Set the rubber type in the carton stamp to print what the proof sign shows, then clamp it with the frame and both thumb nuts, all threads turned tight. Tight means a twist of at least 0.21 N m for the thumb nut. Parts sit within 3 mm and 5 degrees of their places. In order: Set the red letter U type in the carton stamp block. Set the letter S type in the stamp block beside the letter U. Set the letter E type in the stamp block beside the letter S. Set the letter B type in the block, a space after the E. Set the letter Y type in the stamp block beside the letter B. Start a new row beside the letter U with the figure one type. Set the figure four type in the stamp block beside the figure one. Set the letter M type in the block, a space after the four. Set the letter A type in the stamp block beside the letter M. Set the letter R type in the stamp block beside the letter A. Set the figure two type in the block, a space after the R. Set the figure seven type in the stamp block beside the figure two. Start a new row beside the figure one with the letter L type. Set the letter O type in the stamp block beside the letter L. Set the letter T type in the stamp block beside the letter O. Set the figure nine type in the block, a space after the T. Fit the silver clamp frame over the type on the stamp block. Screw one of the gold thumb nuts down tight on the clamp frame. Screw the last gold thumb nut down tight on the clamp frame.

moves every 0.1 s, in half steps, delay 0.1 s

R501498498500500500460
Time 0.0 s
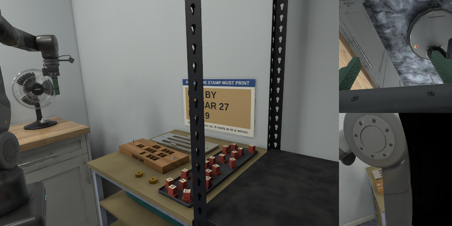C512 R363526519500600500547500412110e361450429

R508498501500504500460
R520496504501508498460
R544492509501518496500
R570488514502530494460
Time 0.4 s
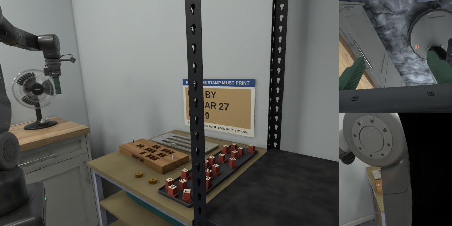C512 R368525521502600500540500409074e361450430

R592486517503540493460
R607484516502546490474
R618482512501550487500
R623482505501550487500
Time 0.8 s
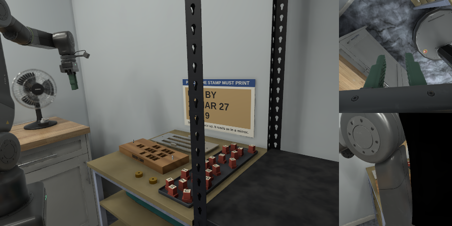C512 R388522524507600500512499401030e364451434

R624480495498550489500
R625480489498550489500
R625480482496550488500
R626482474495550490500
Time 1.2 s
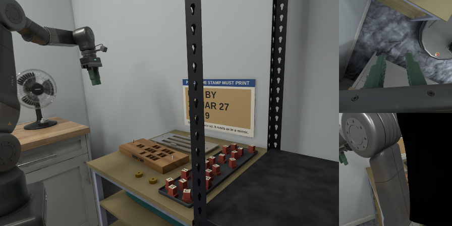C512 R419518523515599493469498405030e373454443

R617484469495548490500
R603484467495542492500
R577486472496532494500
R549490478498520495500
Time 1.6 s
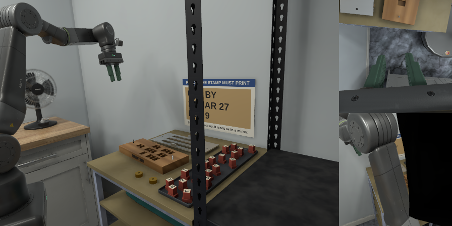C512 R442515517517597484440497420030e381458449

R523494485499510497500
hold
hold
R499498497
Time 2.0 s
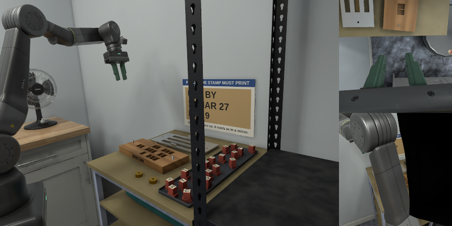C512 R445514515517597483436497423030e383458449

hold
hold
R498496495
hold
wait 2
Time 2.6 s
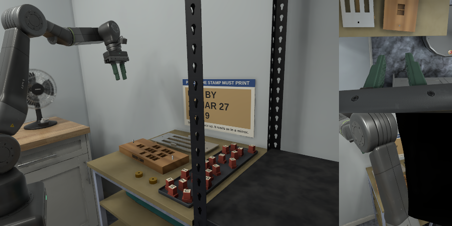C512 R445514515517597483437498423030e383458449

B500499500
B503494500
B507486500
B511475500
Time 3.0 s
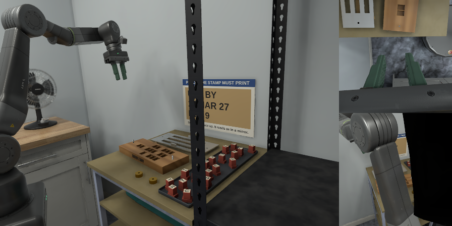C512 R446514514517597483437498423030e384458448

B515466500
B519458500
B523452500
B525447500
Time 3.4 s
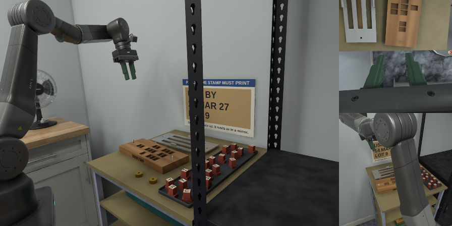C512 R463514501517597483437498423030e401458435

B526444500
B527441500
B527441500
B527442500
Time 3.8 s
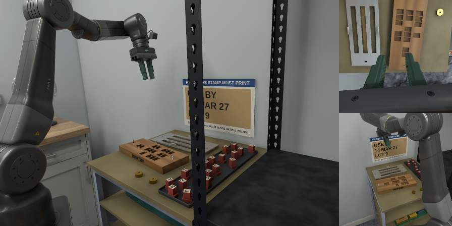C512 R486514484517597483437497423030e424458418

B526445500
B523449500
B520455500
B517463500
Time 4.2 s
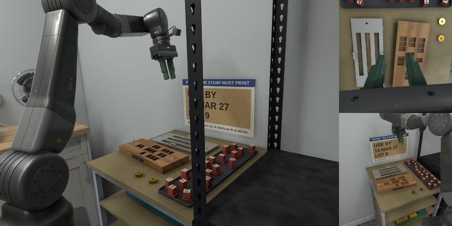C512 R504514470517597483437497423030e440458406

B514471500
B509480500
B505490500
hold
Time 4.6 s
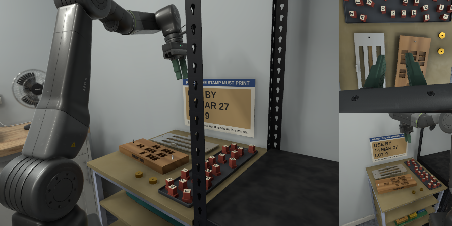C512 R515514462517597483437498423030e452458396

hold
hold
hold
hold
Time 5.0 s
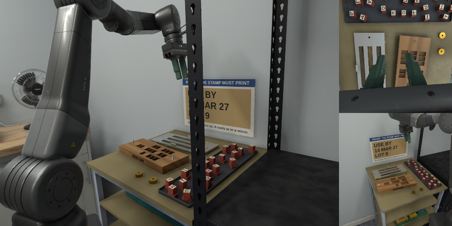C512 R514514463517597483437497423030e452458397

R498508484502504501500
R495522470502512501500
R493544446503522503500
R495562425507530505500
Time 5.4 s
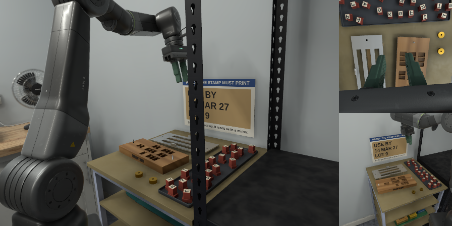C512 R514520457514597483430498429030e451456392

R493572414507536505500
R492574411507538505500
R491574413507536503500
R493574414509536504500
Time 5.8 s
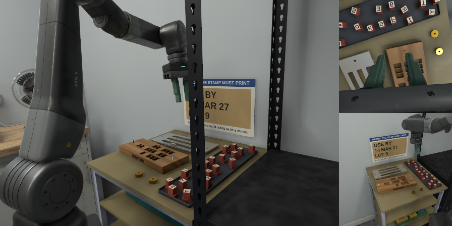C512 R512534440507599485415498448030e450453383

R493574414509536504500
R493576414508538501500
R493576414508538501500
R495574414508536501500
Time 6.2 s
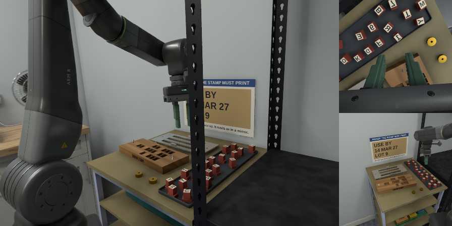C512 R511554419501600491402499478030e448450373

R494574416506536500500
R494576416507536498500
R494574416507536498500
R496568423507534498500
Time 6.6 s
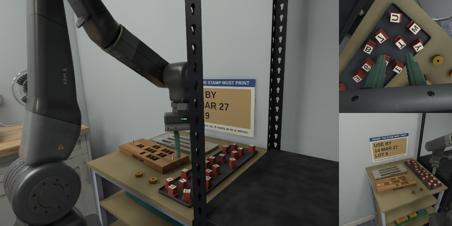C512 R510571400500600497400500506030e450450370

R496550445505524498500
R498528467503514499500
R498512484
R500504496500502500500
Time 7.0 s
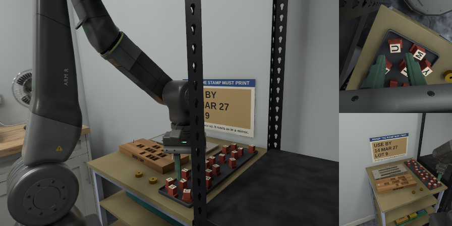C512 R509579392500600500402500519030e452450369

R500498500
R500498500
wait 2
R499500502
R499500504
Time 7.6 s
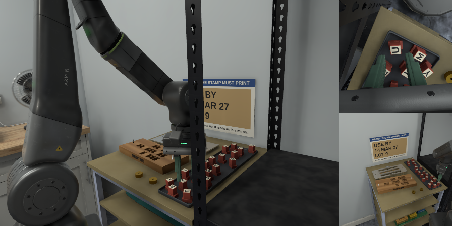C512 R509579391500600500402500519030e453451369

hold
hold
hold
R500522496
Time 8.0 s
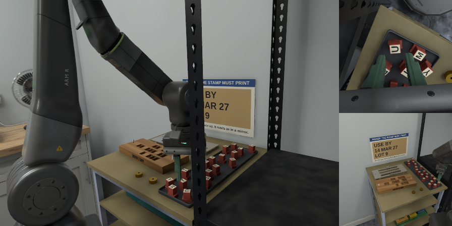C512 R509579392500600500402500519030e453451369

R498542493
R500546494
R500538496
R499524497
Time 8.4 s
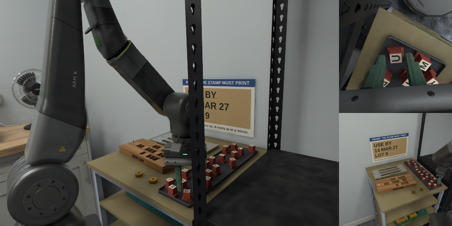C512 R509587391500600500402500519030e458452373

R498512499501500498484
R498506499
R498502499500500500500
hold
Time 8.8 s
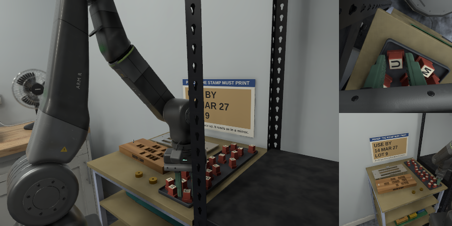C512 R509590391501600501402500519030e461454376

R498500499
hold
hold
R500500500500500500494
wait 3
R498486499
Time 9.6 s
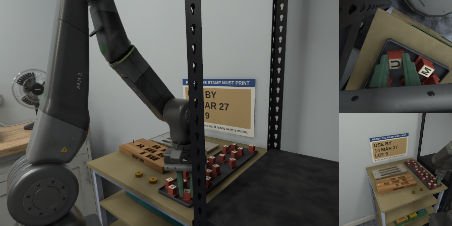C512 R509590391500600500402500519019e462454376

R498472499
R498458499
R499448502
R497450514500494500500
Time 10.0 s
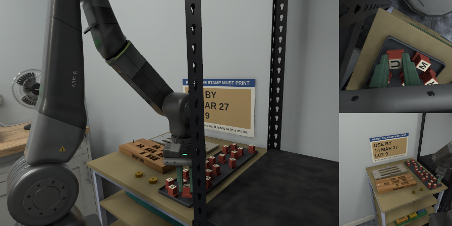C512 R509585391500600501402500519019e457452372

R493460534500486500500
R490472569500474500500
R487484598499464502500
R484494614499460502500
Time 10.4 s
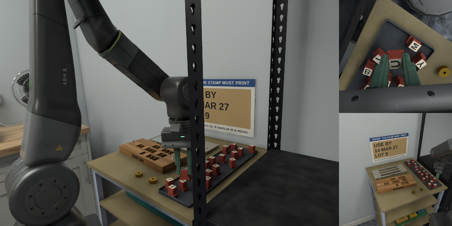C512 R508575402501600500400501504019e451451372

R482498618502458501500
R482500618502458501500
R484500618502458501500
R484500618502456501500
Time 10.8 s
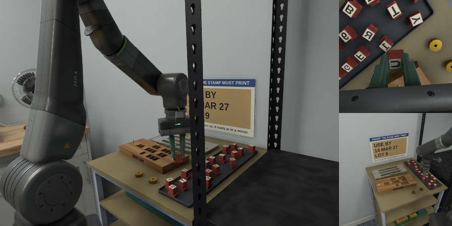C512 R504575428500600500404500473019e453454385

R482502618502456501500
R483504616502458501500
R485506606502462501500
R489508577502472501500
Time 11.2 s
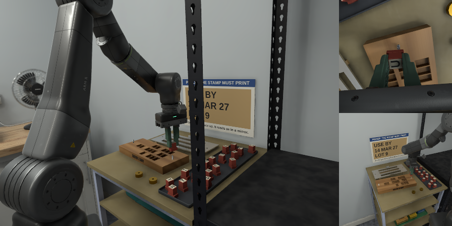C512 R501575451500600500416500446019e454458396

R493508546502484501500
R497504518503492499500
R499500502
hold
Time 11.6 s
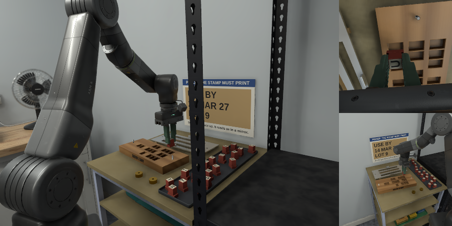C512 R499577464500600500425500434019e455462404

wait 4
R500498496
hold
hold
hold
R500514496
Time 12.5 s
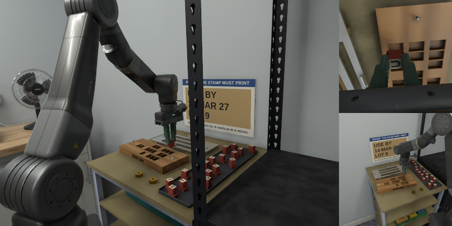C512 R499577463500600501425500434019e455462404

R500528496500502500500
R501530496
R501526496
R500520496
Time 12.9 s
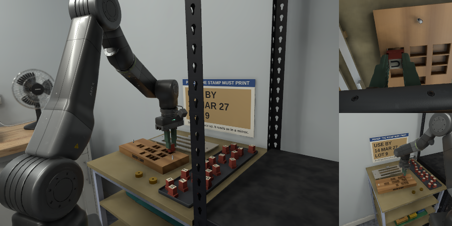C512 R499583463500600500424500435019e456464406

R499514497
R499514497
R501512498
hold
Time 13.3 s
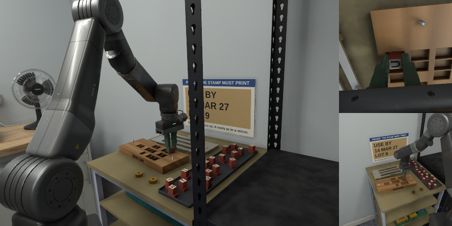C512 R499586463500600500424500435019e457465408

R501500498
hold
hold
R501498498500500500511
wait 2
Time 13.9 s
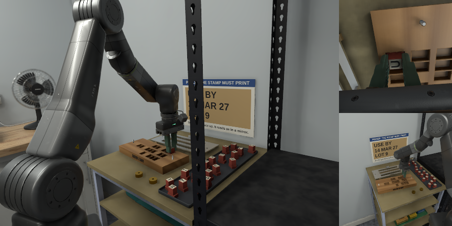C512 R499586463500600500424500435019e457465409

R501496498
R501494498
R499492497
R499486497
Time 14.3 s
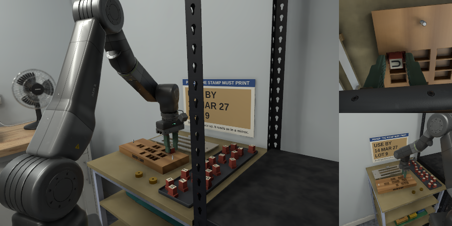C512 R499585463500600500424500435030e457465408

R499478497
R499470497
R501466496500498500500
R513472490500492500500
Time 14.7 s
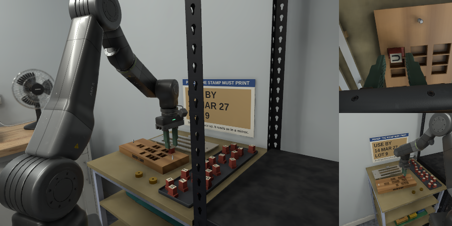C512 R500580463500600500425500434030e456463405

R533482481500482500500
R564492467500466500500
R591498454500452500500
R602500447500444500500
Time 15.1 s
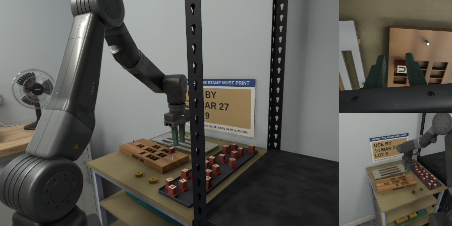C512 R510577458500600500439500421030e459463403

R607498447500442500500
R607498445500442500500
R607500445500442500500
R603502446501442498500
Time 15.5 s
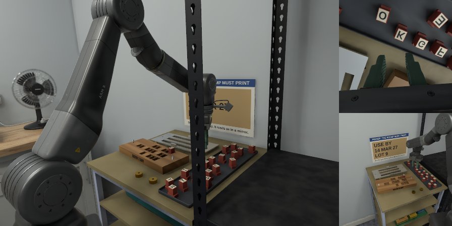C512 R537578445499600500484500401030e475467400

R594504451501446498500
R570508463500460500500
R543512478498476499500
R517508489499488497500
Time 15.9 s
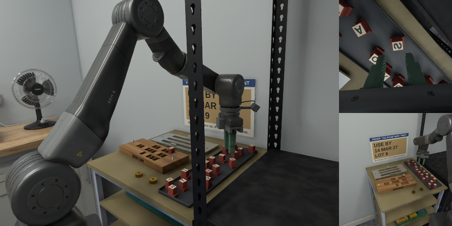C512 R553579437499600500514500401030e484471399

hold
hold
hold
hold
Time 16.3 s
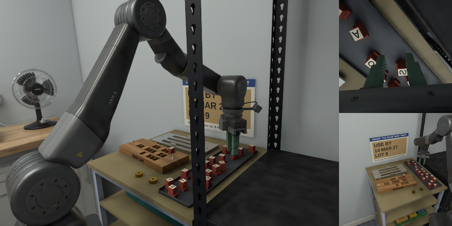C512 R554580437500600500517500401030e485472399

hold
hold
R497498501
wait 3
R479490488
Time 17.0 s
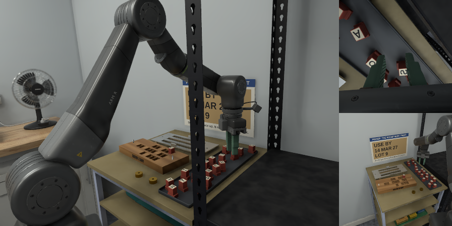C512 R554580437500600500517500401030e485472399

R459482480
R449492476
R455512478
R474512485
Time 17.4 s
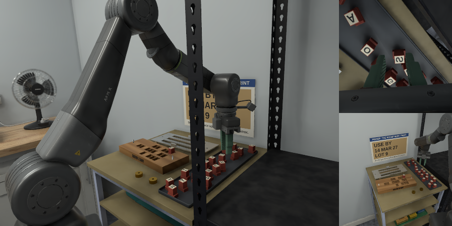C512 R545579433500600500517500401030e479467396

hold
hold
hold
R498520499
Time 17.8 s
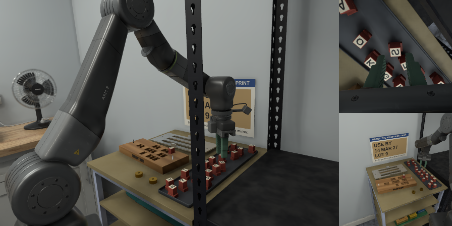C512 R543580432500600500517500401030e478466395

R498538499
R500540500
R499532497
R497522497
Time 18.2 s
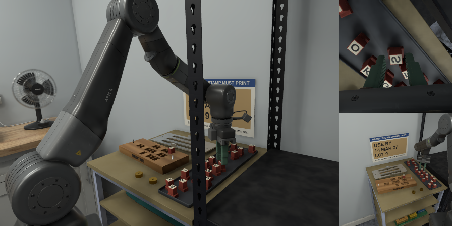C512 R543587432500600500517500401030e481469398

R499510497500500500484
R498504499
R498502499
hold
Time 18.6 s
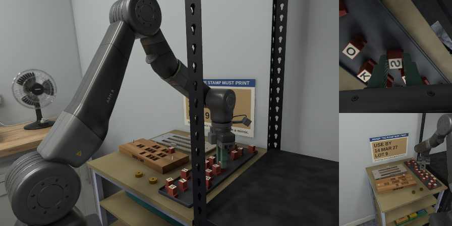C512 R543590432500600500517500401019e482470399

hold
hold
R499486497500500500494
R499472497
R500456500
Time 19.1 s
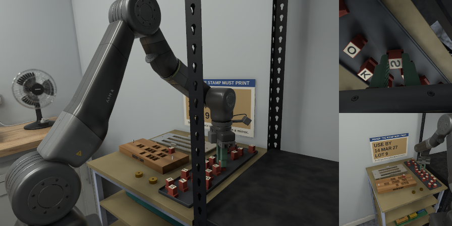C512 R543587432500600500517500401019e481469398

R497448501
R486450508500508500500
R471458519500518500500
R444472540500534500500
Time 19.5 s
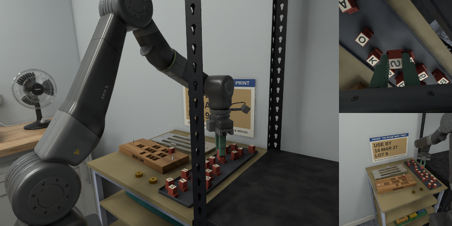C512 R540577434500600500510500401019e476465395

R420484557500548500500
R406494564500556500500
R405498568502558501500
R405500568502558501500
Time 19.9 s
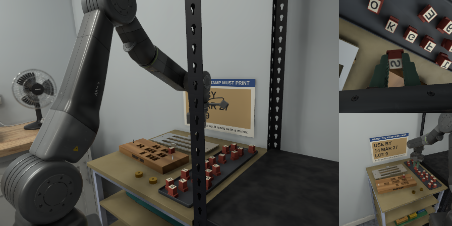C512 R524575446500600500475500403019e467463397

R405500568502558501500
R405500566500558500500
R412502560500554500500
R436508544502540501500
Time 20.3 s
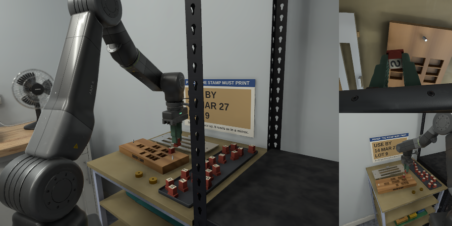C512 R503575462500600500436500423019e458462403

R463508524502524501500
R484504509502512501500
hold
R501500498
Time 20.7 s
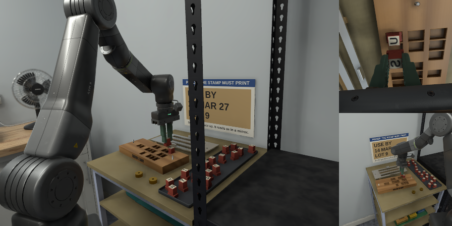C512 R495577467500600501424500434019e454463406

hold
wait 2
R501498496
hold
R500496496
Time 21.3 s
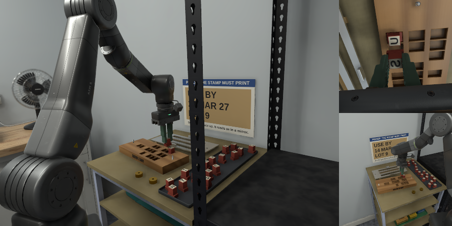C512 R496577467500600501425500434019e454463406

hold
hold
hold
R501514498
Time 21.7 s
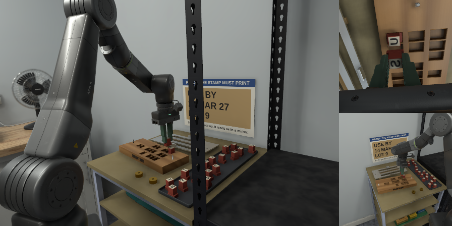C512 R496577467500600501425500434019e454463406

R499528497
R499530497
R499524497
R499520497
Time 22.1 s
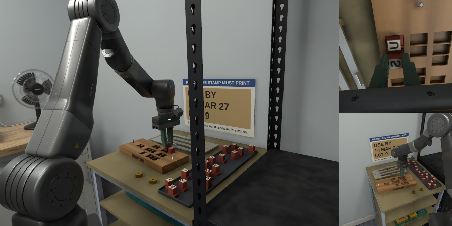C512 R496583467500600501425500434019e455464408

R501514498
R501512498
R501508498
hold
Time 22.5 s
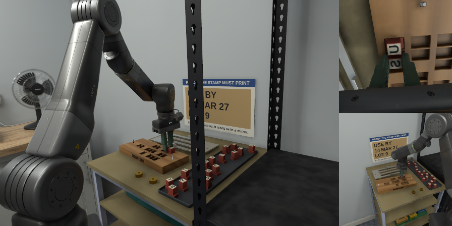C512 R496586467500600501425500434019e456466410

hold
R501498498500500500511
hold
R501496496
hold
R501494498
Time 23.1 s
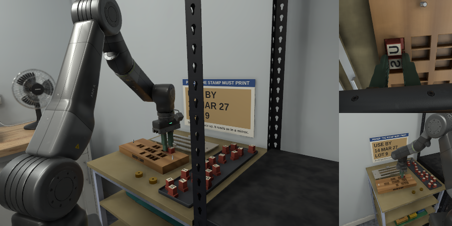C512 R496586467500600501425500434028e456466410

R499492497
R499486497
R499478497
R501470498
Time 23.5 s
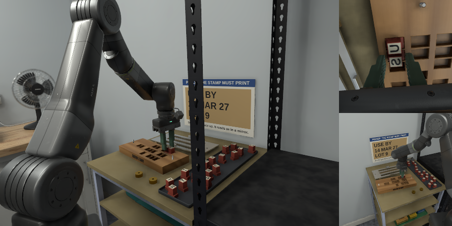C512 R496583467500600500425500434030e455465409

R501466496
R510474485500490500500
R524484473500476500500
R547492450500454500500
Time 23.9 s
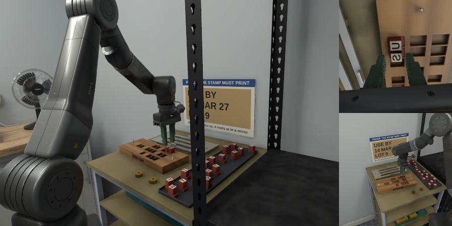C512 R499578465500600501431500428030e455463405

R568496430500436500500
R579498419500426500500
R580498415500422500500
R580498415500420500500
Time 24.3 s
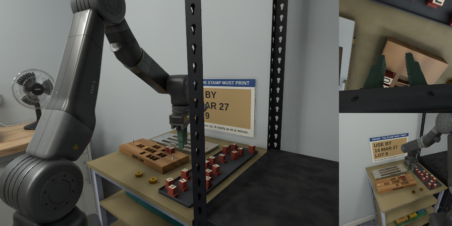C512 R515577448499600501478500402030e463461398

R580500415498420499500
R579502419499422497500
R572504425501428498500
R552508443500446500500
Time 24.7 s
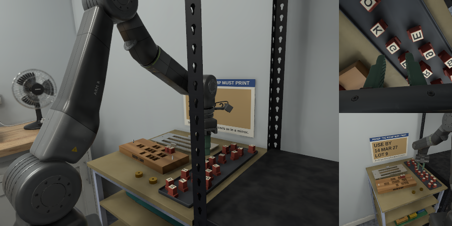C512 R531578432499600500530501404030e469461393

R531512465498468499500
R513508484499484497500
hold
R498498499500500500500
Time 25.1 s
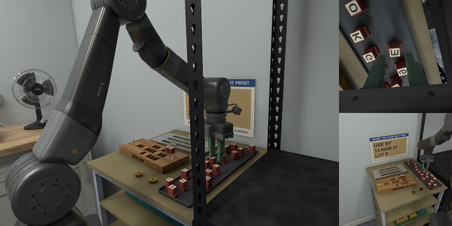C512 R537580426500600500550500413030e474463391

hold
hold
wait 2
R498500499
R497500501
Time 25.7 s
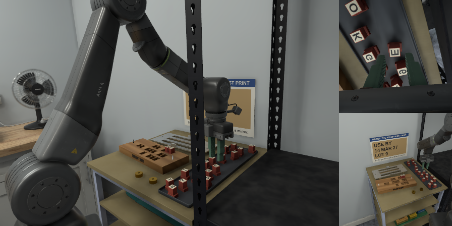C512 R537580426500600500550500413030e474463391

hold
hold
hold
R497518497
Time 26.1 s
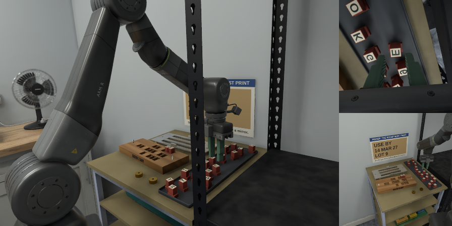C512 R537580426500600500550500413030e474463392

R497538497
R498540499
R500532500
R499522497
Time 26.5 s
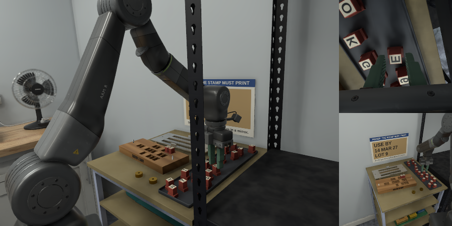C512 R537587426499600500550500413030e477465394

R497510497500500500484
R498504499
R498502499
hold
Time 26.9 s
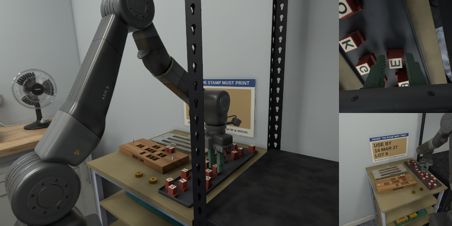C512 R537590426499600500550500413030e478466395

hold
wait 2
R500498500500500500494
hold
R499500497
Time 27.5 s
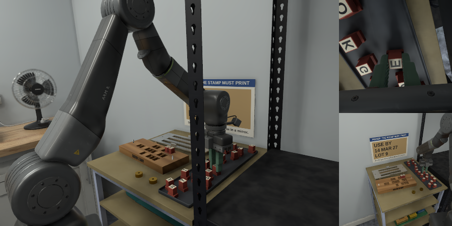C512 R537590426499600500550500413019e479466395

hold
R499492497
R498478499
R498462499
R498450499
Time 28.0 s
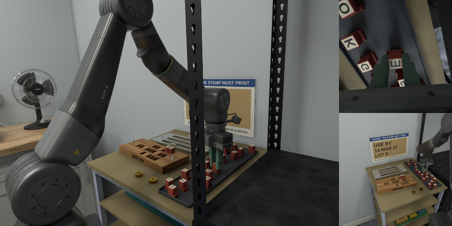C512 R537587426499600500550500413019e478466395

R494448504500494500500
R484456513500484500500
R467466530500464500500
R445478552500440500500
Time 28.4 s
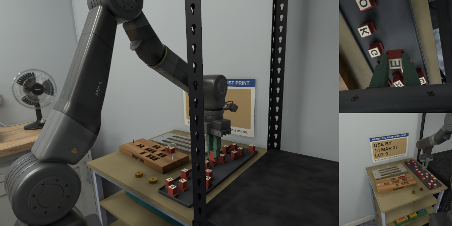C512 R534577428499600500558500418019e472462391

R431490566500426500500
R427496572500420500500
R427498572502418501500
R427498572502418501500
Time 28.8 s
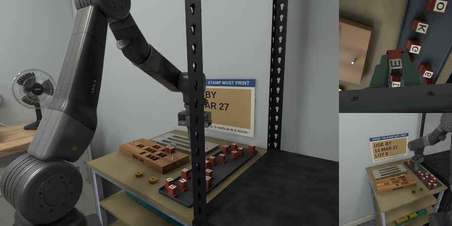C512 R520575443500600499593500463019e464460395

R427498570502418501500
R426500570502418501500
R426502570500418500500
R430502569500420500500
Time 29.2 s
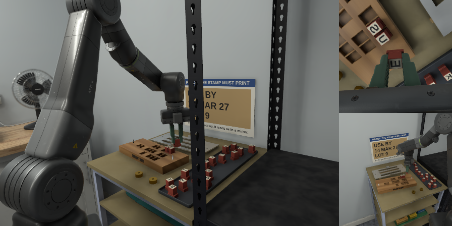C512 R501575462501600499594500534019e456462403

R441504557501434503500
R460508536501456503500
R480508518502478501500
R494502504502492501500
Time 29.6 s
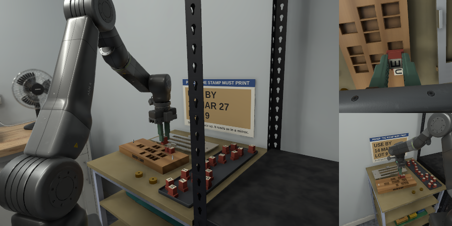C512 R492577471500600500576500565019e452464408

R499498497
hold
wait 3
R501498496
hold
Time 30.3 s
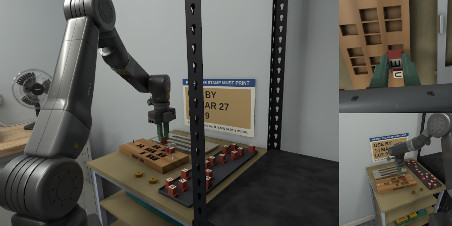C512 R492577471499600500576501566019e452464408

hold
hold
R501514496
R502528494
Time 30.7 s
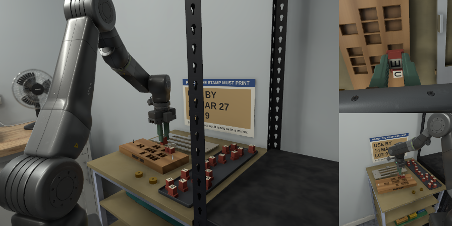C512 R492577471500600500576500566019e452464408

R500530496
R499526497
R501520498501500498500
R501514498
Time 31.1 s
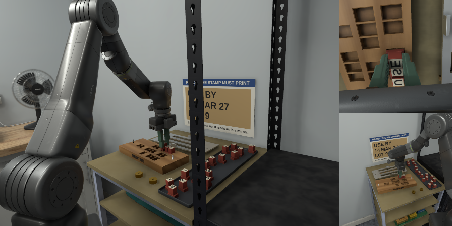C512 R492585471500600500576500566019e454466412

R501510498
R501506498
R501502498
hold
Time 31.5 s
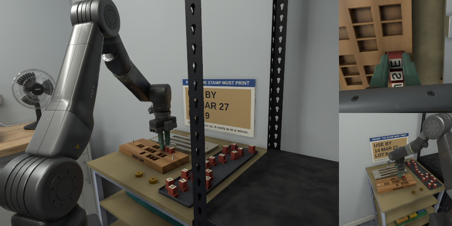C512 R492586471500600500576500566019e454467413

hold
R501500498500500500511
R501498498
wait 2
R499496497
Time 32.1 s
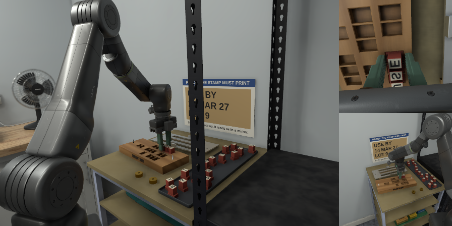C512 R492586471500600500576500566030e454467413

R499492497
R499484497
R500476496
R500470496
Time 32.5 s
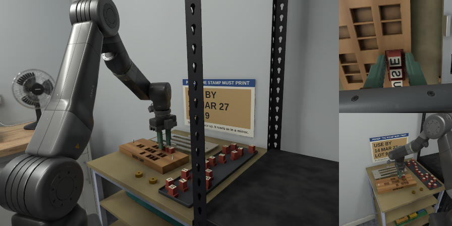C512 R492584471500600500576500566030e454466412

R501466496
R506472485500498500500
R516482465500496500500
R532492435500494500500
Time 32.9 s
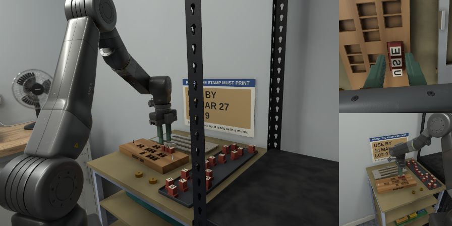C512 R493578469500600500575500566030e453464408

R546496410500490500500
R551498397500488500500
R552498394500488500500
R554498394500490500500
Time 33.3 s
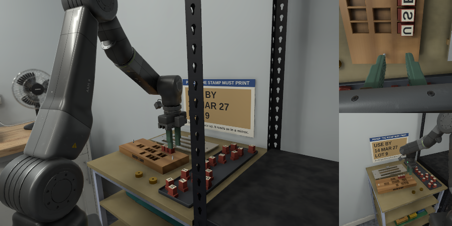C512 R505577446500600500569500573030e457458395

R554500394500490500500
R555500393498488499500
R553498392498488499500
R551502396500488500500
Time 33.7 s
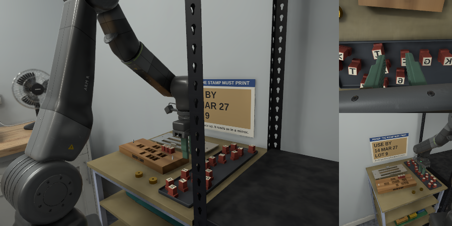C512 R517577423499600500562500578030e461456385

R550506406501490498500
R536508430499494497500
R521510457498496499500
R510508480
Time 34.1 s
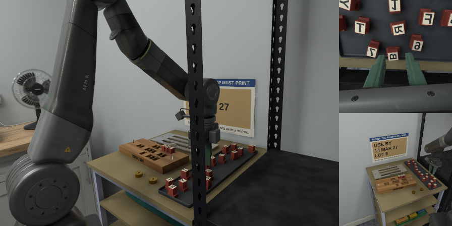C512 R526579407500600500558500582030e466456380

hold
hold
hold
hold
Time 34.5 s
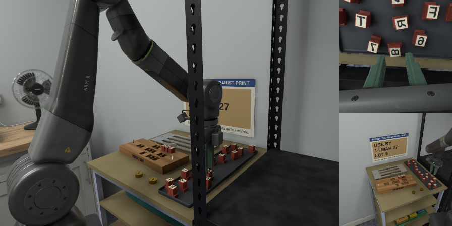C512 R526580407500600500558500582030e466456380

hold
hold
R497500501
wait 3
R499518497
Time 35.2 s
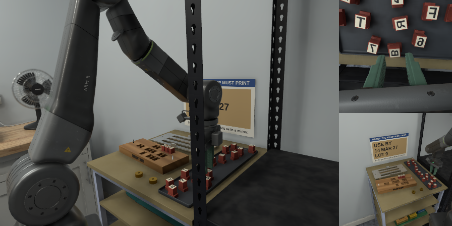C512 R526580407500600500558500582030e466456380

R499538497
R499542497
R499534497
R497522497
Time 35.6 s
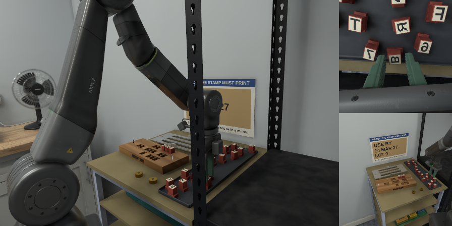C512 R526588406500600500558500582030e471459384

R498510499501500498484
R498504499
R498502499
hold
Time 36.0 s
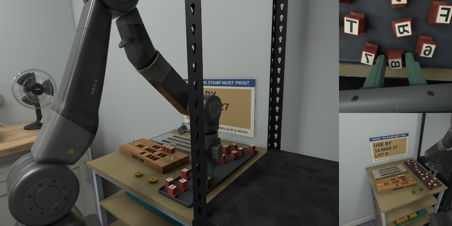C512 R526590406500600500558500582029e472459385

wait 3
R499500497500500500494
hold
hold
R498486499
R498470499
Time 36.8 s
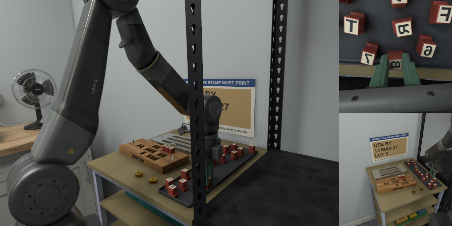C512 R526589406500600500558500582019e471459384

R498456499
R497448501
R491450512
R482460529500502500500
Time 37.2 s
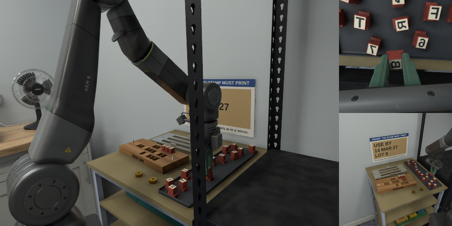C512 R525579408500600500558500582019e465456380

R466472560500506500500
R452484584499508502500
R443492596500510500500
R443498598500510500500
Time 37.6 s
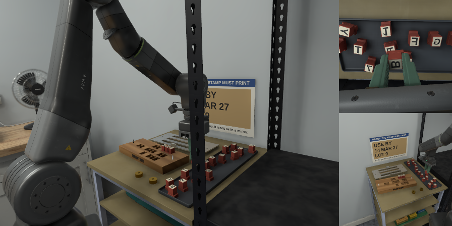C512 R516575425501600499563500578019e459455384

R442500600502508501500
R442500600502510501500
R442498600502510501500
R444500600502510501500
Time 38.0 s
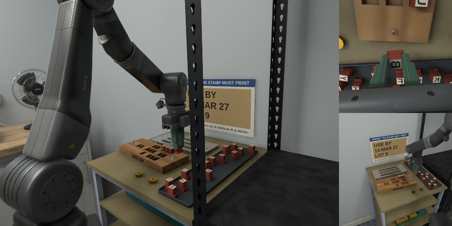C512 R505575444501600499567500574019e456457391

R444500600502510501500
R443500598502508501500
R443502596502508501500
R448506589500510500500
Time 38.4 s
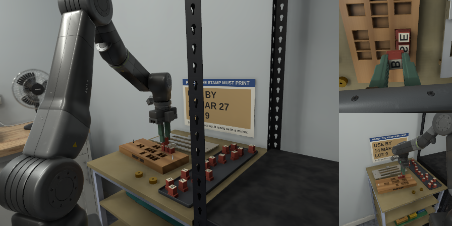C512 R490575470501600500573500568019e451462406

R462508565
R479508537502504501500
R492504514
hold
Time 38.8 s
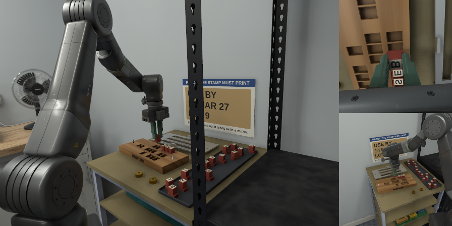C512 R485577480500600500576500565019e449466412

R499498497
hold
hold
hold
R500498496
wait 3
R501514498
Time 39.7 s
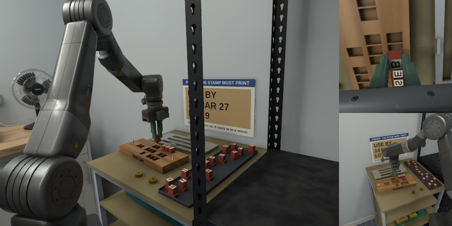C512 R485577480500600500576500565019e449466412

R501528498
R499530497
R499524497
R499518497
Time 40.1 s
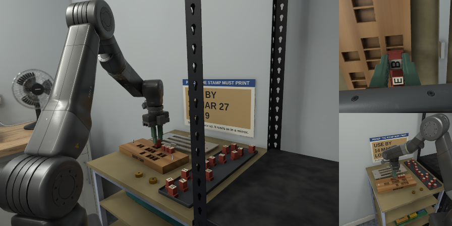C512 R485583480500600500576500565019e450467415

R501516498
R501512498
R501508498
hold
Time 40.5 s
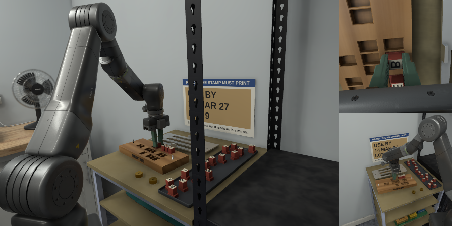C512 R485586480500600500576500565019e450469417

hold
R501498498500500500511
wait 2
R501496498
R499494497
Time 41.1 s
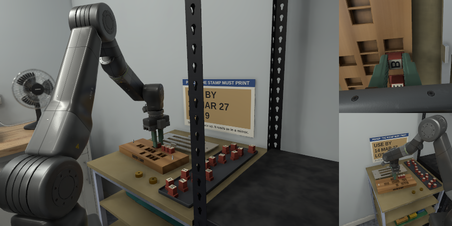C512 R485586480500600500576500565030e451469417

R499492497
R499486497
R499478497
R499470497
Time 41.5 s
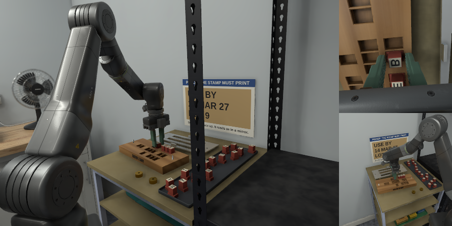C512 R485584480500600500576500565030e450468415

R500466496
R503472482
R506482462500502500500
R512490430500506500500
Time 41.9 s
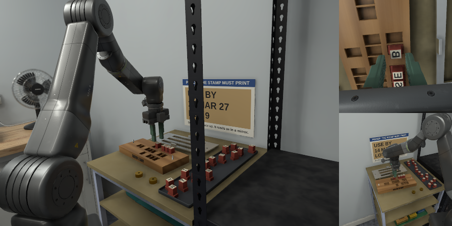C512 R485578477500600500576500565030e449464410

R516496399500508500500
R517498384500508500500
R519498381500508500500
R521498381500508500500
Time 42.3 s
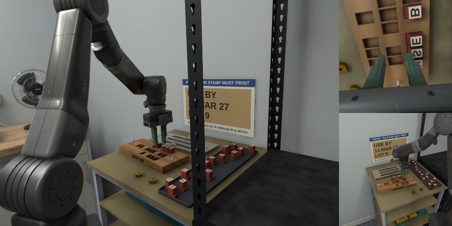C512 R489577455500600500579500561030e450457396

R521500381500508500500
R521500379498508499500
R521498381498508499500
R519500385498508499500
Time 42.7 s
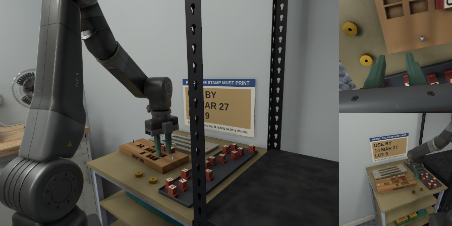C512 R493578432500600500583500556030e449453384

R518506393500508500500
R512510419
R508512452498502499500
R504508478
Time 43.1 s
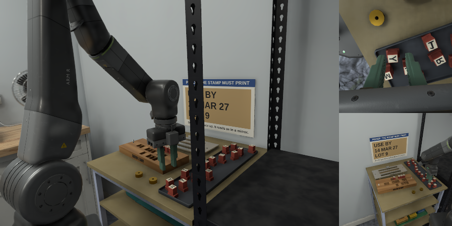C512 R497579409500600501586500552030e448450373

hold
hold
hold
hold
R500500500
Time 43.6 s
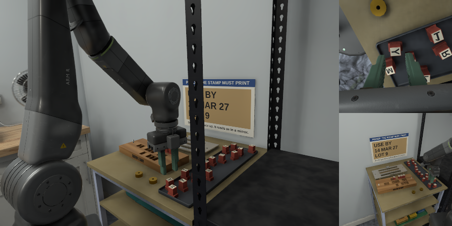C512 R497580407500600500586500552030e448450373

R501500503
hold
hold
hold
R498520499
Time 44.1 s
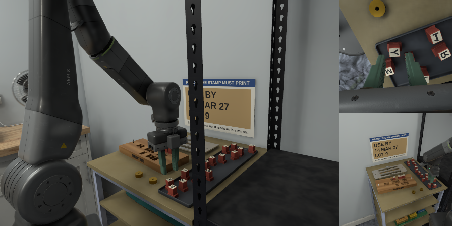C512 R498580408500600500586500552030e449451374

R496540499
R498542499
R500534500
R499522497
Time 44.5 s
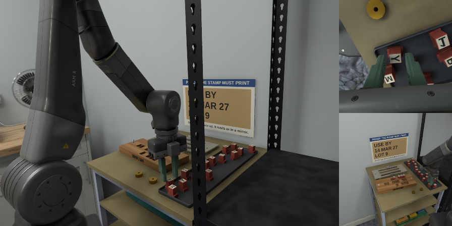C512 R497587408500600500586500552030e453452379

R499510497500500500484
R498504499
R500502500
hold
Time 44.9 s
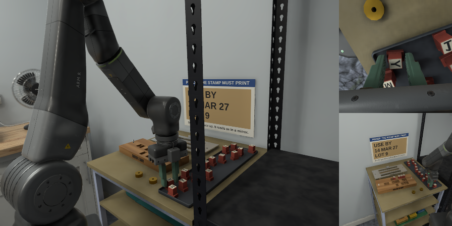C512 R497590407500600500586500552020e455453382

hold
hold
R500486500500500500494
R500472500
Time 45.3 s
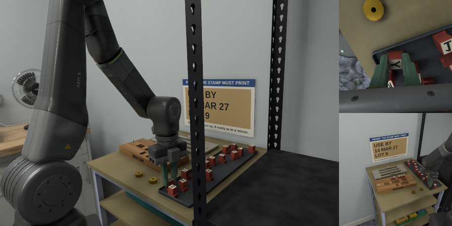C512 R497589408500600500586500552019e454453381

R499458497
R498450499
R495450513
R492460531500498500500
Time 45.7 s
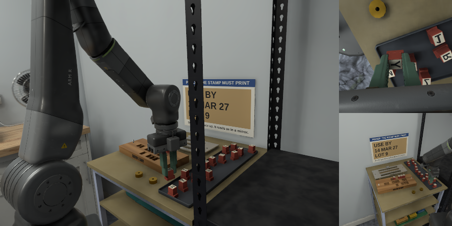C512 R497579409500600500586500552019e448450373

R487474561500496500500
R483486588500494500500
R480494602500494500500
R477498603502494501500
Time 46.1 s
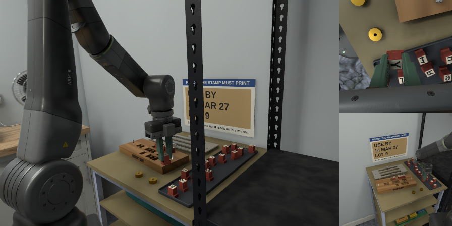C512 R493575426500600499584500555019e447452379

R477500603502492501500
R479500603502492501500
R478500605502494501500
R477498603502494501500
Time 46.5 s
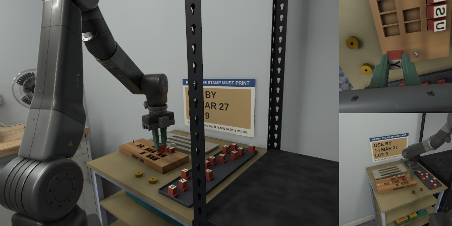C512 R488575450500600499580500559019e448456393

R477498603502492501500
R477500603502492501500
R478502601500494500500
R481504593500494500500
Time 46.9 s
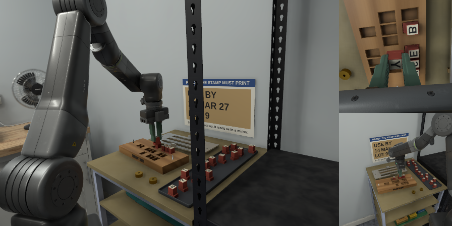C512 R483575473500600499577500564019e448463407

R486508568502496501500
R492508538502498501500
R497504514
hold
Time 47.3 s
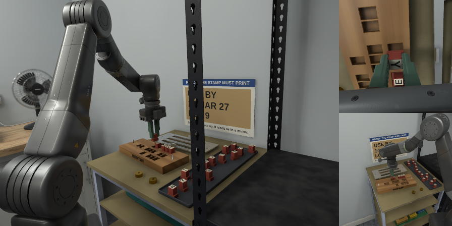C512 R481577484500600499576501565019e448467414

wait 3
R499496497
R500496496
hold
hold
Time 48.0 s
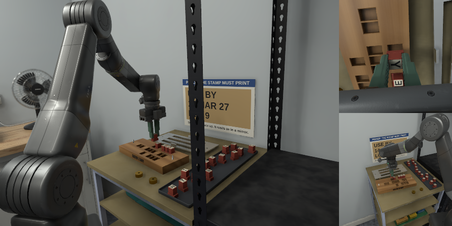C512 R481577484500600500576500565019e448467414

R499498497
hold
R499506497
R499522497
R498530499
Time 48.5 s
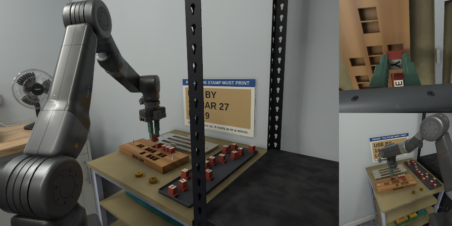C512 R481578484500600500576500565019e448467415

R499528497
R499522497
R501516498
R501512498
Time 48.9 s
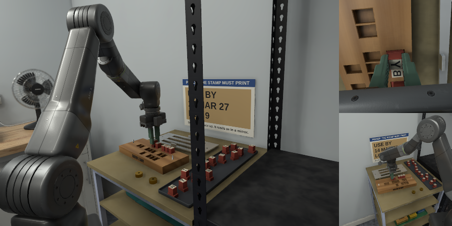C512 R481584484500600499576501565019e448469418

R501508498
R501504498
hold
hold
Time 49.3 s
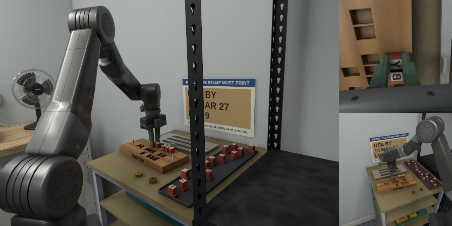C512 R481586484500600499576501565019e449470419

R501498498501500498511
hold
hold
R501496498
R501494498
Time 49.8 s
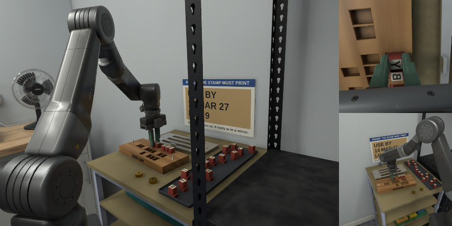C512 R481586484500600500576500565024e449470419

R499492497
R499486497
R499478497
R499470497
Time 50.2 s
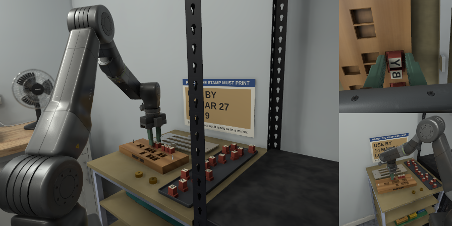C512 R481584484500600500576500565030e448469417

R500466496
R506472485500508500500
R513484466500518500500
R527492437500536500500
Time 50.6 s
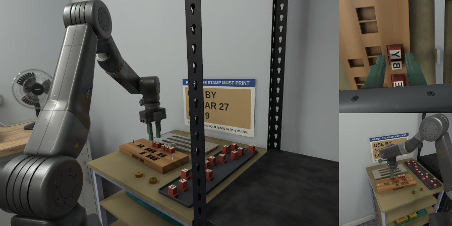C512 R482578482500600500578500562030e448466413

R539496412500554500500
R546496400502560501500
R545498395500562500500
R545500395498564499500
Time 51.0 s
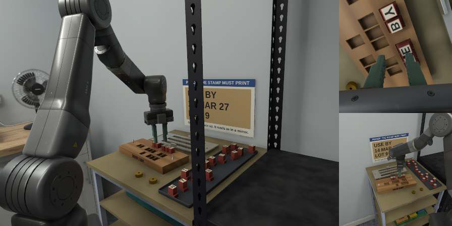C512 R491577463500600500597500526030e452460401

R546498398500564500500
R547498396500562500500
R545500395498562499500
R544502399498562499500
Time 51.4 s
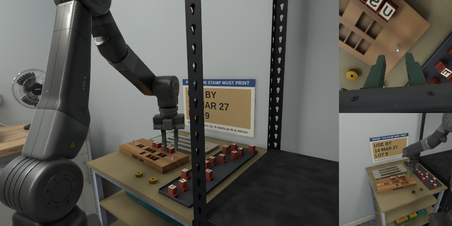C512 R500577443500600500599500483030e454456392

R541504406500558500500
R529510430500542500500
R519512458498524499500
R507508481498510499500
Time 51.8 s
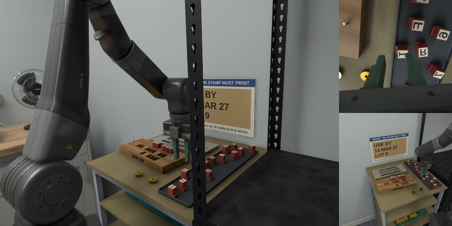C512 R509579423500600501583501444030e457454384

hold
hold
R500498500
hold
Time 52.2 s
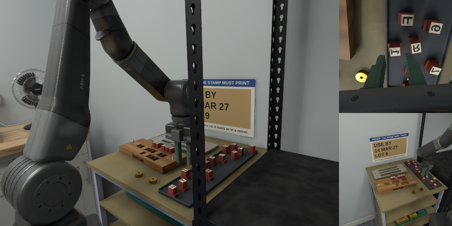C512 R510580421500600500580500441030e458455384

hold
R500500500
hold
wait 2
R498518499
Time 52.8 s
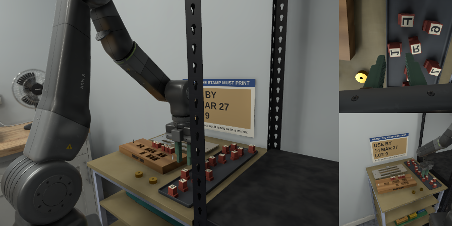C512 R510580421500600500580500441030e458455384

R498538499
R498542499500502500500
R498534499
R499522497
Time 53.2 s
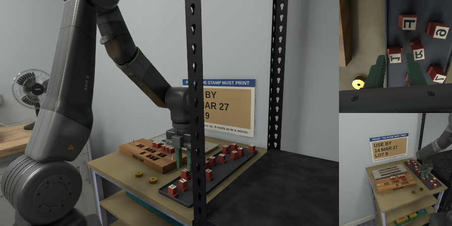C512 R510588421500600500580500440030e462457389

R501510498500500500484
R499504497
R498502499
hold
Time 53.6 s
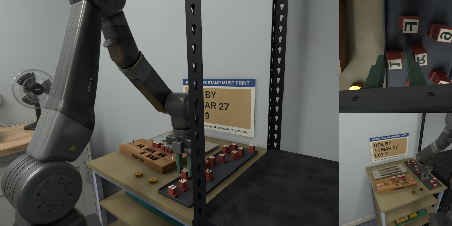C512 R510590421500600500580500440030e463458390

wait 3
R499498497500500500494
hold
hold
R500500500
hold
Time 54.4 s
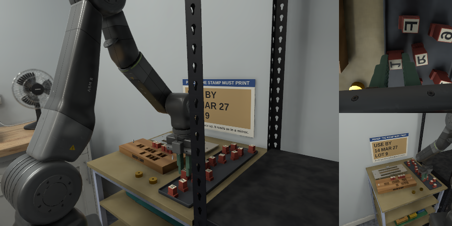C512 R510590421500600500580500440019e463458390

R498492499
R499478497
R499464497
R499452497
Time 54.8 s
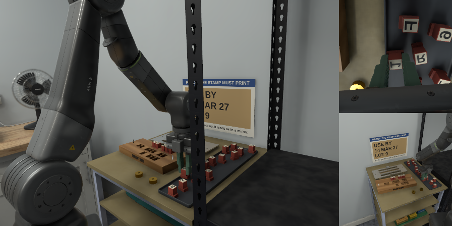C512 R510588421500600500580500440019e462457389

R496448505500492500500
R489454517500480500500
R478466539500456500500
R466480564500428500500
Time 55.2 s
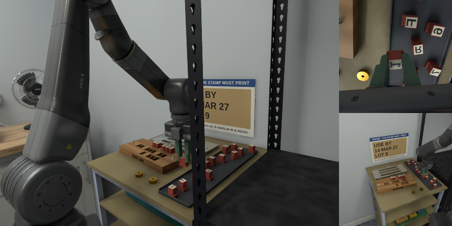C512 R509578423500600500584500446019e456454384

R457490582500410500500
R452496589502404501500
R453500587502402501500
R455504583502404501500
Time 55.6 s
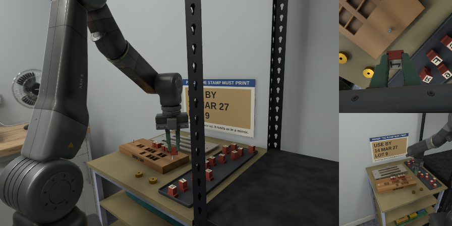C512 R499575443500600500599500517019e452456392

R462506571502420501500
R476510546502448501500
R487508523500472500500
R495502507500488500500
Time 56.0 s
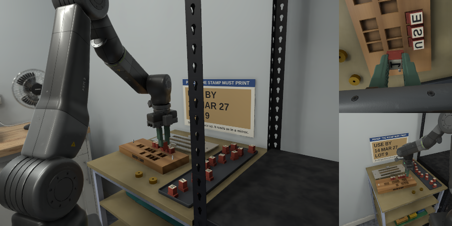C512 R492577456500600500579500562019e451458398

hold
hold
hold
hold
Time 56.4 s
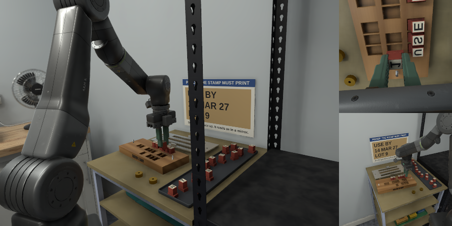C512 R492577457500600500575500566019e451459399

hold
R500498496
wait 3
R499514497
R499528497500502500500
R498532499
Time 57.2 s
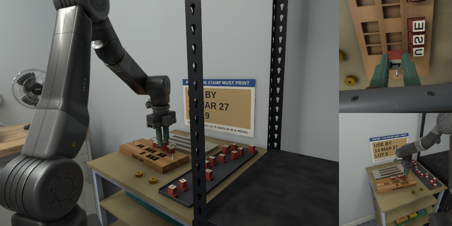C512 R492579456500600500576500566019e452460401

R499526497
R501518498
R501514498
R501512498
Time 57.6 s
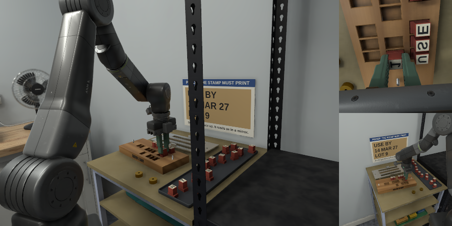C512 R492585457500600500576500565019e453461404

R501508498
hold
hold
R501500498502500501511
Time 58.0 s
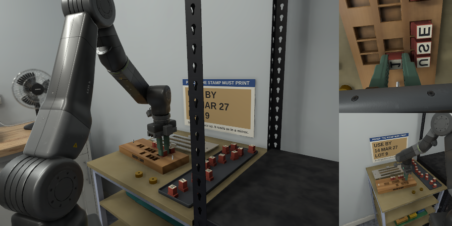C512 R492586457500600500576500565019e453462404

R501498498
hold
hold
R499496497
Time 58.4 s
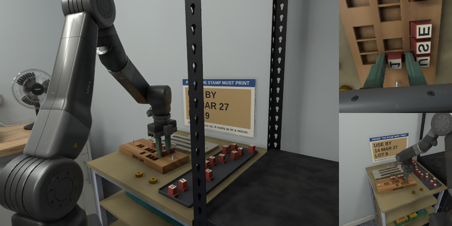C512 R492586457500600500576500565030e453462404

R499492497
R499484497
R499478497
R499470497
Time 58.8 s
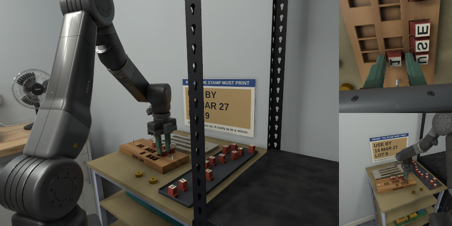C512 R492583457500600500576500565030e452461402

R503468499500498500500
R514474501500492500500
R531482503500482500500
R559492508500462500500
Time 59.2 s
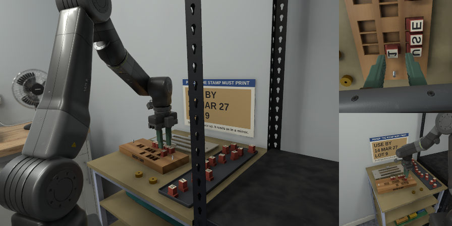C512 R494578457500600500573500569030e452459400

R587498514500446500500
R600500518500440500500
R603498517501438498500
R603498517501436498500
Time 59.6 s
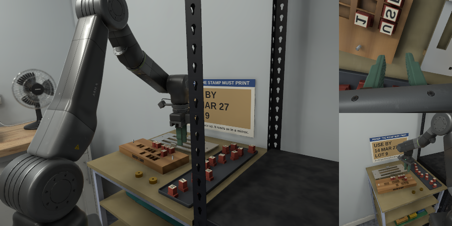C512 R513578461499600500540501592030e461464405

R601498516500436500500
R601500516502436501500
R601500516503436499500
R599500515501438498500
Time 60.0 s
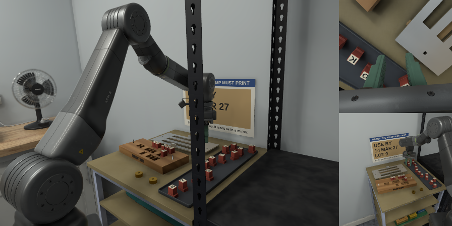C512 R539578465499600500485500599030e478475412

R593504515501442498500
R568510512501456498500
R541512505501474498500
R516506502501488498500
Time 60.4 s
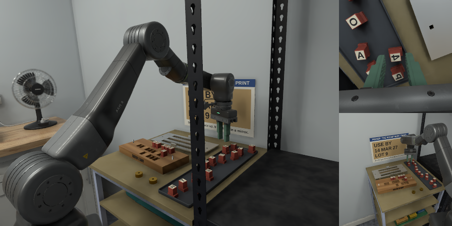C512 R555580468500600500453500588030e487485416

hold
hold
hold
R500518500
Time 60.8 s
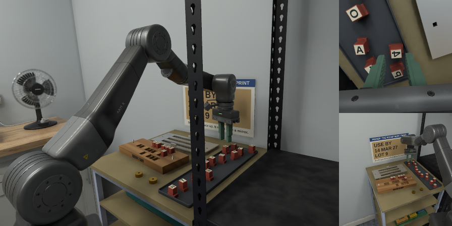C512 R556580468500600500452500588030e488485416

R502536501
R500540500
R499534497
R499520497502500501500
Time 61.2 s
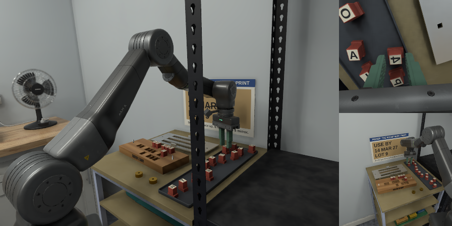C512 R556588469500600500452500588030e489489418

R499510497502500501484
R499504497500500500500
R499502497
hold
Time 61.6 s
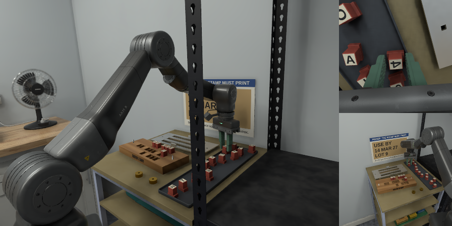C512 R556590469500600500452500588030e490489419

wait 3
R499498497500500500494
hold
hold
R499486497
R499470497
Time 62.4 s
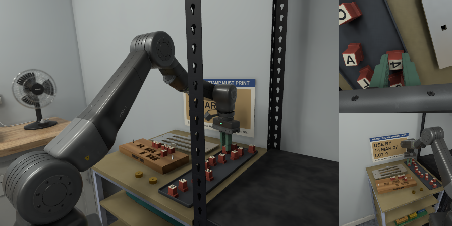C512 R556590469500600500452500588019e490489419

R499454497
R496446499500502500500
R484450498500508500500
R466460493500518500500
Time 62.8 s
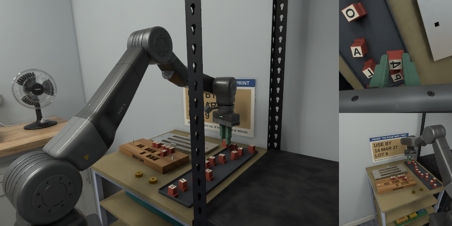C512 R556581469500600500453500588019e488486417

R435470490500536500500
R406482487500552500500
R392492486500560500500
R390496485500564500500
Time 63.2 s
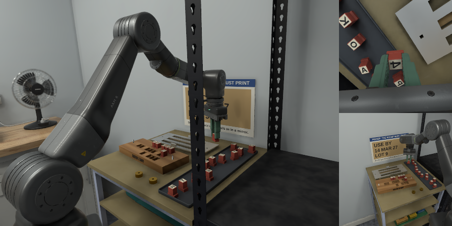C512 R539575467500600500483500599019e475473411

R390498485499564502500
R388498484499564502500
R388498484500564500500
R390498485500564500500
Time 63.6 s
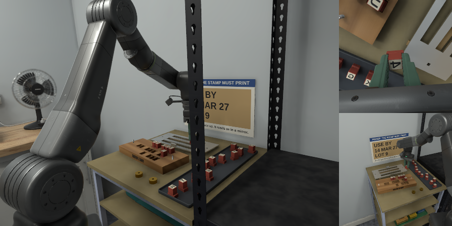C512 R518575464500600500526500597019e464466407

R393502484499562502500
R401504485499558502500
R427506489500542500500
R455508493502526501500
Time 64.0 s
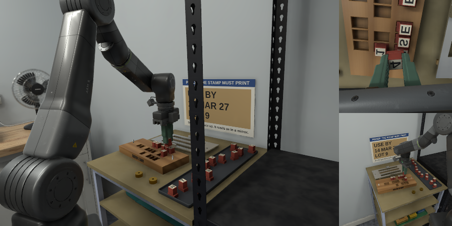C512 R492576461500600500570500572019e450459401

R480506496
R495500496499504502500
R501498498
hold
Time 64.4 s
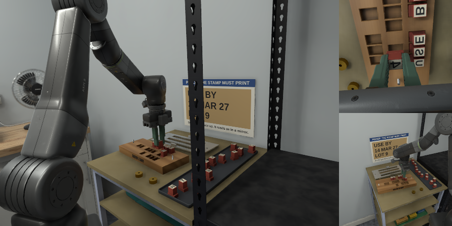C512 R488577461500600500576500565019e450459401

hold
hold
R501514498
R501528498
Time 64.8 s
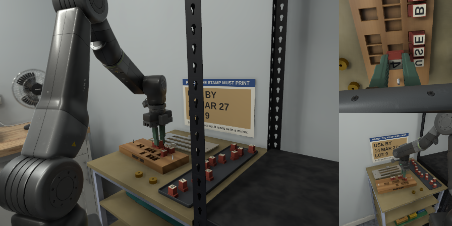C512 R488577461500600500576500565019e450459401

R499530497
R499526497
R499520497501500498500
R501514498
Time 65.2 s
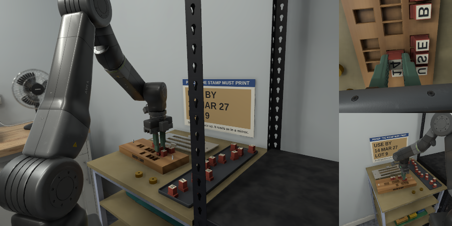C512 R488585461500600500576500566019e451462405

R501510498
R501508498
R501504498
hold
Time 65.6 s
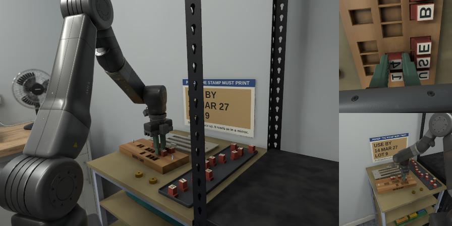C512 R488586461500600500576500565019e451462406

hold
R501498498500500500511
hold
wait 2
R499496497
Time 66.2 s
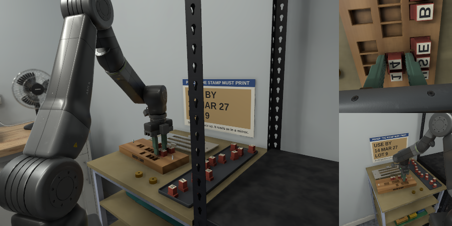C512 R488586461500600500576500565030e451462406

R499492497
R499484497
R501478498
R501470498
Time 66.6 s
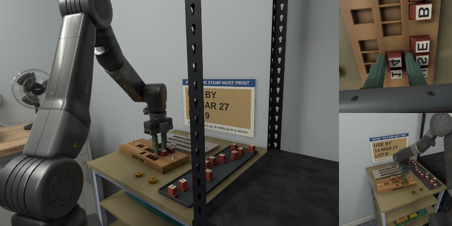C512 R488583461500600500576500566030e451461404

R500466496
R502472484500510500500
R505482465500522500500
R509492437500540500500
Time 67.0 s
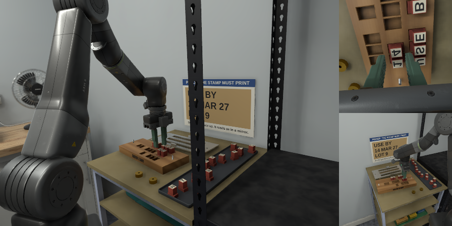C512 R489578459500600500579500561030e450459401

R515496411500558500500
R518498398500566500500
R517498395500570500500
R517498395500570500500
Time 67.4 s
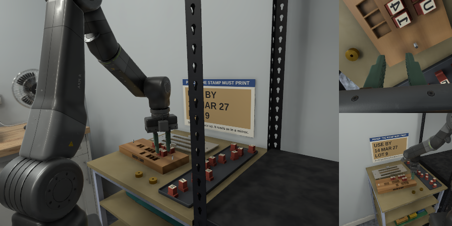C512 R492577436500600500599500514030e449454387

R517500395500570500500
R519500396498570499500
R518500398498568499500
R518502400500568500500
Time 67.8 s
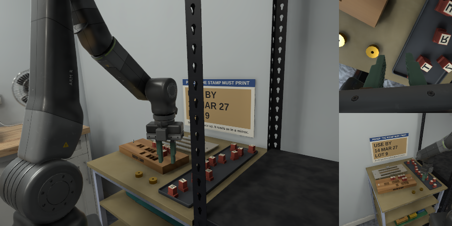C512 R497578413500600500592500461030e448451374

R516504405500564500500
R512510430498546499500
R508512458498528499500
R503508482498512499500
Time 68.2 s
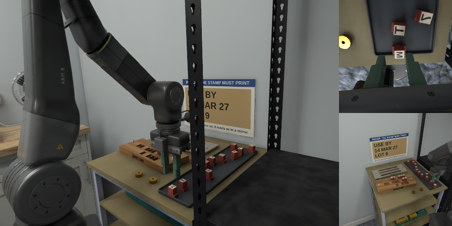C512 R499580398500600501572500430030e448450369

hold
R500500500
hold
hold
hold
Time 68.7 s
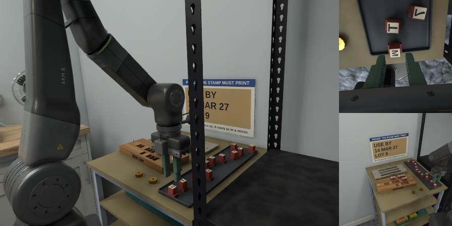C512 R499580397500600500571500429030e448450369

R499500502
hold
R499500502
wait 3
R499520497
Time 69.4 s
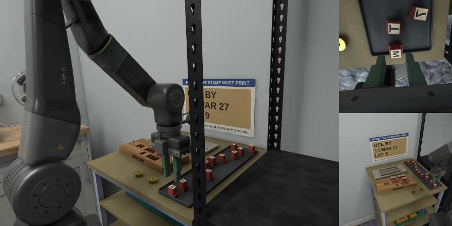C512 R499580398500600500571500430030e448450369

R497538497
R497540497
R497534497
R499524497
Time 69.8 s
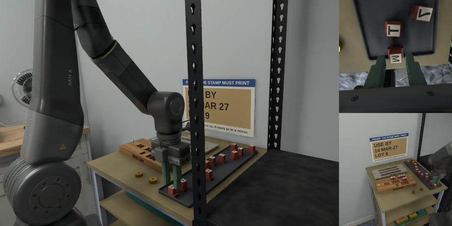C512 R499587397500600500571500430030e454452375

R498512499500500500484
R498504499
R498502499
hold
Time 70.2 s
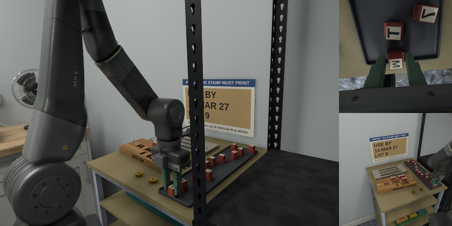C512 R499590397500600500571500430030e455452377

hold
hold
R501486498500500500494
R501472498
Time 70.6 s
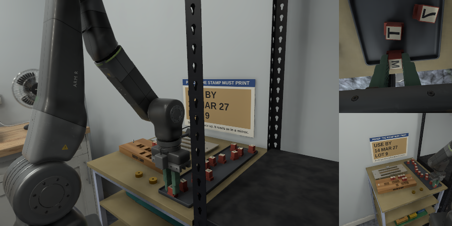C512 R499589397500600500571500430019e455452376

R498458499
R499448504
R496450516500492500500
R491460533500478500500
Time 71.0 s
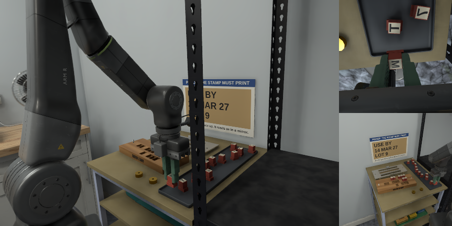C512 R499580398500600500572500430019e449450370

R482474568500458500500
R475486598499442502500
R471494613499434502500
R469498617502430501500
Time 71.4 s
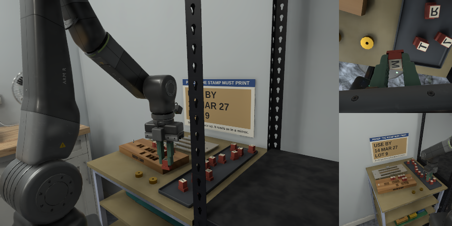C512 R494575418500600499594499466019e446450374

R469500617502430501500
R471500618502430501500
R471502618502430501500
R470502615502430501500
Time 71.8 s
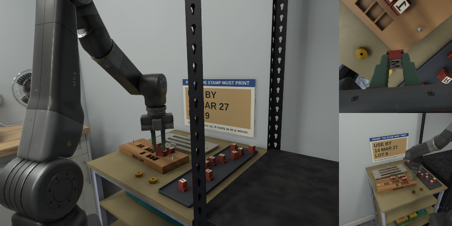C512 R487575444500600499598500519019e447454389

R471502613502430501500
R472506605502436501500
R478510577502454501500
R489510545502472501500
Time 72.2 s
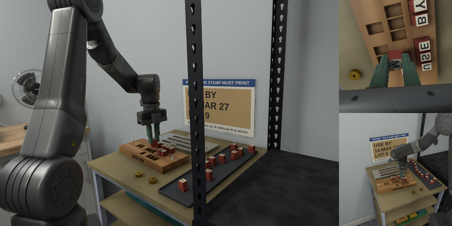C512 R481576467500600500579500561019e447460403

R495504517502486501500
hold
R501498498
hold
hold
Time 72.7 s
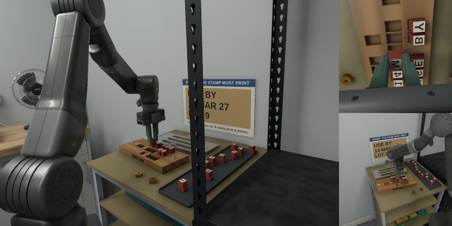C512 R481577469500600500575500566019e447461405

hold
R500498496
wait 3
R500514496
R500528496
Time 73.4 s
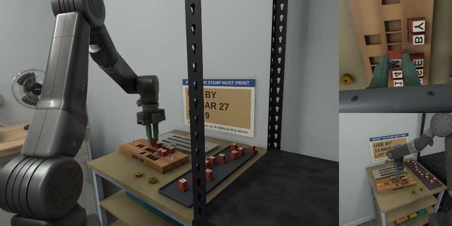C512 R481577469500600500576500566019e447461405

R501530498
R501524498
R499520497
R499514497
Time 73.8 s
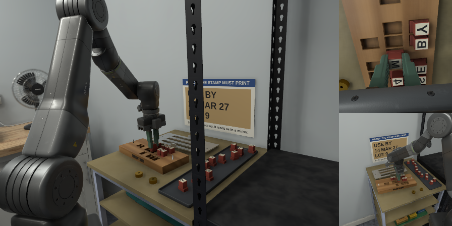C512 R481584469500600500576500566019e448463409

R501510498
R501508498
hold
hold
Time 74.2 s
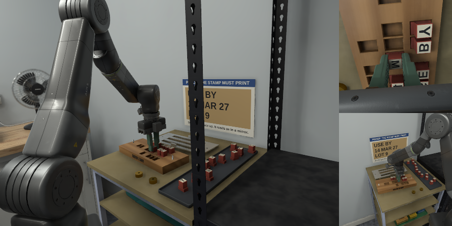C512 R481586469500600500576500566019e448464410

R501498498500500500511
hold
hold
hold
R499496497
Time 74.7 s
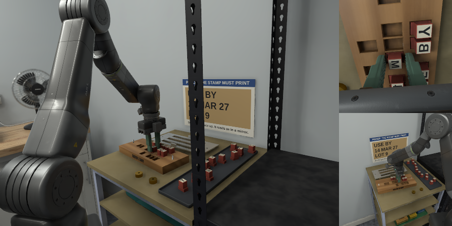C512 R481586469500600500576500566030e448464410

R499492497
R499484497
R499476497
R501470498
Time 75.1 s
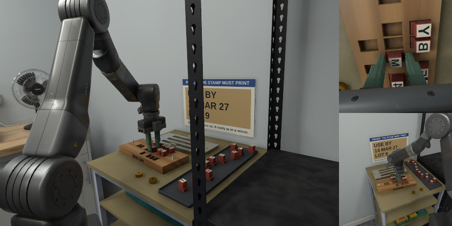C512 R481585469500600500576500566030e448463409

R503468497
R515474495500502500500
R531482491500504500500
R563490486500506500500
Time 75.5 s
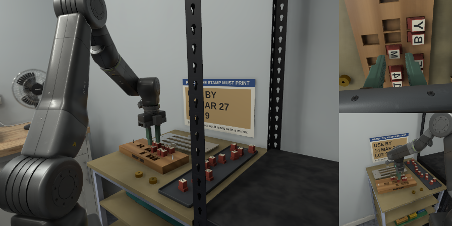C512 R483578469500600500576500565030e449461405

R592496480500508500500
R605500474500510500500
R606500475500510500500
R608500476501508498500
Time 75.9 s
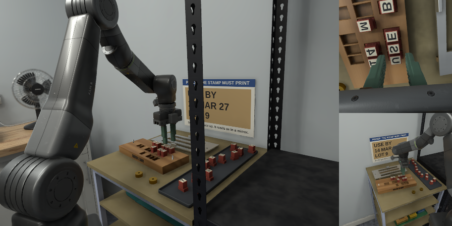C512 R503577464499600500580500560030e459464406

R608498476501508498500
R608498476500510500500
R606500475498510499500
R606498475499510497500
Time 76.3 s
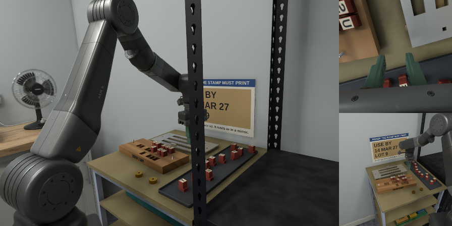C512 R528578460499600500584501554030e472470407

R606498475501510498500
R604502476501510498500
R597506478500508500500
R571508483500506500500
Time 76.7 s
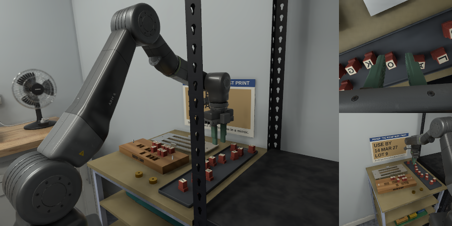C512 R549578455500600500588500548030e482475408

R543510489501504498500
R517506496
hold
hold
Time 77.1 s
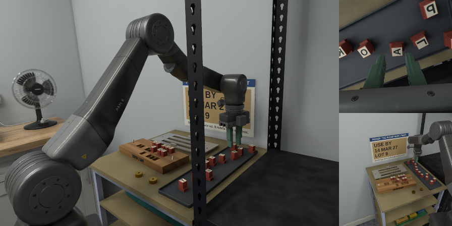C512 R560580453500600500589500545030e490480408

hold
hold
hold
R496498499
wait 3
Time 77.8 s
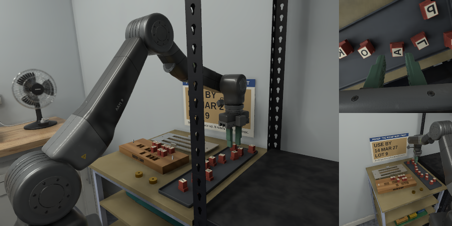C512 R560580453500600500589500545030e489480408

R502518501
R502538501
R503542499
R501534498
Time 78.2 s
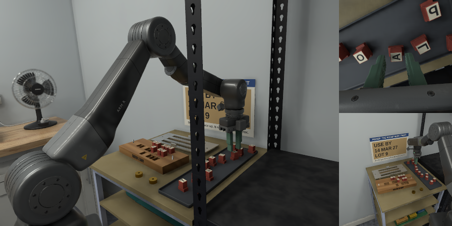C512 R560586453500600500589500545030e491482409

R499520497
R498510499500500500484
R498504499
R499502497
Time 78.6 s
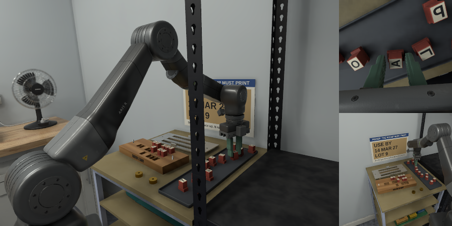C512 R560590453500600500589500545030e492485411

R499500497
hold
hold
R499486497500500500494
R499470497
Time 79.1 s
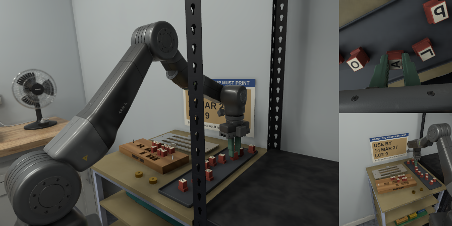C512 R560590453500600500589500545019e492485411

R498454499
R496448499500502500500
R487450501500514500500
R470458505500530500500
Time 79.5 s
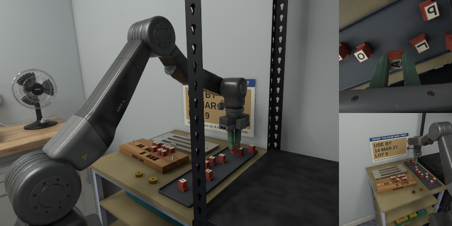C512 R560580453500600500590500543019e489480408

R441470514500558500500
R415484519500582500500
R401492522500594500500
R399496523500598500500
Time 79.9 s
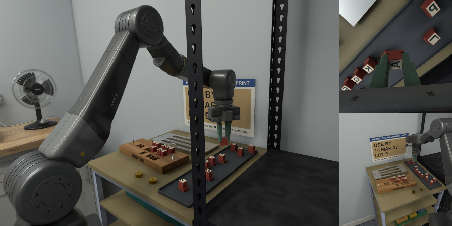C512 R545575457501600500600499495019e478472407

R401498522500600500500
R401498522499600502500
R400498521502600501500
R400498521502600501500
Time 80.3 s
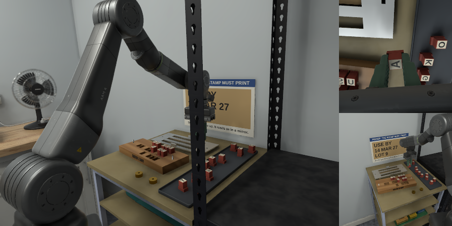C512 R526575462500600499575499434019e469468407

R400498521500602500500
R401500522499602502500
R401498524502600501500
R401498522502600501500
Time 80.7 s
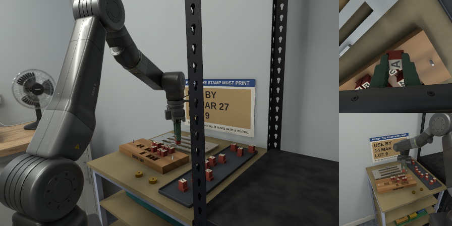C512 R504575467500600499508499400019e457464406

R402500520500598500500
R409504518500590500500
R435508513500568500500
R461508506501542503500
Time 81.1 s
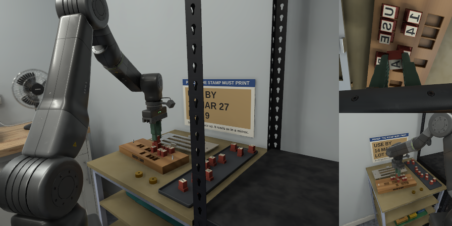C512 R480576473501600499434500425019e446462407

R482504502501520503500
hold
hold
hold
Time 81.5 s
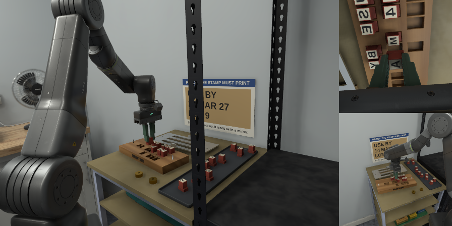C512 R477577473499600500425499434019e445462407

R501498498501500498500
R501502498
R501514498
R501526498
R501530496
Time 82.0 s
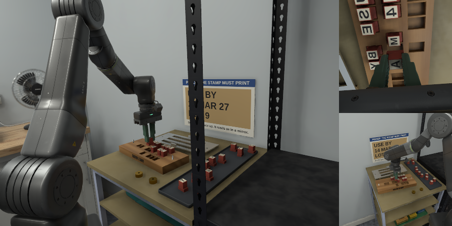C512 R477578473500600500425500434019e445462408

R501526496
R500520496
R499514497
R500510500
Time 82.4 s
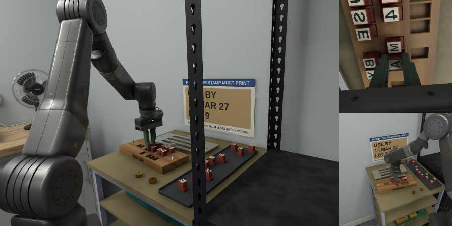C512 R477584473500600500425500434019e446464411

R500508500
hold
hold
R501498498500500500511
hold
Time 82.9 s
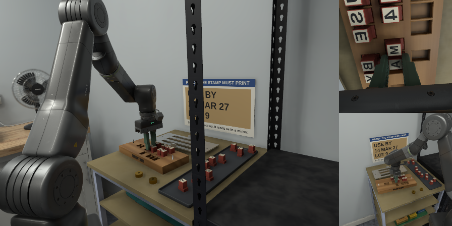C512 R477586473500600500425500434019e447465412

hold
R501496498
R501494498
R499492497
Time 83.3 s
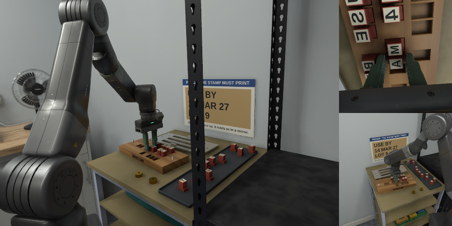C512 R477586473500600500425500434030e447465412

R499486497
R499478497
R501470498
R501468496
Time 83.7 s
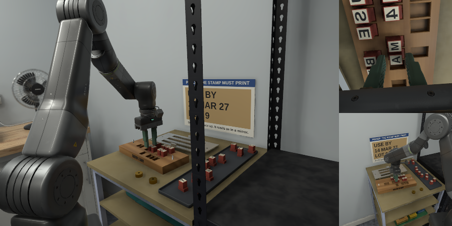C512 R477582474500600500425500434030e446464411

R508474484
R519482469500496500500
R539492444500490500500
R556496423500488500500
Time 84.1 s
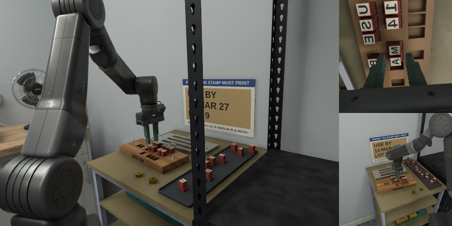C512 R481578469500600500426500433030e446461406

R563498409500486500500
R565498405500484500500
R565500405500484500500
R566500408500486500500
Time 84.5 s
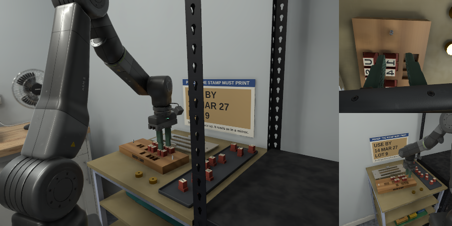C512 R495577449500600500434500425030e451458396

R566498408500486500500
R565500405498484499500
R563502409499484497500
R561504416501486498500
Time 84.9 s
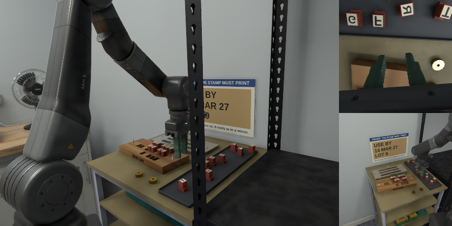C512 R511578426500600500445500417030e458455386

R544508438500490500500
R526512461498494499500
R511510483
R502502494
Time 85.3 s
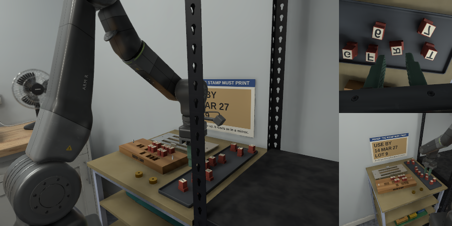C512 R518580417500600500449500414030e462456383

hold
hold
R498518499
R496538499
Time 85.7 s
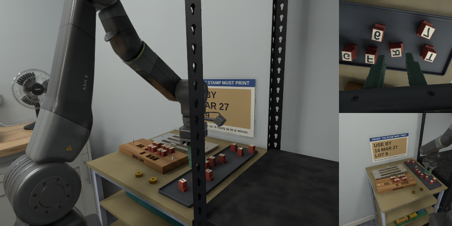C512 R518580417500600500449500414030e462456383

R496542499
R498534499
R499522497
R499512497500500500484
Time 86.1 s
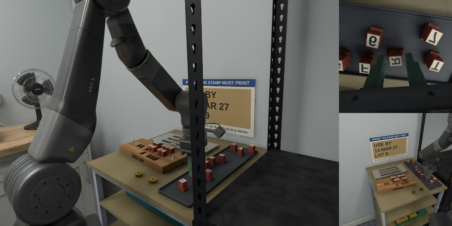C512 R518589416500600500449500414030e467459388

hold
R498502499
hold
hold
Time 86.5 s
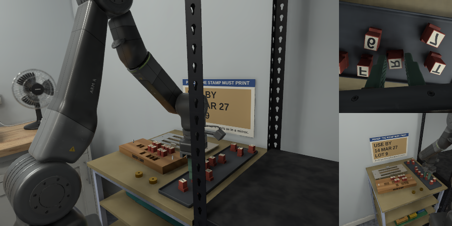C512 R518590416500600500449500414019e467459389

hold
hold
R500498500500500500494
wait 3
R499486497
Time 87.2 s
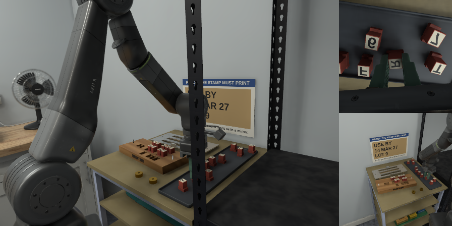C512 R518590417500600500449500414019e467459389

R499470497
R499456497
R496448500500498500500
R490450509500488500500
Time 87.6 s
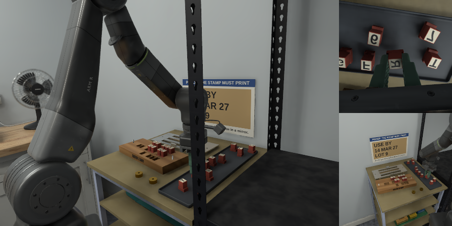C512 R518584416500600500449500414019e464457386

R483460521500472500500
R469474541500444500500
R455484560500420500500
R448492568500408500500
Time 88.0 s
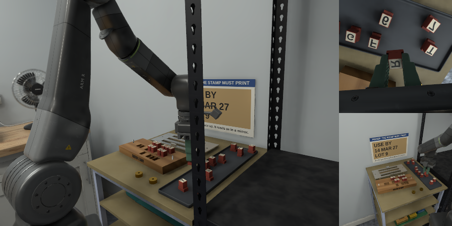C512 R513575424500600500480500402019e457454384

R447498570502404501500
R446500571501404503500
R446500571499404502500
R446500571500404500500
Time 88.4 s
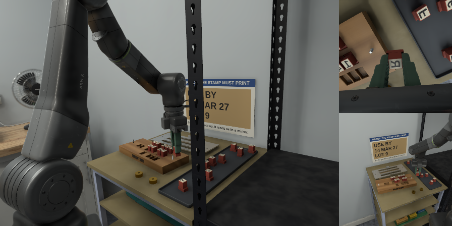C512 R501575440500600499551499414019e453456390

R447498570502402501500
R447498570502402501500
R447500570502404501500
R446498571502404501500
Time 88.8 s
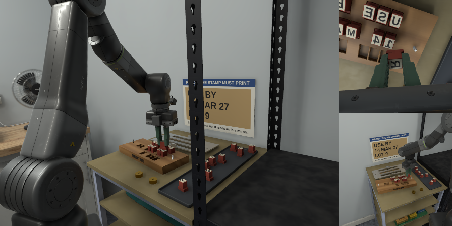C512 R489575456501600500596499472019e449458398

R447498570500404500500
R450502568500406500500
R454506564501412503500
R465508546501436503500
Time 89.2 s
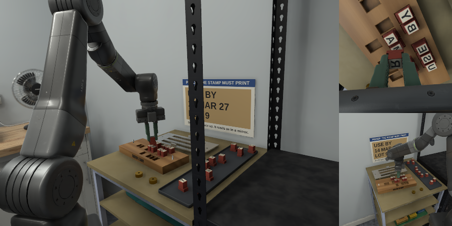C512 R478575472500600500590500543019e445462407

R479508526500460500500
R490504509500480500500
hold
hold
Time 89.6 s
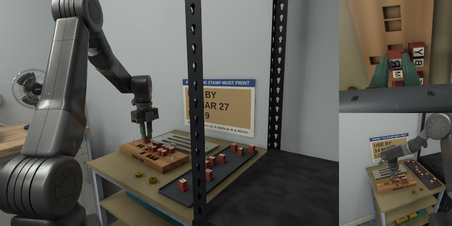C512 R473577478500600499575501566019e444463409

hold
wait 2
R501498496
hold
hold
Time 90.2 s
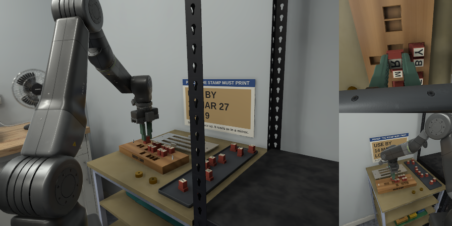C512 R474577477500600499576500566019e444463409

hold
R501514498
R501528498
R501530498
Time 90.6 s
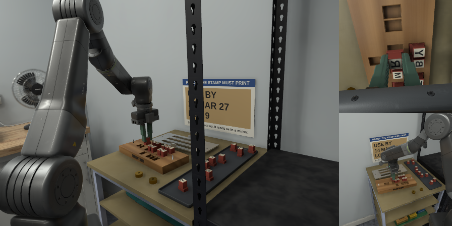C512 R474579477500600499576501566019e444464410

R501524496
R500520496
R499516497
R500514500
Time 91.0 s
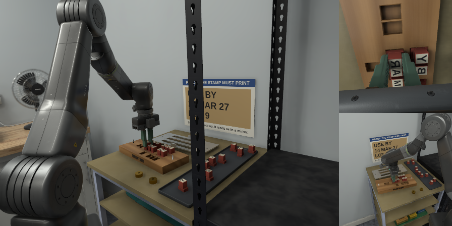C512 R474584477500600500576500566019e445465413

R502510501
R501502498503500499500
hold
hold
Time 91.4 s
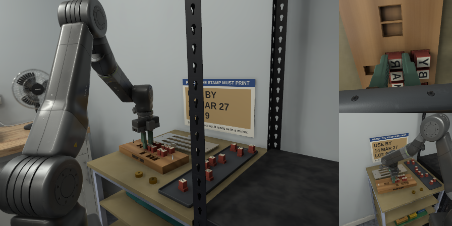C512 R474586477500600500576500566019e445466414

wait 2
R501498498500500500511
hold
R501496498
hold
R501496498
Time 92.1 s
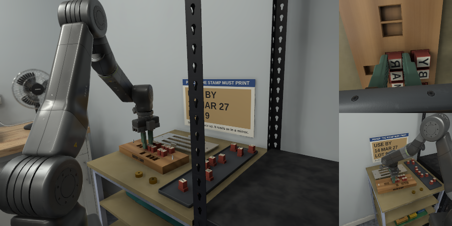C512 R474586477500600500576500565030e445466414

R501494498
R501486498
R499476497
R499470497
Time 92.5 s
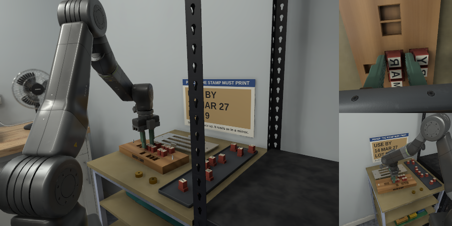C512 R474584477500600500576500565030e445465412

R501466498500502500500
R514472497500508500500
R534482494500514500500
R566492491500528500500
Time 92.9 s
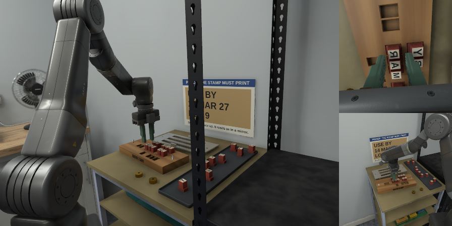C512 R476578477500600500578500562030e446464410

R592498489500542500500
R608500488500546500500
R612500488500548500500
R612498488500550500500
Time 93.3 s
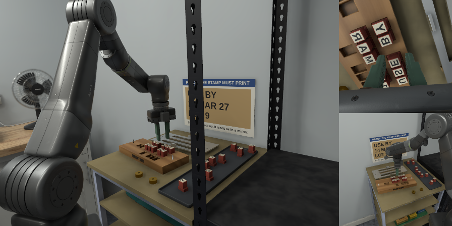C512 R497577475500600500594500535030e457467412

R610498487501548498500
R611498485501548498500
R611498485501550498500
R610498487500550500500
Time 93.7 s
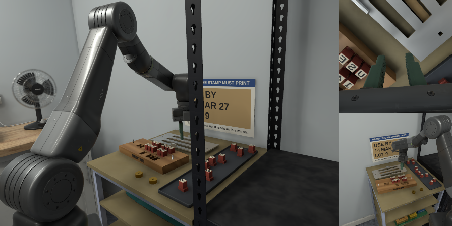C512 R522577473500600500600500497030e470473414

R610498487500548500500
R612500488501548498500
R610500487501548498500
R610498487500548500500
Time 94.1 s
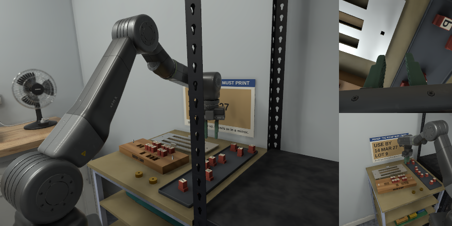C512 R548578471500600500592500460030e484483416

R610498487500548500500
R608502486499548497500
R599506487499544497500
R572510492501532498500
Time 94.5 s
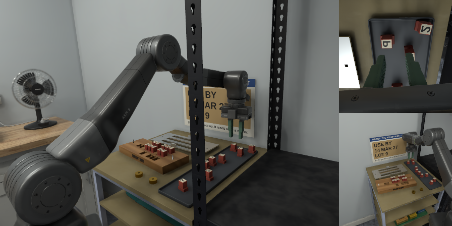C512 R572578468500600499571500430030e499498418

R543510495503520499500
R519504496
R503500497500502500500
hold
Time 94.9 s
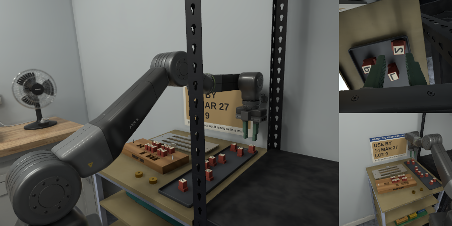C512 R581580467500600500561500421030e504504419

R498500499
R501502498
R503514497
R504526495
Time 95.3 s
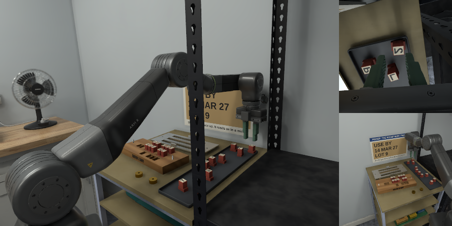C512 R581581467500600500561500421030e504505419

R504532495
R504530495
R501524496
R499516497
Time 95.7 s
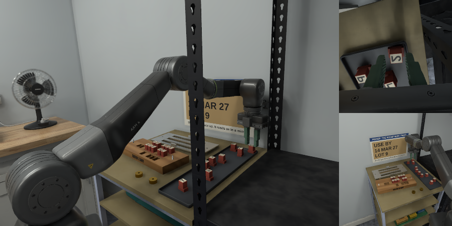C512 R582587467500600500561500421030e505507419

R499508497
R499504497500500500484
hold
R501500498
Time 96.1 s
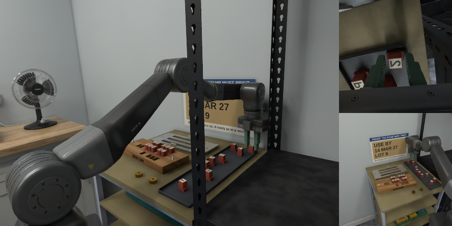C512 R582590466500600500561500421030e506508420

hold
hold
hold
R496500499501498498494
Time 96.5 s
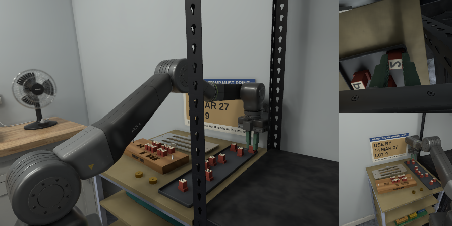C512 R583590466500600500561500421019e506508420

R496498499
R498486499500500500500
R499470497
R499454497
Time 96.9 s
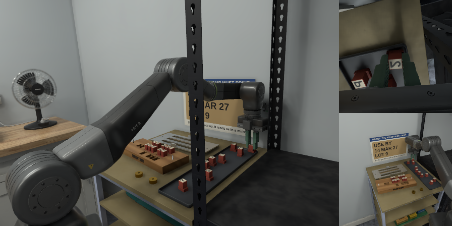C512 R582587467500600500561500421019e505507419

R496446499
R482452502500494500500
R462460504500484500500
R427470510500472500500
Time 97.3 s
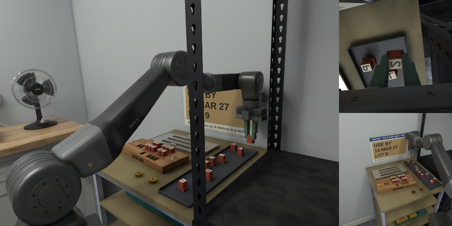C512 R578577467500600500566500425019e501500418

R397482516500460500500
R382490516500454500500
R378496517499452502500
R377498519499450502500
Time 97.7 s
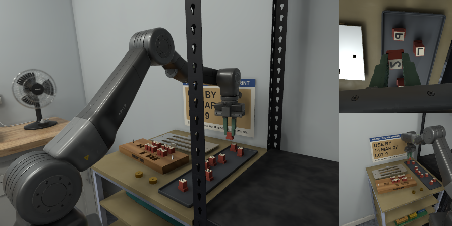C512 R557575471501600500585500447019e490487417

R377498519500450500500
R378498517500452500500
R378498517499452502500
R378498517499452502500
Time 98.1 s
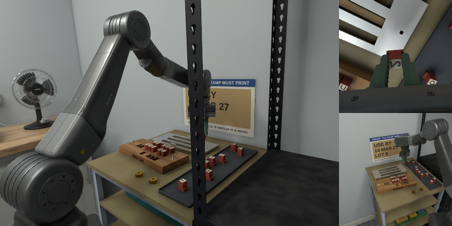C512 R526575476500600500599500487019e470474415

R379498517502450501500
R379498517502450501500
R378498517499452502500
R377498519499452502500
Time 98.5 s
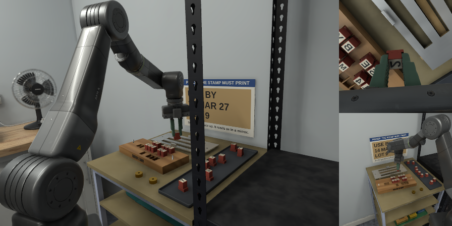C512 R499575480500600500597500525019e456468414

R379498519500452500500
R382500516502452501500
R390502513501456503500
R419506509499468502500
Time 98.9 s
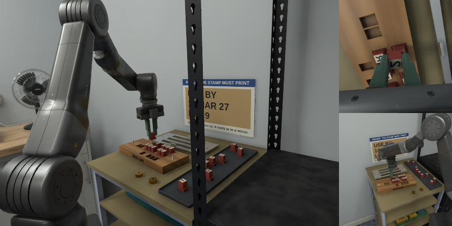C512 R476575484500600500583500555019e446466413

R452508507500480500500
R480506503
hold
hold
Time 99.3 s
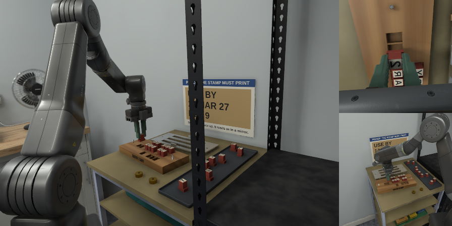C512 R466577486500600500576500565019e441466414

hold
R499498497
R499506497
R501522498
R501530498
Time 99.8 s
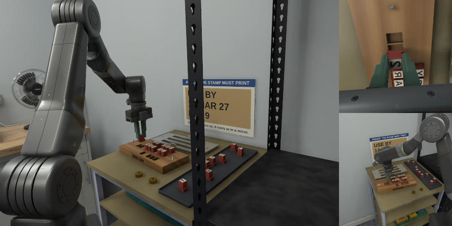C512 R466579486500600500576500565019e441466415

R501528498
R499520497
R501516498
R501512498
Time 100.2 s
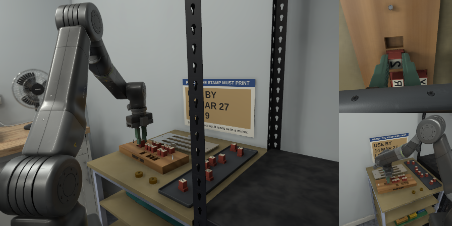C512 R466584486500600500576500565019e441468418

R501512498
R501506498
hold
hold
R501498498500500500511
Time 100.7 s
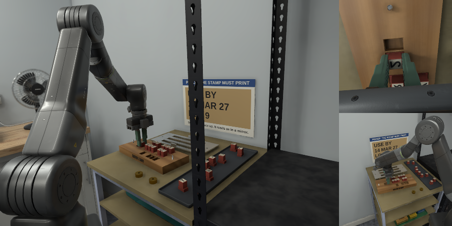C512 R466586486500600500576500565019e441469418

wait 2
R501496498
R501494498
R499492497
R499486497
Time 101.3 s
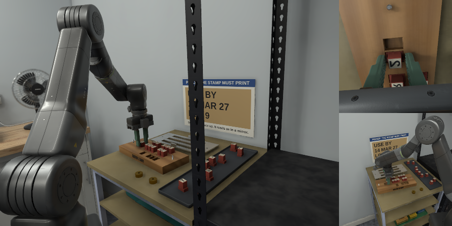C512 R467586486500600500576500565030e441469418

R499478497
R501470498
R501466496
R508474484500508500500
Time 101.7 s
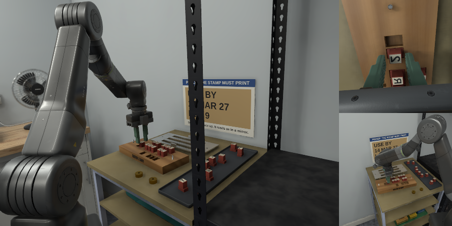C512 R467580486500600500576500565030e441466415

R518484466500518500500
R535492438500534500500
R551496415500548500500
R560498401500556500500
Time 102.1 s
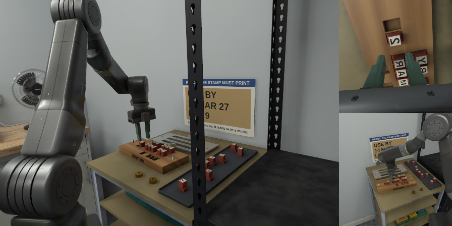C512 R471578478500600500585500553030e443463410

R562498397500558500500
R560498397500558500500
R560498397500558500500
R562500397498558499500
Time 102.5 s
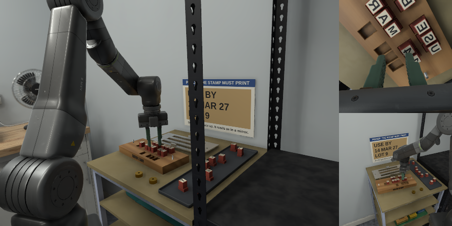C512 R485577456500600500599500512030e448457397

R562500397498558499500
R562498397499558497500
R562498397499560497500
R562498397500560500500
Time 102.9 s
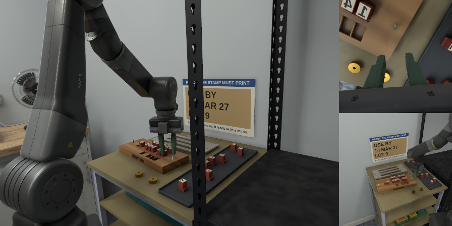C512 R498577434500600500594500467030e452454386

R562500397500558500500
R560502401498556499500
R555506408498552499500
R541510432498538499500
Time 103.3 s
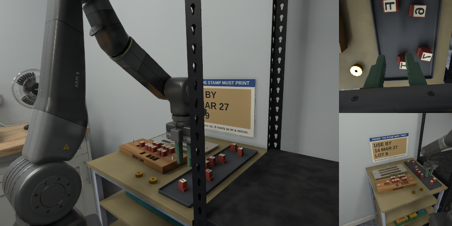C512 R512578411500600501570501429030e456453378

R525512458498522499500
R512508481498510499500
hold
hold
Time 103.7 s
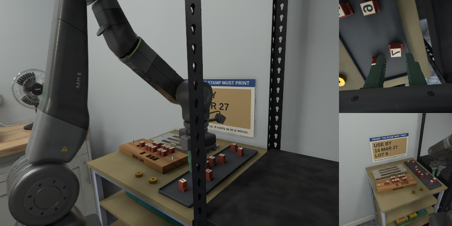C512 R518580400500600500554500416030e460453376

hold
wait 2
R497500501
hold
hold
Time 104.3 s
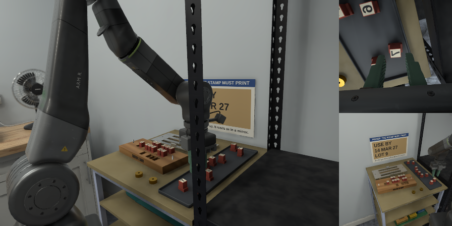C512 R518580401500600500554500416030e460453376

hold
R498518499
R497538497
R497542497
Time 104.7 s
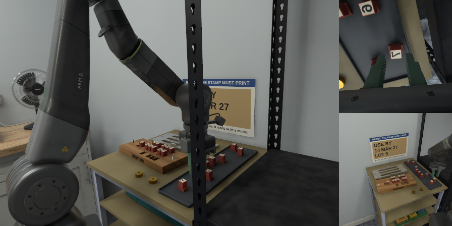C512 R518584401500600500554500416030e463455378

R498534499
R498522499
R498510499500502500484
R498504499
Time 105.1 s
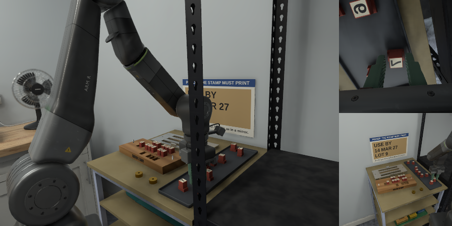C512 R518590401500600500554500416030e467456381

R498502499
hold
hold
R501500498
hold
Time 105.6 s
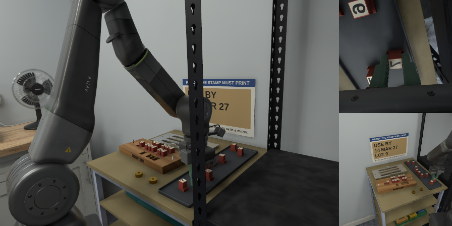C512 R518590401500600500554500416019e467457381

R498500499501500498494
R498500499
hold
R498498499
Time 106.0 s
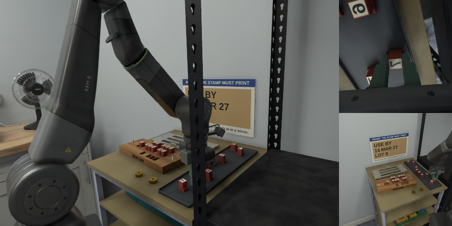C512 R518590401500600500554500416019e467456381

R498486499
R498472499
R499458497
R499448502
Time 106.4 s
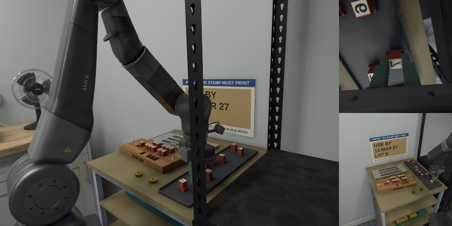C512 R518587401500600500554500416019e465455380

R490450513500506500500
R479460531499514502500
R461472562500528500500
R444484590500540500500
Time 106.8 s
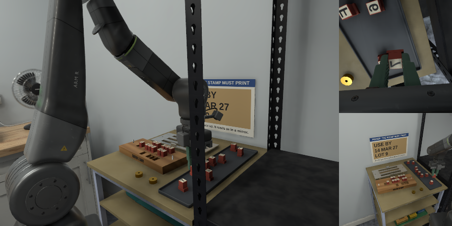C512 R515577404500600500549500413019e457452375

R435494601500546500500
R435500606502548501500
R435500606502550501500
R433500605502550501500
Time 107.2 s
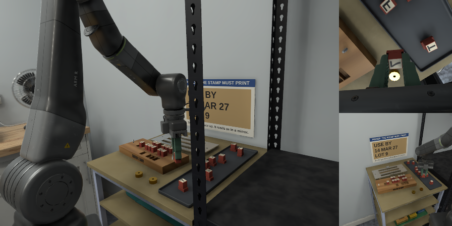C512 R502575426501600499518499402019e452453381

R433500607502550501500
R434500608502550501500
R434500608502548501500
R433500605502548501500
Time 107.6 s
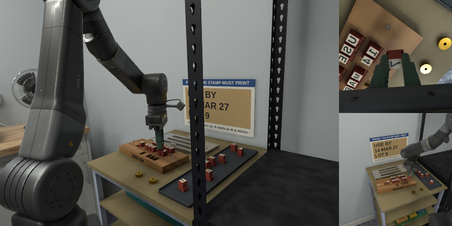C512 R488575449501600499479499402019e448455392

R433500605502550501500
R435500606502550501500
R436504604502548501500
R441506595502544501500
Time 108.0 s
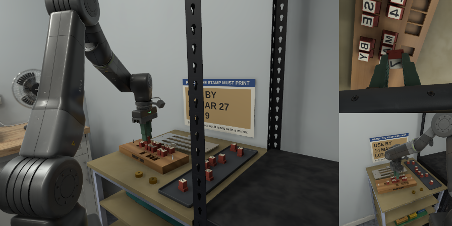C512 R471575476500600499441500419019e442463409

R458508569502534501500
R473508541502520501500
R489504517502508501500
R497502503
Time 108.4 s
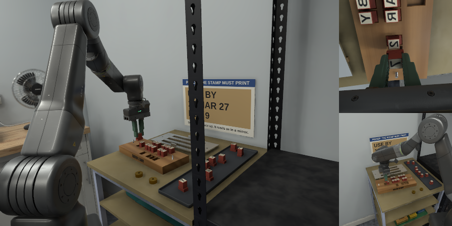C512 R462577490500600500425500434019e439467416

hold
R501498498500500500500
R501500498
R501514496
R501526496
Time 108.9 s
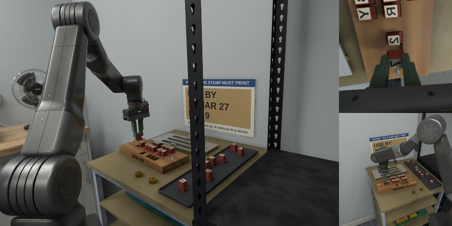C512 R462578490500600500424500434019e439467417

R501528498
R501526496500502500500
R501520496
R501514498
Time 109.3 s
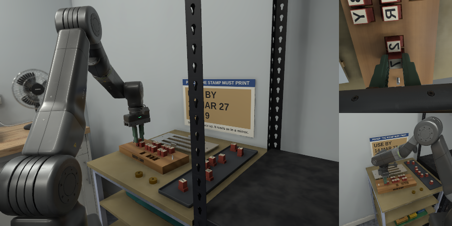C512 R463584490500600500424500435019e440469419

R501510498
R501506498
R501502498
hold
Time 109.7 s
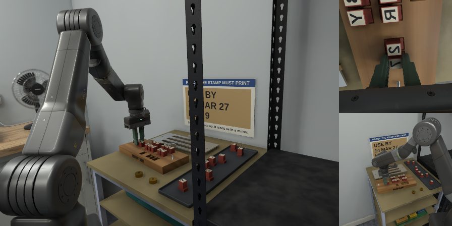C512 R463586490500600500424500435019e440470421

hold
R501498498500500500511
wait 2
R501496498
R501494498
R501492498
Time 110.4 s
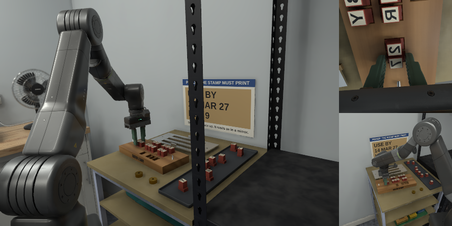C512 R463586490500600500424499435030e440470421

R500486500
R499478497
R499470497
R501466496
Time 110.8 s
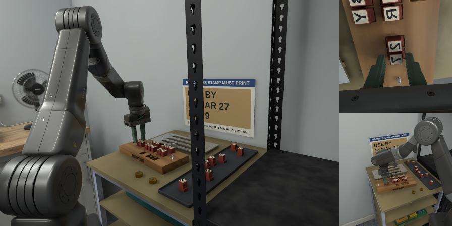C512 R463581490500600500424499435030e440469419

R516474493500498500500
R534484490
R563492482500496500500
R593496472500494500500
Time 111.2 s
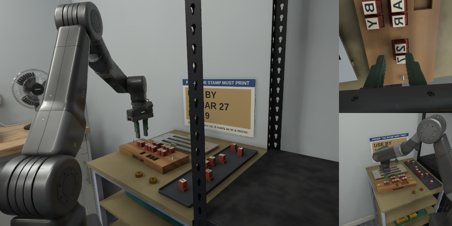C512 R468578489500600499425499434030e441468417

R607498467500494500500
R609500467501494498500
R609500467501492498500
R610498466500492500500
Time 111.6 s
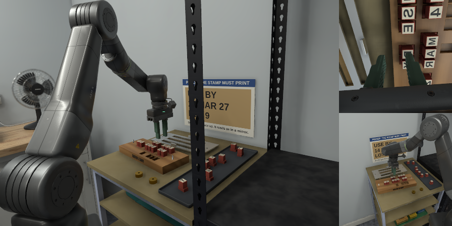C512 R492578482500600500428500430030e452468415

R610498466500494500500
R609498467501494498500
R609498467501494498500
R610498466500494500500
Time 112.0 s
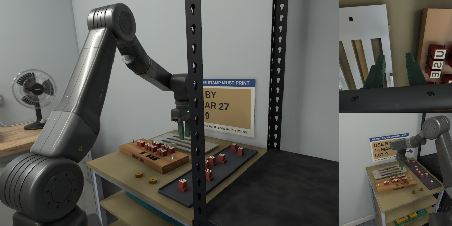C512 R517577475500600500432500427030e464471414

R610498466500494500500
R609498467501492498500
R609498467501492498500
R607498467500494500500
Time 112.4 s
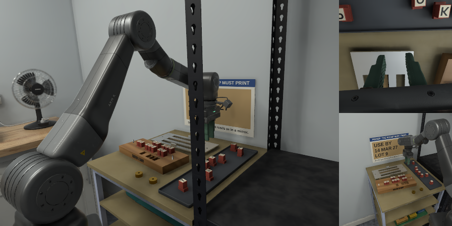C512 R542577468500600500436500423030e477477414

R606502466500494500500
R600506470501494498500
R573510477501496498500
R542510486
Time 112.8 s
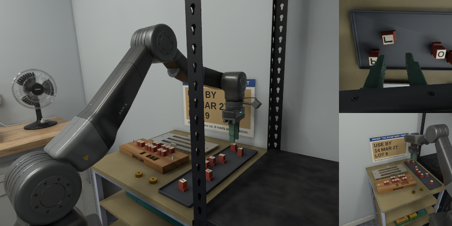C512 R565579462500600500440500420030e491486413

R516506493
R503500497
hold
hold
R500520500
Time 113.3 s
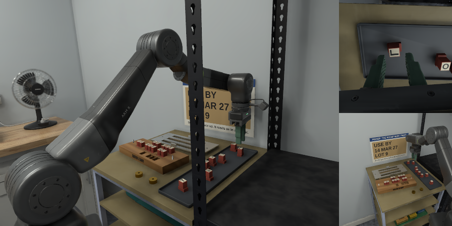C512 R569580461500600500440500420030e495489413

R502538501
R502540501
R500532500
R498522499
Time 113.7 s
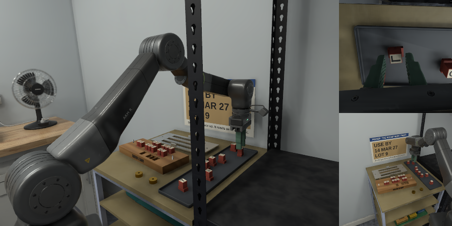C512 R569586461500600500440500420030e497492415

R499510497500498500484
R499502497
R499502497
hold
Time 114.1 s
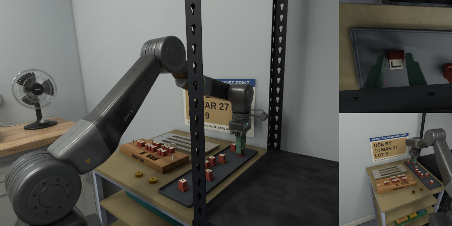C512 R569590461500600500441500419019e498493416

hold
hold
R497486497500500500494
R497472497
R498454499
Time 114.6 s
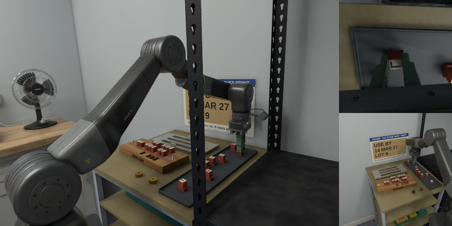C512 R569587461500600500441500419019e497492415

R496446499500498500500
R486450497500488500500
R470458495500470500500
R439472491500442500500
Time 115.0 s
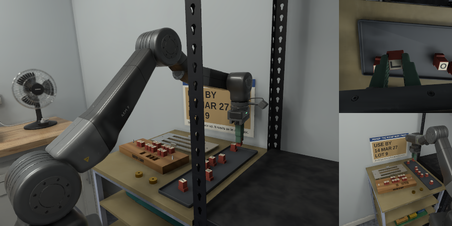C512 R566577461500600500450500413019e493486413

R414484488500418500500
R401492485500406500500
R399496484500400500500
R399498484499400502500
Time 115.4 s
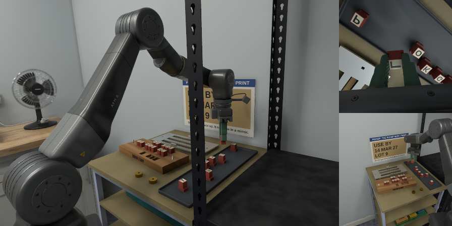C512 R545575458501600500518500402019e479473408

R398498486499400502500
R398498486500400500500
R399498484500400500500
R399498484499398502500
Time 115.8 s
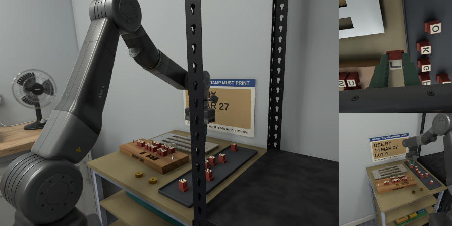C512 R525575455501600500575500434019e469466404

R398498486499398502500
R398498486500400500500
R399498484500400500500
R401500485499402502500
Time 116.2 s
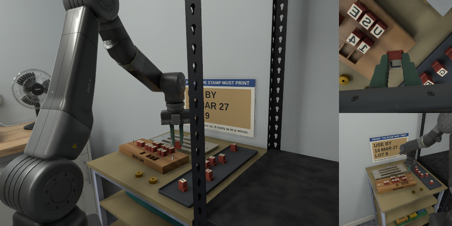C512 R500575452501600500599499516019e454458396

R409504486499410502500
R433508489501434503500
R460508493502458501500
R483504495500480500500
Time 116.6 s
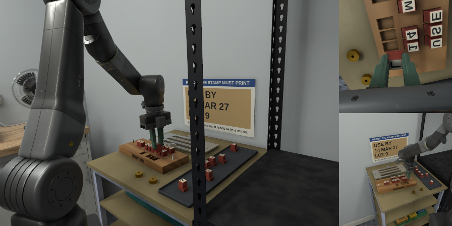C512 R485576450500600500579500561019e448456393

R494500498
hold
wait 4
R501498496
hold
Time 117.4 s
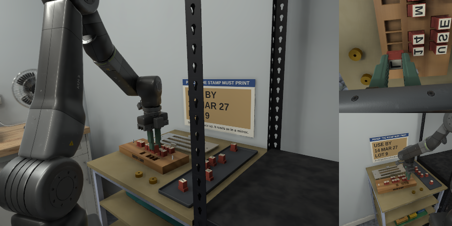C512 R484577450500600500576500565019e447456393

hold
hold
R499514497
R498530499
R498532499
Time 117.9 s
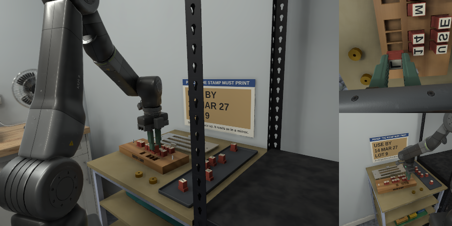C512 R484578450500600500576500565019e447456394

R499526497
R501518498
R501514498
R501512498
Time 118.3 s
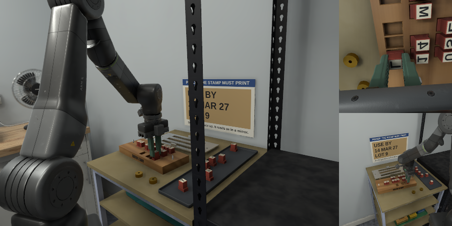C512 R484584450500600500576500565019e449458398

R501508498
hold
R501500498
hold
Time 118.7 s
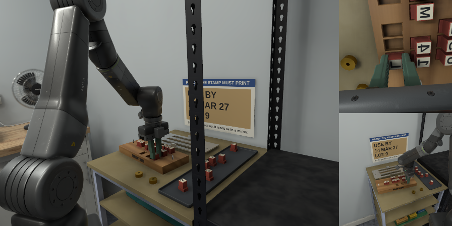C512 R484586450500600500576500565019e449459399

hold
R501498498500500500511
hold
R501496498
hold
R501496498
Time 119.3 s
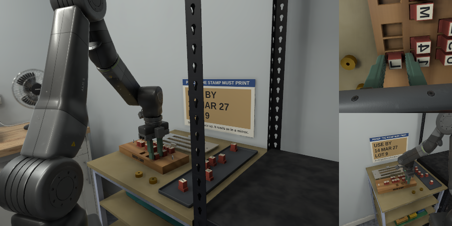C512 R484586450500600500576500565030e449458399

R499494497
R499486497
R499478497
R501470498
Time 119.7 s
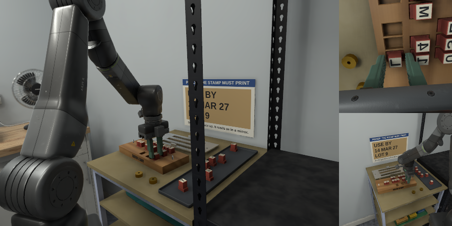C512 R484584450500600500576500565030e448457397

R503468499
R514474497500508500500
R530484495500520500500
R560492495500538500500
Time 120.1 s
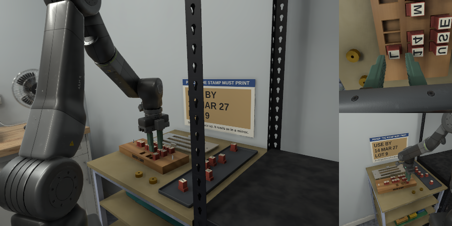C512 R486578450500600500579500562030e449456394

R585498497500556500500
R598502495500564500500
R602500492500566500500
R602498492501566498500
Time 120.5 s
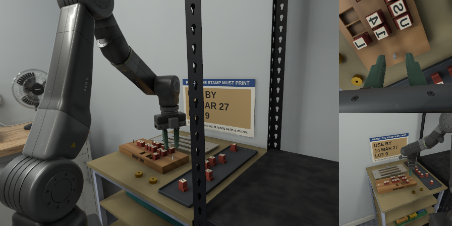C512 R503578449500600500596500529030e456459397

R602498492501566498500
R601500494500566500500
R601500494500566500500
R599502494499564497500
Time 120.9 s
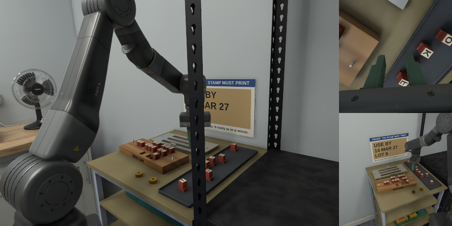C512 R528578448499600500596501472030e472466401

R590504494499558497500
R566508496501544498500
R538510496501526498500
R516506498501512498500
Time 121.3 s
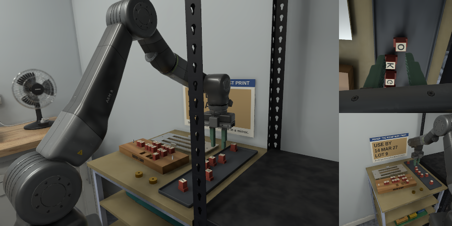C512 R545579447500600500579500439030e480471403

hold
R499500497500500500500
hold
R498502499
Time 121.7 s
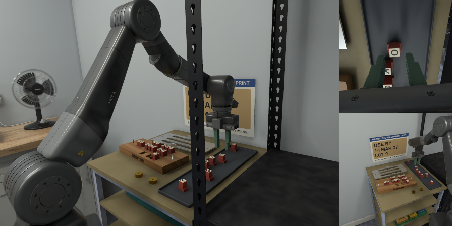C512 R547580447500600500576500435030e482472404

R498518499
R497536497
R497540497
R498532499
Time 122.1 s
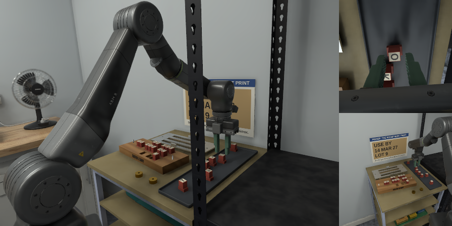C512 R547587447500600500576500435030e483475406

R498520499
R499510497500500500484
R499504497
R499502497
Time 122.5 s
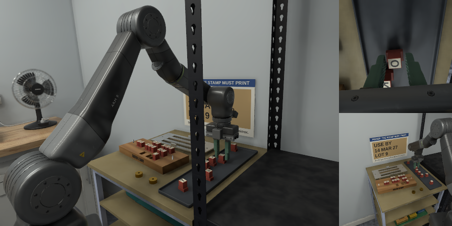C512 R547590447500600500576500435030e485476407

hold
hold
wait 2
R498498499502500501494
hold
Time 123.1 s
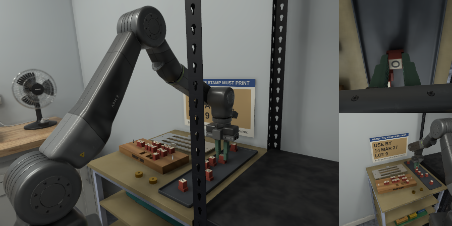C512 R547590447500600500576500435019e485476407

hold
R499486497
R499470497
R497454497
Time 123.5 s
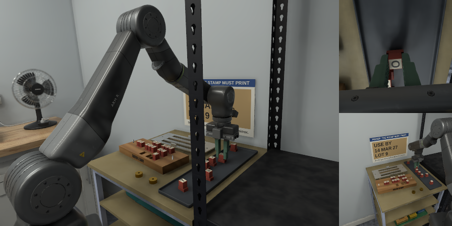C512 R547588447500600500576500435019e484476406

R496448499500498500500
R485452501500490500500
R467458502500480500500
R436472505500462500500
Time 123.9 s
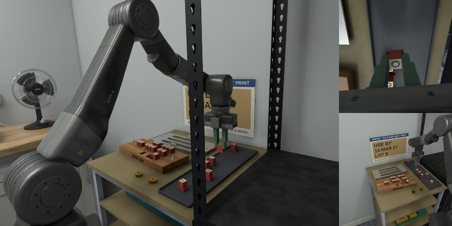C512 R543577448500600500581500441019e478470402

R409484507500446500500
R396492509500438500500
R391496509500434500500
R391498509500434500500
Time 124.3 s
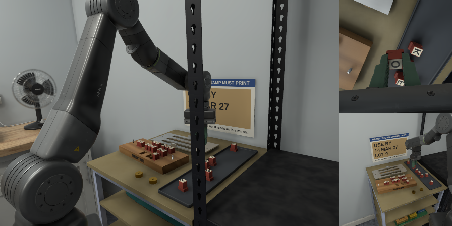C512 R522575450500600500599500484019e465463399

R391498509500434500500
R391498509499434502500
R391498509499434502500
R394502508501436503500
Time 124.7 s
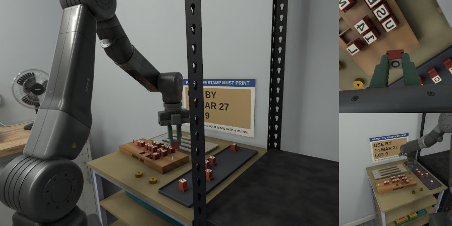C512 R497575452500600499594500535019e453458396

R403504507502440501500
R428508504500456500500
R456508502499474502500
R481506499501488503500
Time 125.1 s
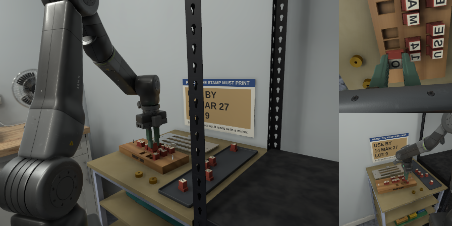C512 R482576454501600500577500563019e446456395

hold
R501498498
hold
hold
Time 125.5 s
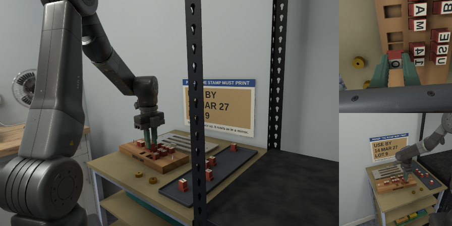C512 R480577454500600500575500566019e446456395

hold
R501514498
R501530498
R501532498
R501524498
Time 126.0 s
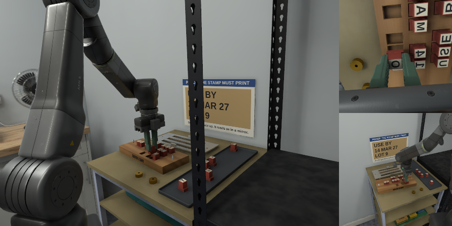C512 R480581454499600500576500566019e447458398

R501518498
R501516498
R501512498
R501508498
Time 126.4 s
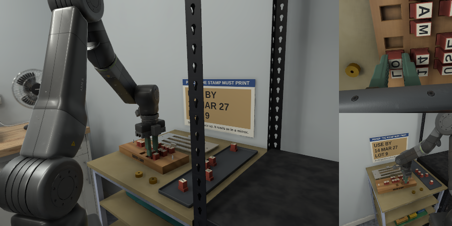C512 R481585454500600500576500566019e447459400

hold
hold
R501498498500500500511
hold
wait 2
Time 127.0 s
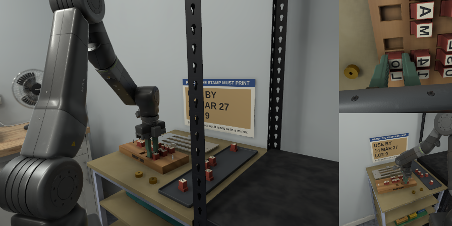C512 R481586454499600500576500565019e448459401

R499496497
R499492497
R499486497
R499478497
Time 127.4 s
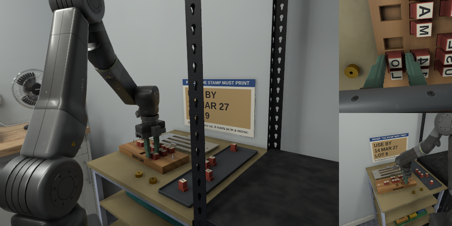C512 R481585454500600500576500566030e447459401

R501470498
R501466496500502500500
R506472485500514500500
R516482470501528498500
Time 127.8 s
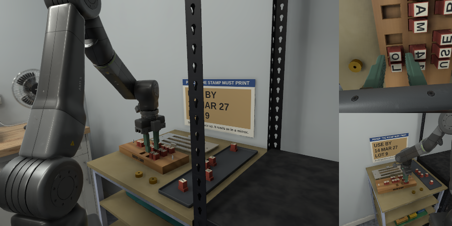C512 R481579454500600500577500564030e446456395

R532492440500554500500
R543498416500578500500
R550498404500588500500
R553498403500592500500
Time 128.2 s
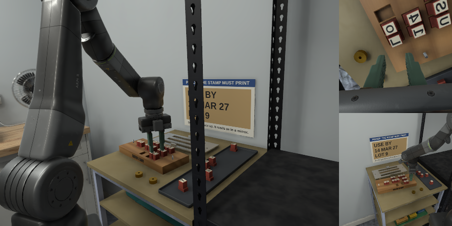C512 R487578442500600500595500530030e448454389

R552500400498592499500
R552500400498592499500
R552502404498590499500
R548506411498584499500
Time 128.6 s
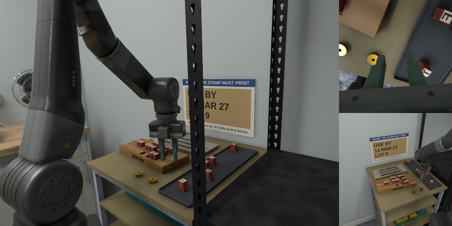C512 R500577417500600500588500453030e451452377

R534510434498564499500
R520512459500538500500
R510508480500516500500
R502502494498504499500
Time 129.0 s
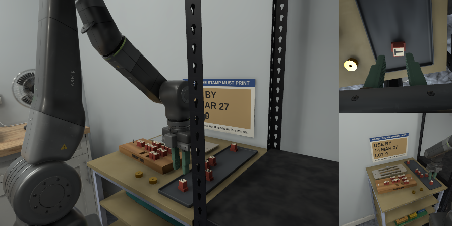C512 R507580405499600501562501422030e454452375

hold
hold
hold
hold
R500500500
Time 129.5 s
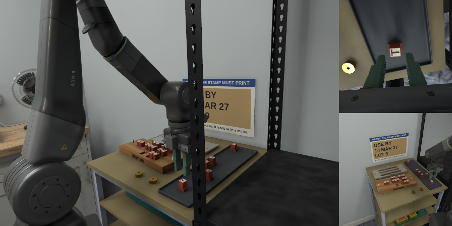C512 R507580405500600500561500421030e454452375

hold
hold
hold
R498520499
R499538497
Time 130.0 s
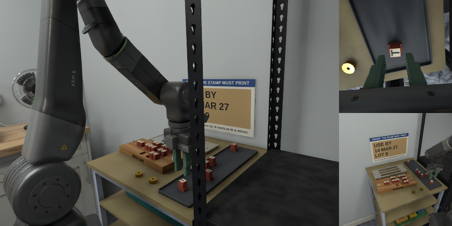C512 R507582405500600500561500421030e455452376

R499542497
R498534499501502498500
R498522499
R498512499500500500484
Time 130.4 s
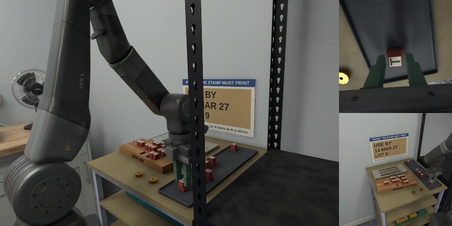C512 R507589405500600500560500420030e460454381

hold
R500502500
hold
hold
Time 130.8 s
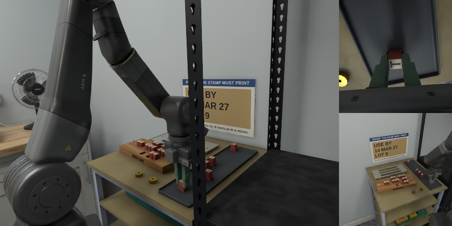C512 R507590405500600500560500420019e461455382

hold
R499486497500500500494
R499470497
R499456497
R497450501500502500500
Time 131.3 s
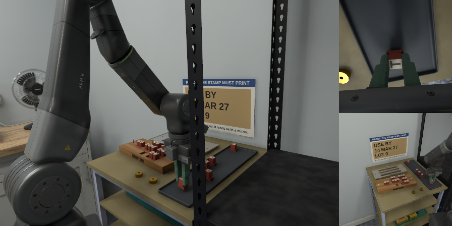C512 R507587405500600500560500420019e458454380

R492452514500512500500
R481460531500526500500
R465472562500548500500
R451484588500570500500
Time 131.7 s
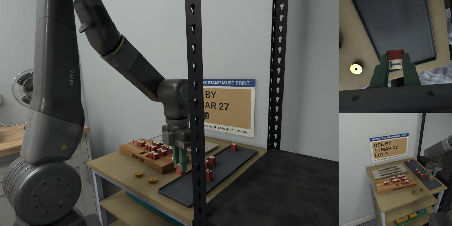C512 R504576410500600500548499412019e450451375

R441494602502582501500
R439498607502586501500
R439500607502586501500
R440502605502586501500
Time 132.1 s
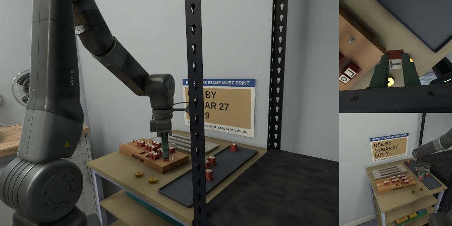C512 R491575433500600499487499401019e447453384

R440504603502586501500
R445506597502580501500
R460510570502558501500
R475510542502536501500
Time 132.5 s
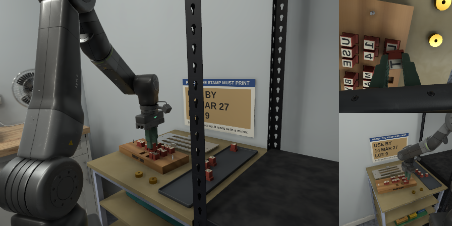C512 R479576455500600499432500426019e445456395

R489506517502518501500
R497502503
hold
hold
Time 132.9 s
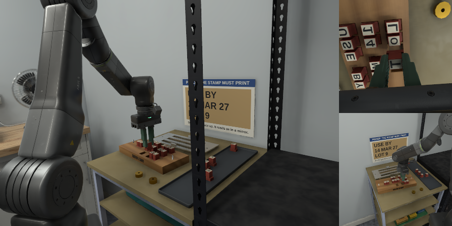C512 R477577458500600500424500435019e444457397

hold
hold
R501498496
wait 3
R499514497
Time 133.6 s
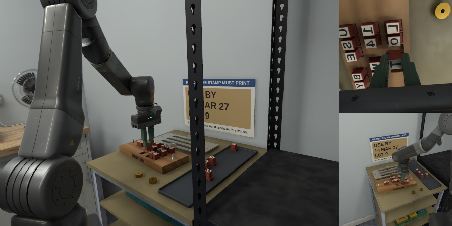C512 R477577458500600500424500435019e444457397

R499528497
R501530498
R501524498
R501520498
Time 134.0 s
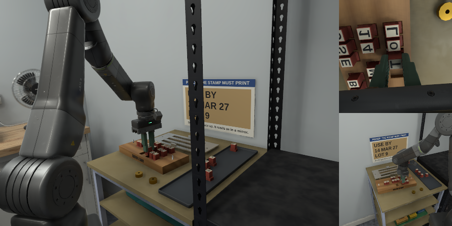C512 R477583458500600500424500435019e445459401

R501516498
R501514498
R501516498
hold
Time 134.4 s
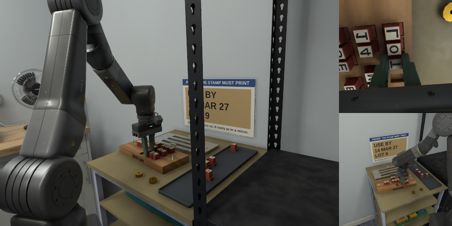C512 R477586458500600500424500435019e446460403

hold
R501498498500500500511
R501496498
hold
hold
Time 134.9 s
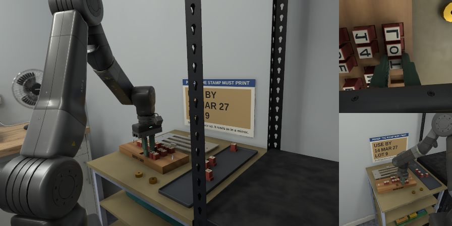C512 R477586458500600500424500435019e446460403

R501496498
R501492498
R501486498
R501478498
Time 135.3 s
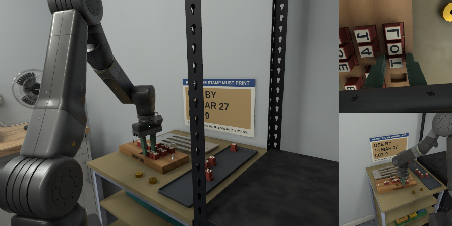C512 R477585459500600500424500435030e446459402

R499470497
R502468494500498500500
R511474489500490500500
R526484478500478500500
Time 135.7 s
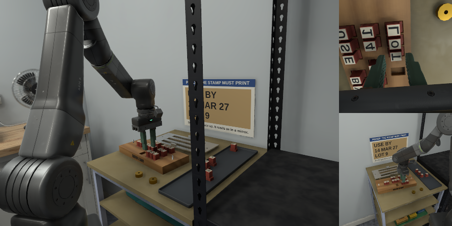C512 R478578457500600500427500432030e445457398

R549492461500458500500
R571496444500440500500
R581498435500430500500
R583500431500426500500
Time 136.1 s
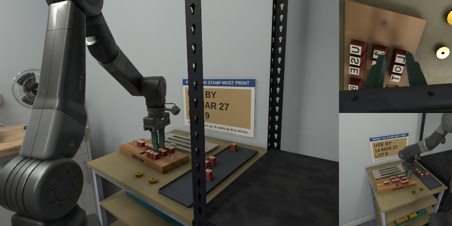C512 R492577447500600500461500408030e451456393

R583500431500426500500
R584498432501426498500
R584498434501426498500
R584500434498426499500
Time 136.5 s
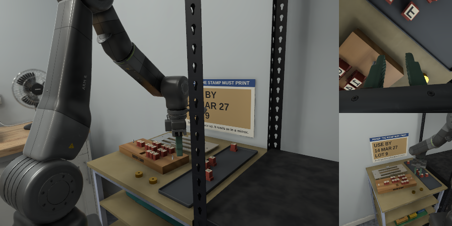C512 R509577434500600501509501400030e456456389

R583502436498428499500
R575506439500432500500
R554510455501450498500
R532512472499470497500
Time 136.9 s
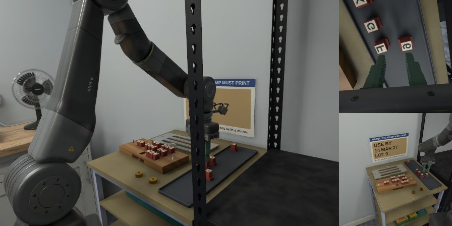C512 R527579419499600501560501420030e467458386

R513506488498486499500
R503502497
R498498499501500498500
R498498499
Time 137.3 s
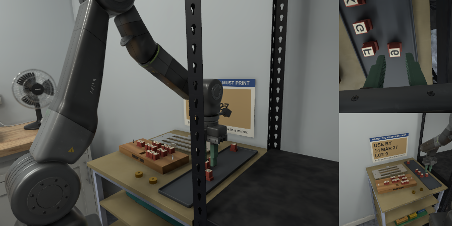C512 R529580418500600500565500424030e469459386

hold
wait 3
R496498499
hold
hold
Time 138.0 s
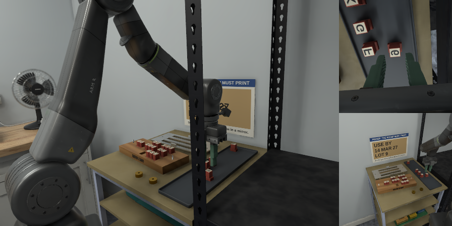C512 R529580418500600500565500424030e469459386

hold
R498518499
R500538500
R500542500
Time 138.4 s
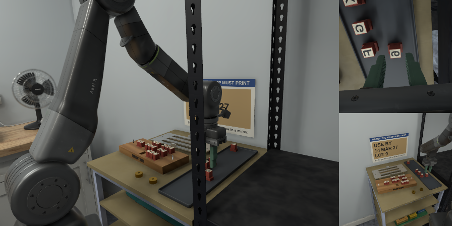C512 R529584418500600500565500424030e471460388

R498534499
R498522499500498500500
R499510497500498500484
R499504497
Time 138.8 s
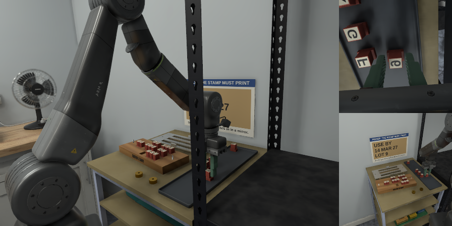C512 R529590418500600500566500425030e473462391

hold
R498500499
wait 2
R498486499500500500494
R498470499
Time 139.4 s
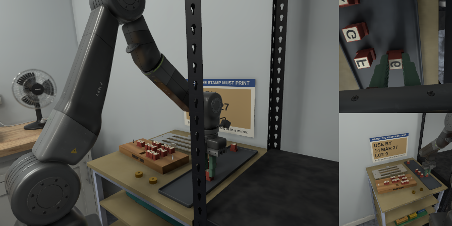C512 R529590418500600500566500425019e473462390

R498456499
R496448499
R486452508500490500500
R470460523500478500500
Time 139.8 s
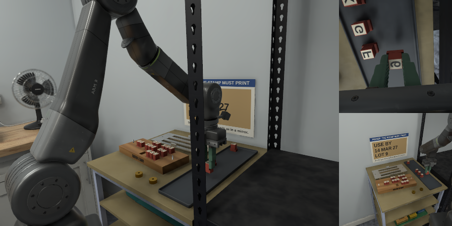C512 R529581418500600500566500425019e469459387

R443472547500458500500
R417484564500440500500
R404492574500430500500
R404496576502426501500
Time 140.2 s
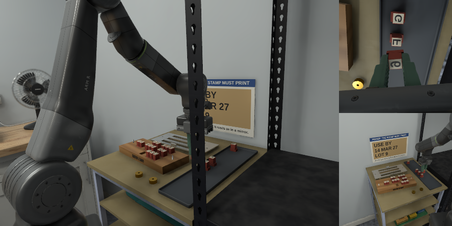C512 R514575430501600499589499454019e458456388

R403498578501426503500
R403500578501428503500
R403500578502426501500
R403500578502426501500
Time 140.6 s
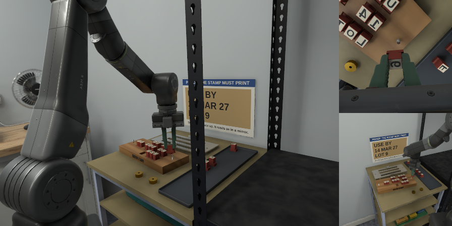C512 R496575446500600500600500502019e451456391

R404502576500428500500
R413506569499434502500
R435508550501452503500
R461508530502470501500
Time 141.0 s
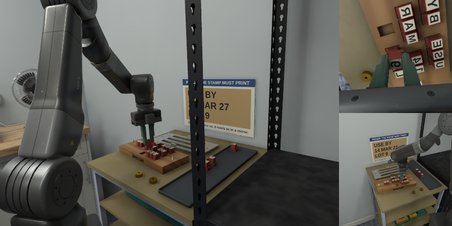C512 R473576464500600499582500558019e442458400

R484506513502486501500
R497502503
hold
hold
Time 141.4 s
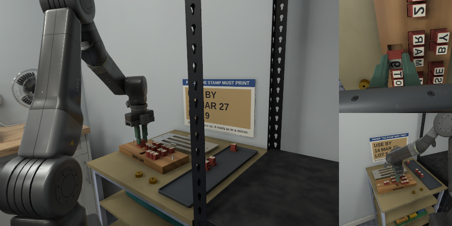C512 R469577467500600500576500565019e442459401

hold
hold
R501498496
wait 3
R501514498
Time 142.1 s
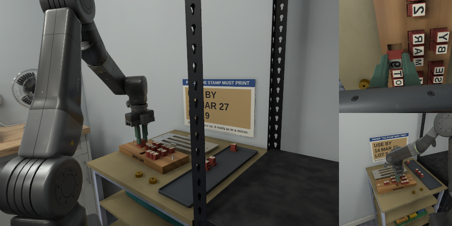C512 R470577467500600500576500565019e442459401

R499528497
R499532497
R501526498
R501518498
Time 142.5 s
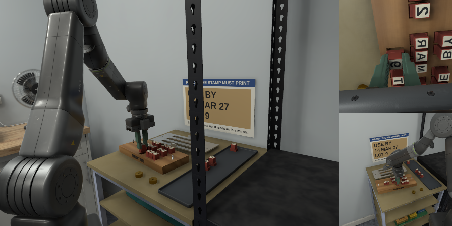C512 R470583467500600500576500565019e442461405

R501514498
R501512498
R501508498
hold
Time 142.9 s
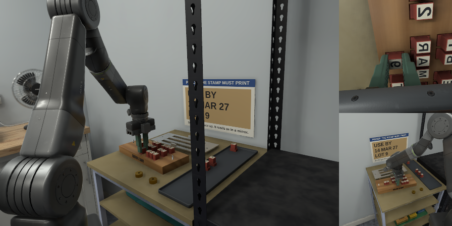C512 R470586467500600500576500565019e443462407

hold
R501500498500498500511
R501498498
hold
hold
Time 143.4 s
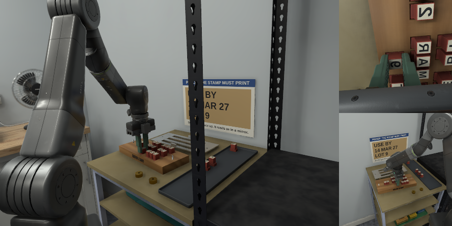C512 R470586467500600500575500566019e443462407

R501496498
R501492498
R501484498
R501478498
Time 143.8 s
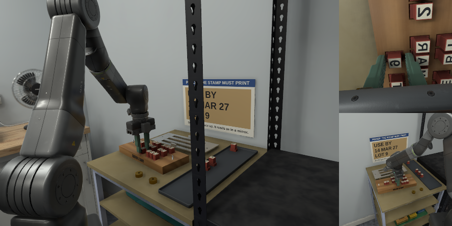C512 R470584467500600500575500566030e443461406

R499472497
R501468498500502500540
R507476505500514500500
R515488510500528500500
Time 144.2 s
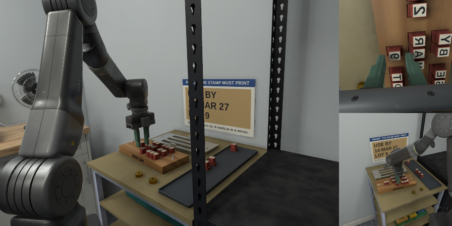C512 R470579467500600500577500564030e442460403

R529496518500552500500
R541498527500576500500
R548500532500588500500
R549500534500592500500
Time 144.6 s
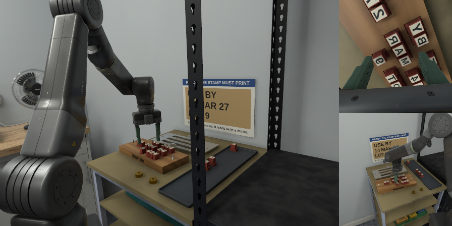C512 R479578473500600500599500514070e446463408

R550498532501592498500
R550498532501592498500
R547500533500592500500
R549500534500594500500
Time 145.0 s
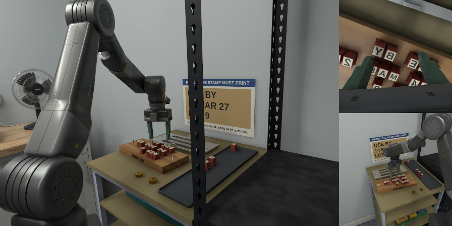C512 R490578481500600499584500446070e452468415

R549498534501594498500
R550498532501592498500
R548498532502592501500
R548498532502592501500
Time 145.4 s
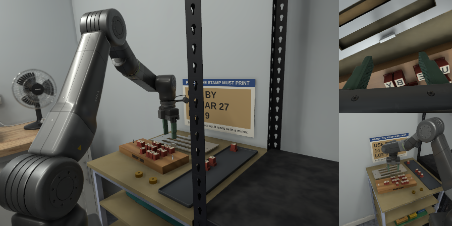C512 R500578488500600499536499407070e457472420

R547498533501592498500
R549498534501592498500
R548498532500590500500
R544500530500584500500
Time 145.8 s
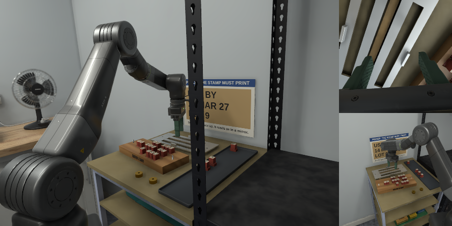C512 R511578496500600500466500406070e463480426

R532506521501562498500
R517510511501538498500
R506506502500518500500
hold
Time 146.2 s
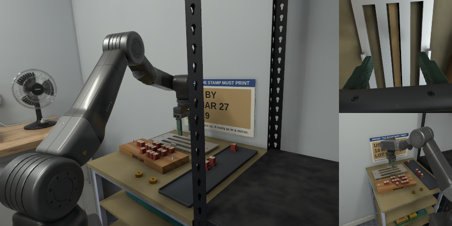C512 R517580501500600499431499428070e467487431

R501498498
hold
R499502497
R500520496
R500536496
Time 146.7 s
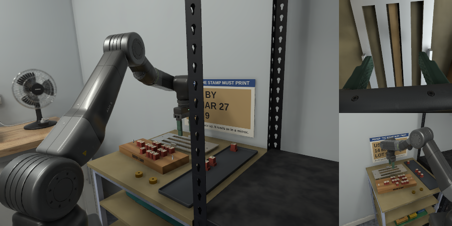C512 R517582501500600499431499428070e468487431

R500542496
R500538496503502499500
R500530496
R499520497500500500500
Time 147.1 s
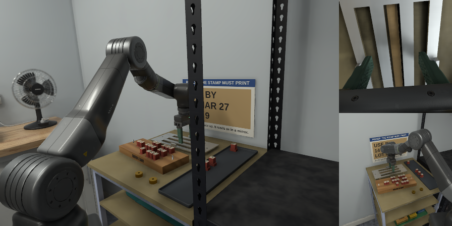C512 R517590500500600500430500428070e469490433

R499512497
R499506497500500500474
R499502497
R499500497
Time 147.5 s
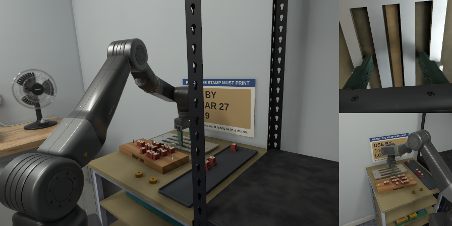C512 R517593500500600500430500428070e469491434

hold
hold
R499498497
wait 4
R499492497
R499486497
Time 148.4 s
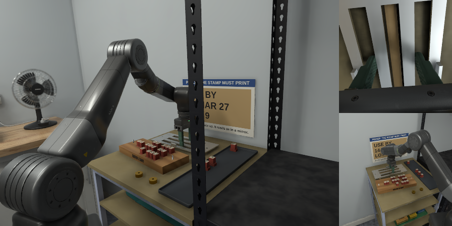C512 R517593500500600500430500428058e469491434

R499474497
R499464497
R501452498
R499446497
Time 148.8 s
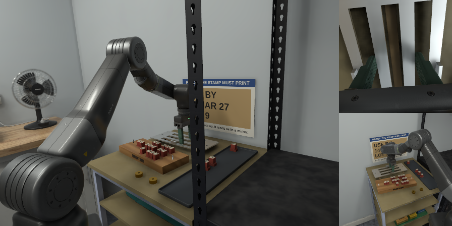C512 R517588500500600499430500428058e468488432

R489450489
R476458478
R457472462502502501500
R439484446502506501500
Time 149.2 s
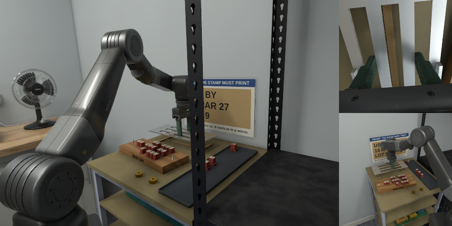C512 R514579497500600500430500428058e464481426

R430492438500506500500
R429496436500504500500
R429498436499504502500
R429498436499506502500
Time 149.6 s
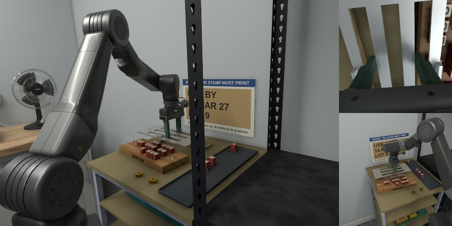C512 R498578484501600500427500431058e455469416

R430502438
R435504442500504500500
R451504455
R470504471499502502500
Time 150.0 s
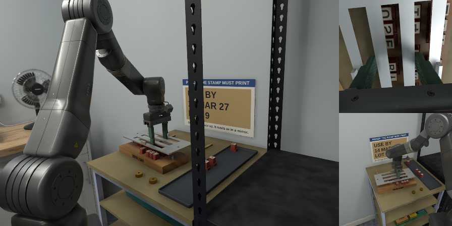C512 R483580471501600500425500434058e448462407

R488502487
hold
R499496497502500501500
hold
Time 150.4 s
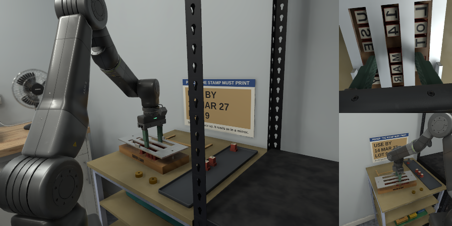C512 R481581469500600499424500435058e447462407

hold
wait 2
R499498497
R501502498
R501504498
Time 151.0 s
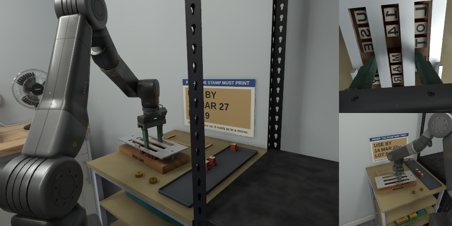C512 R481581469500600500424500435058e448462407

R499502497
R499502497
R499504497
R499506497
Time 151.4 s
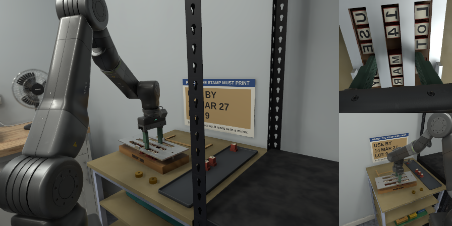C512 R481583469500600500424500435058e448463408

R499506497
R501506498
R501506498
R499506497
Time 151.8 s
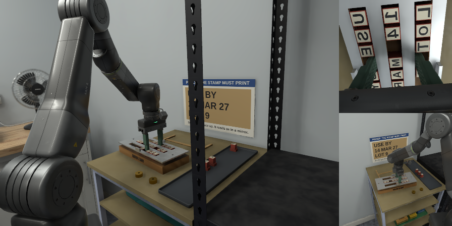C512 R481585469500600500424500435058e448464409

R499504497
R499504497
R499506497
R499504497
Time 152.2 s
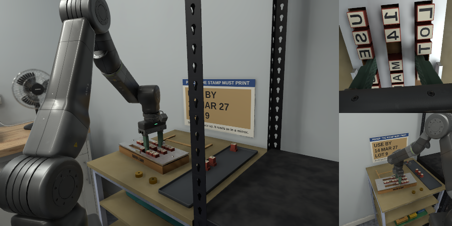C512 R481587469500600500424500435058e448464410

R499502497
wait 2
R499500497500500500510
R499498497500500500508
hold
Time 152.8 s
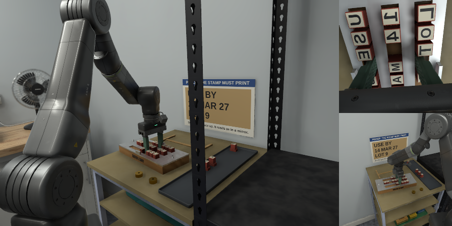C512 R481588469500600500424500435058e448465411

hold
R501496498
R501492498
R499486497
R499478497
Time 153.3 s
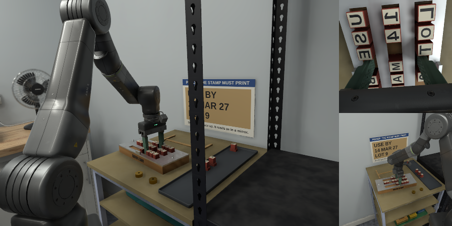C512 R481587469500600500424500435066e448464410

R499466497
R500460496500498500474
R500468489500486500500
R501480481500470500500
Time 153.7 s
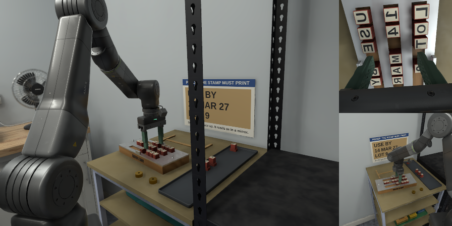C512 R481581469500600500425500434066e447462406

R501490464500442500500
R502496451500416500500
R501498442500402500500
R502498441500398500500
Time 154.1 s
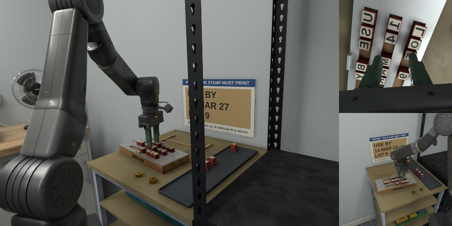C512 R481578460500600500468500405040e446458399

R502498441500396500500
R502498441500396500500
R502500441500396500500
R502500441500396500500
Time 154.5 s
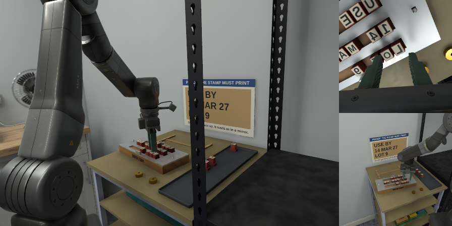C512 R482578447500600501546501411040e446454390

R502498441498396499500
R502498441498396499500
R502498441500396500500
R502500441500398500500
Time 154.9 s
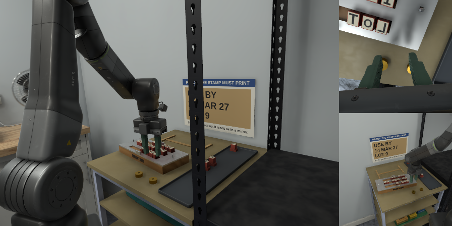C512 R482578436500600500592500461040e445452384

R501500442500400500500
R501500449500406500500
R500504461498430499500
R501508475498458499500
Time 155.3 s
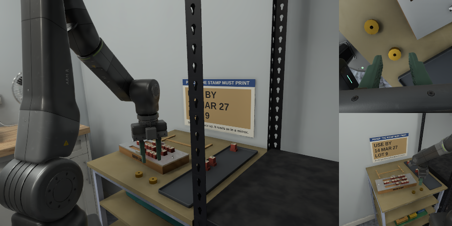C512 R482578424500600501593500536040e443450376

R502506488500480500500
hold
hold
hold
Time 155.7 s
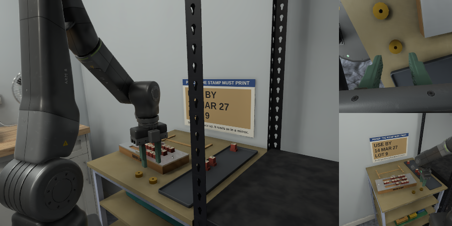C512 R483579420500600500585500553040e443450375

hold
hold
hold
R497500501
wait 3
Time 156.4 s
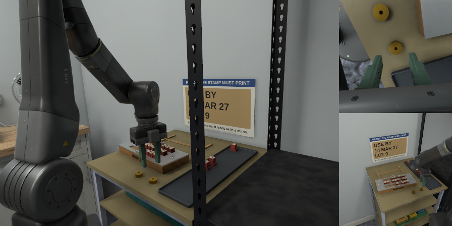C512 R482579421500600500585500553040e443450375

R501518496500512500500
R502540494500526500500
R503548497500526500500
R501546498500518500500
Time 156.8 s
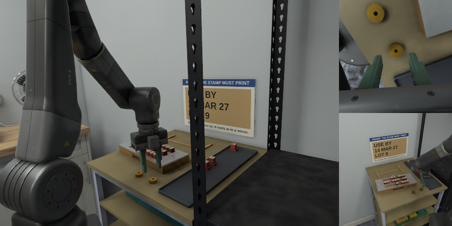C512 R483585420500600500590500543040e445451379

R501540498500510500500
R501534498
R501522498
R498512499500500500474
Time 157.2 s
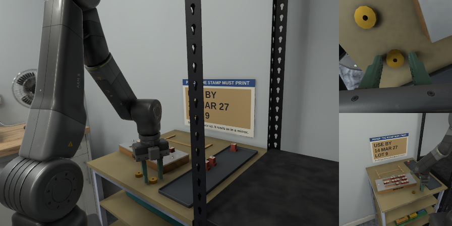C512 R483594420500600500593500537040e450455389

hold
R499502497
hold
R501500498
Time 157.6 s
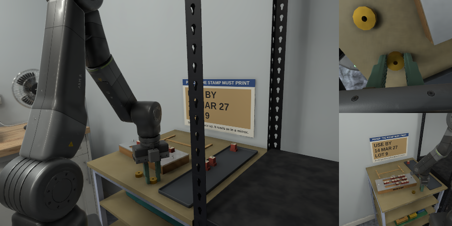C512 R483595420500600500593500537025e450455390

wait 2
R501484498
R501466498
R498446499
R500432500500496500500
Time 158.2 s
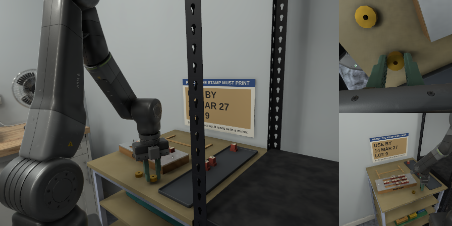C512 R483590420500600500593500537025e447452383

R505440504500486500500
R508454512500472500500
R516462525500446500500
R523464535500422500500
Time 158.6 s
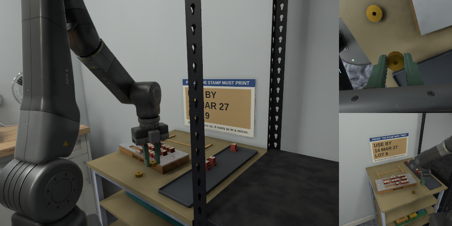C512 R484577422500600500585500552025e444450376

R527476541500410500500
R528488543500404500500
R528494543500404500500
R529498541502404501500
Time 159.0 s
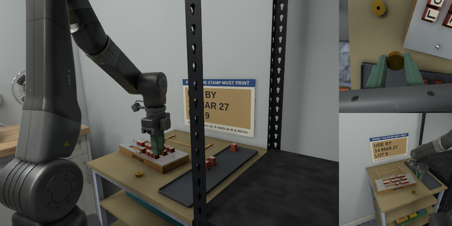C512 R490573432500600499532501595025e447452381

R529500541502404501500
R529498541500404500500
R527498541500406500500
R524500537502414501500
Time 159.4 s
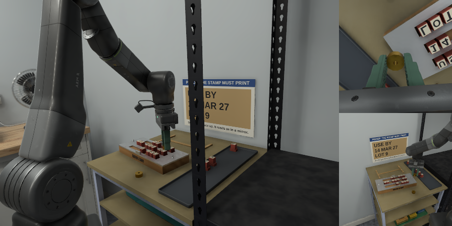C512 R496573440500600499468501595025e450454387

R518504526503436499500
R511506515503460499500
R504502506500480500500
hold
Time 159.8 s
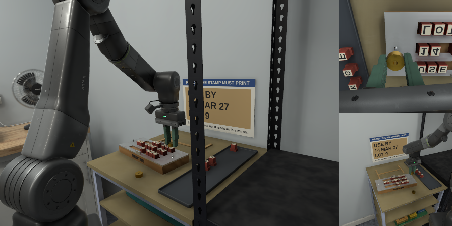C512 R500574447500600500426500568025e453456392

hold
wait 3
R497498497
hold
R499498497
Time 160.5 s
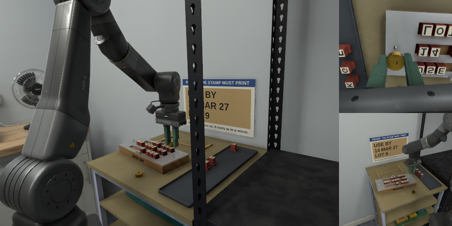C512 R500574447500600500425500566025e453457393

hold
hold
R499516497
R499532497
R499534497
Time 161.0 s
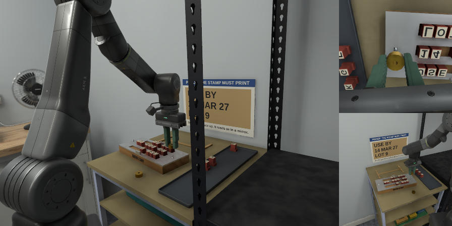C512 R500578446500600499425500566025e454458395

R501528498
R499522497
R499518497
R499514497
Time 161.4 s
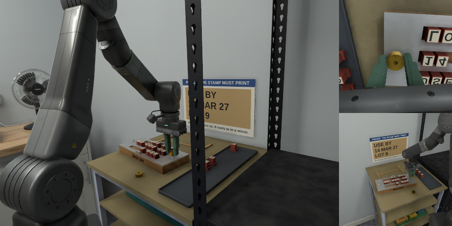C512 R500583446500600499425500566025e456459397

R501510498
R499504497
hold
hold
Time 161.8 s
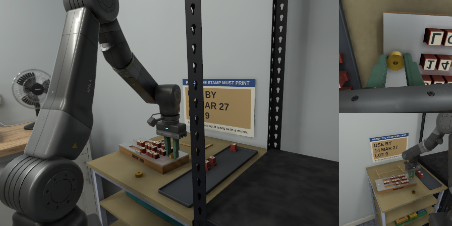C512 R500585447500600500425500566025e457460399

R501498498501546498500
R501498498501592498500
R501498498500606500500
R501498498500608500500
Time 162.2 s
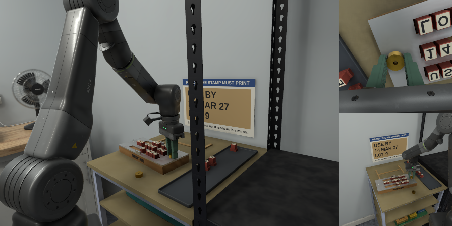C512 R500585447500600500471500596025e457460399

R501498498501608498500
R501498498501608498500
R499498497500608500500
R500498496500608500500
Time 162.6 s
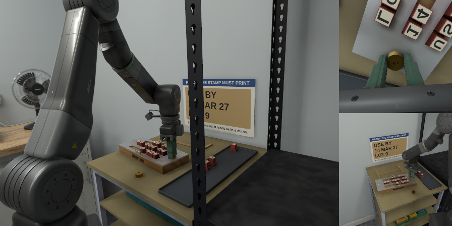C512 R500585447500600500551500586025e457460399

R500498496500608500500
R500498496500608500500
R500498496500608500500
R500498496500608500500
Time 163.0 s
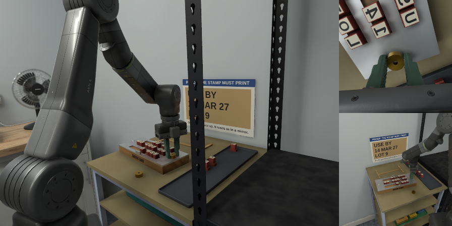C512 R500585447500600500595500530025e457460399

R500498496500608500500
R500498496500606500500
R500498496500606500500
R500498496500608500500
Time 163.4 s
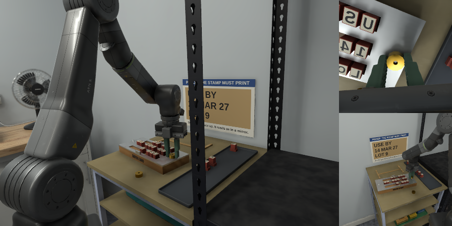C512 R500585447500600500587500451025e457460399

R500498496500608500500
R499498497500608500500
R499498497500608500500
R499498497500608500500
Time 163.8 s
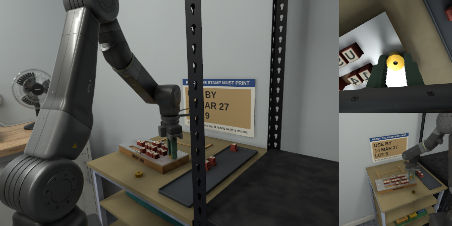C512 R500585447500600500522500403025e457460399

R499498497500608500500
R499498497500608500500
R499498497500608500500
R499498497500608500500
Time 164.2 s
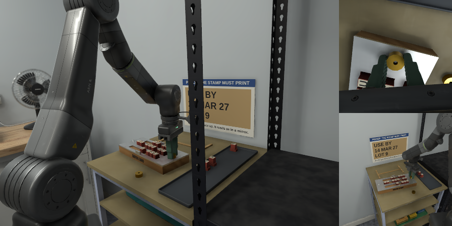C512 R500585447500600500435500424025e457460399

R499498497500608500500
R499498497500608500500
R499498497500608500500
R499498497500600500500
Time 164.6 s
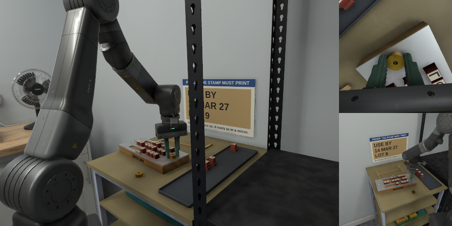C512 R500585447500600500401500487025e457460399

R499498497500560500500
R499498497500520500500
hold
hold
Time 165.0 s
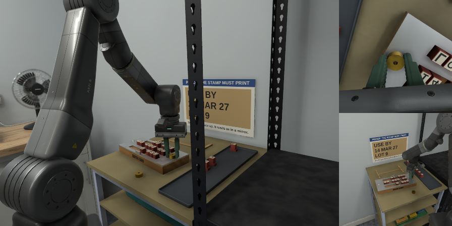C512 R500585447500600500403500524025e457460399

R499498497500500500510
R499498497500500500508
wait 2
R501498498500492500500
R501500498500454500500
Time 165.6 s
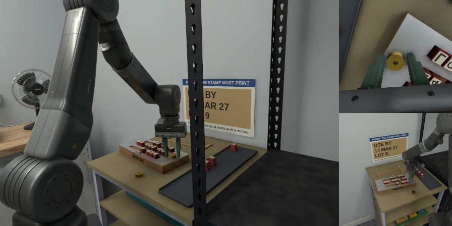C512 R500585446500600500403500523033e457460399

R499500497500412500500
R498498499500394500500
R498498499502390501500
R499498497502390501500
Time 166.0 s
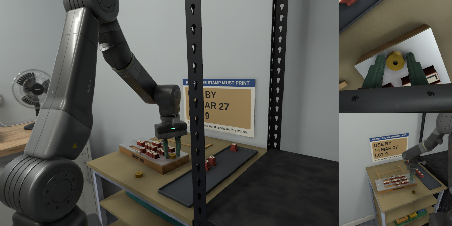C512 R500585447500600500414500449033e457460399

R501498498500390500500
R501500498500390500500
R499500497500390500500
R499498497500392500500
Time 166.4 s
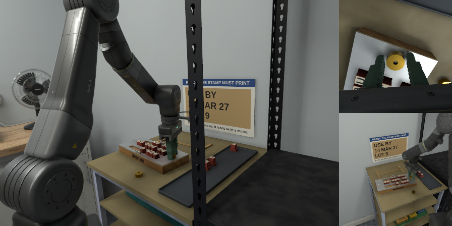C512 R500585447500600500481500402033e457460399

R499498497500390500500
R499498497500390500500
R499498497500390500500
R499498497500390500500
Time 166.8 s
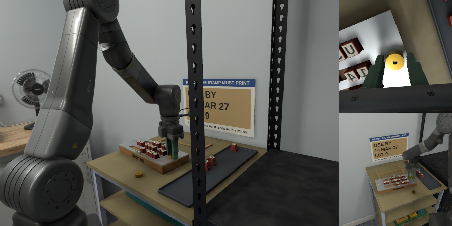C512 R500585446500600500552500415033e457460399

R501500498500390500500
R500500500500390500500
R498498499500392500500
R499498497500392500500
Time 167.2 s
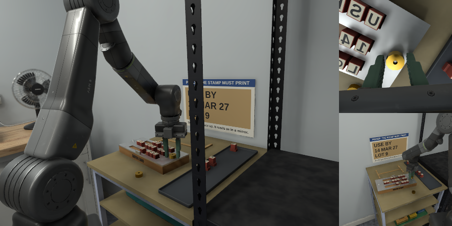C512 R500585447500600500600500492033e457460399

R499498497500390500500
R501500498500390500500
R501498498500390500500
R499498497502390501500
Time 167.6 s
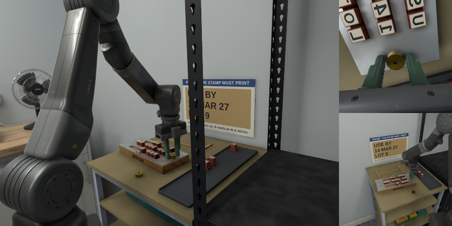C512 R500585447500600499572500570033e457460399

R499498497502390501500
R499500497500390500500
R499500497500390500481
R501498498500390500500
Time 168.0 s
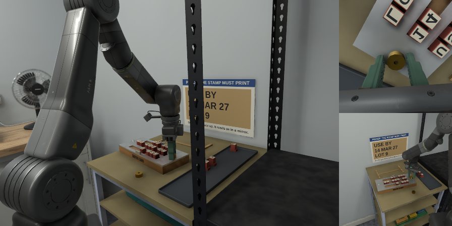C512 R500585446500600500506500600033e457460399

R501498498500398500500
R498498499502438501500
R498498499502488501500
R499498497500544500500
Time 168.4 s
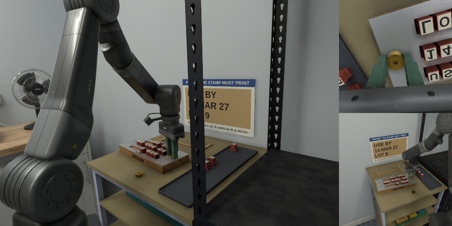C512 R500585447500600500450500586025e457460399

R499498497500588500500
R499498497501606498500
R499498497501610498500
R499498497500610500500
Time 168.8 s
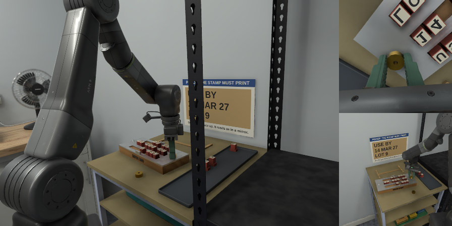C512 R500585447500600500513500599025e457460399

R499498497500610500500
R499498497500610500500
R499498497500610500500
R499498497500610500500
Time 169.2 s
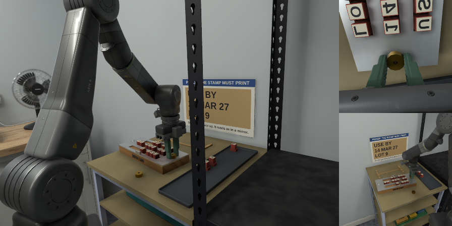C512 R500585447500600500583500556025e457460399

R499498497500610500500
R499498497500610500500
R499498497500610500500
R499498497500610500500
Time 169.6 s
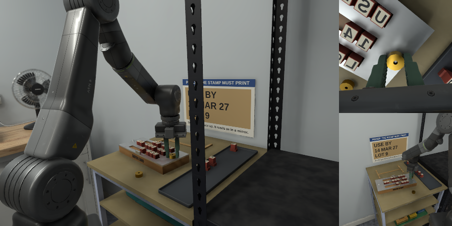C512 R500585447500600500594500465025e457460399

R499498497500610500500
R499498497500610500500
R499498497500608500500
R499500497500608500500
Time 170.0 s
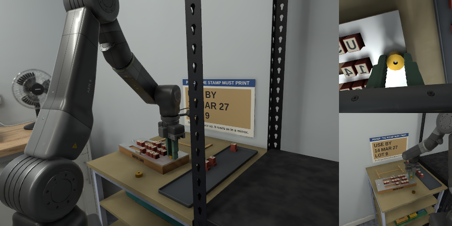C512 R500585447500600500536500407025e457460399

R499500497500610500500
R499500497500610500500
R499500497500610500500
R499500497500610500500
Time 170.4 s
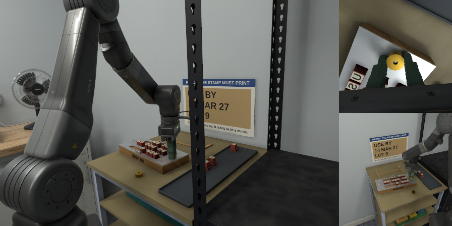C512 R500585447500600500464500407025e457460399

R499500497500610500500
R499500497500610500500
R499500497500610500500
R499500497500610500500
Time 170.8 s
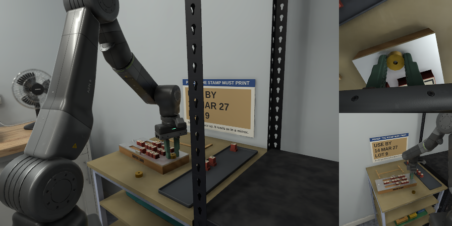C512 R500585447500600500403500475025e457460399

R499500497500602500500
R499500497500564500500
hold
hold
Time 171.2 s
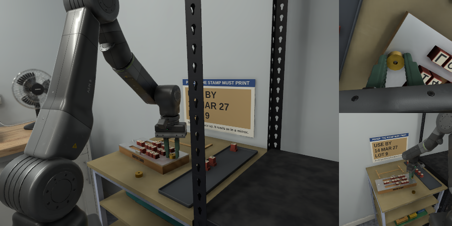C512 R500586447500600500403500524025e457460399

hold
R499500497500500500510
R499500497500500500508
hold
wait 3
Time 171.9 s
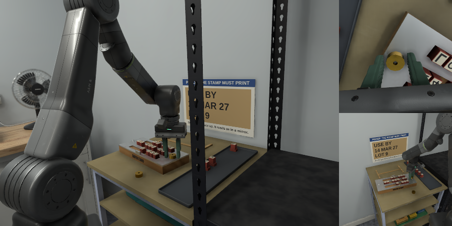C512 R500586447500600500403500524035e457460399

R501498498500474500500
R501498498500430500500
R499498497500400500500
R499498497500392500500
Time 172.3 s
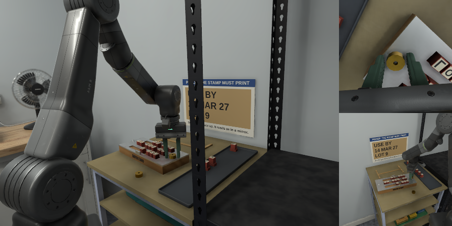C512 R500586447500600500400500499033e457460399

R499498497500390500500
R499498497500390500500
R500498500499390502500
R500498500499390502500
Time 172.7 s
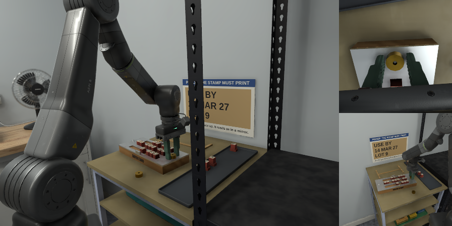C512 R500586446500600500443500418033e457460399

R499500497502392501500
R499500497502392501500
R499498497500390500500
R501498498500390500500
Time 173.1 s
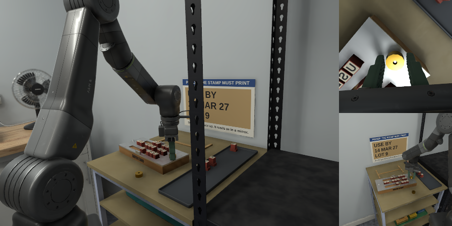C512 R500586447500600500512500401033e457460399

R499498497500390500500
R499500497500390500500
R499498497500390500500
R501498498500390500500
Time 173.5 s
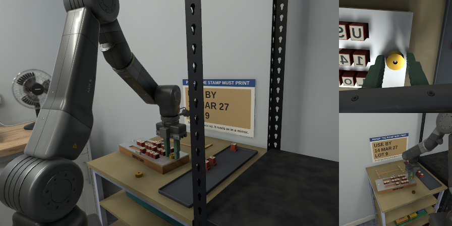C512 R500586446500600500588500453033e457460399

R500498500500390500500
R498500499500390500500
R499500497500390500500
R499498497502390501500
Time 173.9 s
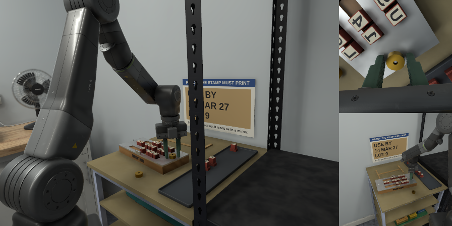C512 R500586447500600500597500525033e457460399

R499498497502392501500
R501498498500392500500
R501498498500390500500
R499500497500390500500
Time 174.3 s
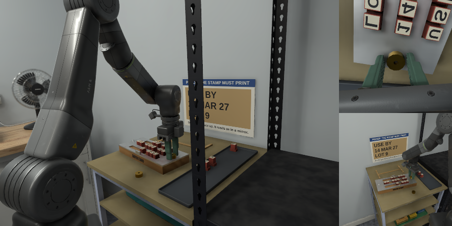C512 R500586447500600500546500589033e457460399

R499500497500390500481
R499498497500390500500
R499498497502416501500
R499498497502460501500
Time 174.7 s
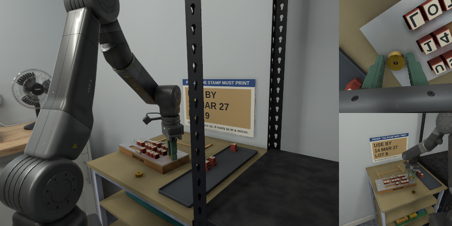C512 R500586446500600499464501593033e457460399

R501498498500516500500
R501498498500570500500
R501498498501600498500
R501498498498608499500
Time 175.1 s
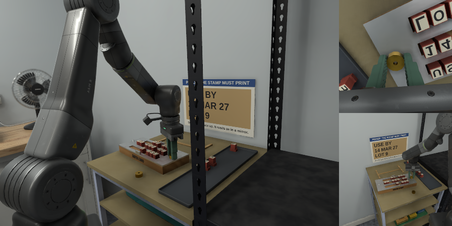C512 R500586447500600500481500598025e457460399

R501498498500610500500
R501498498500610500500
R501498498500610500500
R500498496498610499500
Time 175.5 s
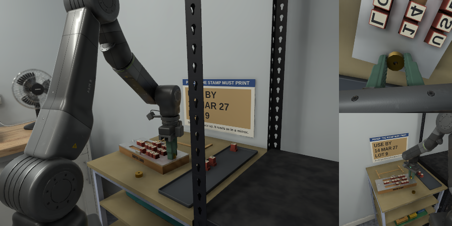C512 R500586447500600500552500585025e457460399

R500498496498610499500
R500498496500610500500
R500498496500610500500
R500498496500610500500
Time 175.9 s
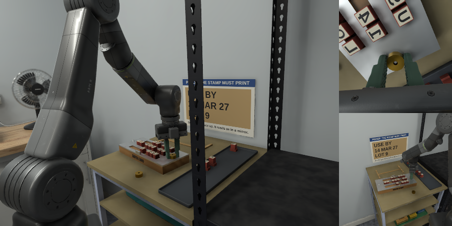C512 R500586447500600500600500507025e457460399

R500500496500610500500
R500500496500610500500
R500500496500610500500
R499500497500610500500
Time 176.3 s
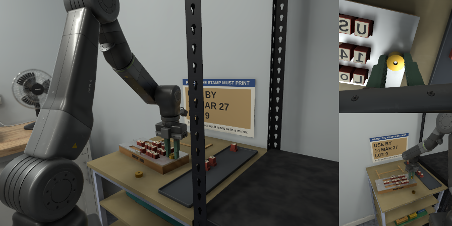C512 R500586447500600500578500438025e457460399

R497500497500610500500
R497500497500608500500
R497500497500608500500
R499500497500610500500
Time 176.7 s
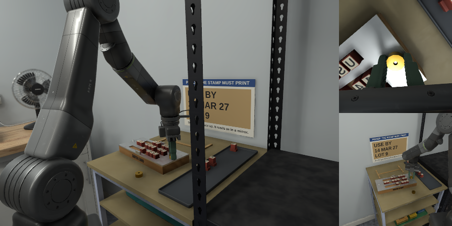C512 R500586447500600500506500400025e457460399

R499500497500610500500
R499500497500610500500
R499500497500610500500
R499500497500610500500
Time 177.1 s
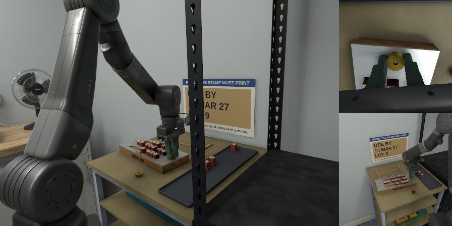C512 R500586446500600500422500437025e457460399

R498500499500610500500
R498500499500610500500
R498500499500584500500
R498500499500540500500
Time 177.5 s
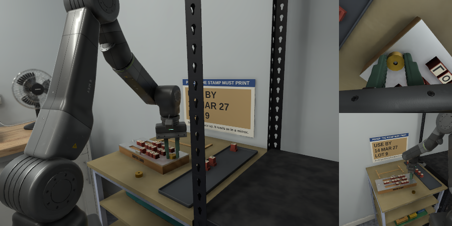C512 R500586446500600500401500514025e457460399

hold
hold
R499500497500500500510
R501500498500500500508
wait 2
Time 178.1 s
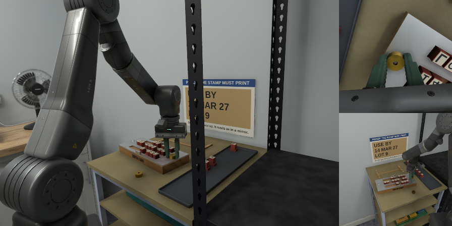C512 R500586446500600500403500524025e457460399

hold
R498498499
R498498499500492500500
R499498497500452500500
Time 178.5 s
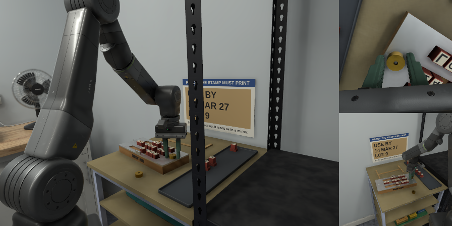C512 R500586447500600500403500523033e457460400

R499498497500412500500
R499498497502394501500
R499498497502390501500
R501498498500390500500
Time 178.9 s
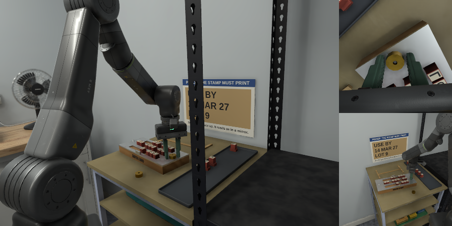C512 R500586447500600500409500458033e457460399

R501500498500390500500
R499500497500390500500
R499498497500390500500
R499498497500390500500
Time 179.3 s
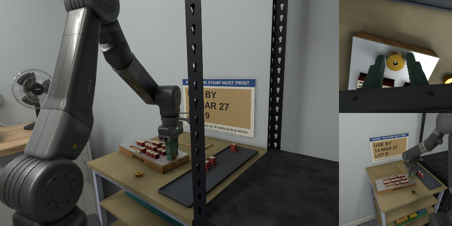C512 R500586446500600500471500404033e457460399

R499498497500392500500
R499498497500392500500
R499500497500390500500
R501500498500390500500
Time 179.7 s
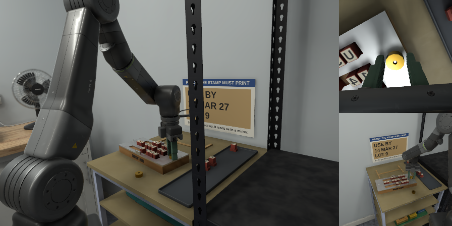C512 R500586446500600500552500415033e457460399

R500498500500390500500
R498498499500390500500
R499498497500390500500
R499498497500390500500
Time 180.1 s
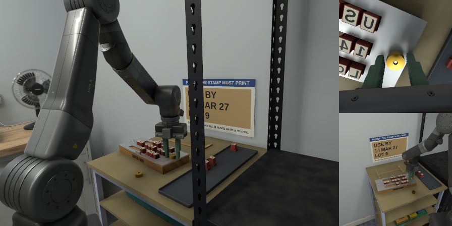C512 R500586447500600500596500472033e457460399

R501500498500390500500
R501500498500390500500
R499498497500390500500
R499498497500390500500
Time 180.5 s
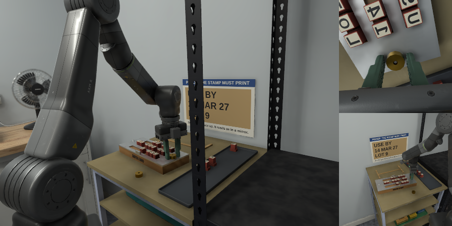C512 R500586447500600500584500554033e457460400

R499498497500392500500
R499500497500392500500
R499500497502390501481
R501498498502390501500
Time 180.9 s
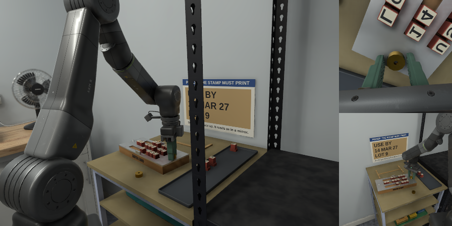C512 R500586446500600500506500600033e457460399

R501498498500398500500
R498498499500436500500
R499498497500486500500
R499498497500544500500
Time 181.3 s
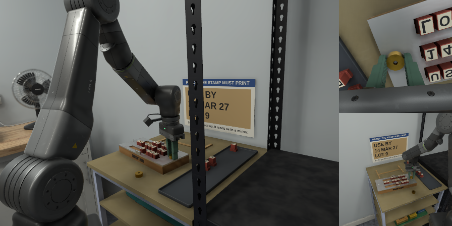C512 R500586447500600500449500586025e457460399

R499498497500590500500
R499498497500608500500
R499498497500610500500
R499498497500610500500
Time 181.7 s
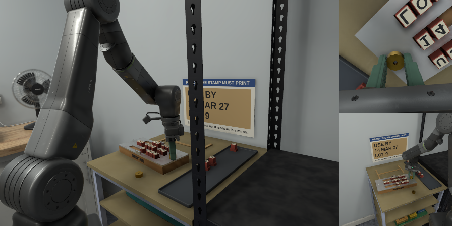C512 R500586447500600500502500600025e457460399

R499498497500610500500
R499500497500610500500
R499500497500610500500
R499500497500610500500
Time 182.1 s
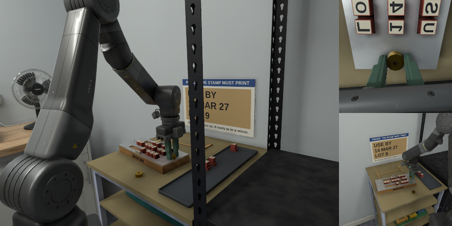C512 R500586447500600500583500556025e457460399

R499500497500608500500
R499500497500608500500
R499500497500610500500
R499500497500610500500
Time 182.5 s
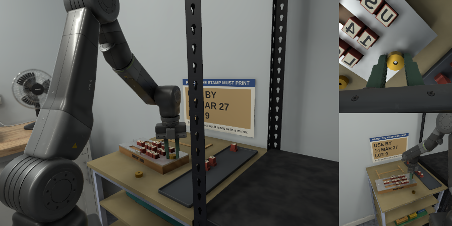C512 R500586447500600500597500476025e457460399

R499500497500610500500
R499500497500610500500
R499500497500610500500
R499500497500610500500
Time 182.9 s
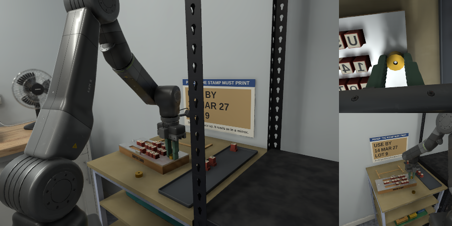C512 R500586447500600500546500411025e457460399

R499500497500610500500
R499500497500610500500
R499500497500610500500
R499500497500610500500
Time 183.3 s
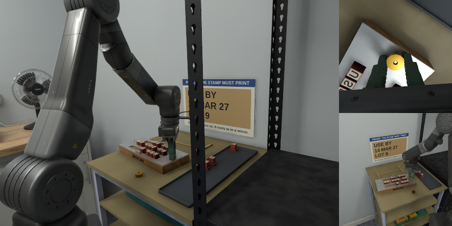C512 R500586447500600500474500403025e457460400

R499500497500610500500
R499500497500610500500
R499500497500610500500
R499500497500610500500
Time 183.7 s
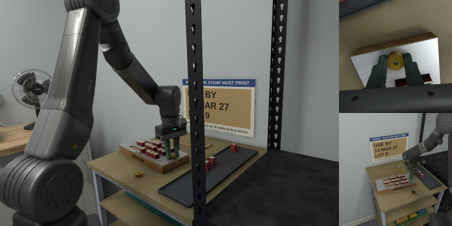C512 R500586447500600500406500465025e457460400

R499500497500602500500
R499500497500564500500
hold
hold
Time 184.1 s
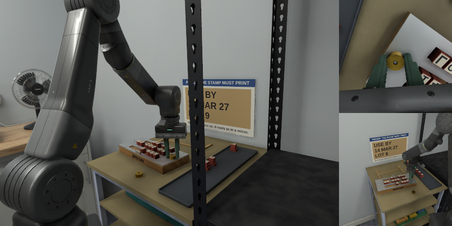C512 R500586447500600500403500523025e457460400

hold
R499500497500500500510
R499500497500500500508
hold
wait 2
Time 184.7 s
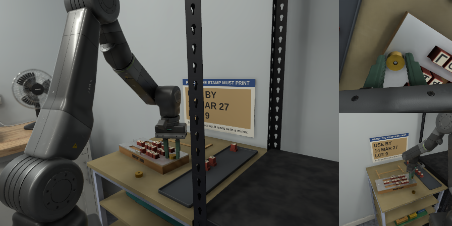C512 R500586446500600500403500524035e457460400

hold
R501498498500474500500
R501498498500428500500
R499498497500400500500
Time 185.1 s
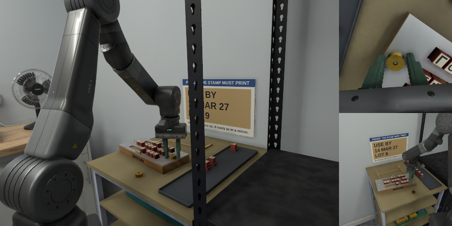C512 R500586446500600500400500508033e457460400

R499498497500390500500
R498498499502388501500
R498498499502388501500
R501498498500390500500
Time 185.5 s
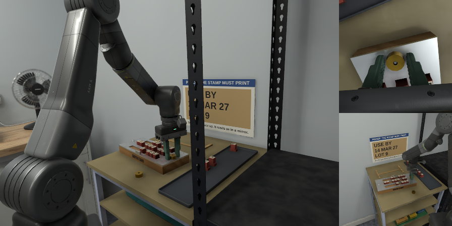C512 R500586447500600500428500431033e457460399

R501500498500390500500
R499500497500388500500
R499498497500388500500
R499498497500390500500
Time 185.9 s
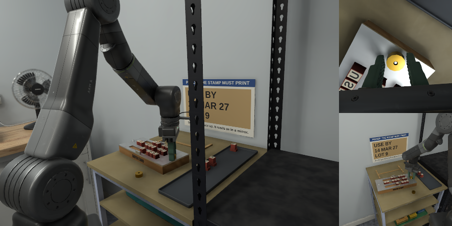C512 R500586447500600500505500400033e457460400

R499498497500390500500
R499500497500388500500
R499500497500388500500
R501498498500388500500
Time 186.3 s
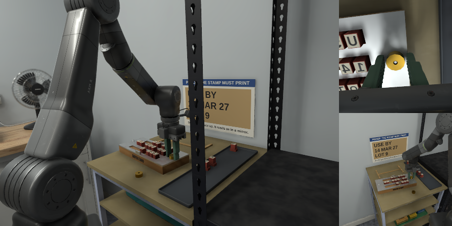C512 R500586446500600500579500438033e457460400

R501498498500390500500
R499498497500390500500
R499498497500388500500
R498498499500388500500
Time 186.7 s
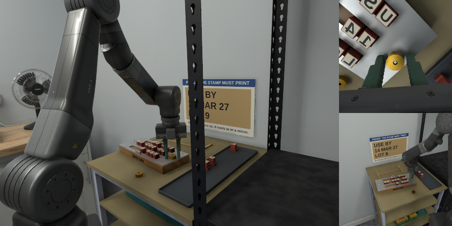C512 R500586446500600500598500519033e457460400

R500500500500390500500
R501500498500390500481
R499498497500388500500
R499498497500414500500
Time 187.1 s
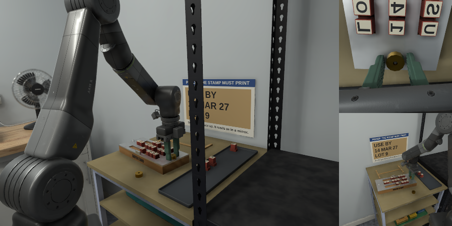C512 R500586447500600500559500580033e457460400

R499498497502460501500
R499500497502514501500
R499500497500566500500
R499500497500596500500
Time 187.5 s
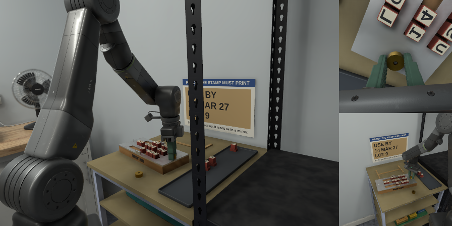C512 R500586447500600500531500595025e457460400

R499500497500606500500
R499500497500606500500
R499500497500606500500
R499500497500606500500
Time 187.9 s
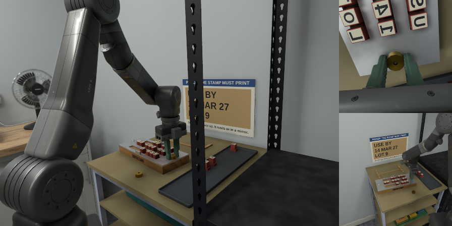C512 R500586447500600500588500547025e457460400

R499500497500604500500
R499500497500604500500
R499500497500606500500
R499500497500606500500
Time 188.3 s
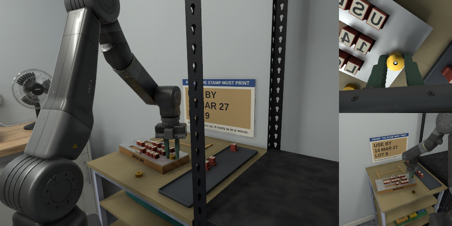C512 R500586447500600500595500468025e457460400

R499500497500606500500
R499500497500582500500
R499500497500538500500
hold
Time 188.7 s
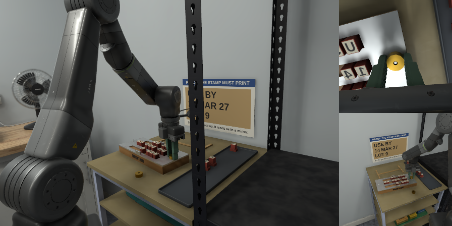C512 R500586447500600500546500411025e457460400

hold
R499500497500516500500
R499500497500530500500
R499500497500534500500
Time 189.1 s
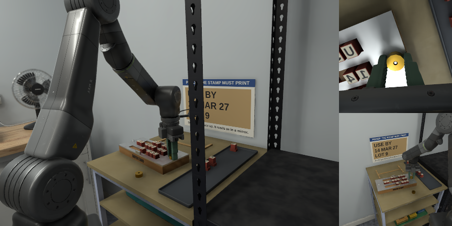C512 R500586447500600500537500407025e457460400

R499500497500534500500
R499500497500534500500
R499500497500534500500
R499500497500536500500
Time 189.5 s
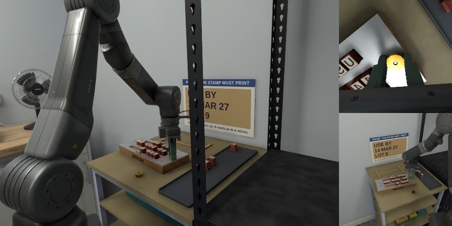C512 R500586447500600500512500401025e457460400

R499500497500534500500
R499498497500494500500
hold
hold
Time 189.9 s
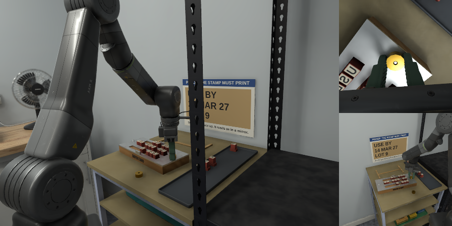C512 R500586447500600500503500400025e457460399

hold
hold
R499498497500508500500
R499498497500520500500
R501498498500528500500
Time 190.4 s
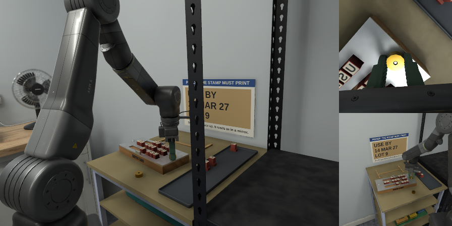C512 R500586447500600500500500400025e457460400

R501498498500528500500
R501498498500528500500
R499498497500526500500
R499498497500518500500
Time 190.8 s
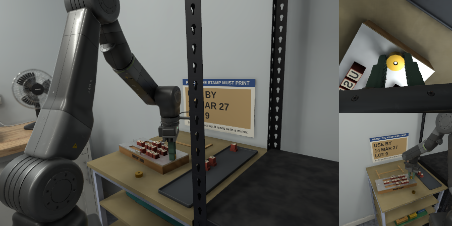C512 R500586447500600500480500402026e457460400

hold
hold
R499498497501502498514
R499496497
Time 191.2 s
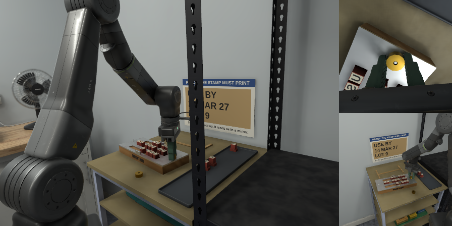C512 R500586447500600500475500403026e457460400

hold
hold
R499494497
R501492498
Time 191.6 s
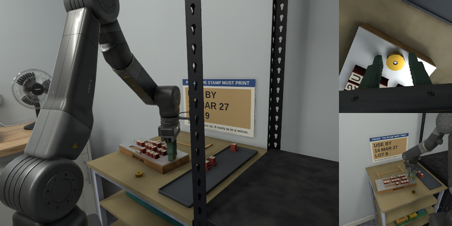C512 R500586446501600500475500403040e457460399

R501486498
R499478497
R498468499
R498462499500496500500
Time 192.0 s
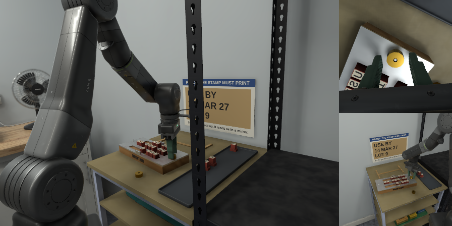C512 R500582446501600500474500403040e455458396

R493474495500486500500
R487492490499470502500
R475498488500442500500
R463498484502416501500
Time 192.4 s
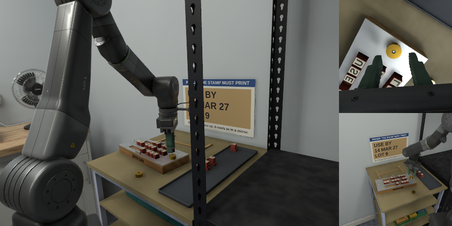C512 R499578446500600500486500401040e454457394

R459498480502402501500
R457500477500398500500
R457500479500398500500
R457498479499396502500
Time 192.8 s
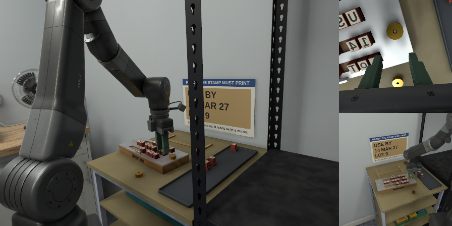C512 R490578442500600501554501416040e449455389

R457498479499396502500
R459500480500398500500
R459500480500398500500
R457498479500398500500
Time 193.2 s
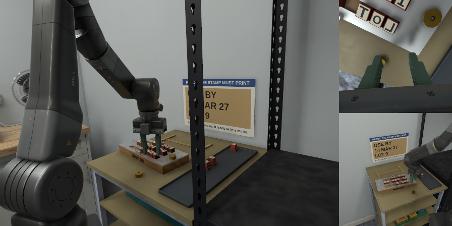C512 R479578437500600500599500490040e443452384

R459498480500400500500
R462500481500406500500
R472504485500430500500
R483508489499458502500
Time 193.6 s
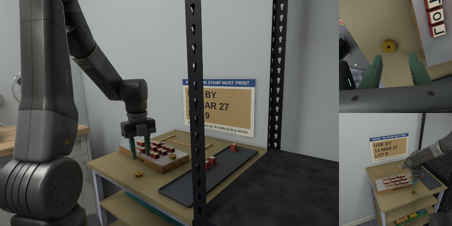C512 R471578434500600500585500553040e440451380

R493506495499480502500
hold
hold
hold
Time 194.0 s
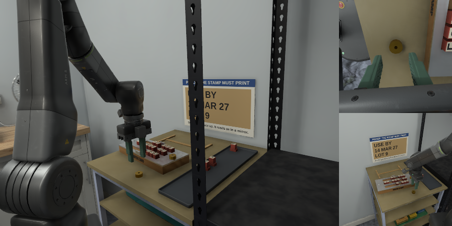C512 R469579432499600499572501569040e440451380

hold
hold
R503500499
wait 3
R501518498500492500500
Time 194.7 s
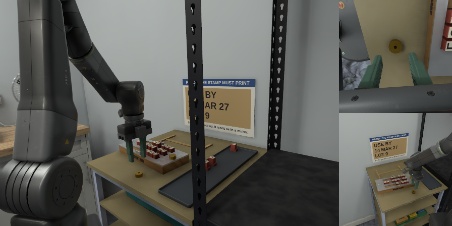C512 R469579432499600499572501569040e440451380

R501538498500484500500
R501548498500484500500
R501548498503488499500
R501540498
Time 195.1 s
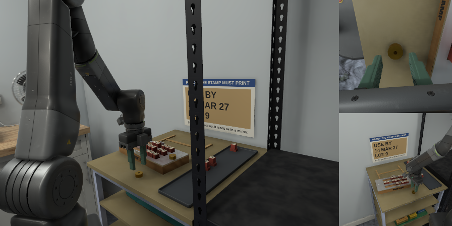C512 R470589432500600500564500577040e442454389

R499532497500498500500
R499522497
R501512498500500500474
R501504498
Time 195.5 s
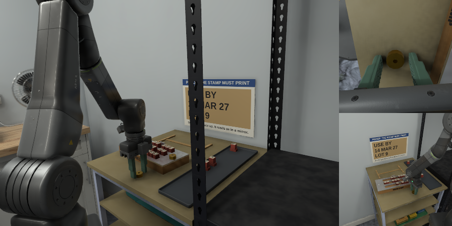C512 R469594432500600499564501577040e443455394

R500502500
hold
hold
hold
R501484498
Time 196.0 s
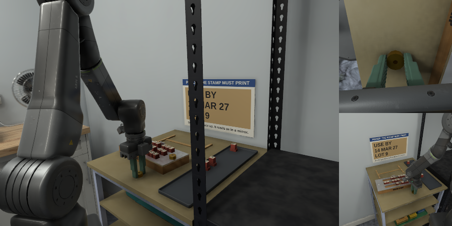C512 R469595432500600500564501577025e443456395

R501466498
R499446497
R499432502500498500500
R498440512500488500500
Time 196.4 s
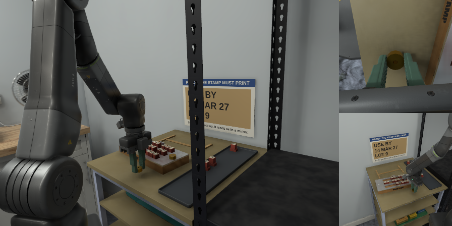C512 R469588432500600500564500577025e442453388

R492454531500472500500
R486462563500446500500
R480464591500424500500
R476476605500412500500
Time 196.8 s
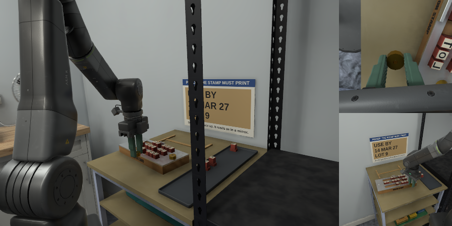C512 R467575443500600500537500593025e439452385

R478486607499408502500
R478494607501408503500
R477498609502408501500
R475500608502406501500
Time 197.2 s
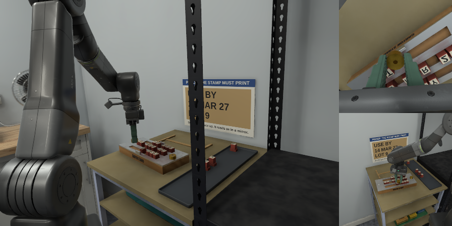C512 R462573467500600499467501595025e438458401

R476500606502406501500
R477498603502410501500
R480498595502416501500
R485502571502438501500
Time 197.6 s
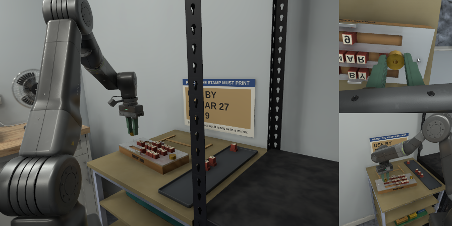C512 R457573489500600499418501558025e436465413

R490506541502462501500
R496502516502482501500
hold
R501498498
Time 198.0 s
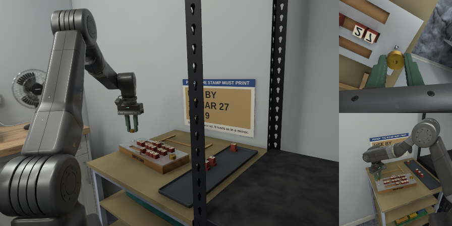C512 R455574500500600500404500527025e436470421

hold
R499502497
R499516497
R499530497
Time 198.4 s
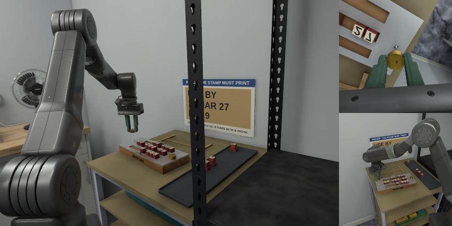C512 R455575500500600500404500527025e436471422

R501534498
R501528498
R499522497
R499518497
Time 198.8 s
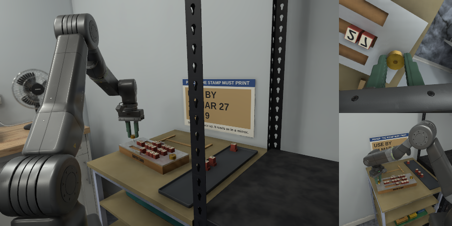C512 R455582500500600500404500528025e436473424

R499514497
R501510498
hold
hold
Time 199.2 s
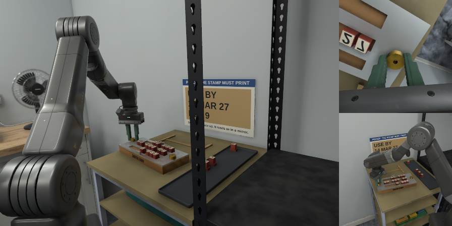C512 R454585500500600500404500528025e436474426

R501498498
hold
R501498498500506500500
R501498498500546500500
R501498498500586500500
R501498498500604500500
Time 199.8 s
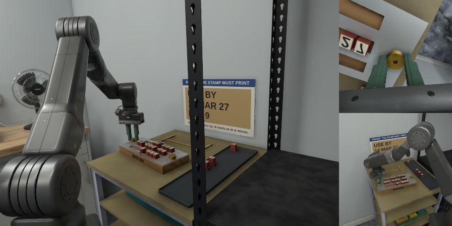C512 R455585500500600500413500550025e436474426

R501498498500608500500
R500498500500608500500
R500498500500606500500
R500498500500606500500
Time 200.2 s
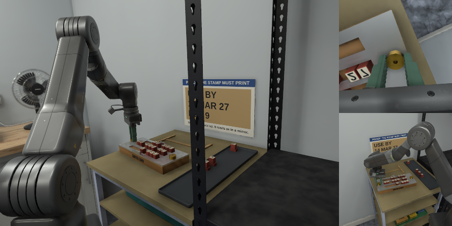C512 R455585500500600500468500595025e436474426

R500498500498608499500
R500498500498608499500
R500498500500608500500
R499498502500608500500
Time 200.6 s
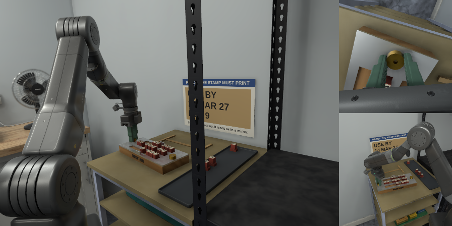C512 R455585500500600499548501588025e436474426

R499498502500608500500
R499498502503606499500
R499498502503606499500
R501498503500608500500
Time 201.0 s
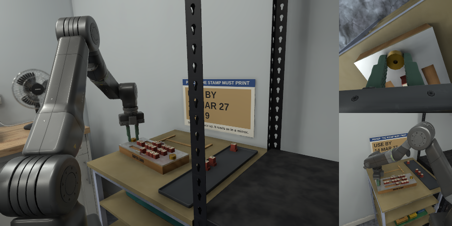C512 R454585499500600500597501524025e436474425

R501498503500608500500
R501498503501608498500
R501498503503608499500
R501498503503608499500
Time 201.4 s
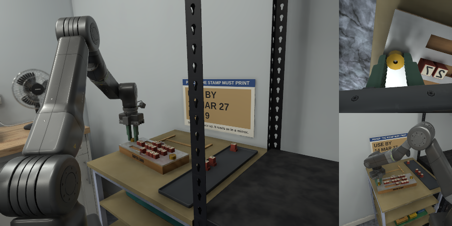C512 R454585499499600500577500436025e436474425

R502498501501606498500
R502500501501606498500
R502500501501608498500
R502500501501608498500
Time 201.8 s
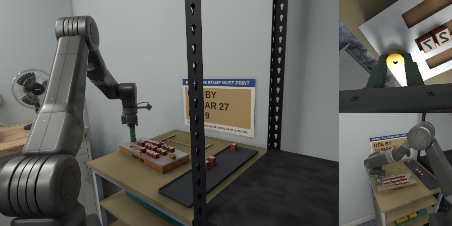C512 R454585500500600500506500400025e436474425

R502500501501608498500
R502500501501608498500
R503500499501608498500
R503500499500606500500
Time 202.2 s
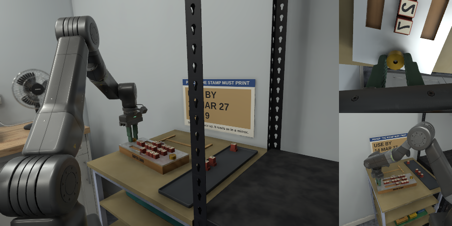C512 R454585500500600500438500422025e436474426

R503500499500600500500
R503500499501562498500
R503500499501520498500
hold
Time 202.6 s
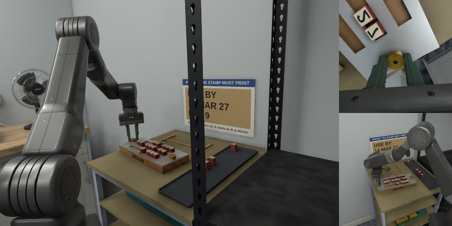C512 R454585500500600500402500479025e436474426

hold
R501498498500500500500
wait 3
R501498498500500500510
R501498498500500500508
hold
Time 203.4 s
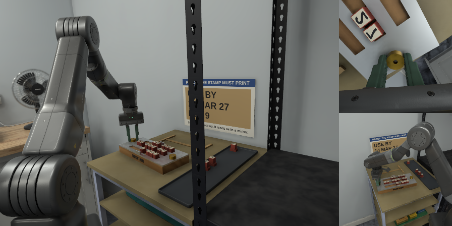C512 R454585500500600500402500480030e436474426

hold
R501500498500482500500
R501500498501438498500
R501500498500404500500
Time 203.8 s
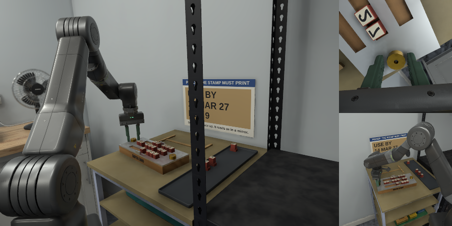C512 R455585500501600500409501459035e436474426

R499498497500392500500
R499498497500390500500
R499498497500390500500
R501500498500390500500
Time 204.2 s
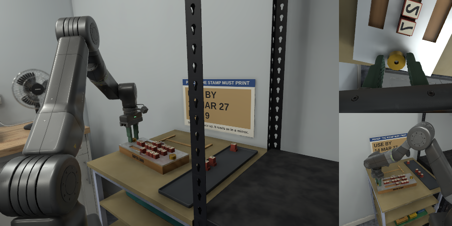C512 R455585500501600500460500408033e436474426

R501500498500390500500
R499498497499390502500
R499498497499390502500
R501498498500390500500
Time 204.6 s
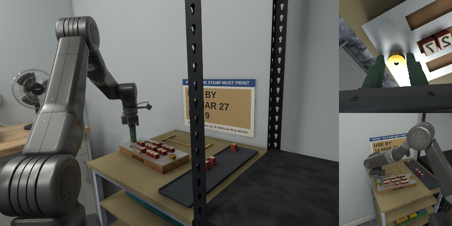C512 R454585500500600500542500409033e436474426

R501498498500390500500
R499498497500390500500
R499500497502392501500
R499500497502392501500
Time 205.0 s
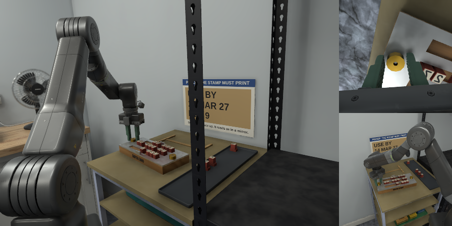C512 R454586500500600500598500481033e436474426

R501498496500390500500
R501498498500390500500
R501498498500390500500
R499498497500390500500
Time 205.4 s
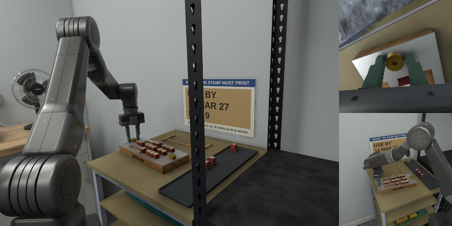C512 R455585500499600500579501561033e436474426

R499498497500390500500
R499500497500390500500
R501500498500390500500
R501498498502390501500
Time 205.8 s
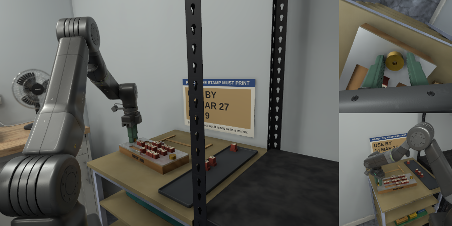C512 R455586500500600499506501600033e436475426

R501498498502390501500
R499498497500392500481
R499498497500392500500
R501498498500408500500
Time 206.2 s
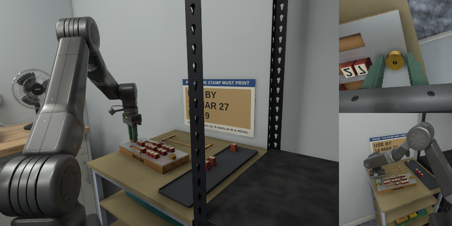C512 R454586500500600499430501571033e436474426

R501498498500450500500
R499500497502504501500
R499500497500560500500
R499500497500596500500
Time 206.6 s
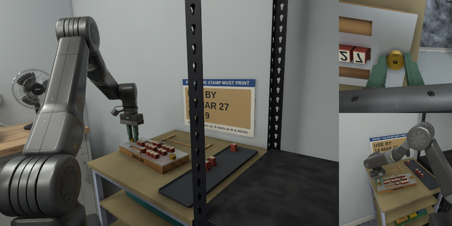C512 R455586500500600499429501571025e436474426

R499500497500608500500
R499500497500610500500
R498500499500610500500
R498500499500610500500
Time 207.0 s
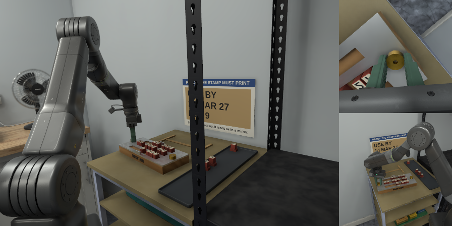C512 R455586500500600500505501600025e436474426

R498500499500610500500
R497500501500610500500
R499500502500610500500
R499500502500610500500
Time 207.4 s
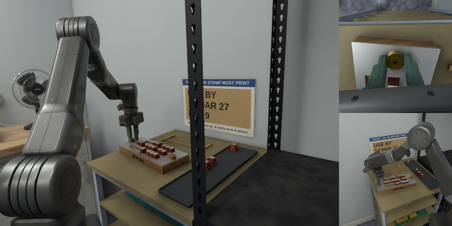C512 R455586499500600500578501562025e436474426

R499500502500610500500
R499500502500610500500
R501500503500610500500
R501500503501610498500
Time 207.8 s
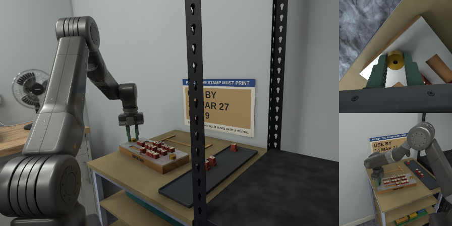C512 R454586499499600499600500493025e436474426

R501500503503610499500
R501500503503610499500
R501500503503610499500
R503500503503610499500
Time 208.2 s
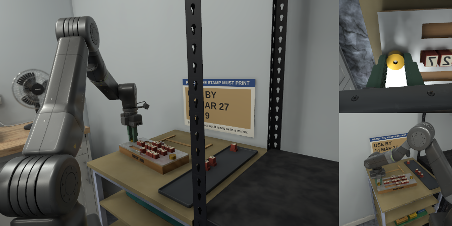C512 R454586500500600500552500415025e436474426

R504500501501610498500
R504500501501610498500
R504500501501610498500
R504500500501610498500
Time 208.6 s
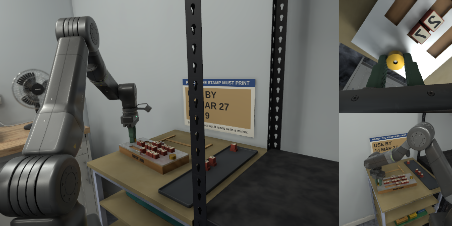C512 R454586500500600500481500402025e436474426

R503500499501610498500
R503500499501610498500
R503500499501610498500
R503500499501592498500
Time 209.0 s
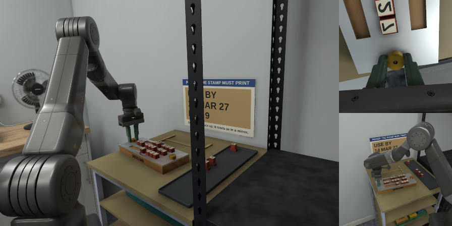C512 R454586500500600500409500459025e436474426

R503500499500548500500
hold
R503500499501502498500
hold
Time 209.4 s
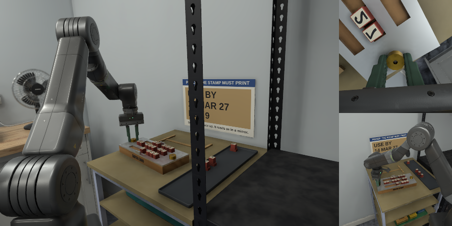C512 R454586500500600500402500479025e436474426

hold
R501500498500498500510
R501500498500498500508
hold
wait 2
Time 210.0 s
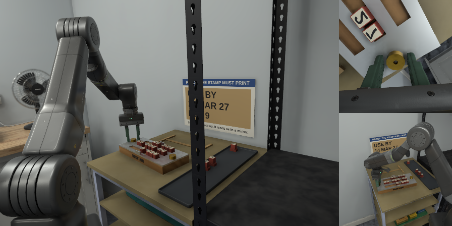C512 R455586500500600500402500479035e436474426

hold
R501498498501482498500
R501498498500440500500
R499498497500404500500
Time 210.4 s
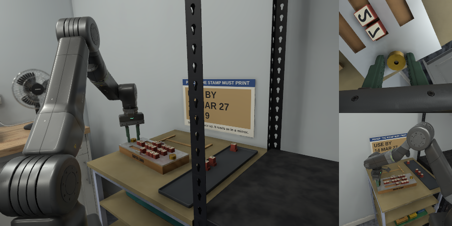C512 R455586500500600500409500459033e436474426

R499498497500392500500
R499498497500390500500
R501498498500390500500
R501498498500390500500
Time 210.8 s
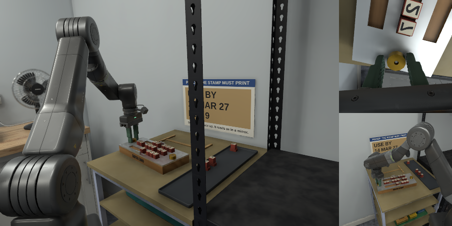C512 R455586500500600500470500405033e436474426

R501498498500390500500
R499498497500392500500
R499498497499392502500
R499498497499390502500
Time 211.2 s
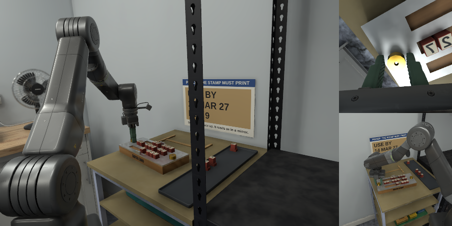C512 R454586500500600500551500414033e436474426

R501500498500390500500
R501500498500390500500
R499498497500390500500
R499498497502390501500
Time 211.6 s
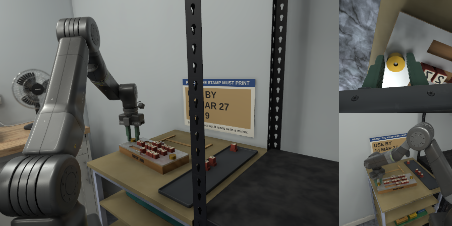C512 R455586500500600500596500471033e436475426

R499498497502390501500
R501498496500390500500
R501498498500390500500
R501498498500390500500
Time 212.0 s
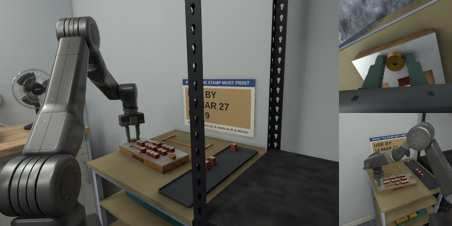C512 R455586500499600500585501552033e436474426

R501498498500390500500
R499498497500390500500
R499500497500392500500
R501500498500392500500
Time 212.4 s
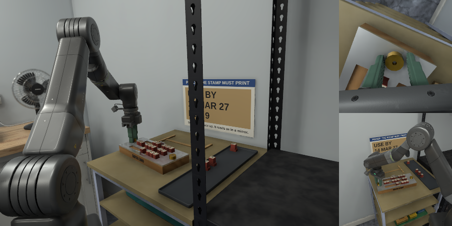C512 R454586500500600499517501599033e436475426

R501498498502390501500
R499498497502390501481
R499498497500390500500
R501498498500408500500
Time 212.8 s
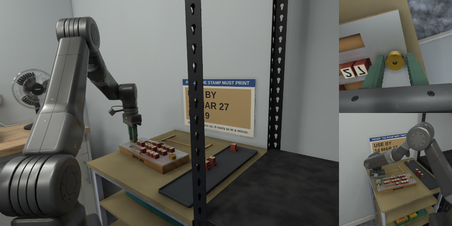C512 R454586500500600499430501571033e436475426

R501498498500452500500
R501498496500504500500
R499498497500558500500
R499498497500596500500
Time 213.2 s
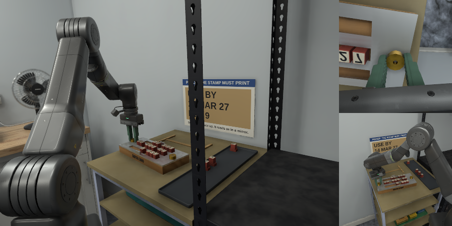C512 R455586500500600499429501571025e436475426

R499498497500608500500
R499498497500610500500
R498498499500610500500
R498498499501610498500
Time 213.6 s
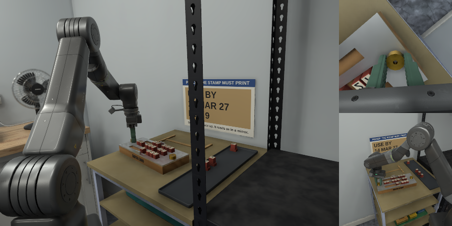C512 R455586500500600499495501600025e436475426

R498498499501610498500
R497498501500610500500
R497498501500610500500
R499498502500610500500
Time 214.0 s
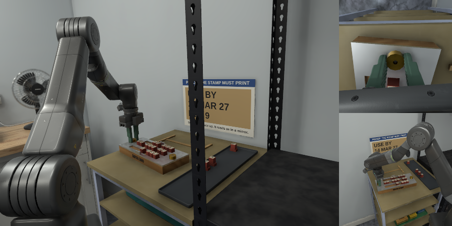C512 R455586499500600499571501570025e436474426

R499498502502610501500
R499498502502610501500
R501498503503610499500
R501498503501610498500
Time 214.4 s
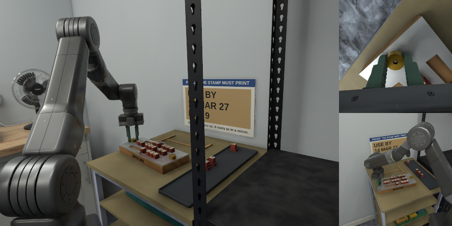C512 R454586499499600500600501493025e436474426

R501498503501608498500
R501498503501608498500
R503498503503610499500
R503498503503610499500
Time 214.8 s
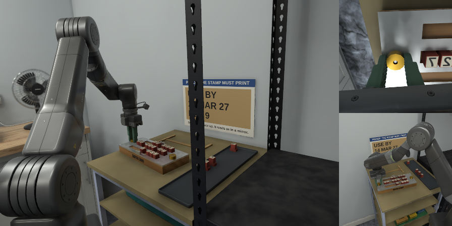C512 R454586499500600500561500421025e436474426

R504498501501610498500
R504498501501610498500
R504498501501610498500
R504498500501610498500
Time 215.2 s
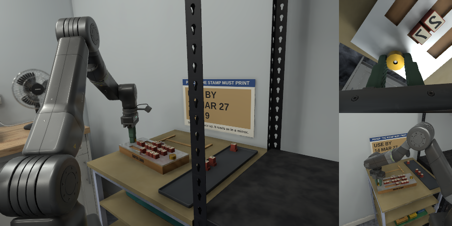C512 R454586500500600500471500404025e436474426

R504498500501610498500
R503500499501610498500
R503500499499610497500
R503500497499592497500
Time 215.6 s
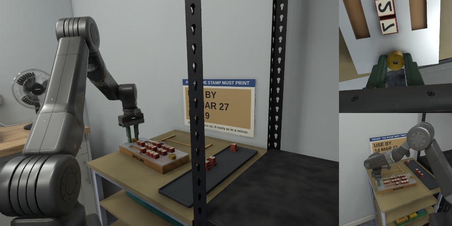C512 R454586500500600500409500458025e436475426

R503498497501548498500
R503498497500514500500
hold
hold
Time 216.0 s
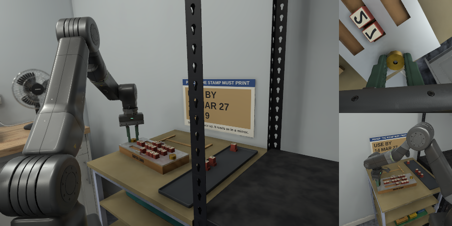C512 R454586500500600500402500479025e436475426

R501498498500500500500
hold
hold
hold
R501498498500500500500
hold
hold
hold
R501498498500500500510
R501498498500500500508
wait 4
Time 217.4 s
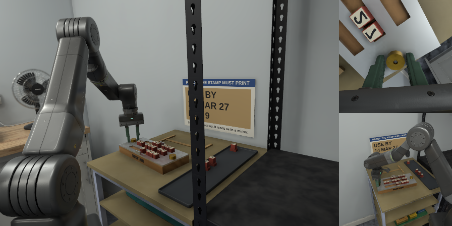C512 R454586500500600500402500480035e436475426

R499500497500494500500
R499500497500456500500
R501498496500412500500
R501498496500394500500
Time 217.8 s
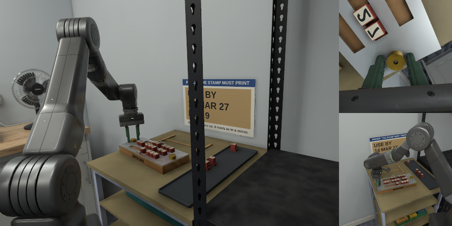C512 R454586500500600500406500466033e436475426

R501498498502392501500
R499498497502390501500
R499498497500390500500
R499498497500390500500
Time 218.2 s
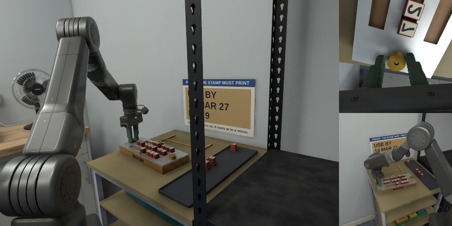C512 R455586500500600500462500408033e436474426

R501498498500390500500
R501498498500390500500
R499498497500390500500
R499498497500390500500
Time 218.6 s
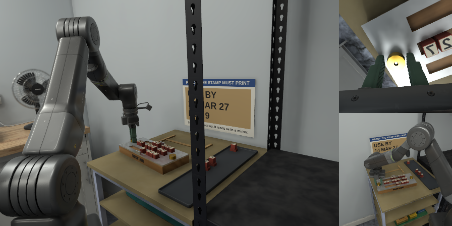C512 R455586500500600500553500415033e436474426

R501498498500390500500
R501498498500390500500
R499498497500392500500
R499498497500392500500
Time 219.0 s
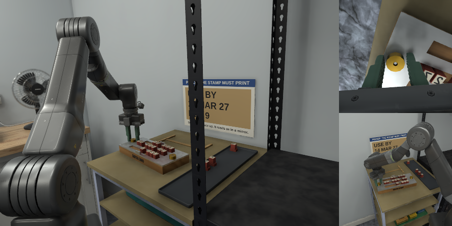C512 R455586500500600500596500474033e436474426

R501498498500390500500
R501498498500390500500
R499498497500390500500
R499498497500390500500
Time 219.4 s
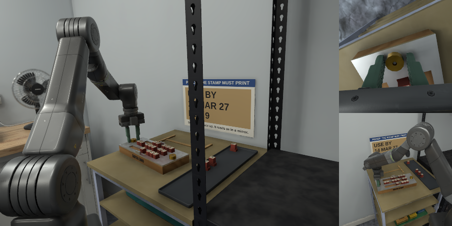C512 R455586500500600500578500563033e436475426

R501498498500390500500
R501498498500390500500
R501498498500390500500
R499498497500390500500
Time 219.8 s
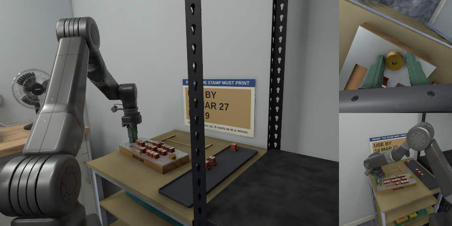C512 R455586500500600499515501599033e436475426

R499498497500390500481
R501498498500390500500
R501498498500396500500
R501498498500434500500
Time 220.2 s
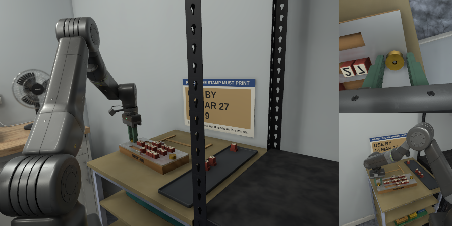C512 R455586500501600499435501576033e436475426

R499498497502482501500
R499498497502538501500
R499500497500586500500
R499500497500606500500
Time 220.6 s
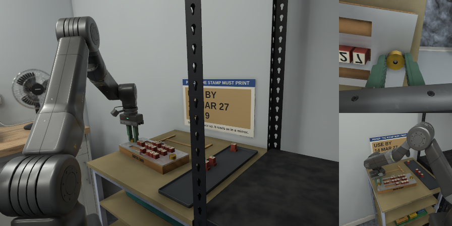C512 R455586500501600500424500565027e436474426

R499500497500610500500
R498500499500610500500
R498500499500610500500
R498500499500610500500
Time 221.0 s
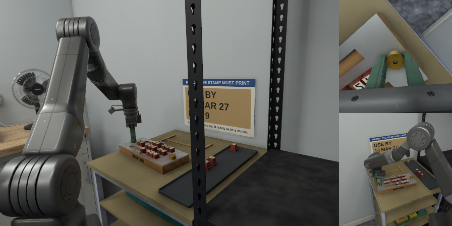C512 R455586500500600500497500600027e436474426

R498500499500610500500
R499500502502610501500
R499500502502610501500
R499500502502610501500
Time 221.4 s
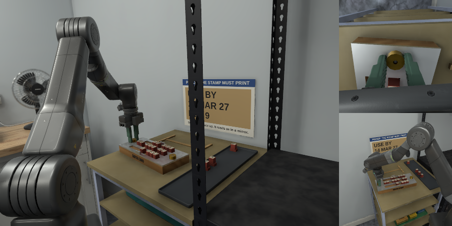C512 R455586500500600500580500561026e436475426

R500500500500610500500
R501500498500610500500
R501500498500610500500
R501500498500610500500
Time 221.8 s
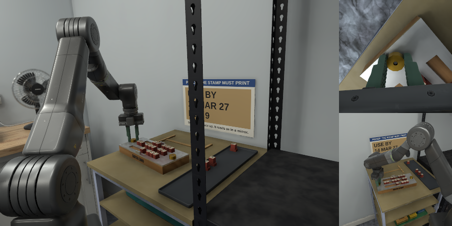C512 R454586500500600500598500481025e436474426

R501500498500610500500
R501500498500610500500
R498500499500610500500
R498500499500610500500
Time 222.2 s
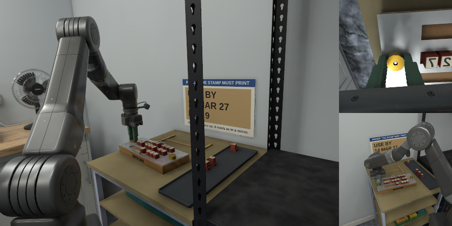C512 R455586500500600500550501414025e436474426

R498500499500610500500
R500500500500610500500
R500500500500610500500
R500500500500610500500
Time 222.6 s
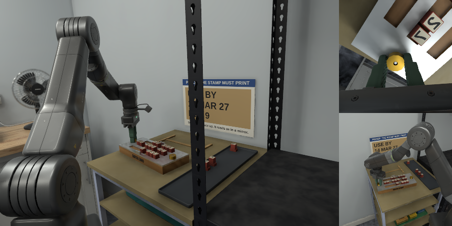C512 R455586500500600500479500402025e436474426

R500500500500610500500
R499500502500610500500
R499500502500604500500
R499500502500566500500
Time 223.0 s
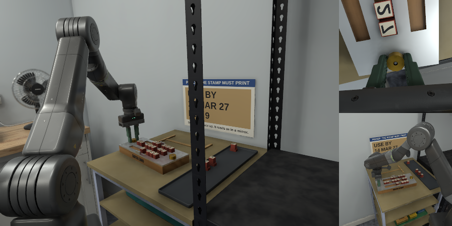C512 R455586499500600500408500460025e436474426

R499500502501524498500
hold
hold
R501498498500500500500
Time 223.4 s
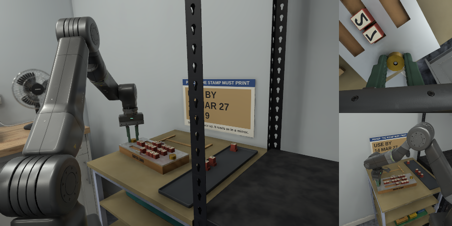C512 R454586499500600499402500479025e436475426

hold
hold
hold
R501498498500500500500
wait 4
R501498498500500500510
R501498498500500500508
hold
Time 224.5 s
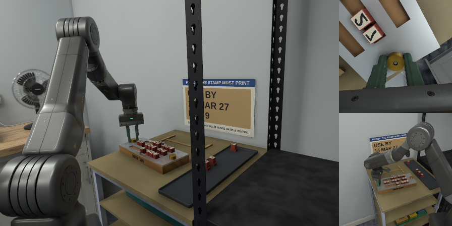C512 R455586499500600499402500480026e436474426

hold
R499500497502472501500
R500500500502426501500
R500498500500398500500
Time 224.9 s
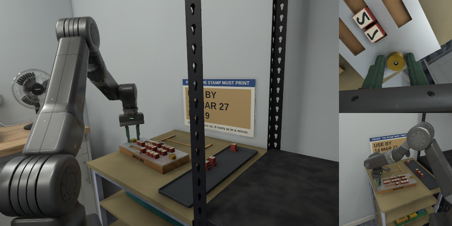C512 R455586500500600500404500471033e436474426

R500500500500390500500
R498500499500390500500
R499498497500390500500
R501498498500388500500
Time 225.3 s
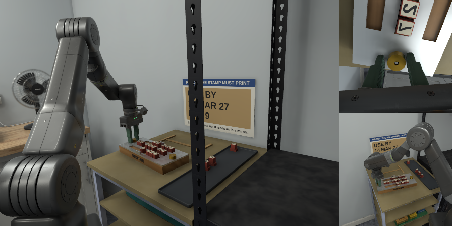C512 R455586500500600500455500411033e436475426

R501498498502388501500
R501498498500390500500
R499498497500390500500
R499500497499388502500
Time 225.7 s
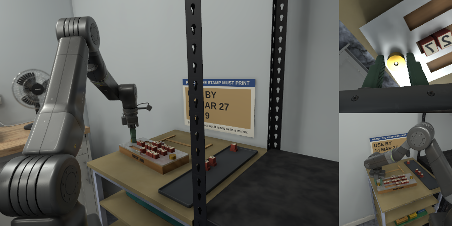C512 R455586500500600501538500407033e436474426

R501498498500388500500
R501498498500388500500
R499498497500388500500
R499498497500390500500
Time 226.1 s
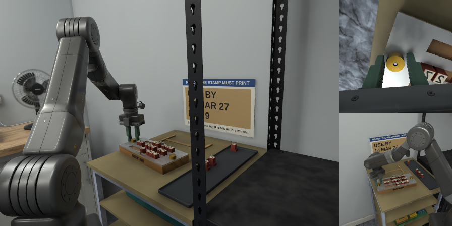C512 R455586500500600500598500479033e436475426

R499498497500390500500
R499498497500388500500
R501498498500388500500
R501498498500390500500
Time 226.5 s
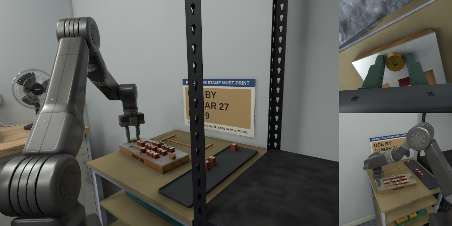C512 R454586500500600500580500560033e436475426

R501498496500390500500
R499498497500388500481
R499498497500388500500
R501500498500414500500
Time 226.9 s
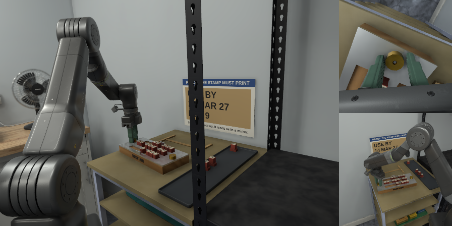C512 R455586500500600499518501598033e436475426

R501500498502460501500
R501498498502516501500
R500498500500568500500
R500498500500596500500
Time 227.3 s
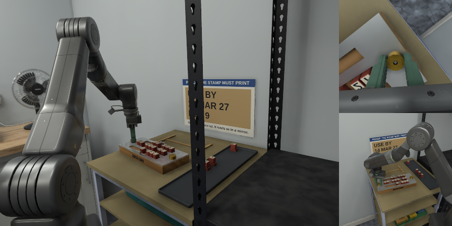C512 R455586500500600499493501600025e436475426

R500498500500606500500
R500498500500608500500
R500498500500608500500
R500498500500608500500
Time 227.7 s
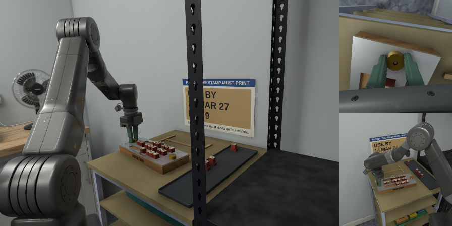C512 R455586500500600500567501575025e436475426

R500498500500608500500
R500498500500608500500
R500498500500608500500
R500498500500608500500
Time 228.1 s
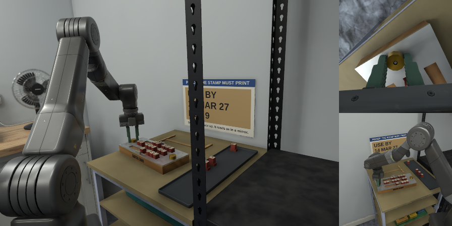C512 R454586500499600500599501513025e436475426

R502498501501608498500
R502498501501582498500
R502498501500540500500
hold
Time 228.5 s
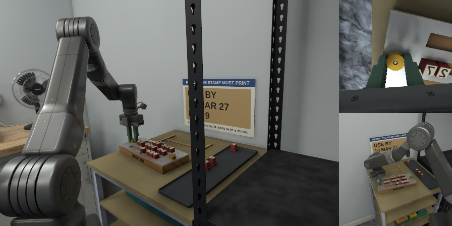C512 R454586500500600500582500443025e436475426

hold
R502498501501516498500
R502498501501530498500
R502498501501536498500
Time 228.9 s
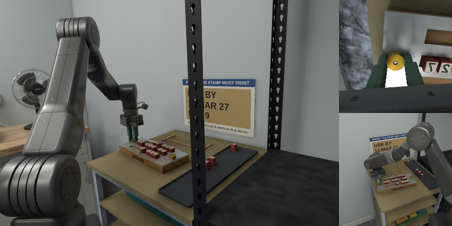C512 R454586500500600500574500433025e436475426

R502498501500536500500
R502498501500536500500
R502498501501536498500
R502498501501536498500
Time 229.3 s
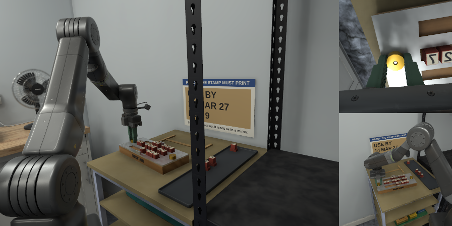C512 R454586500499600500554500416025e436475426

R502498501503536499500
R502498501502536501500
R501498498500498500500
hold
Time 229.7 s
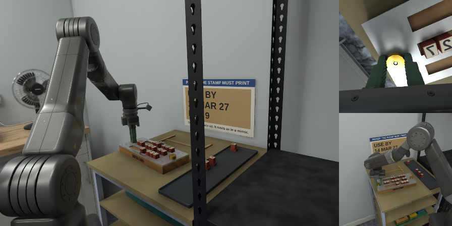C512 R455586500500600500534500406026e436475426

hold
hold
hold
R499498497500512500500
R499498497500522500500
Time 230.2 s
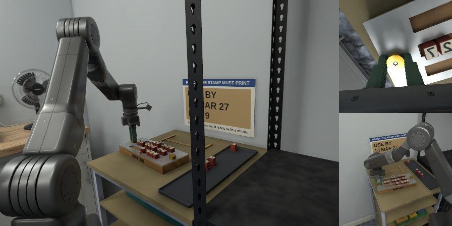C512 R455586500500600500540500408025e436475426

R499498497500528500500
R499498497500528500500
R501498498500528500500
R501498498500526500500
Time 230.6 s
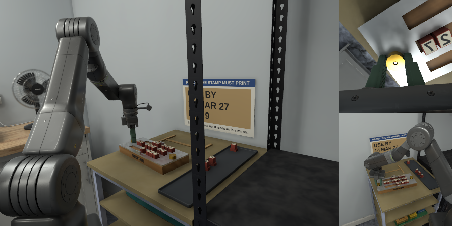C512 R454586500500600500522500403027e436475426

R501498498500516500500
hold
hold
R499498497500502500513
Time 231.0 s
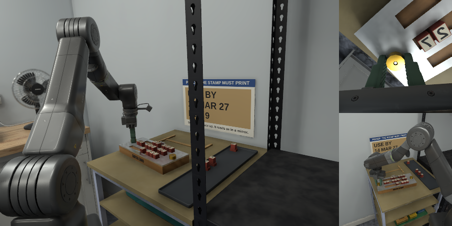C512 R455586500500600500513500401027e436475426

R499496497
hold
hold
R501496498
R501494498
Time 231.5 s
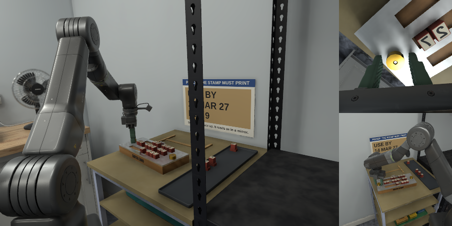C512 R454586500500600500512500401040e436474426

R501486498
R499476497
R499466497
R503460493502500501530
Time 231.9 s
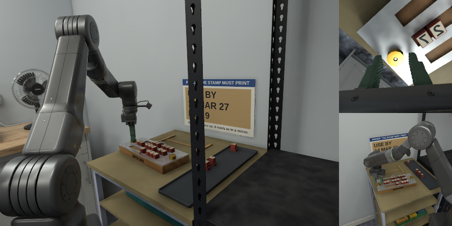C512 R454581500500600500512500401040e436473424

R522458472502504501500
R541444450500510500500
R551360441500512500500
R548292444500510500500
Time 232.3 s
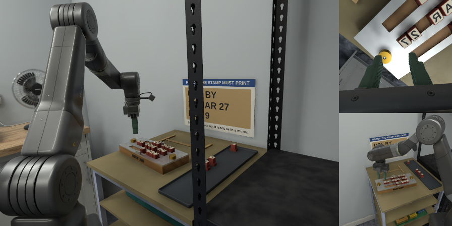C512 R462563491499600500506500400060e439464411

R526348461500506500500
R508448486498502499500
hold
R500500500
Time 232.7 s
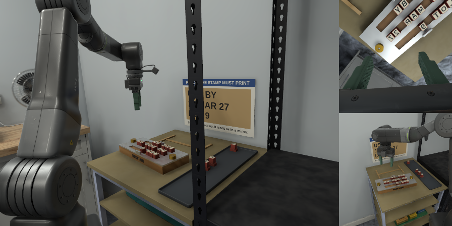C512 R466544487500600500504500400070e439459402

hold
hold
hold
hold
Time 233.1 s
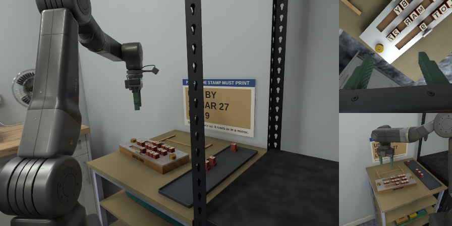C512 R466544486500600500504500400070e439459402

hold
hold
hold
hold
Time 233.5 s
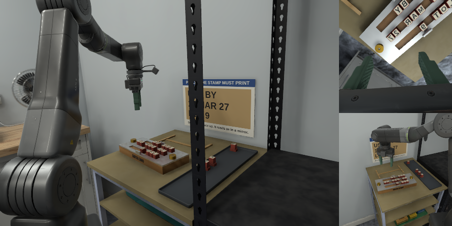C512 R466544486500600500504500400070e439459402

hold
hold
hold
hold
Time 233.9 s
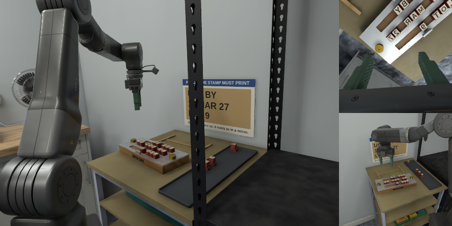C512 R466544486500600500504500400070e439459402

done
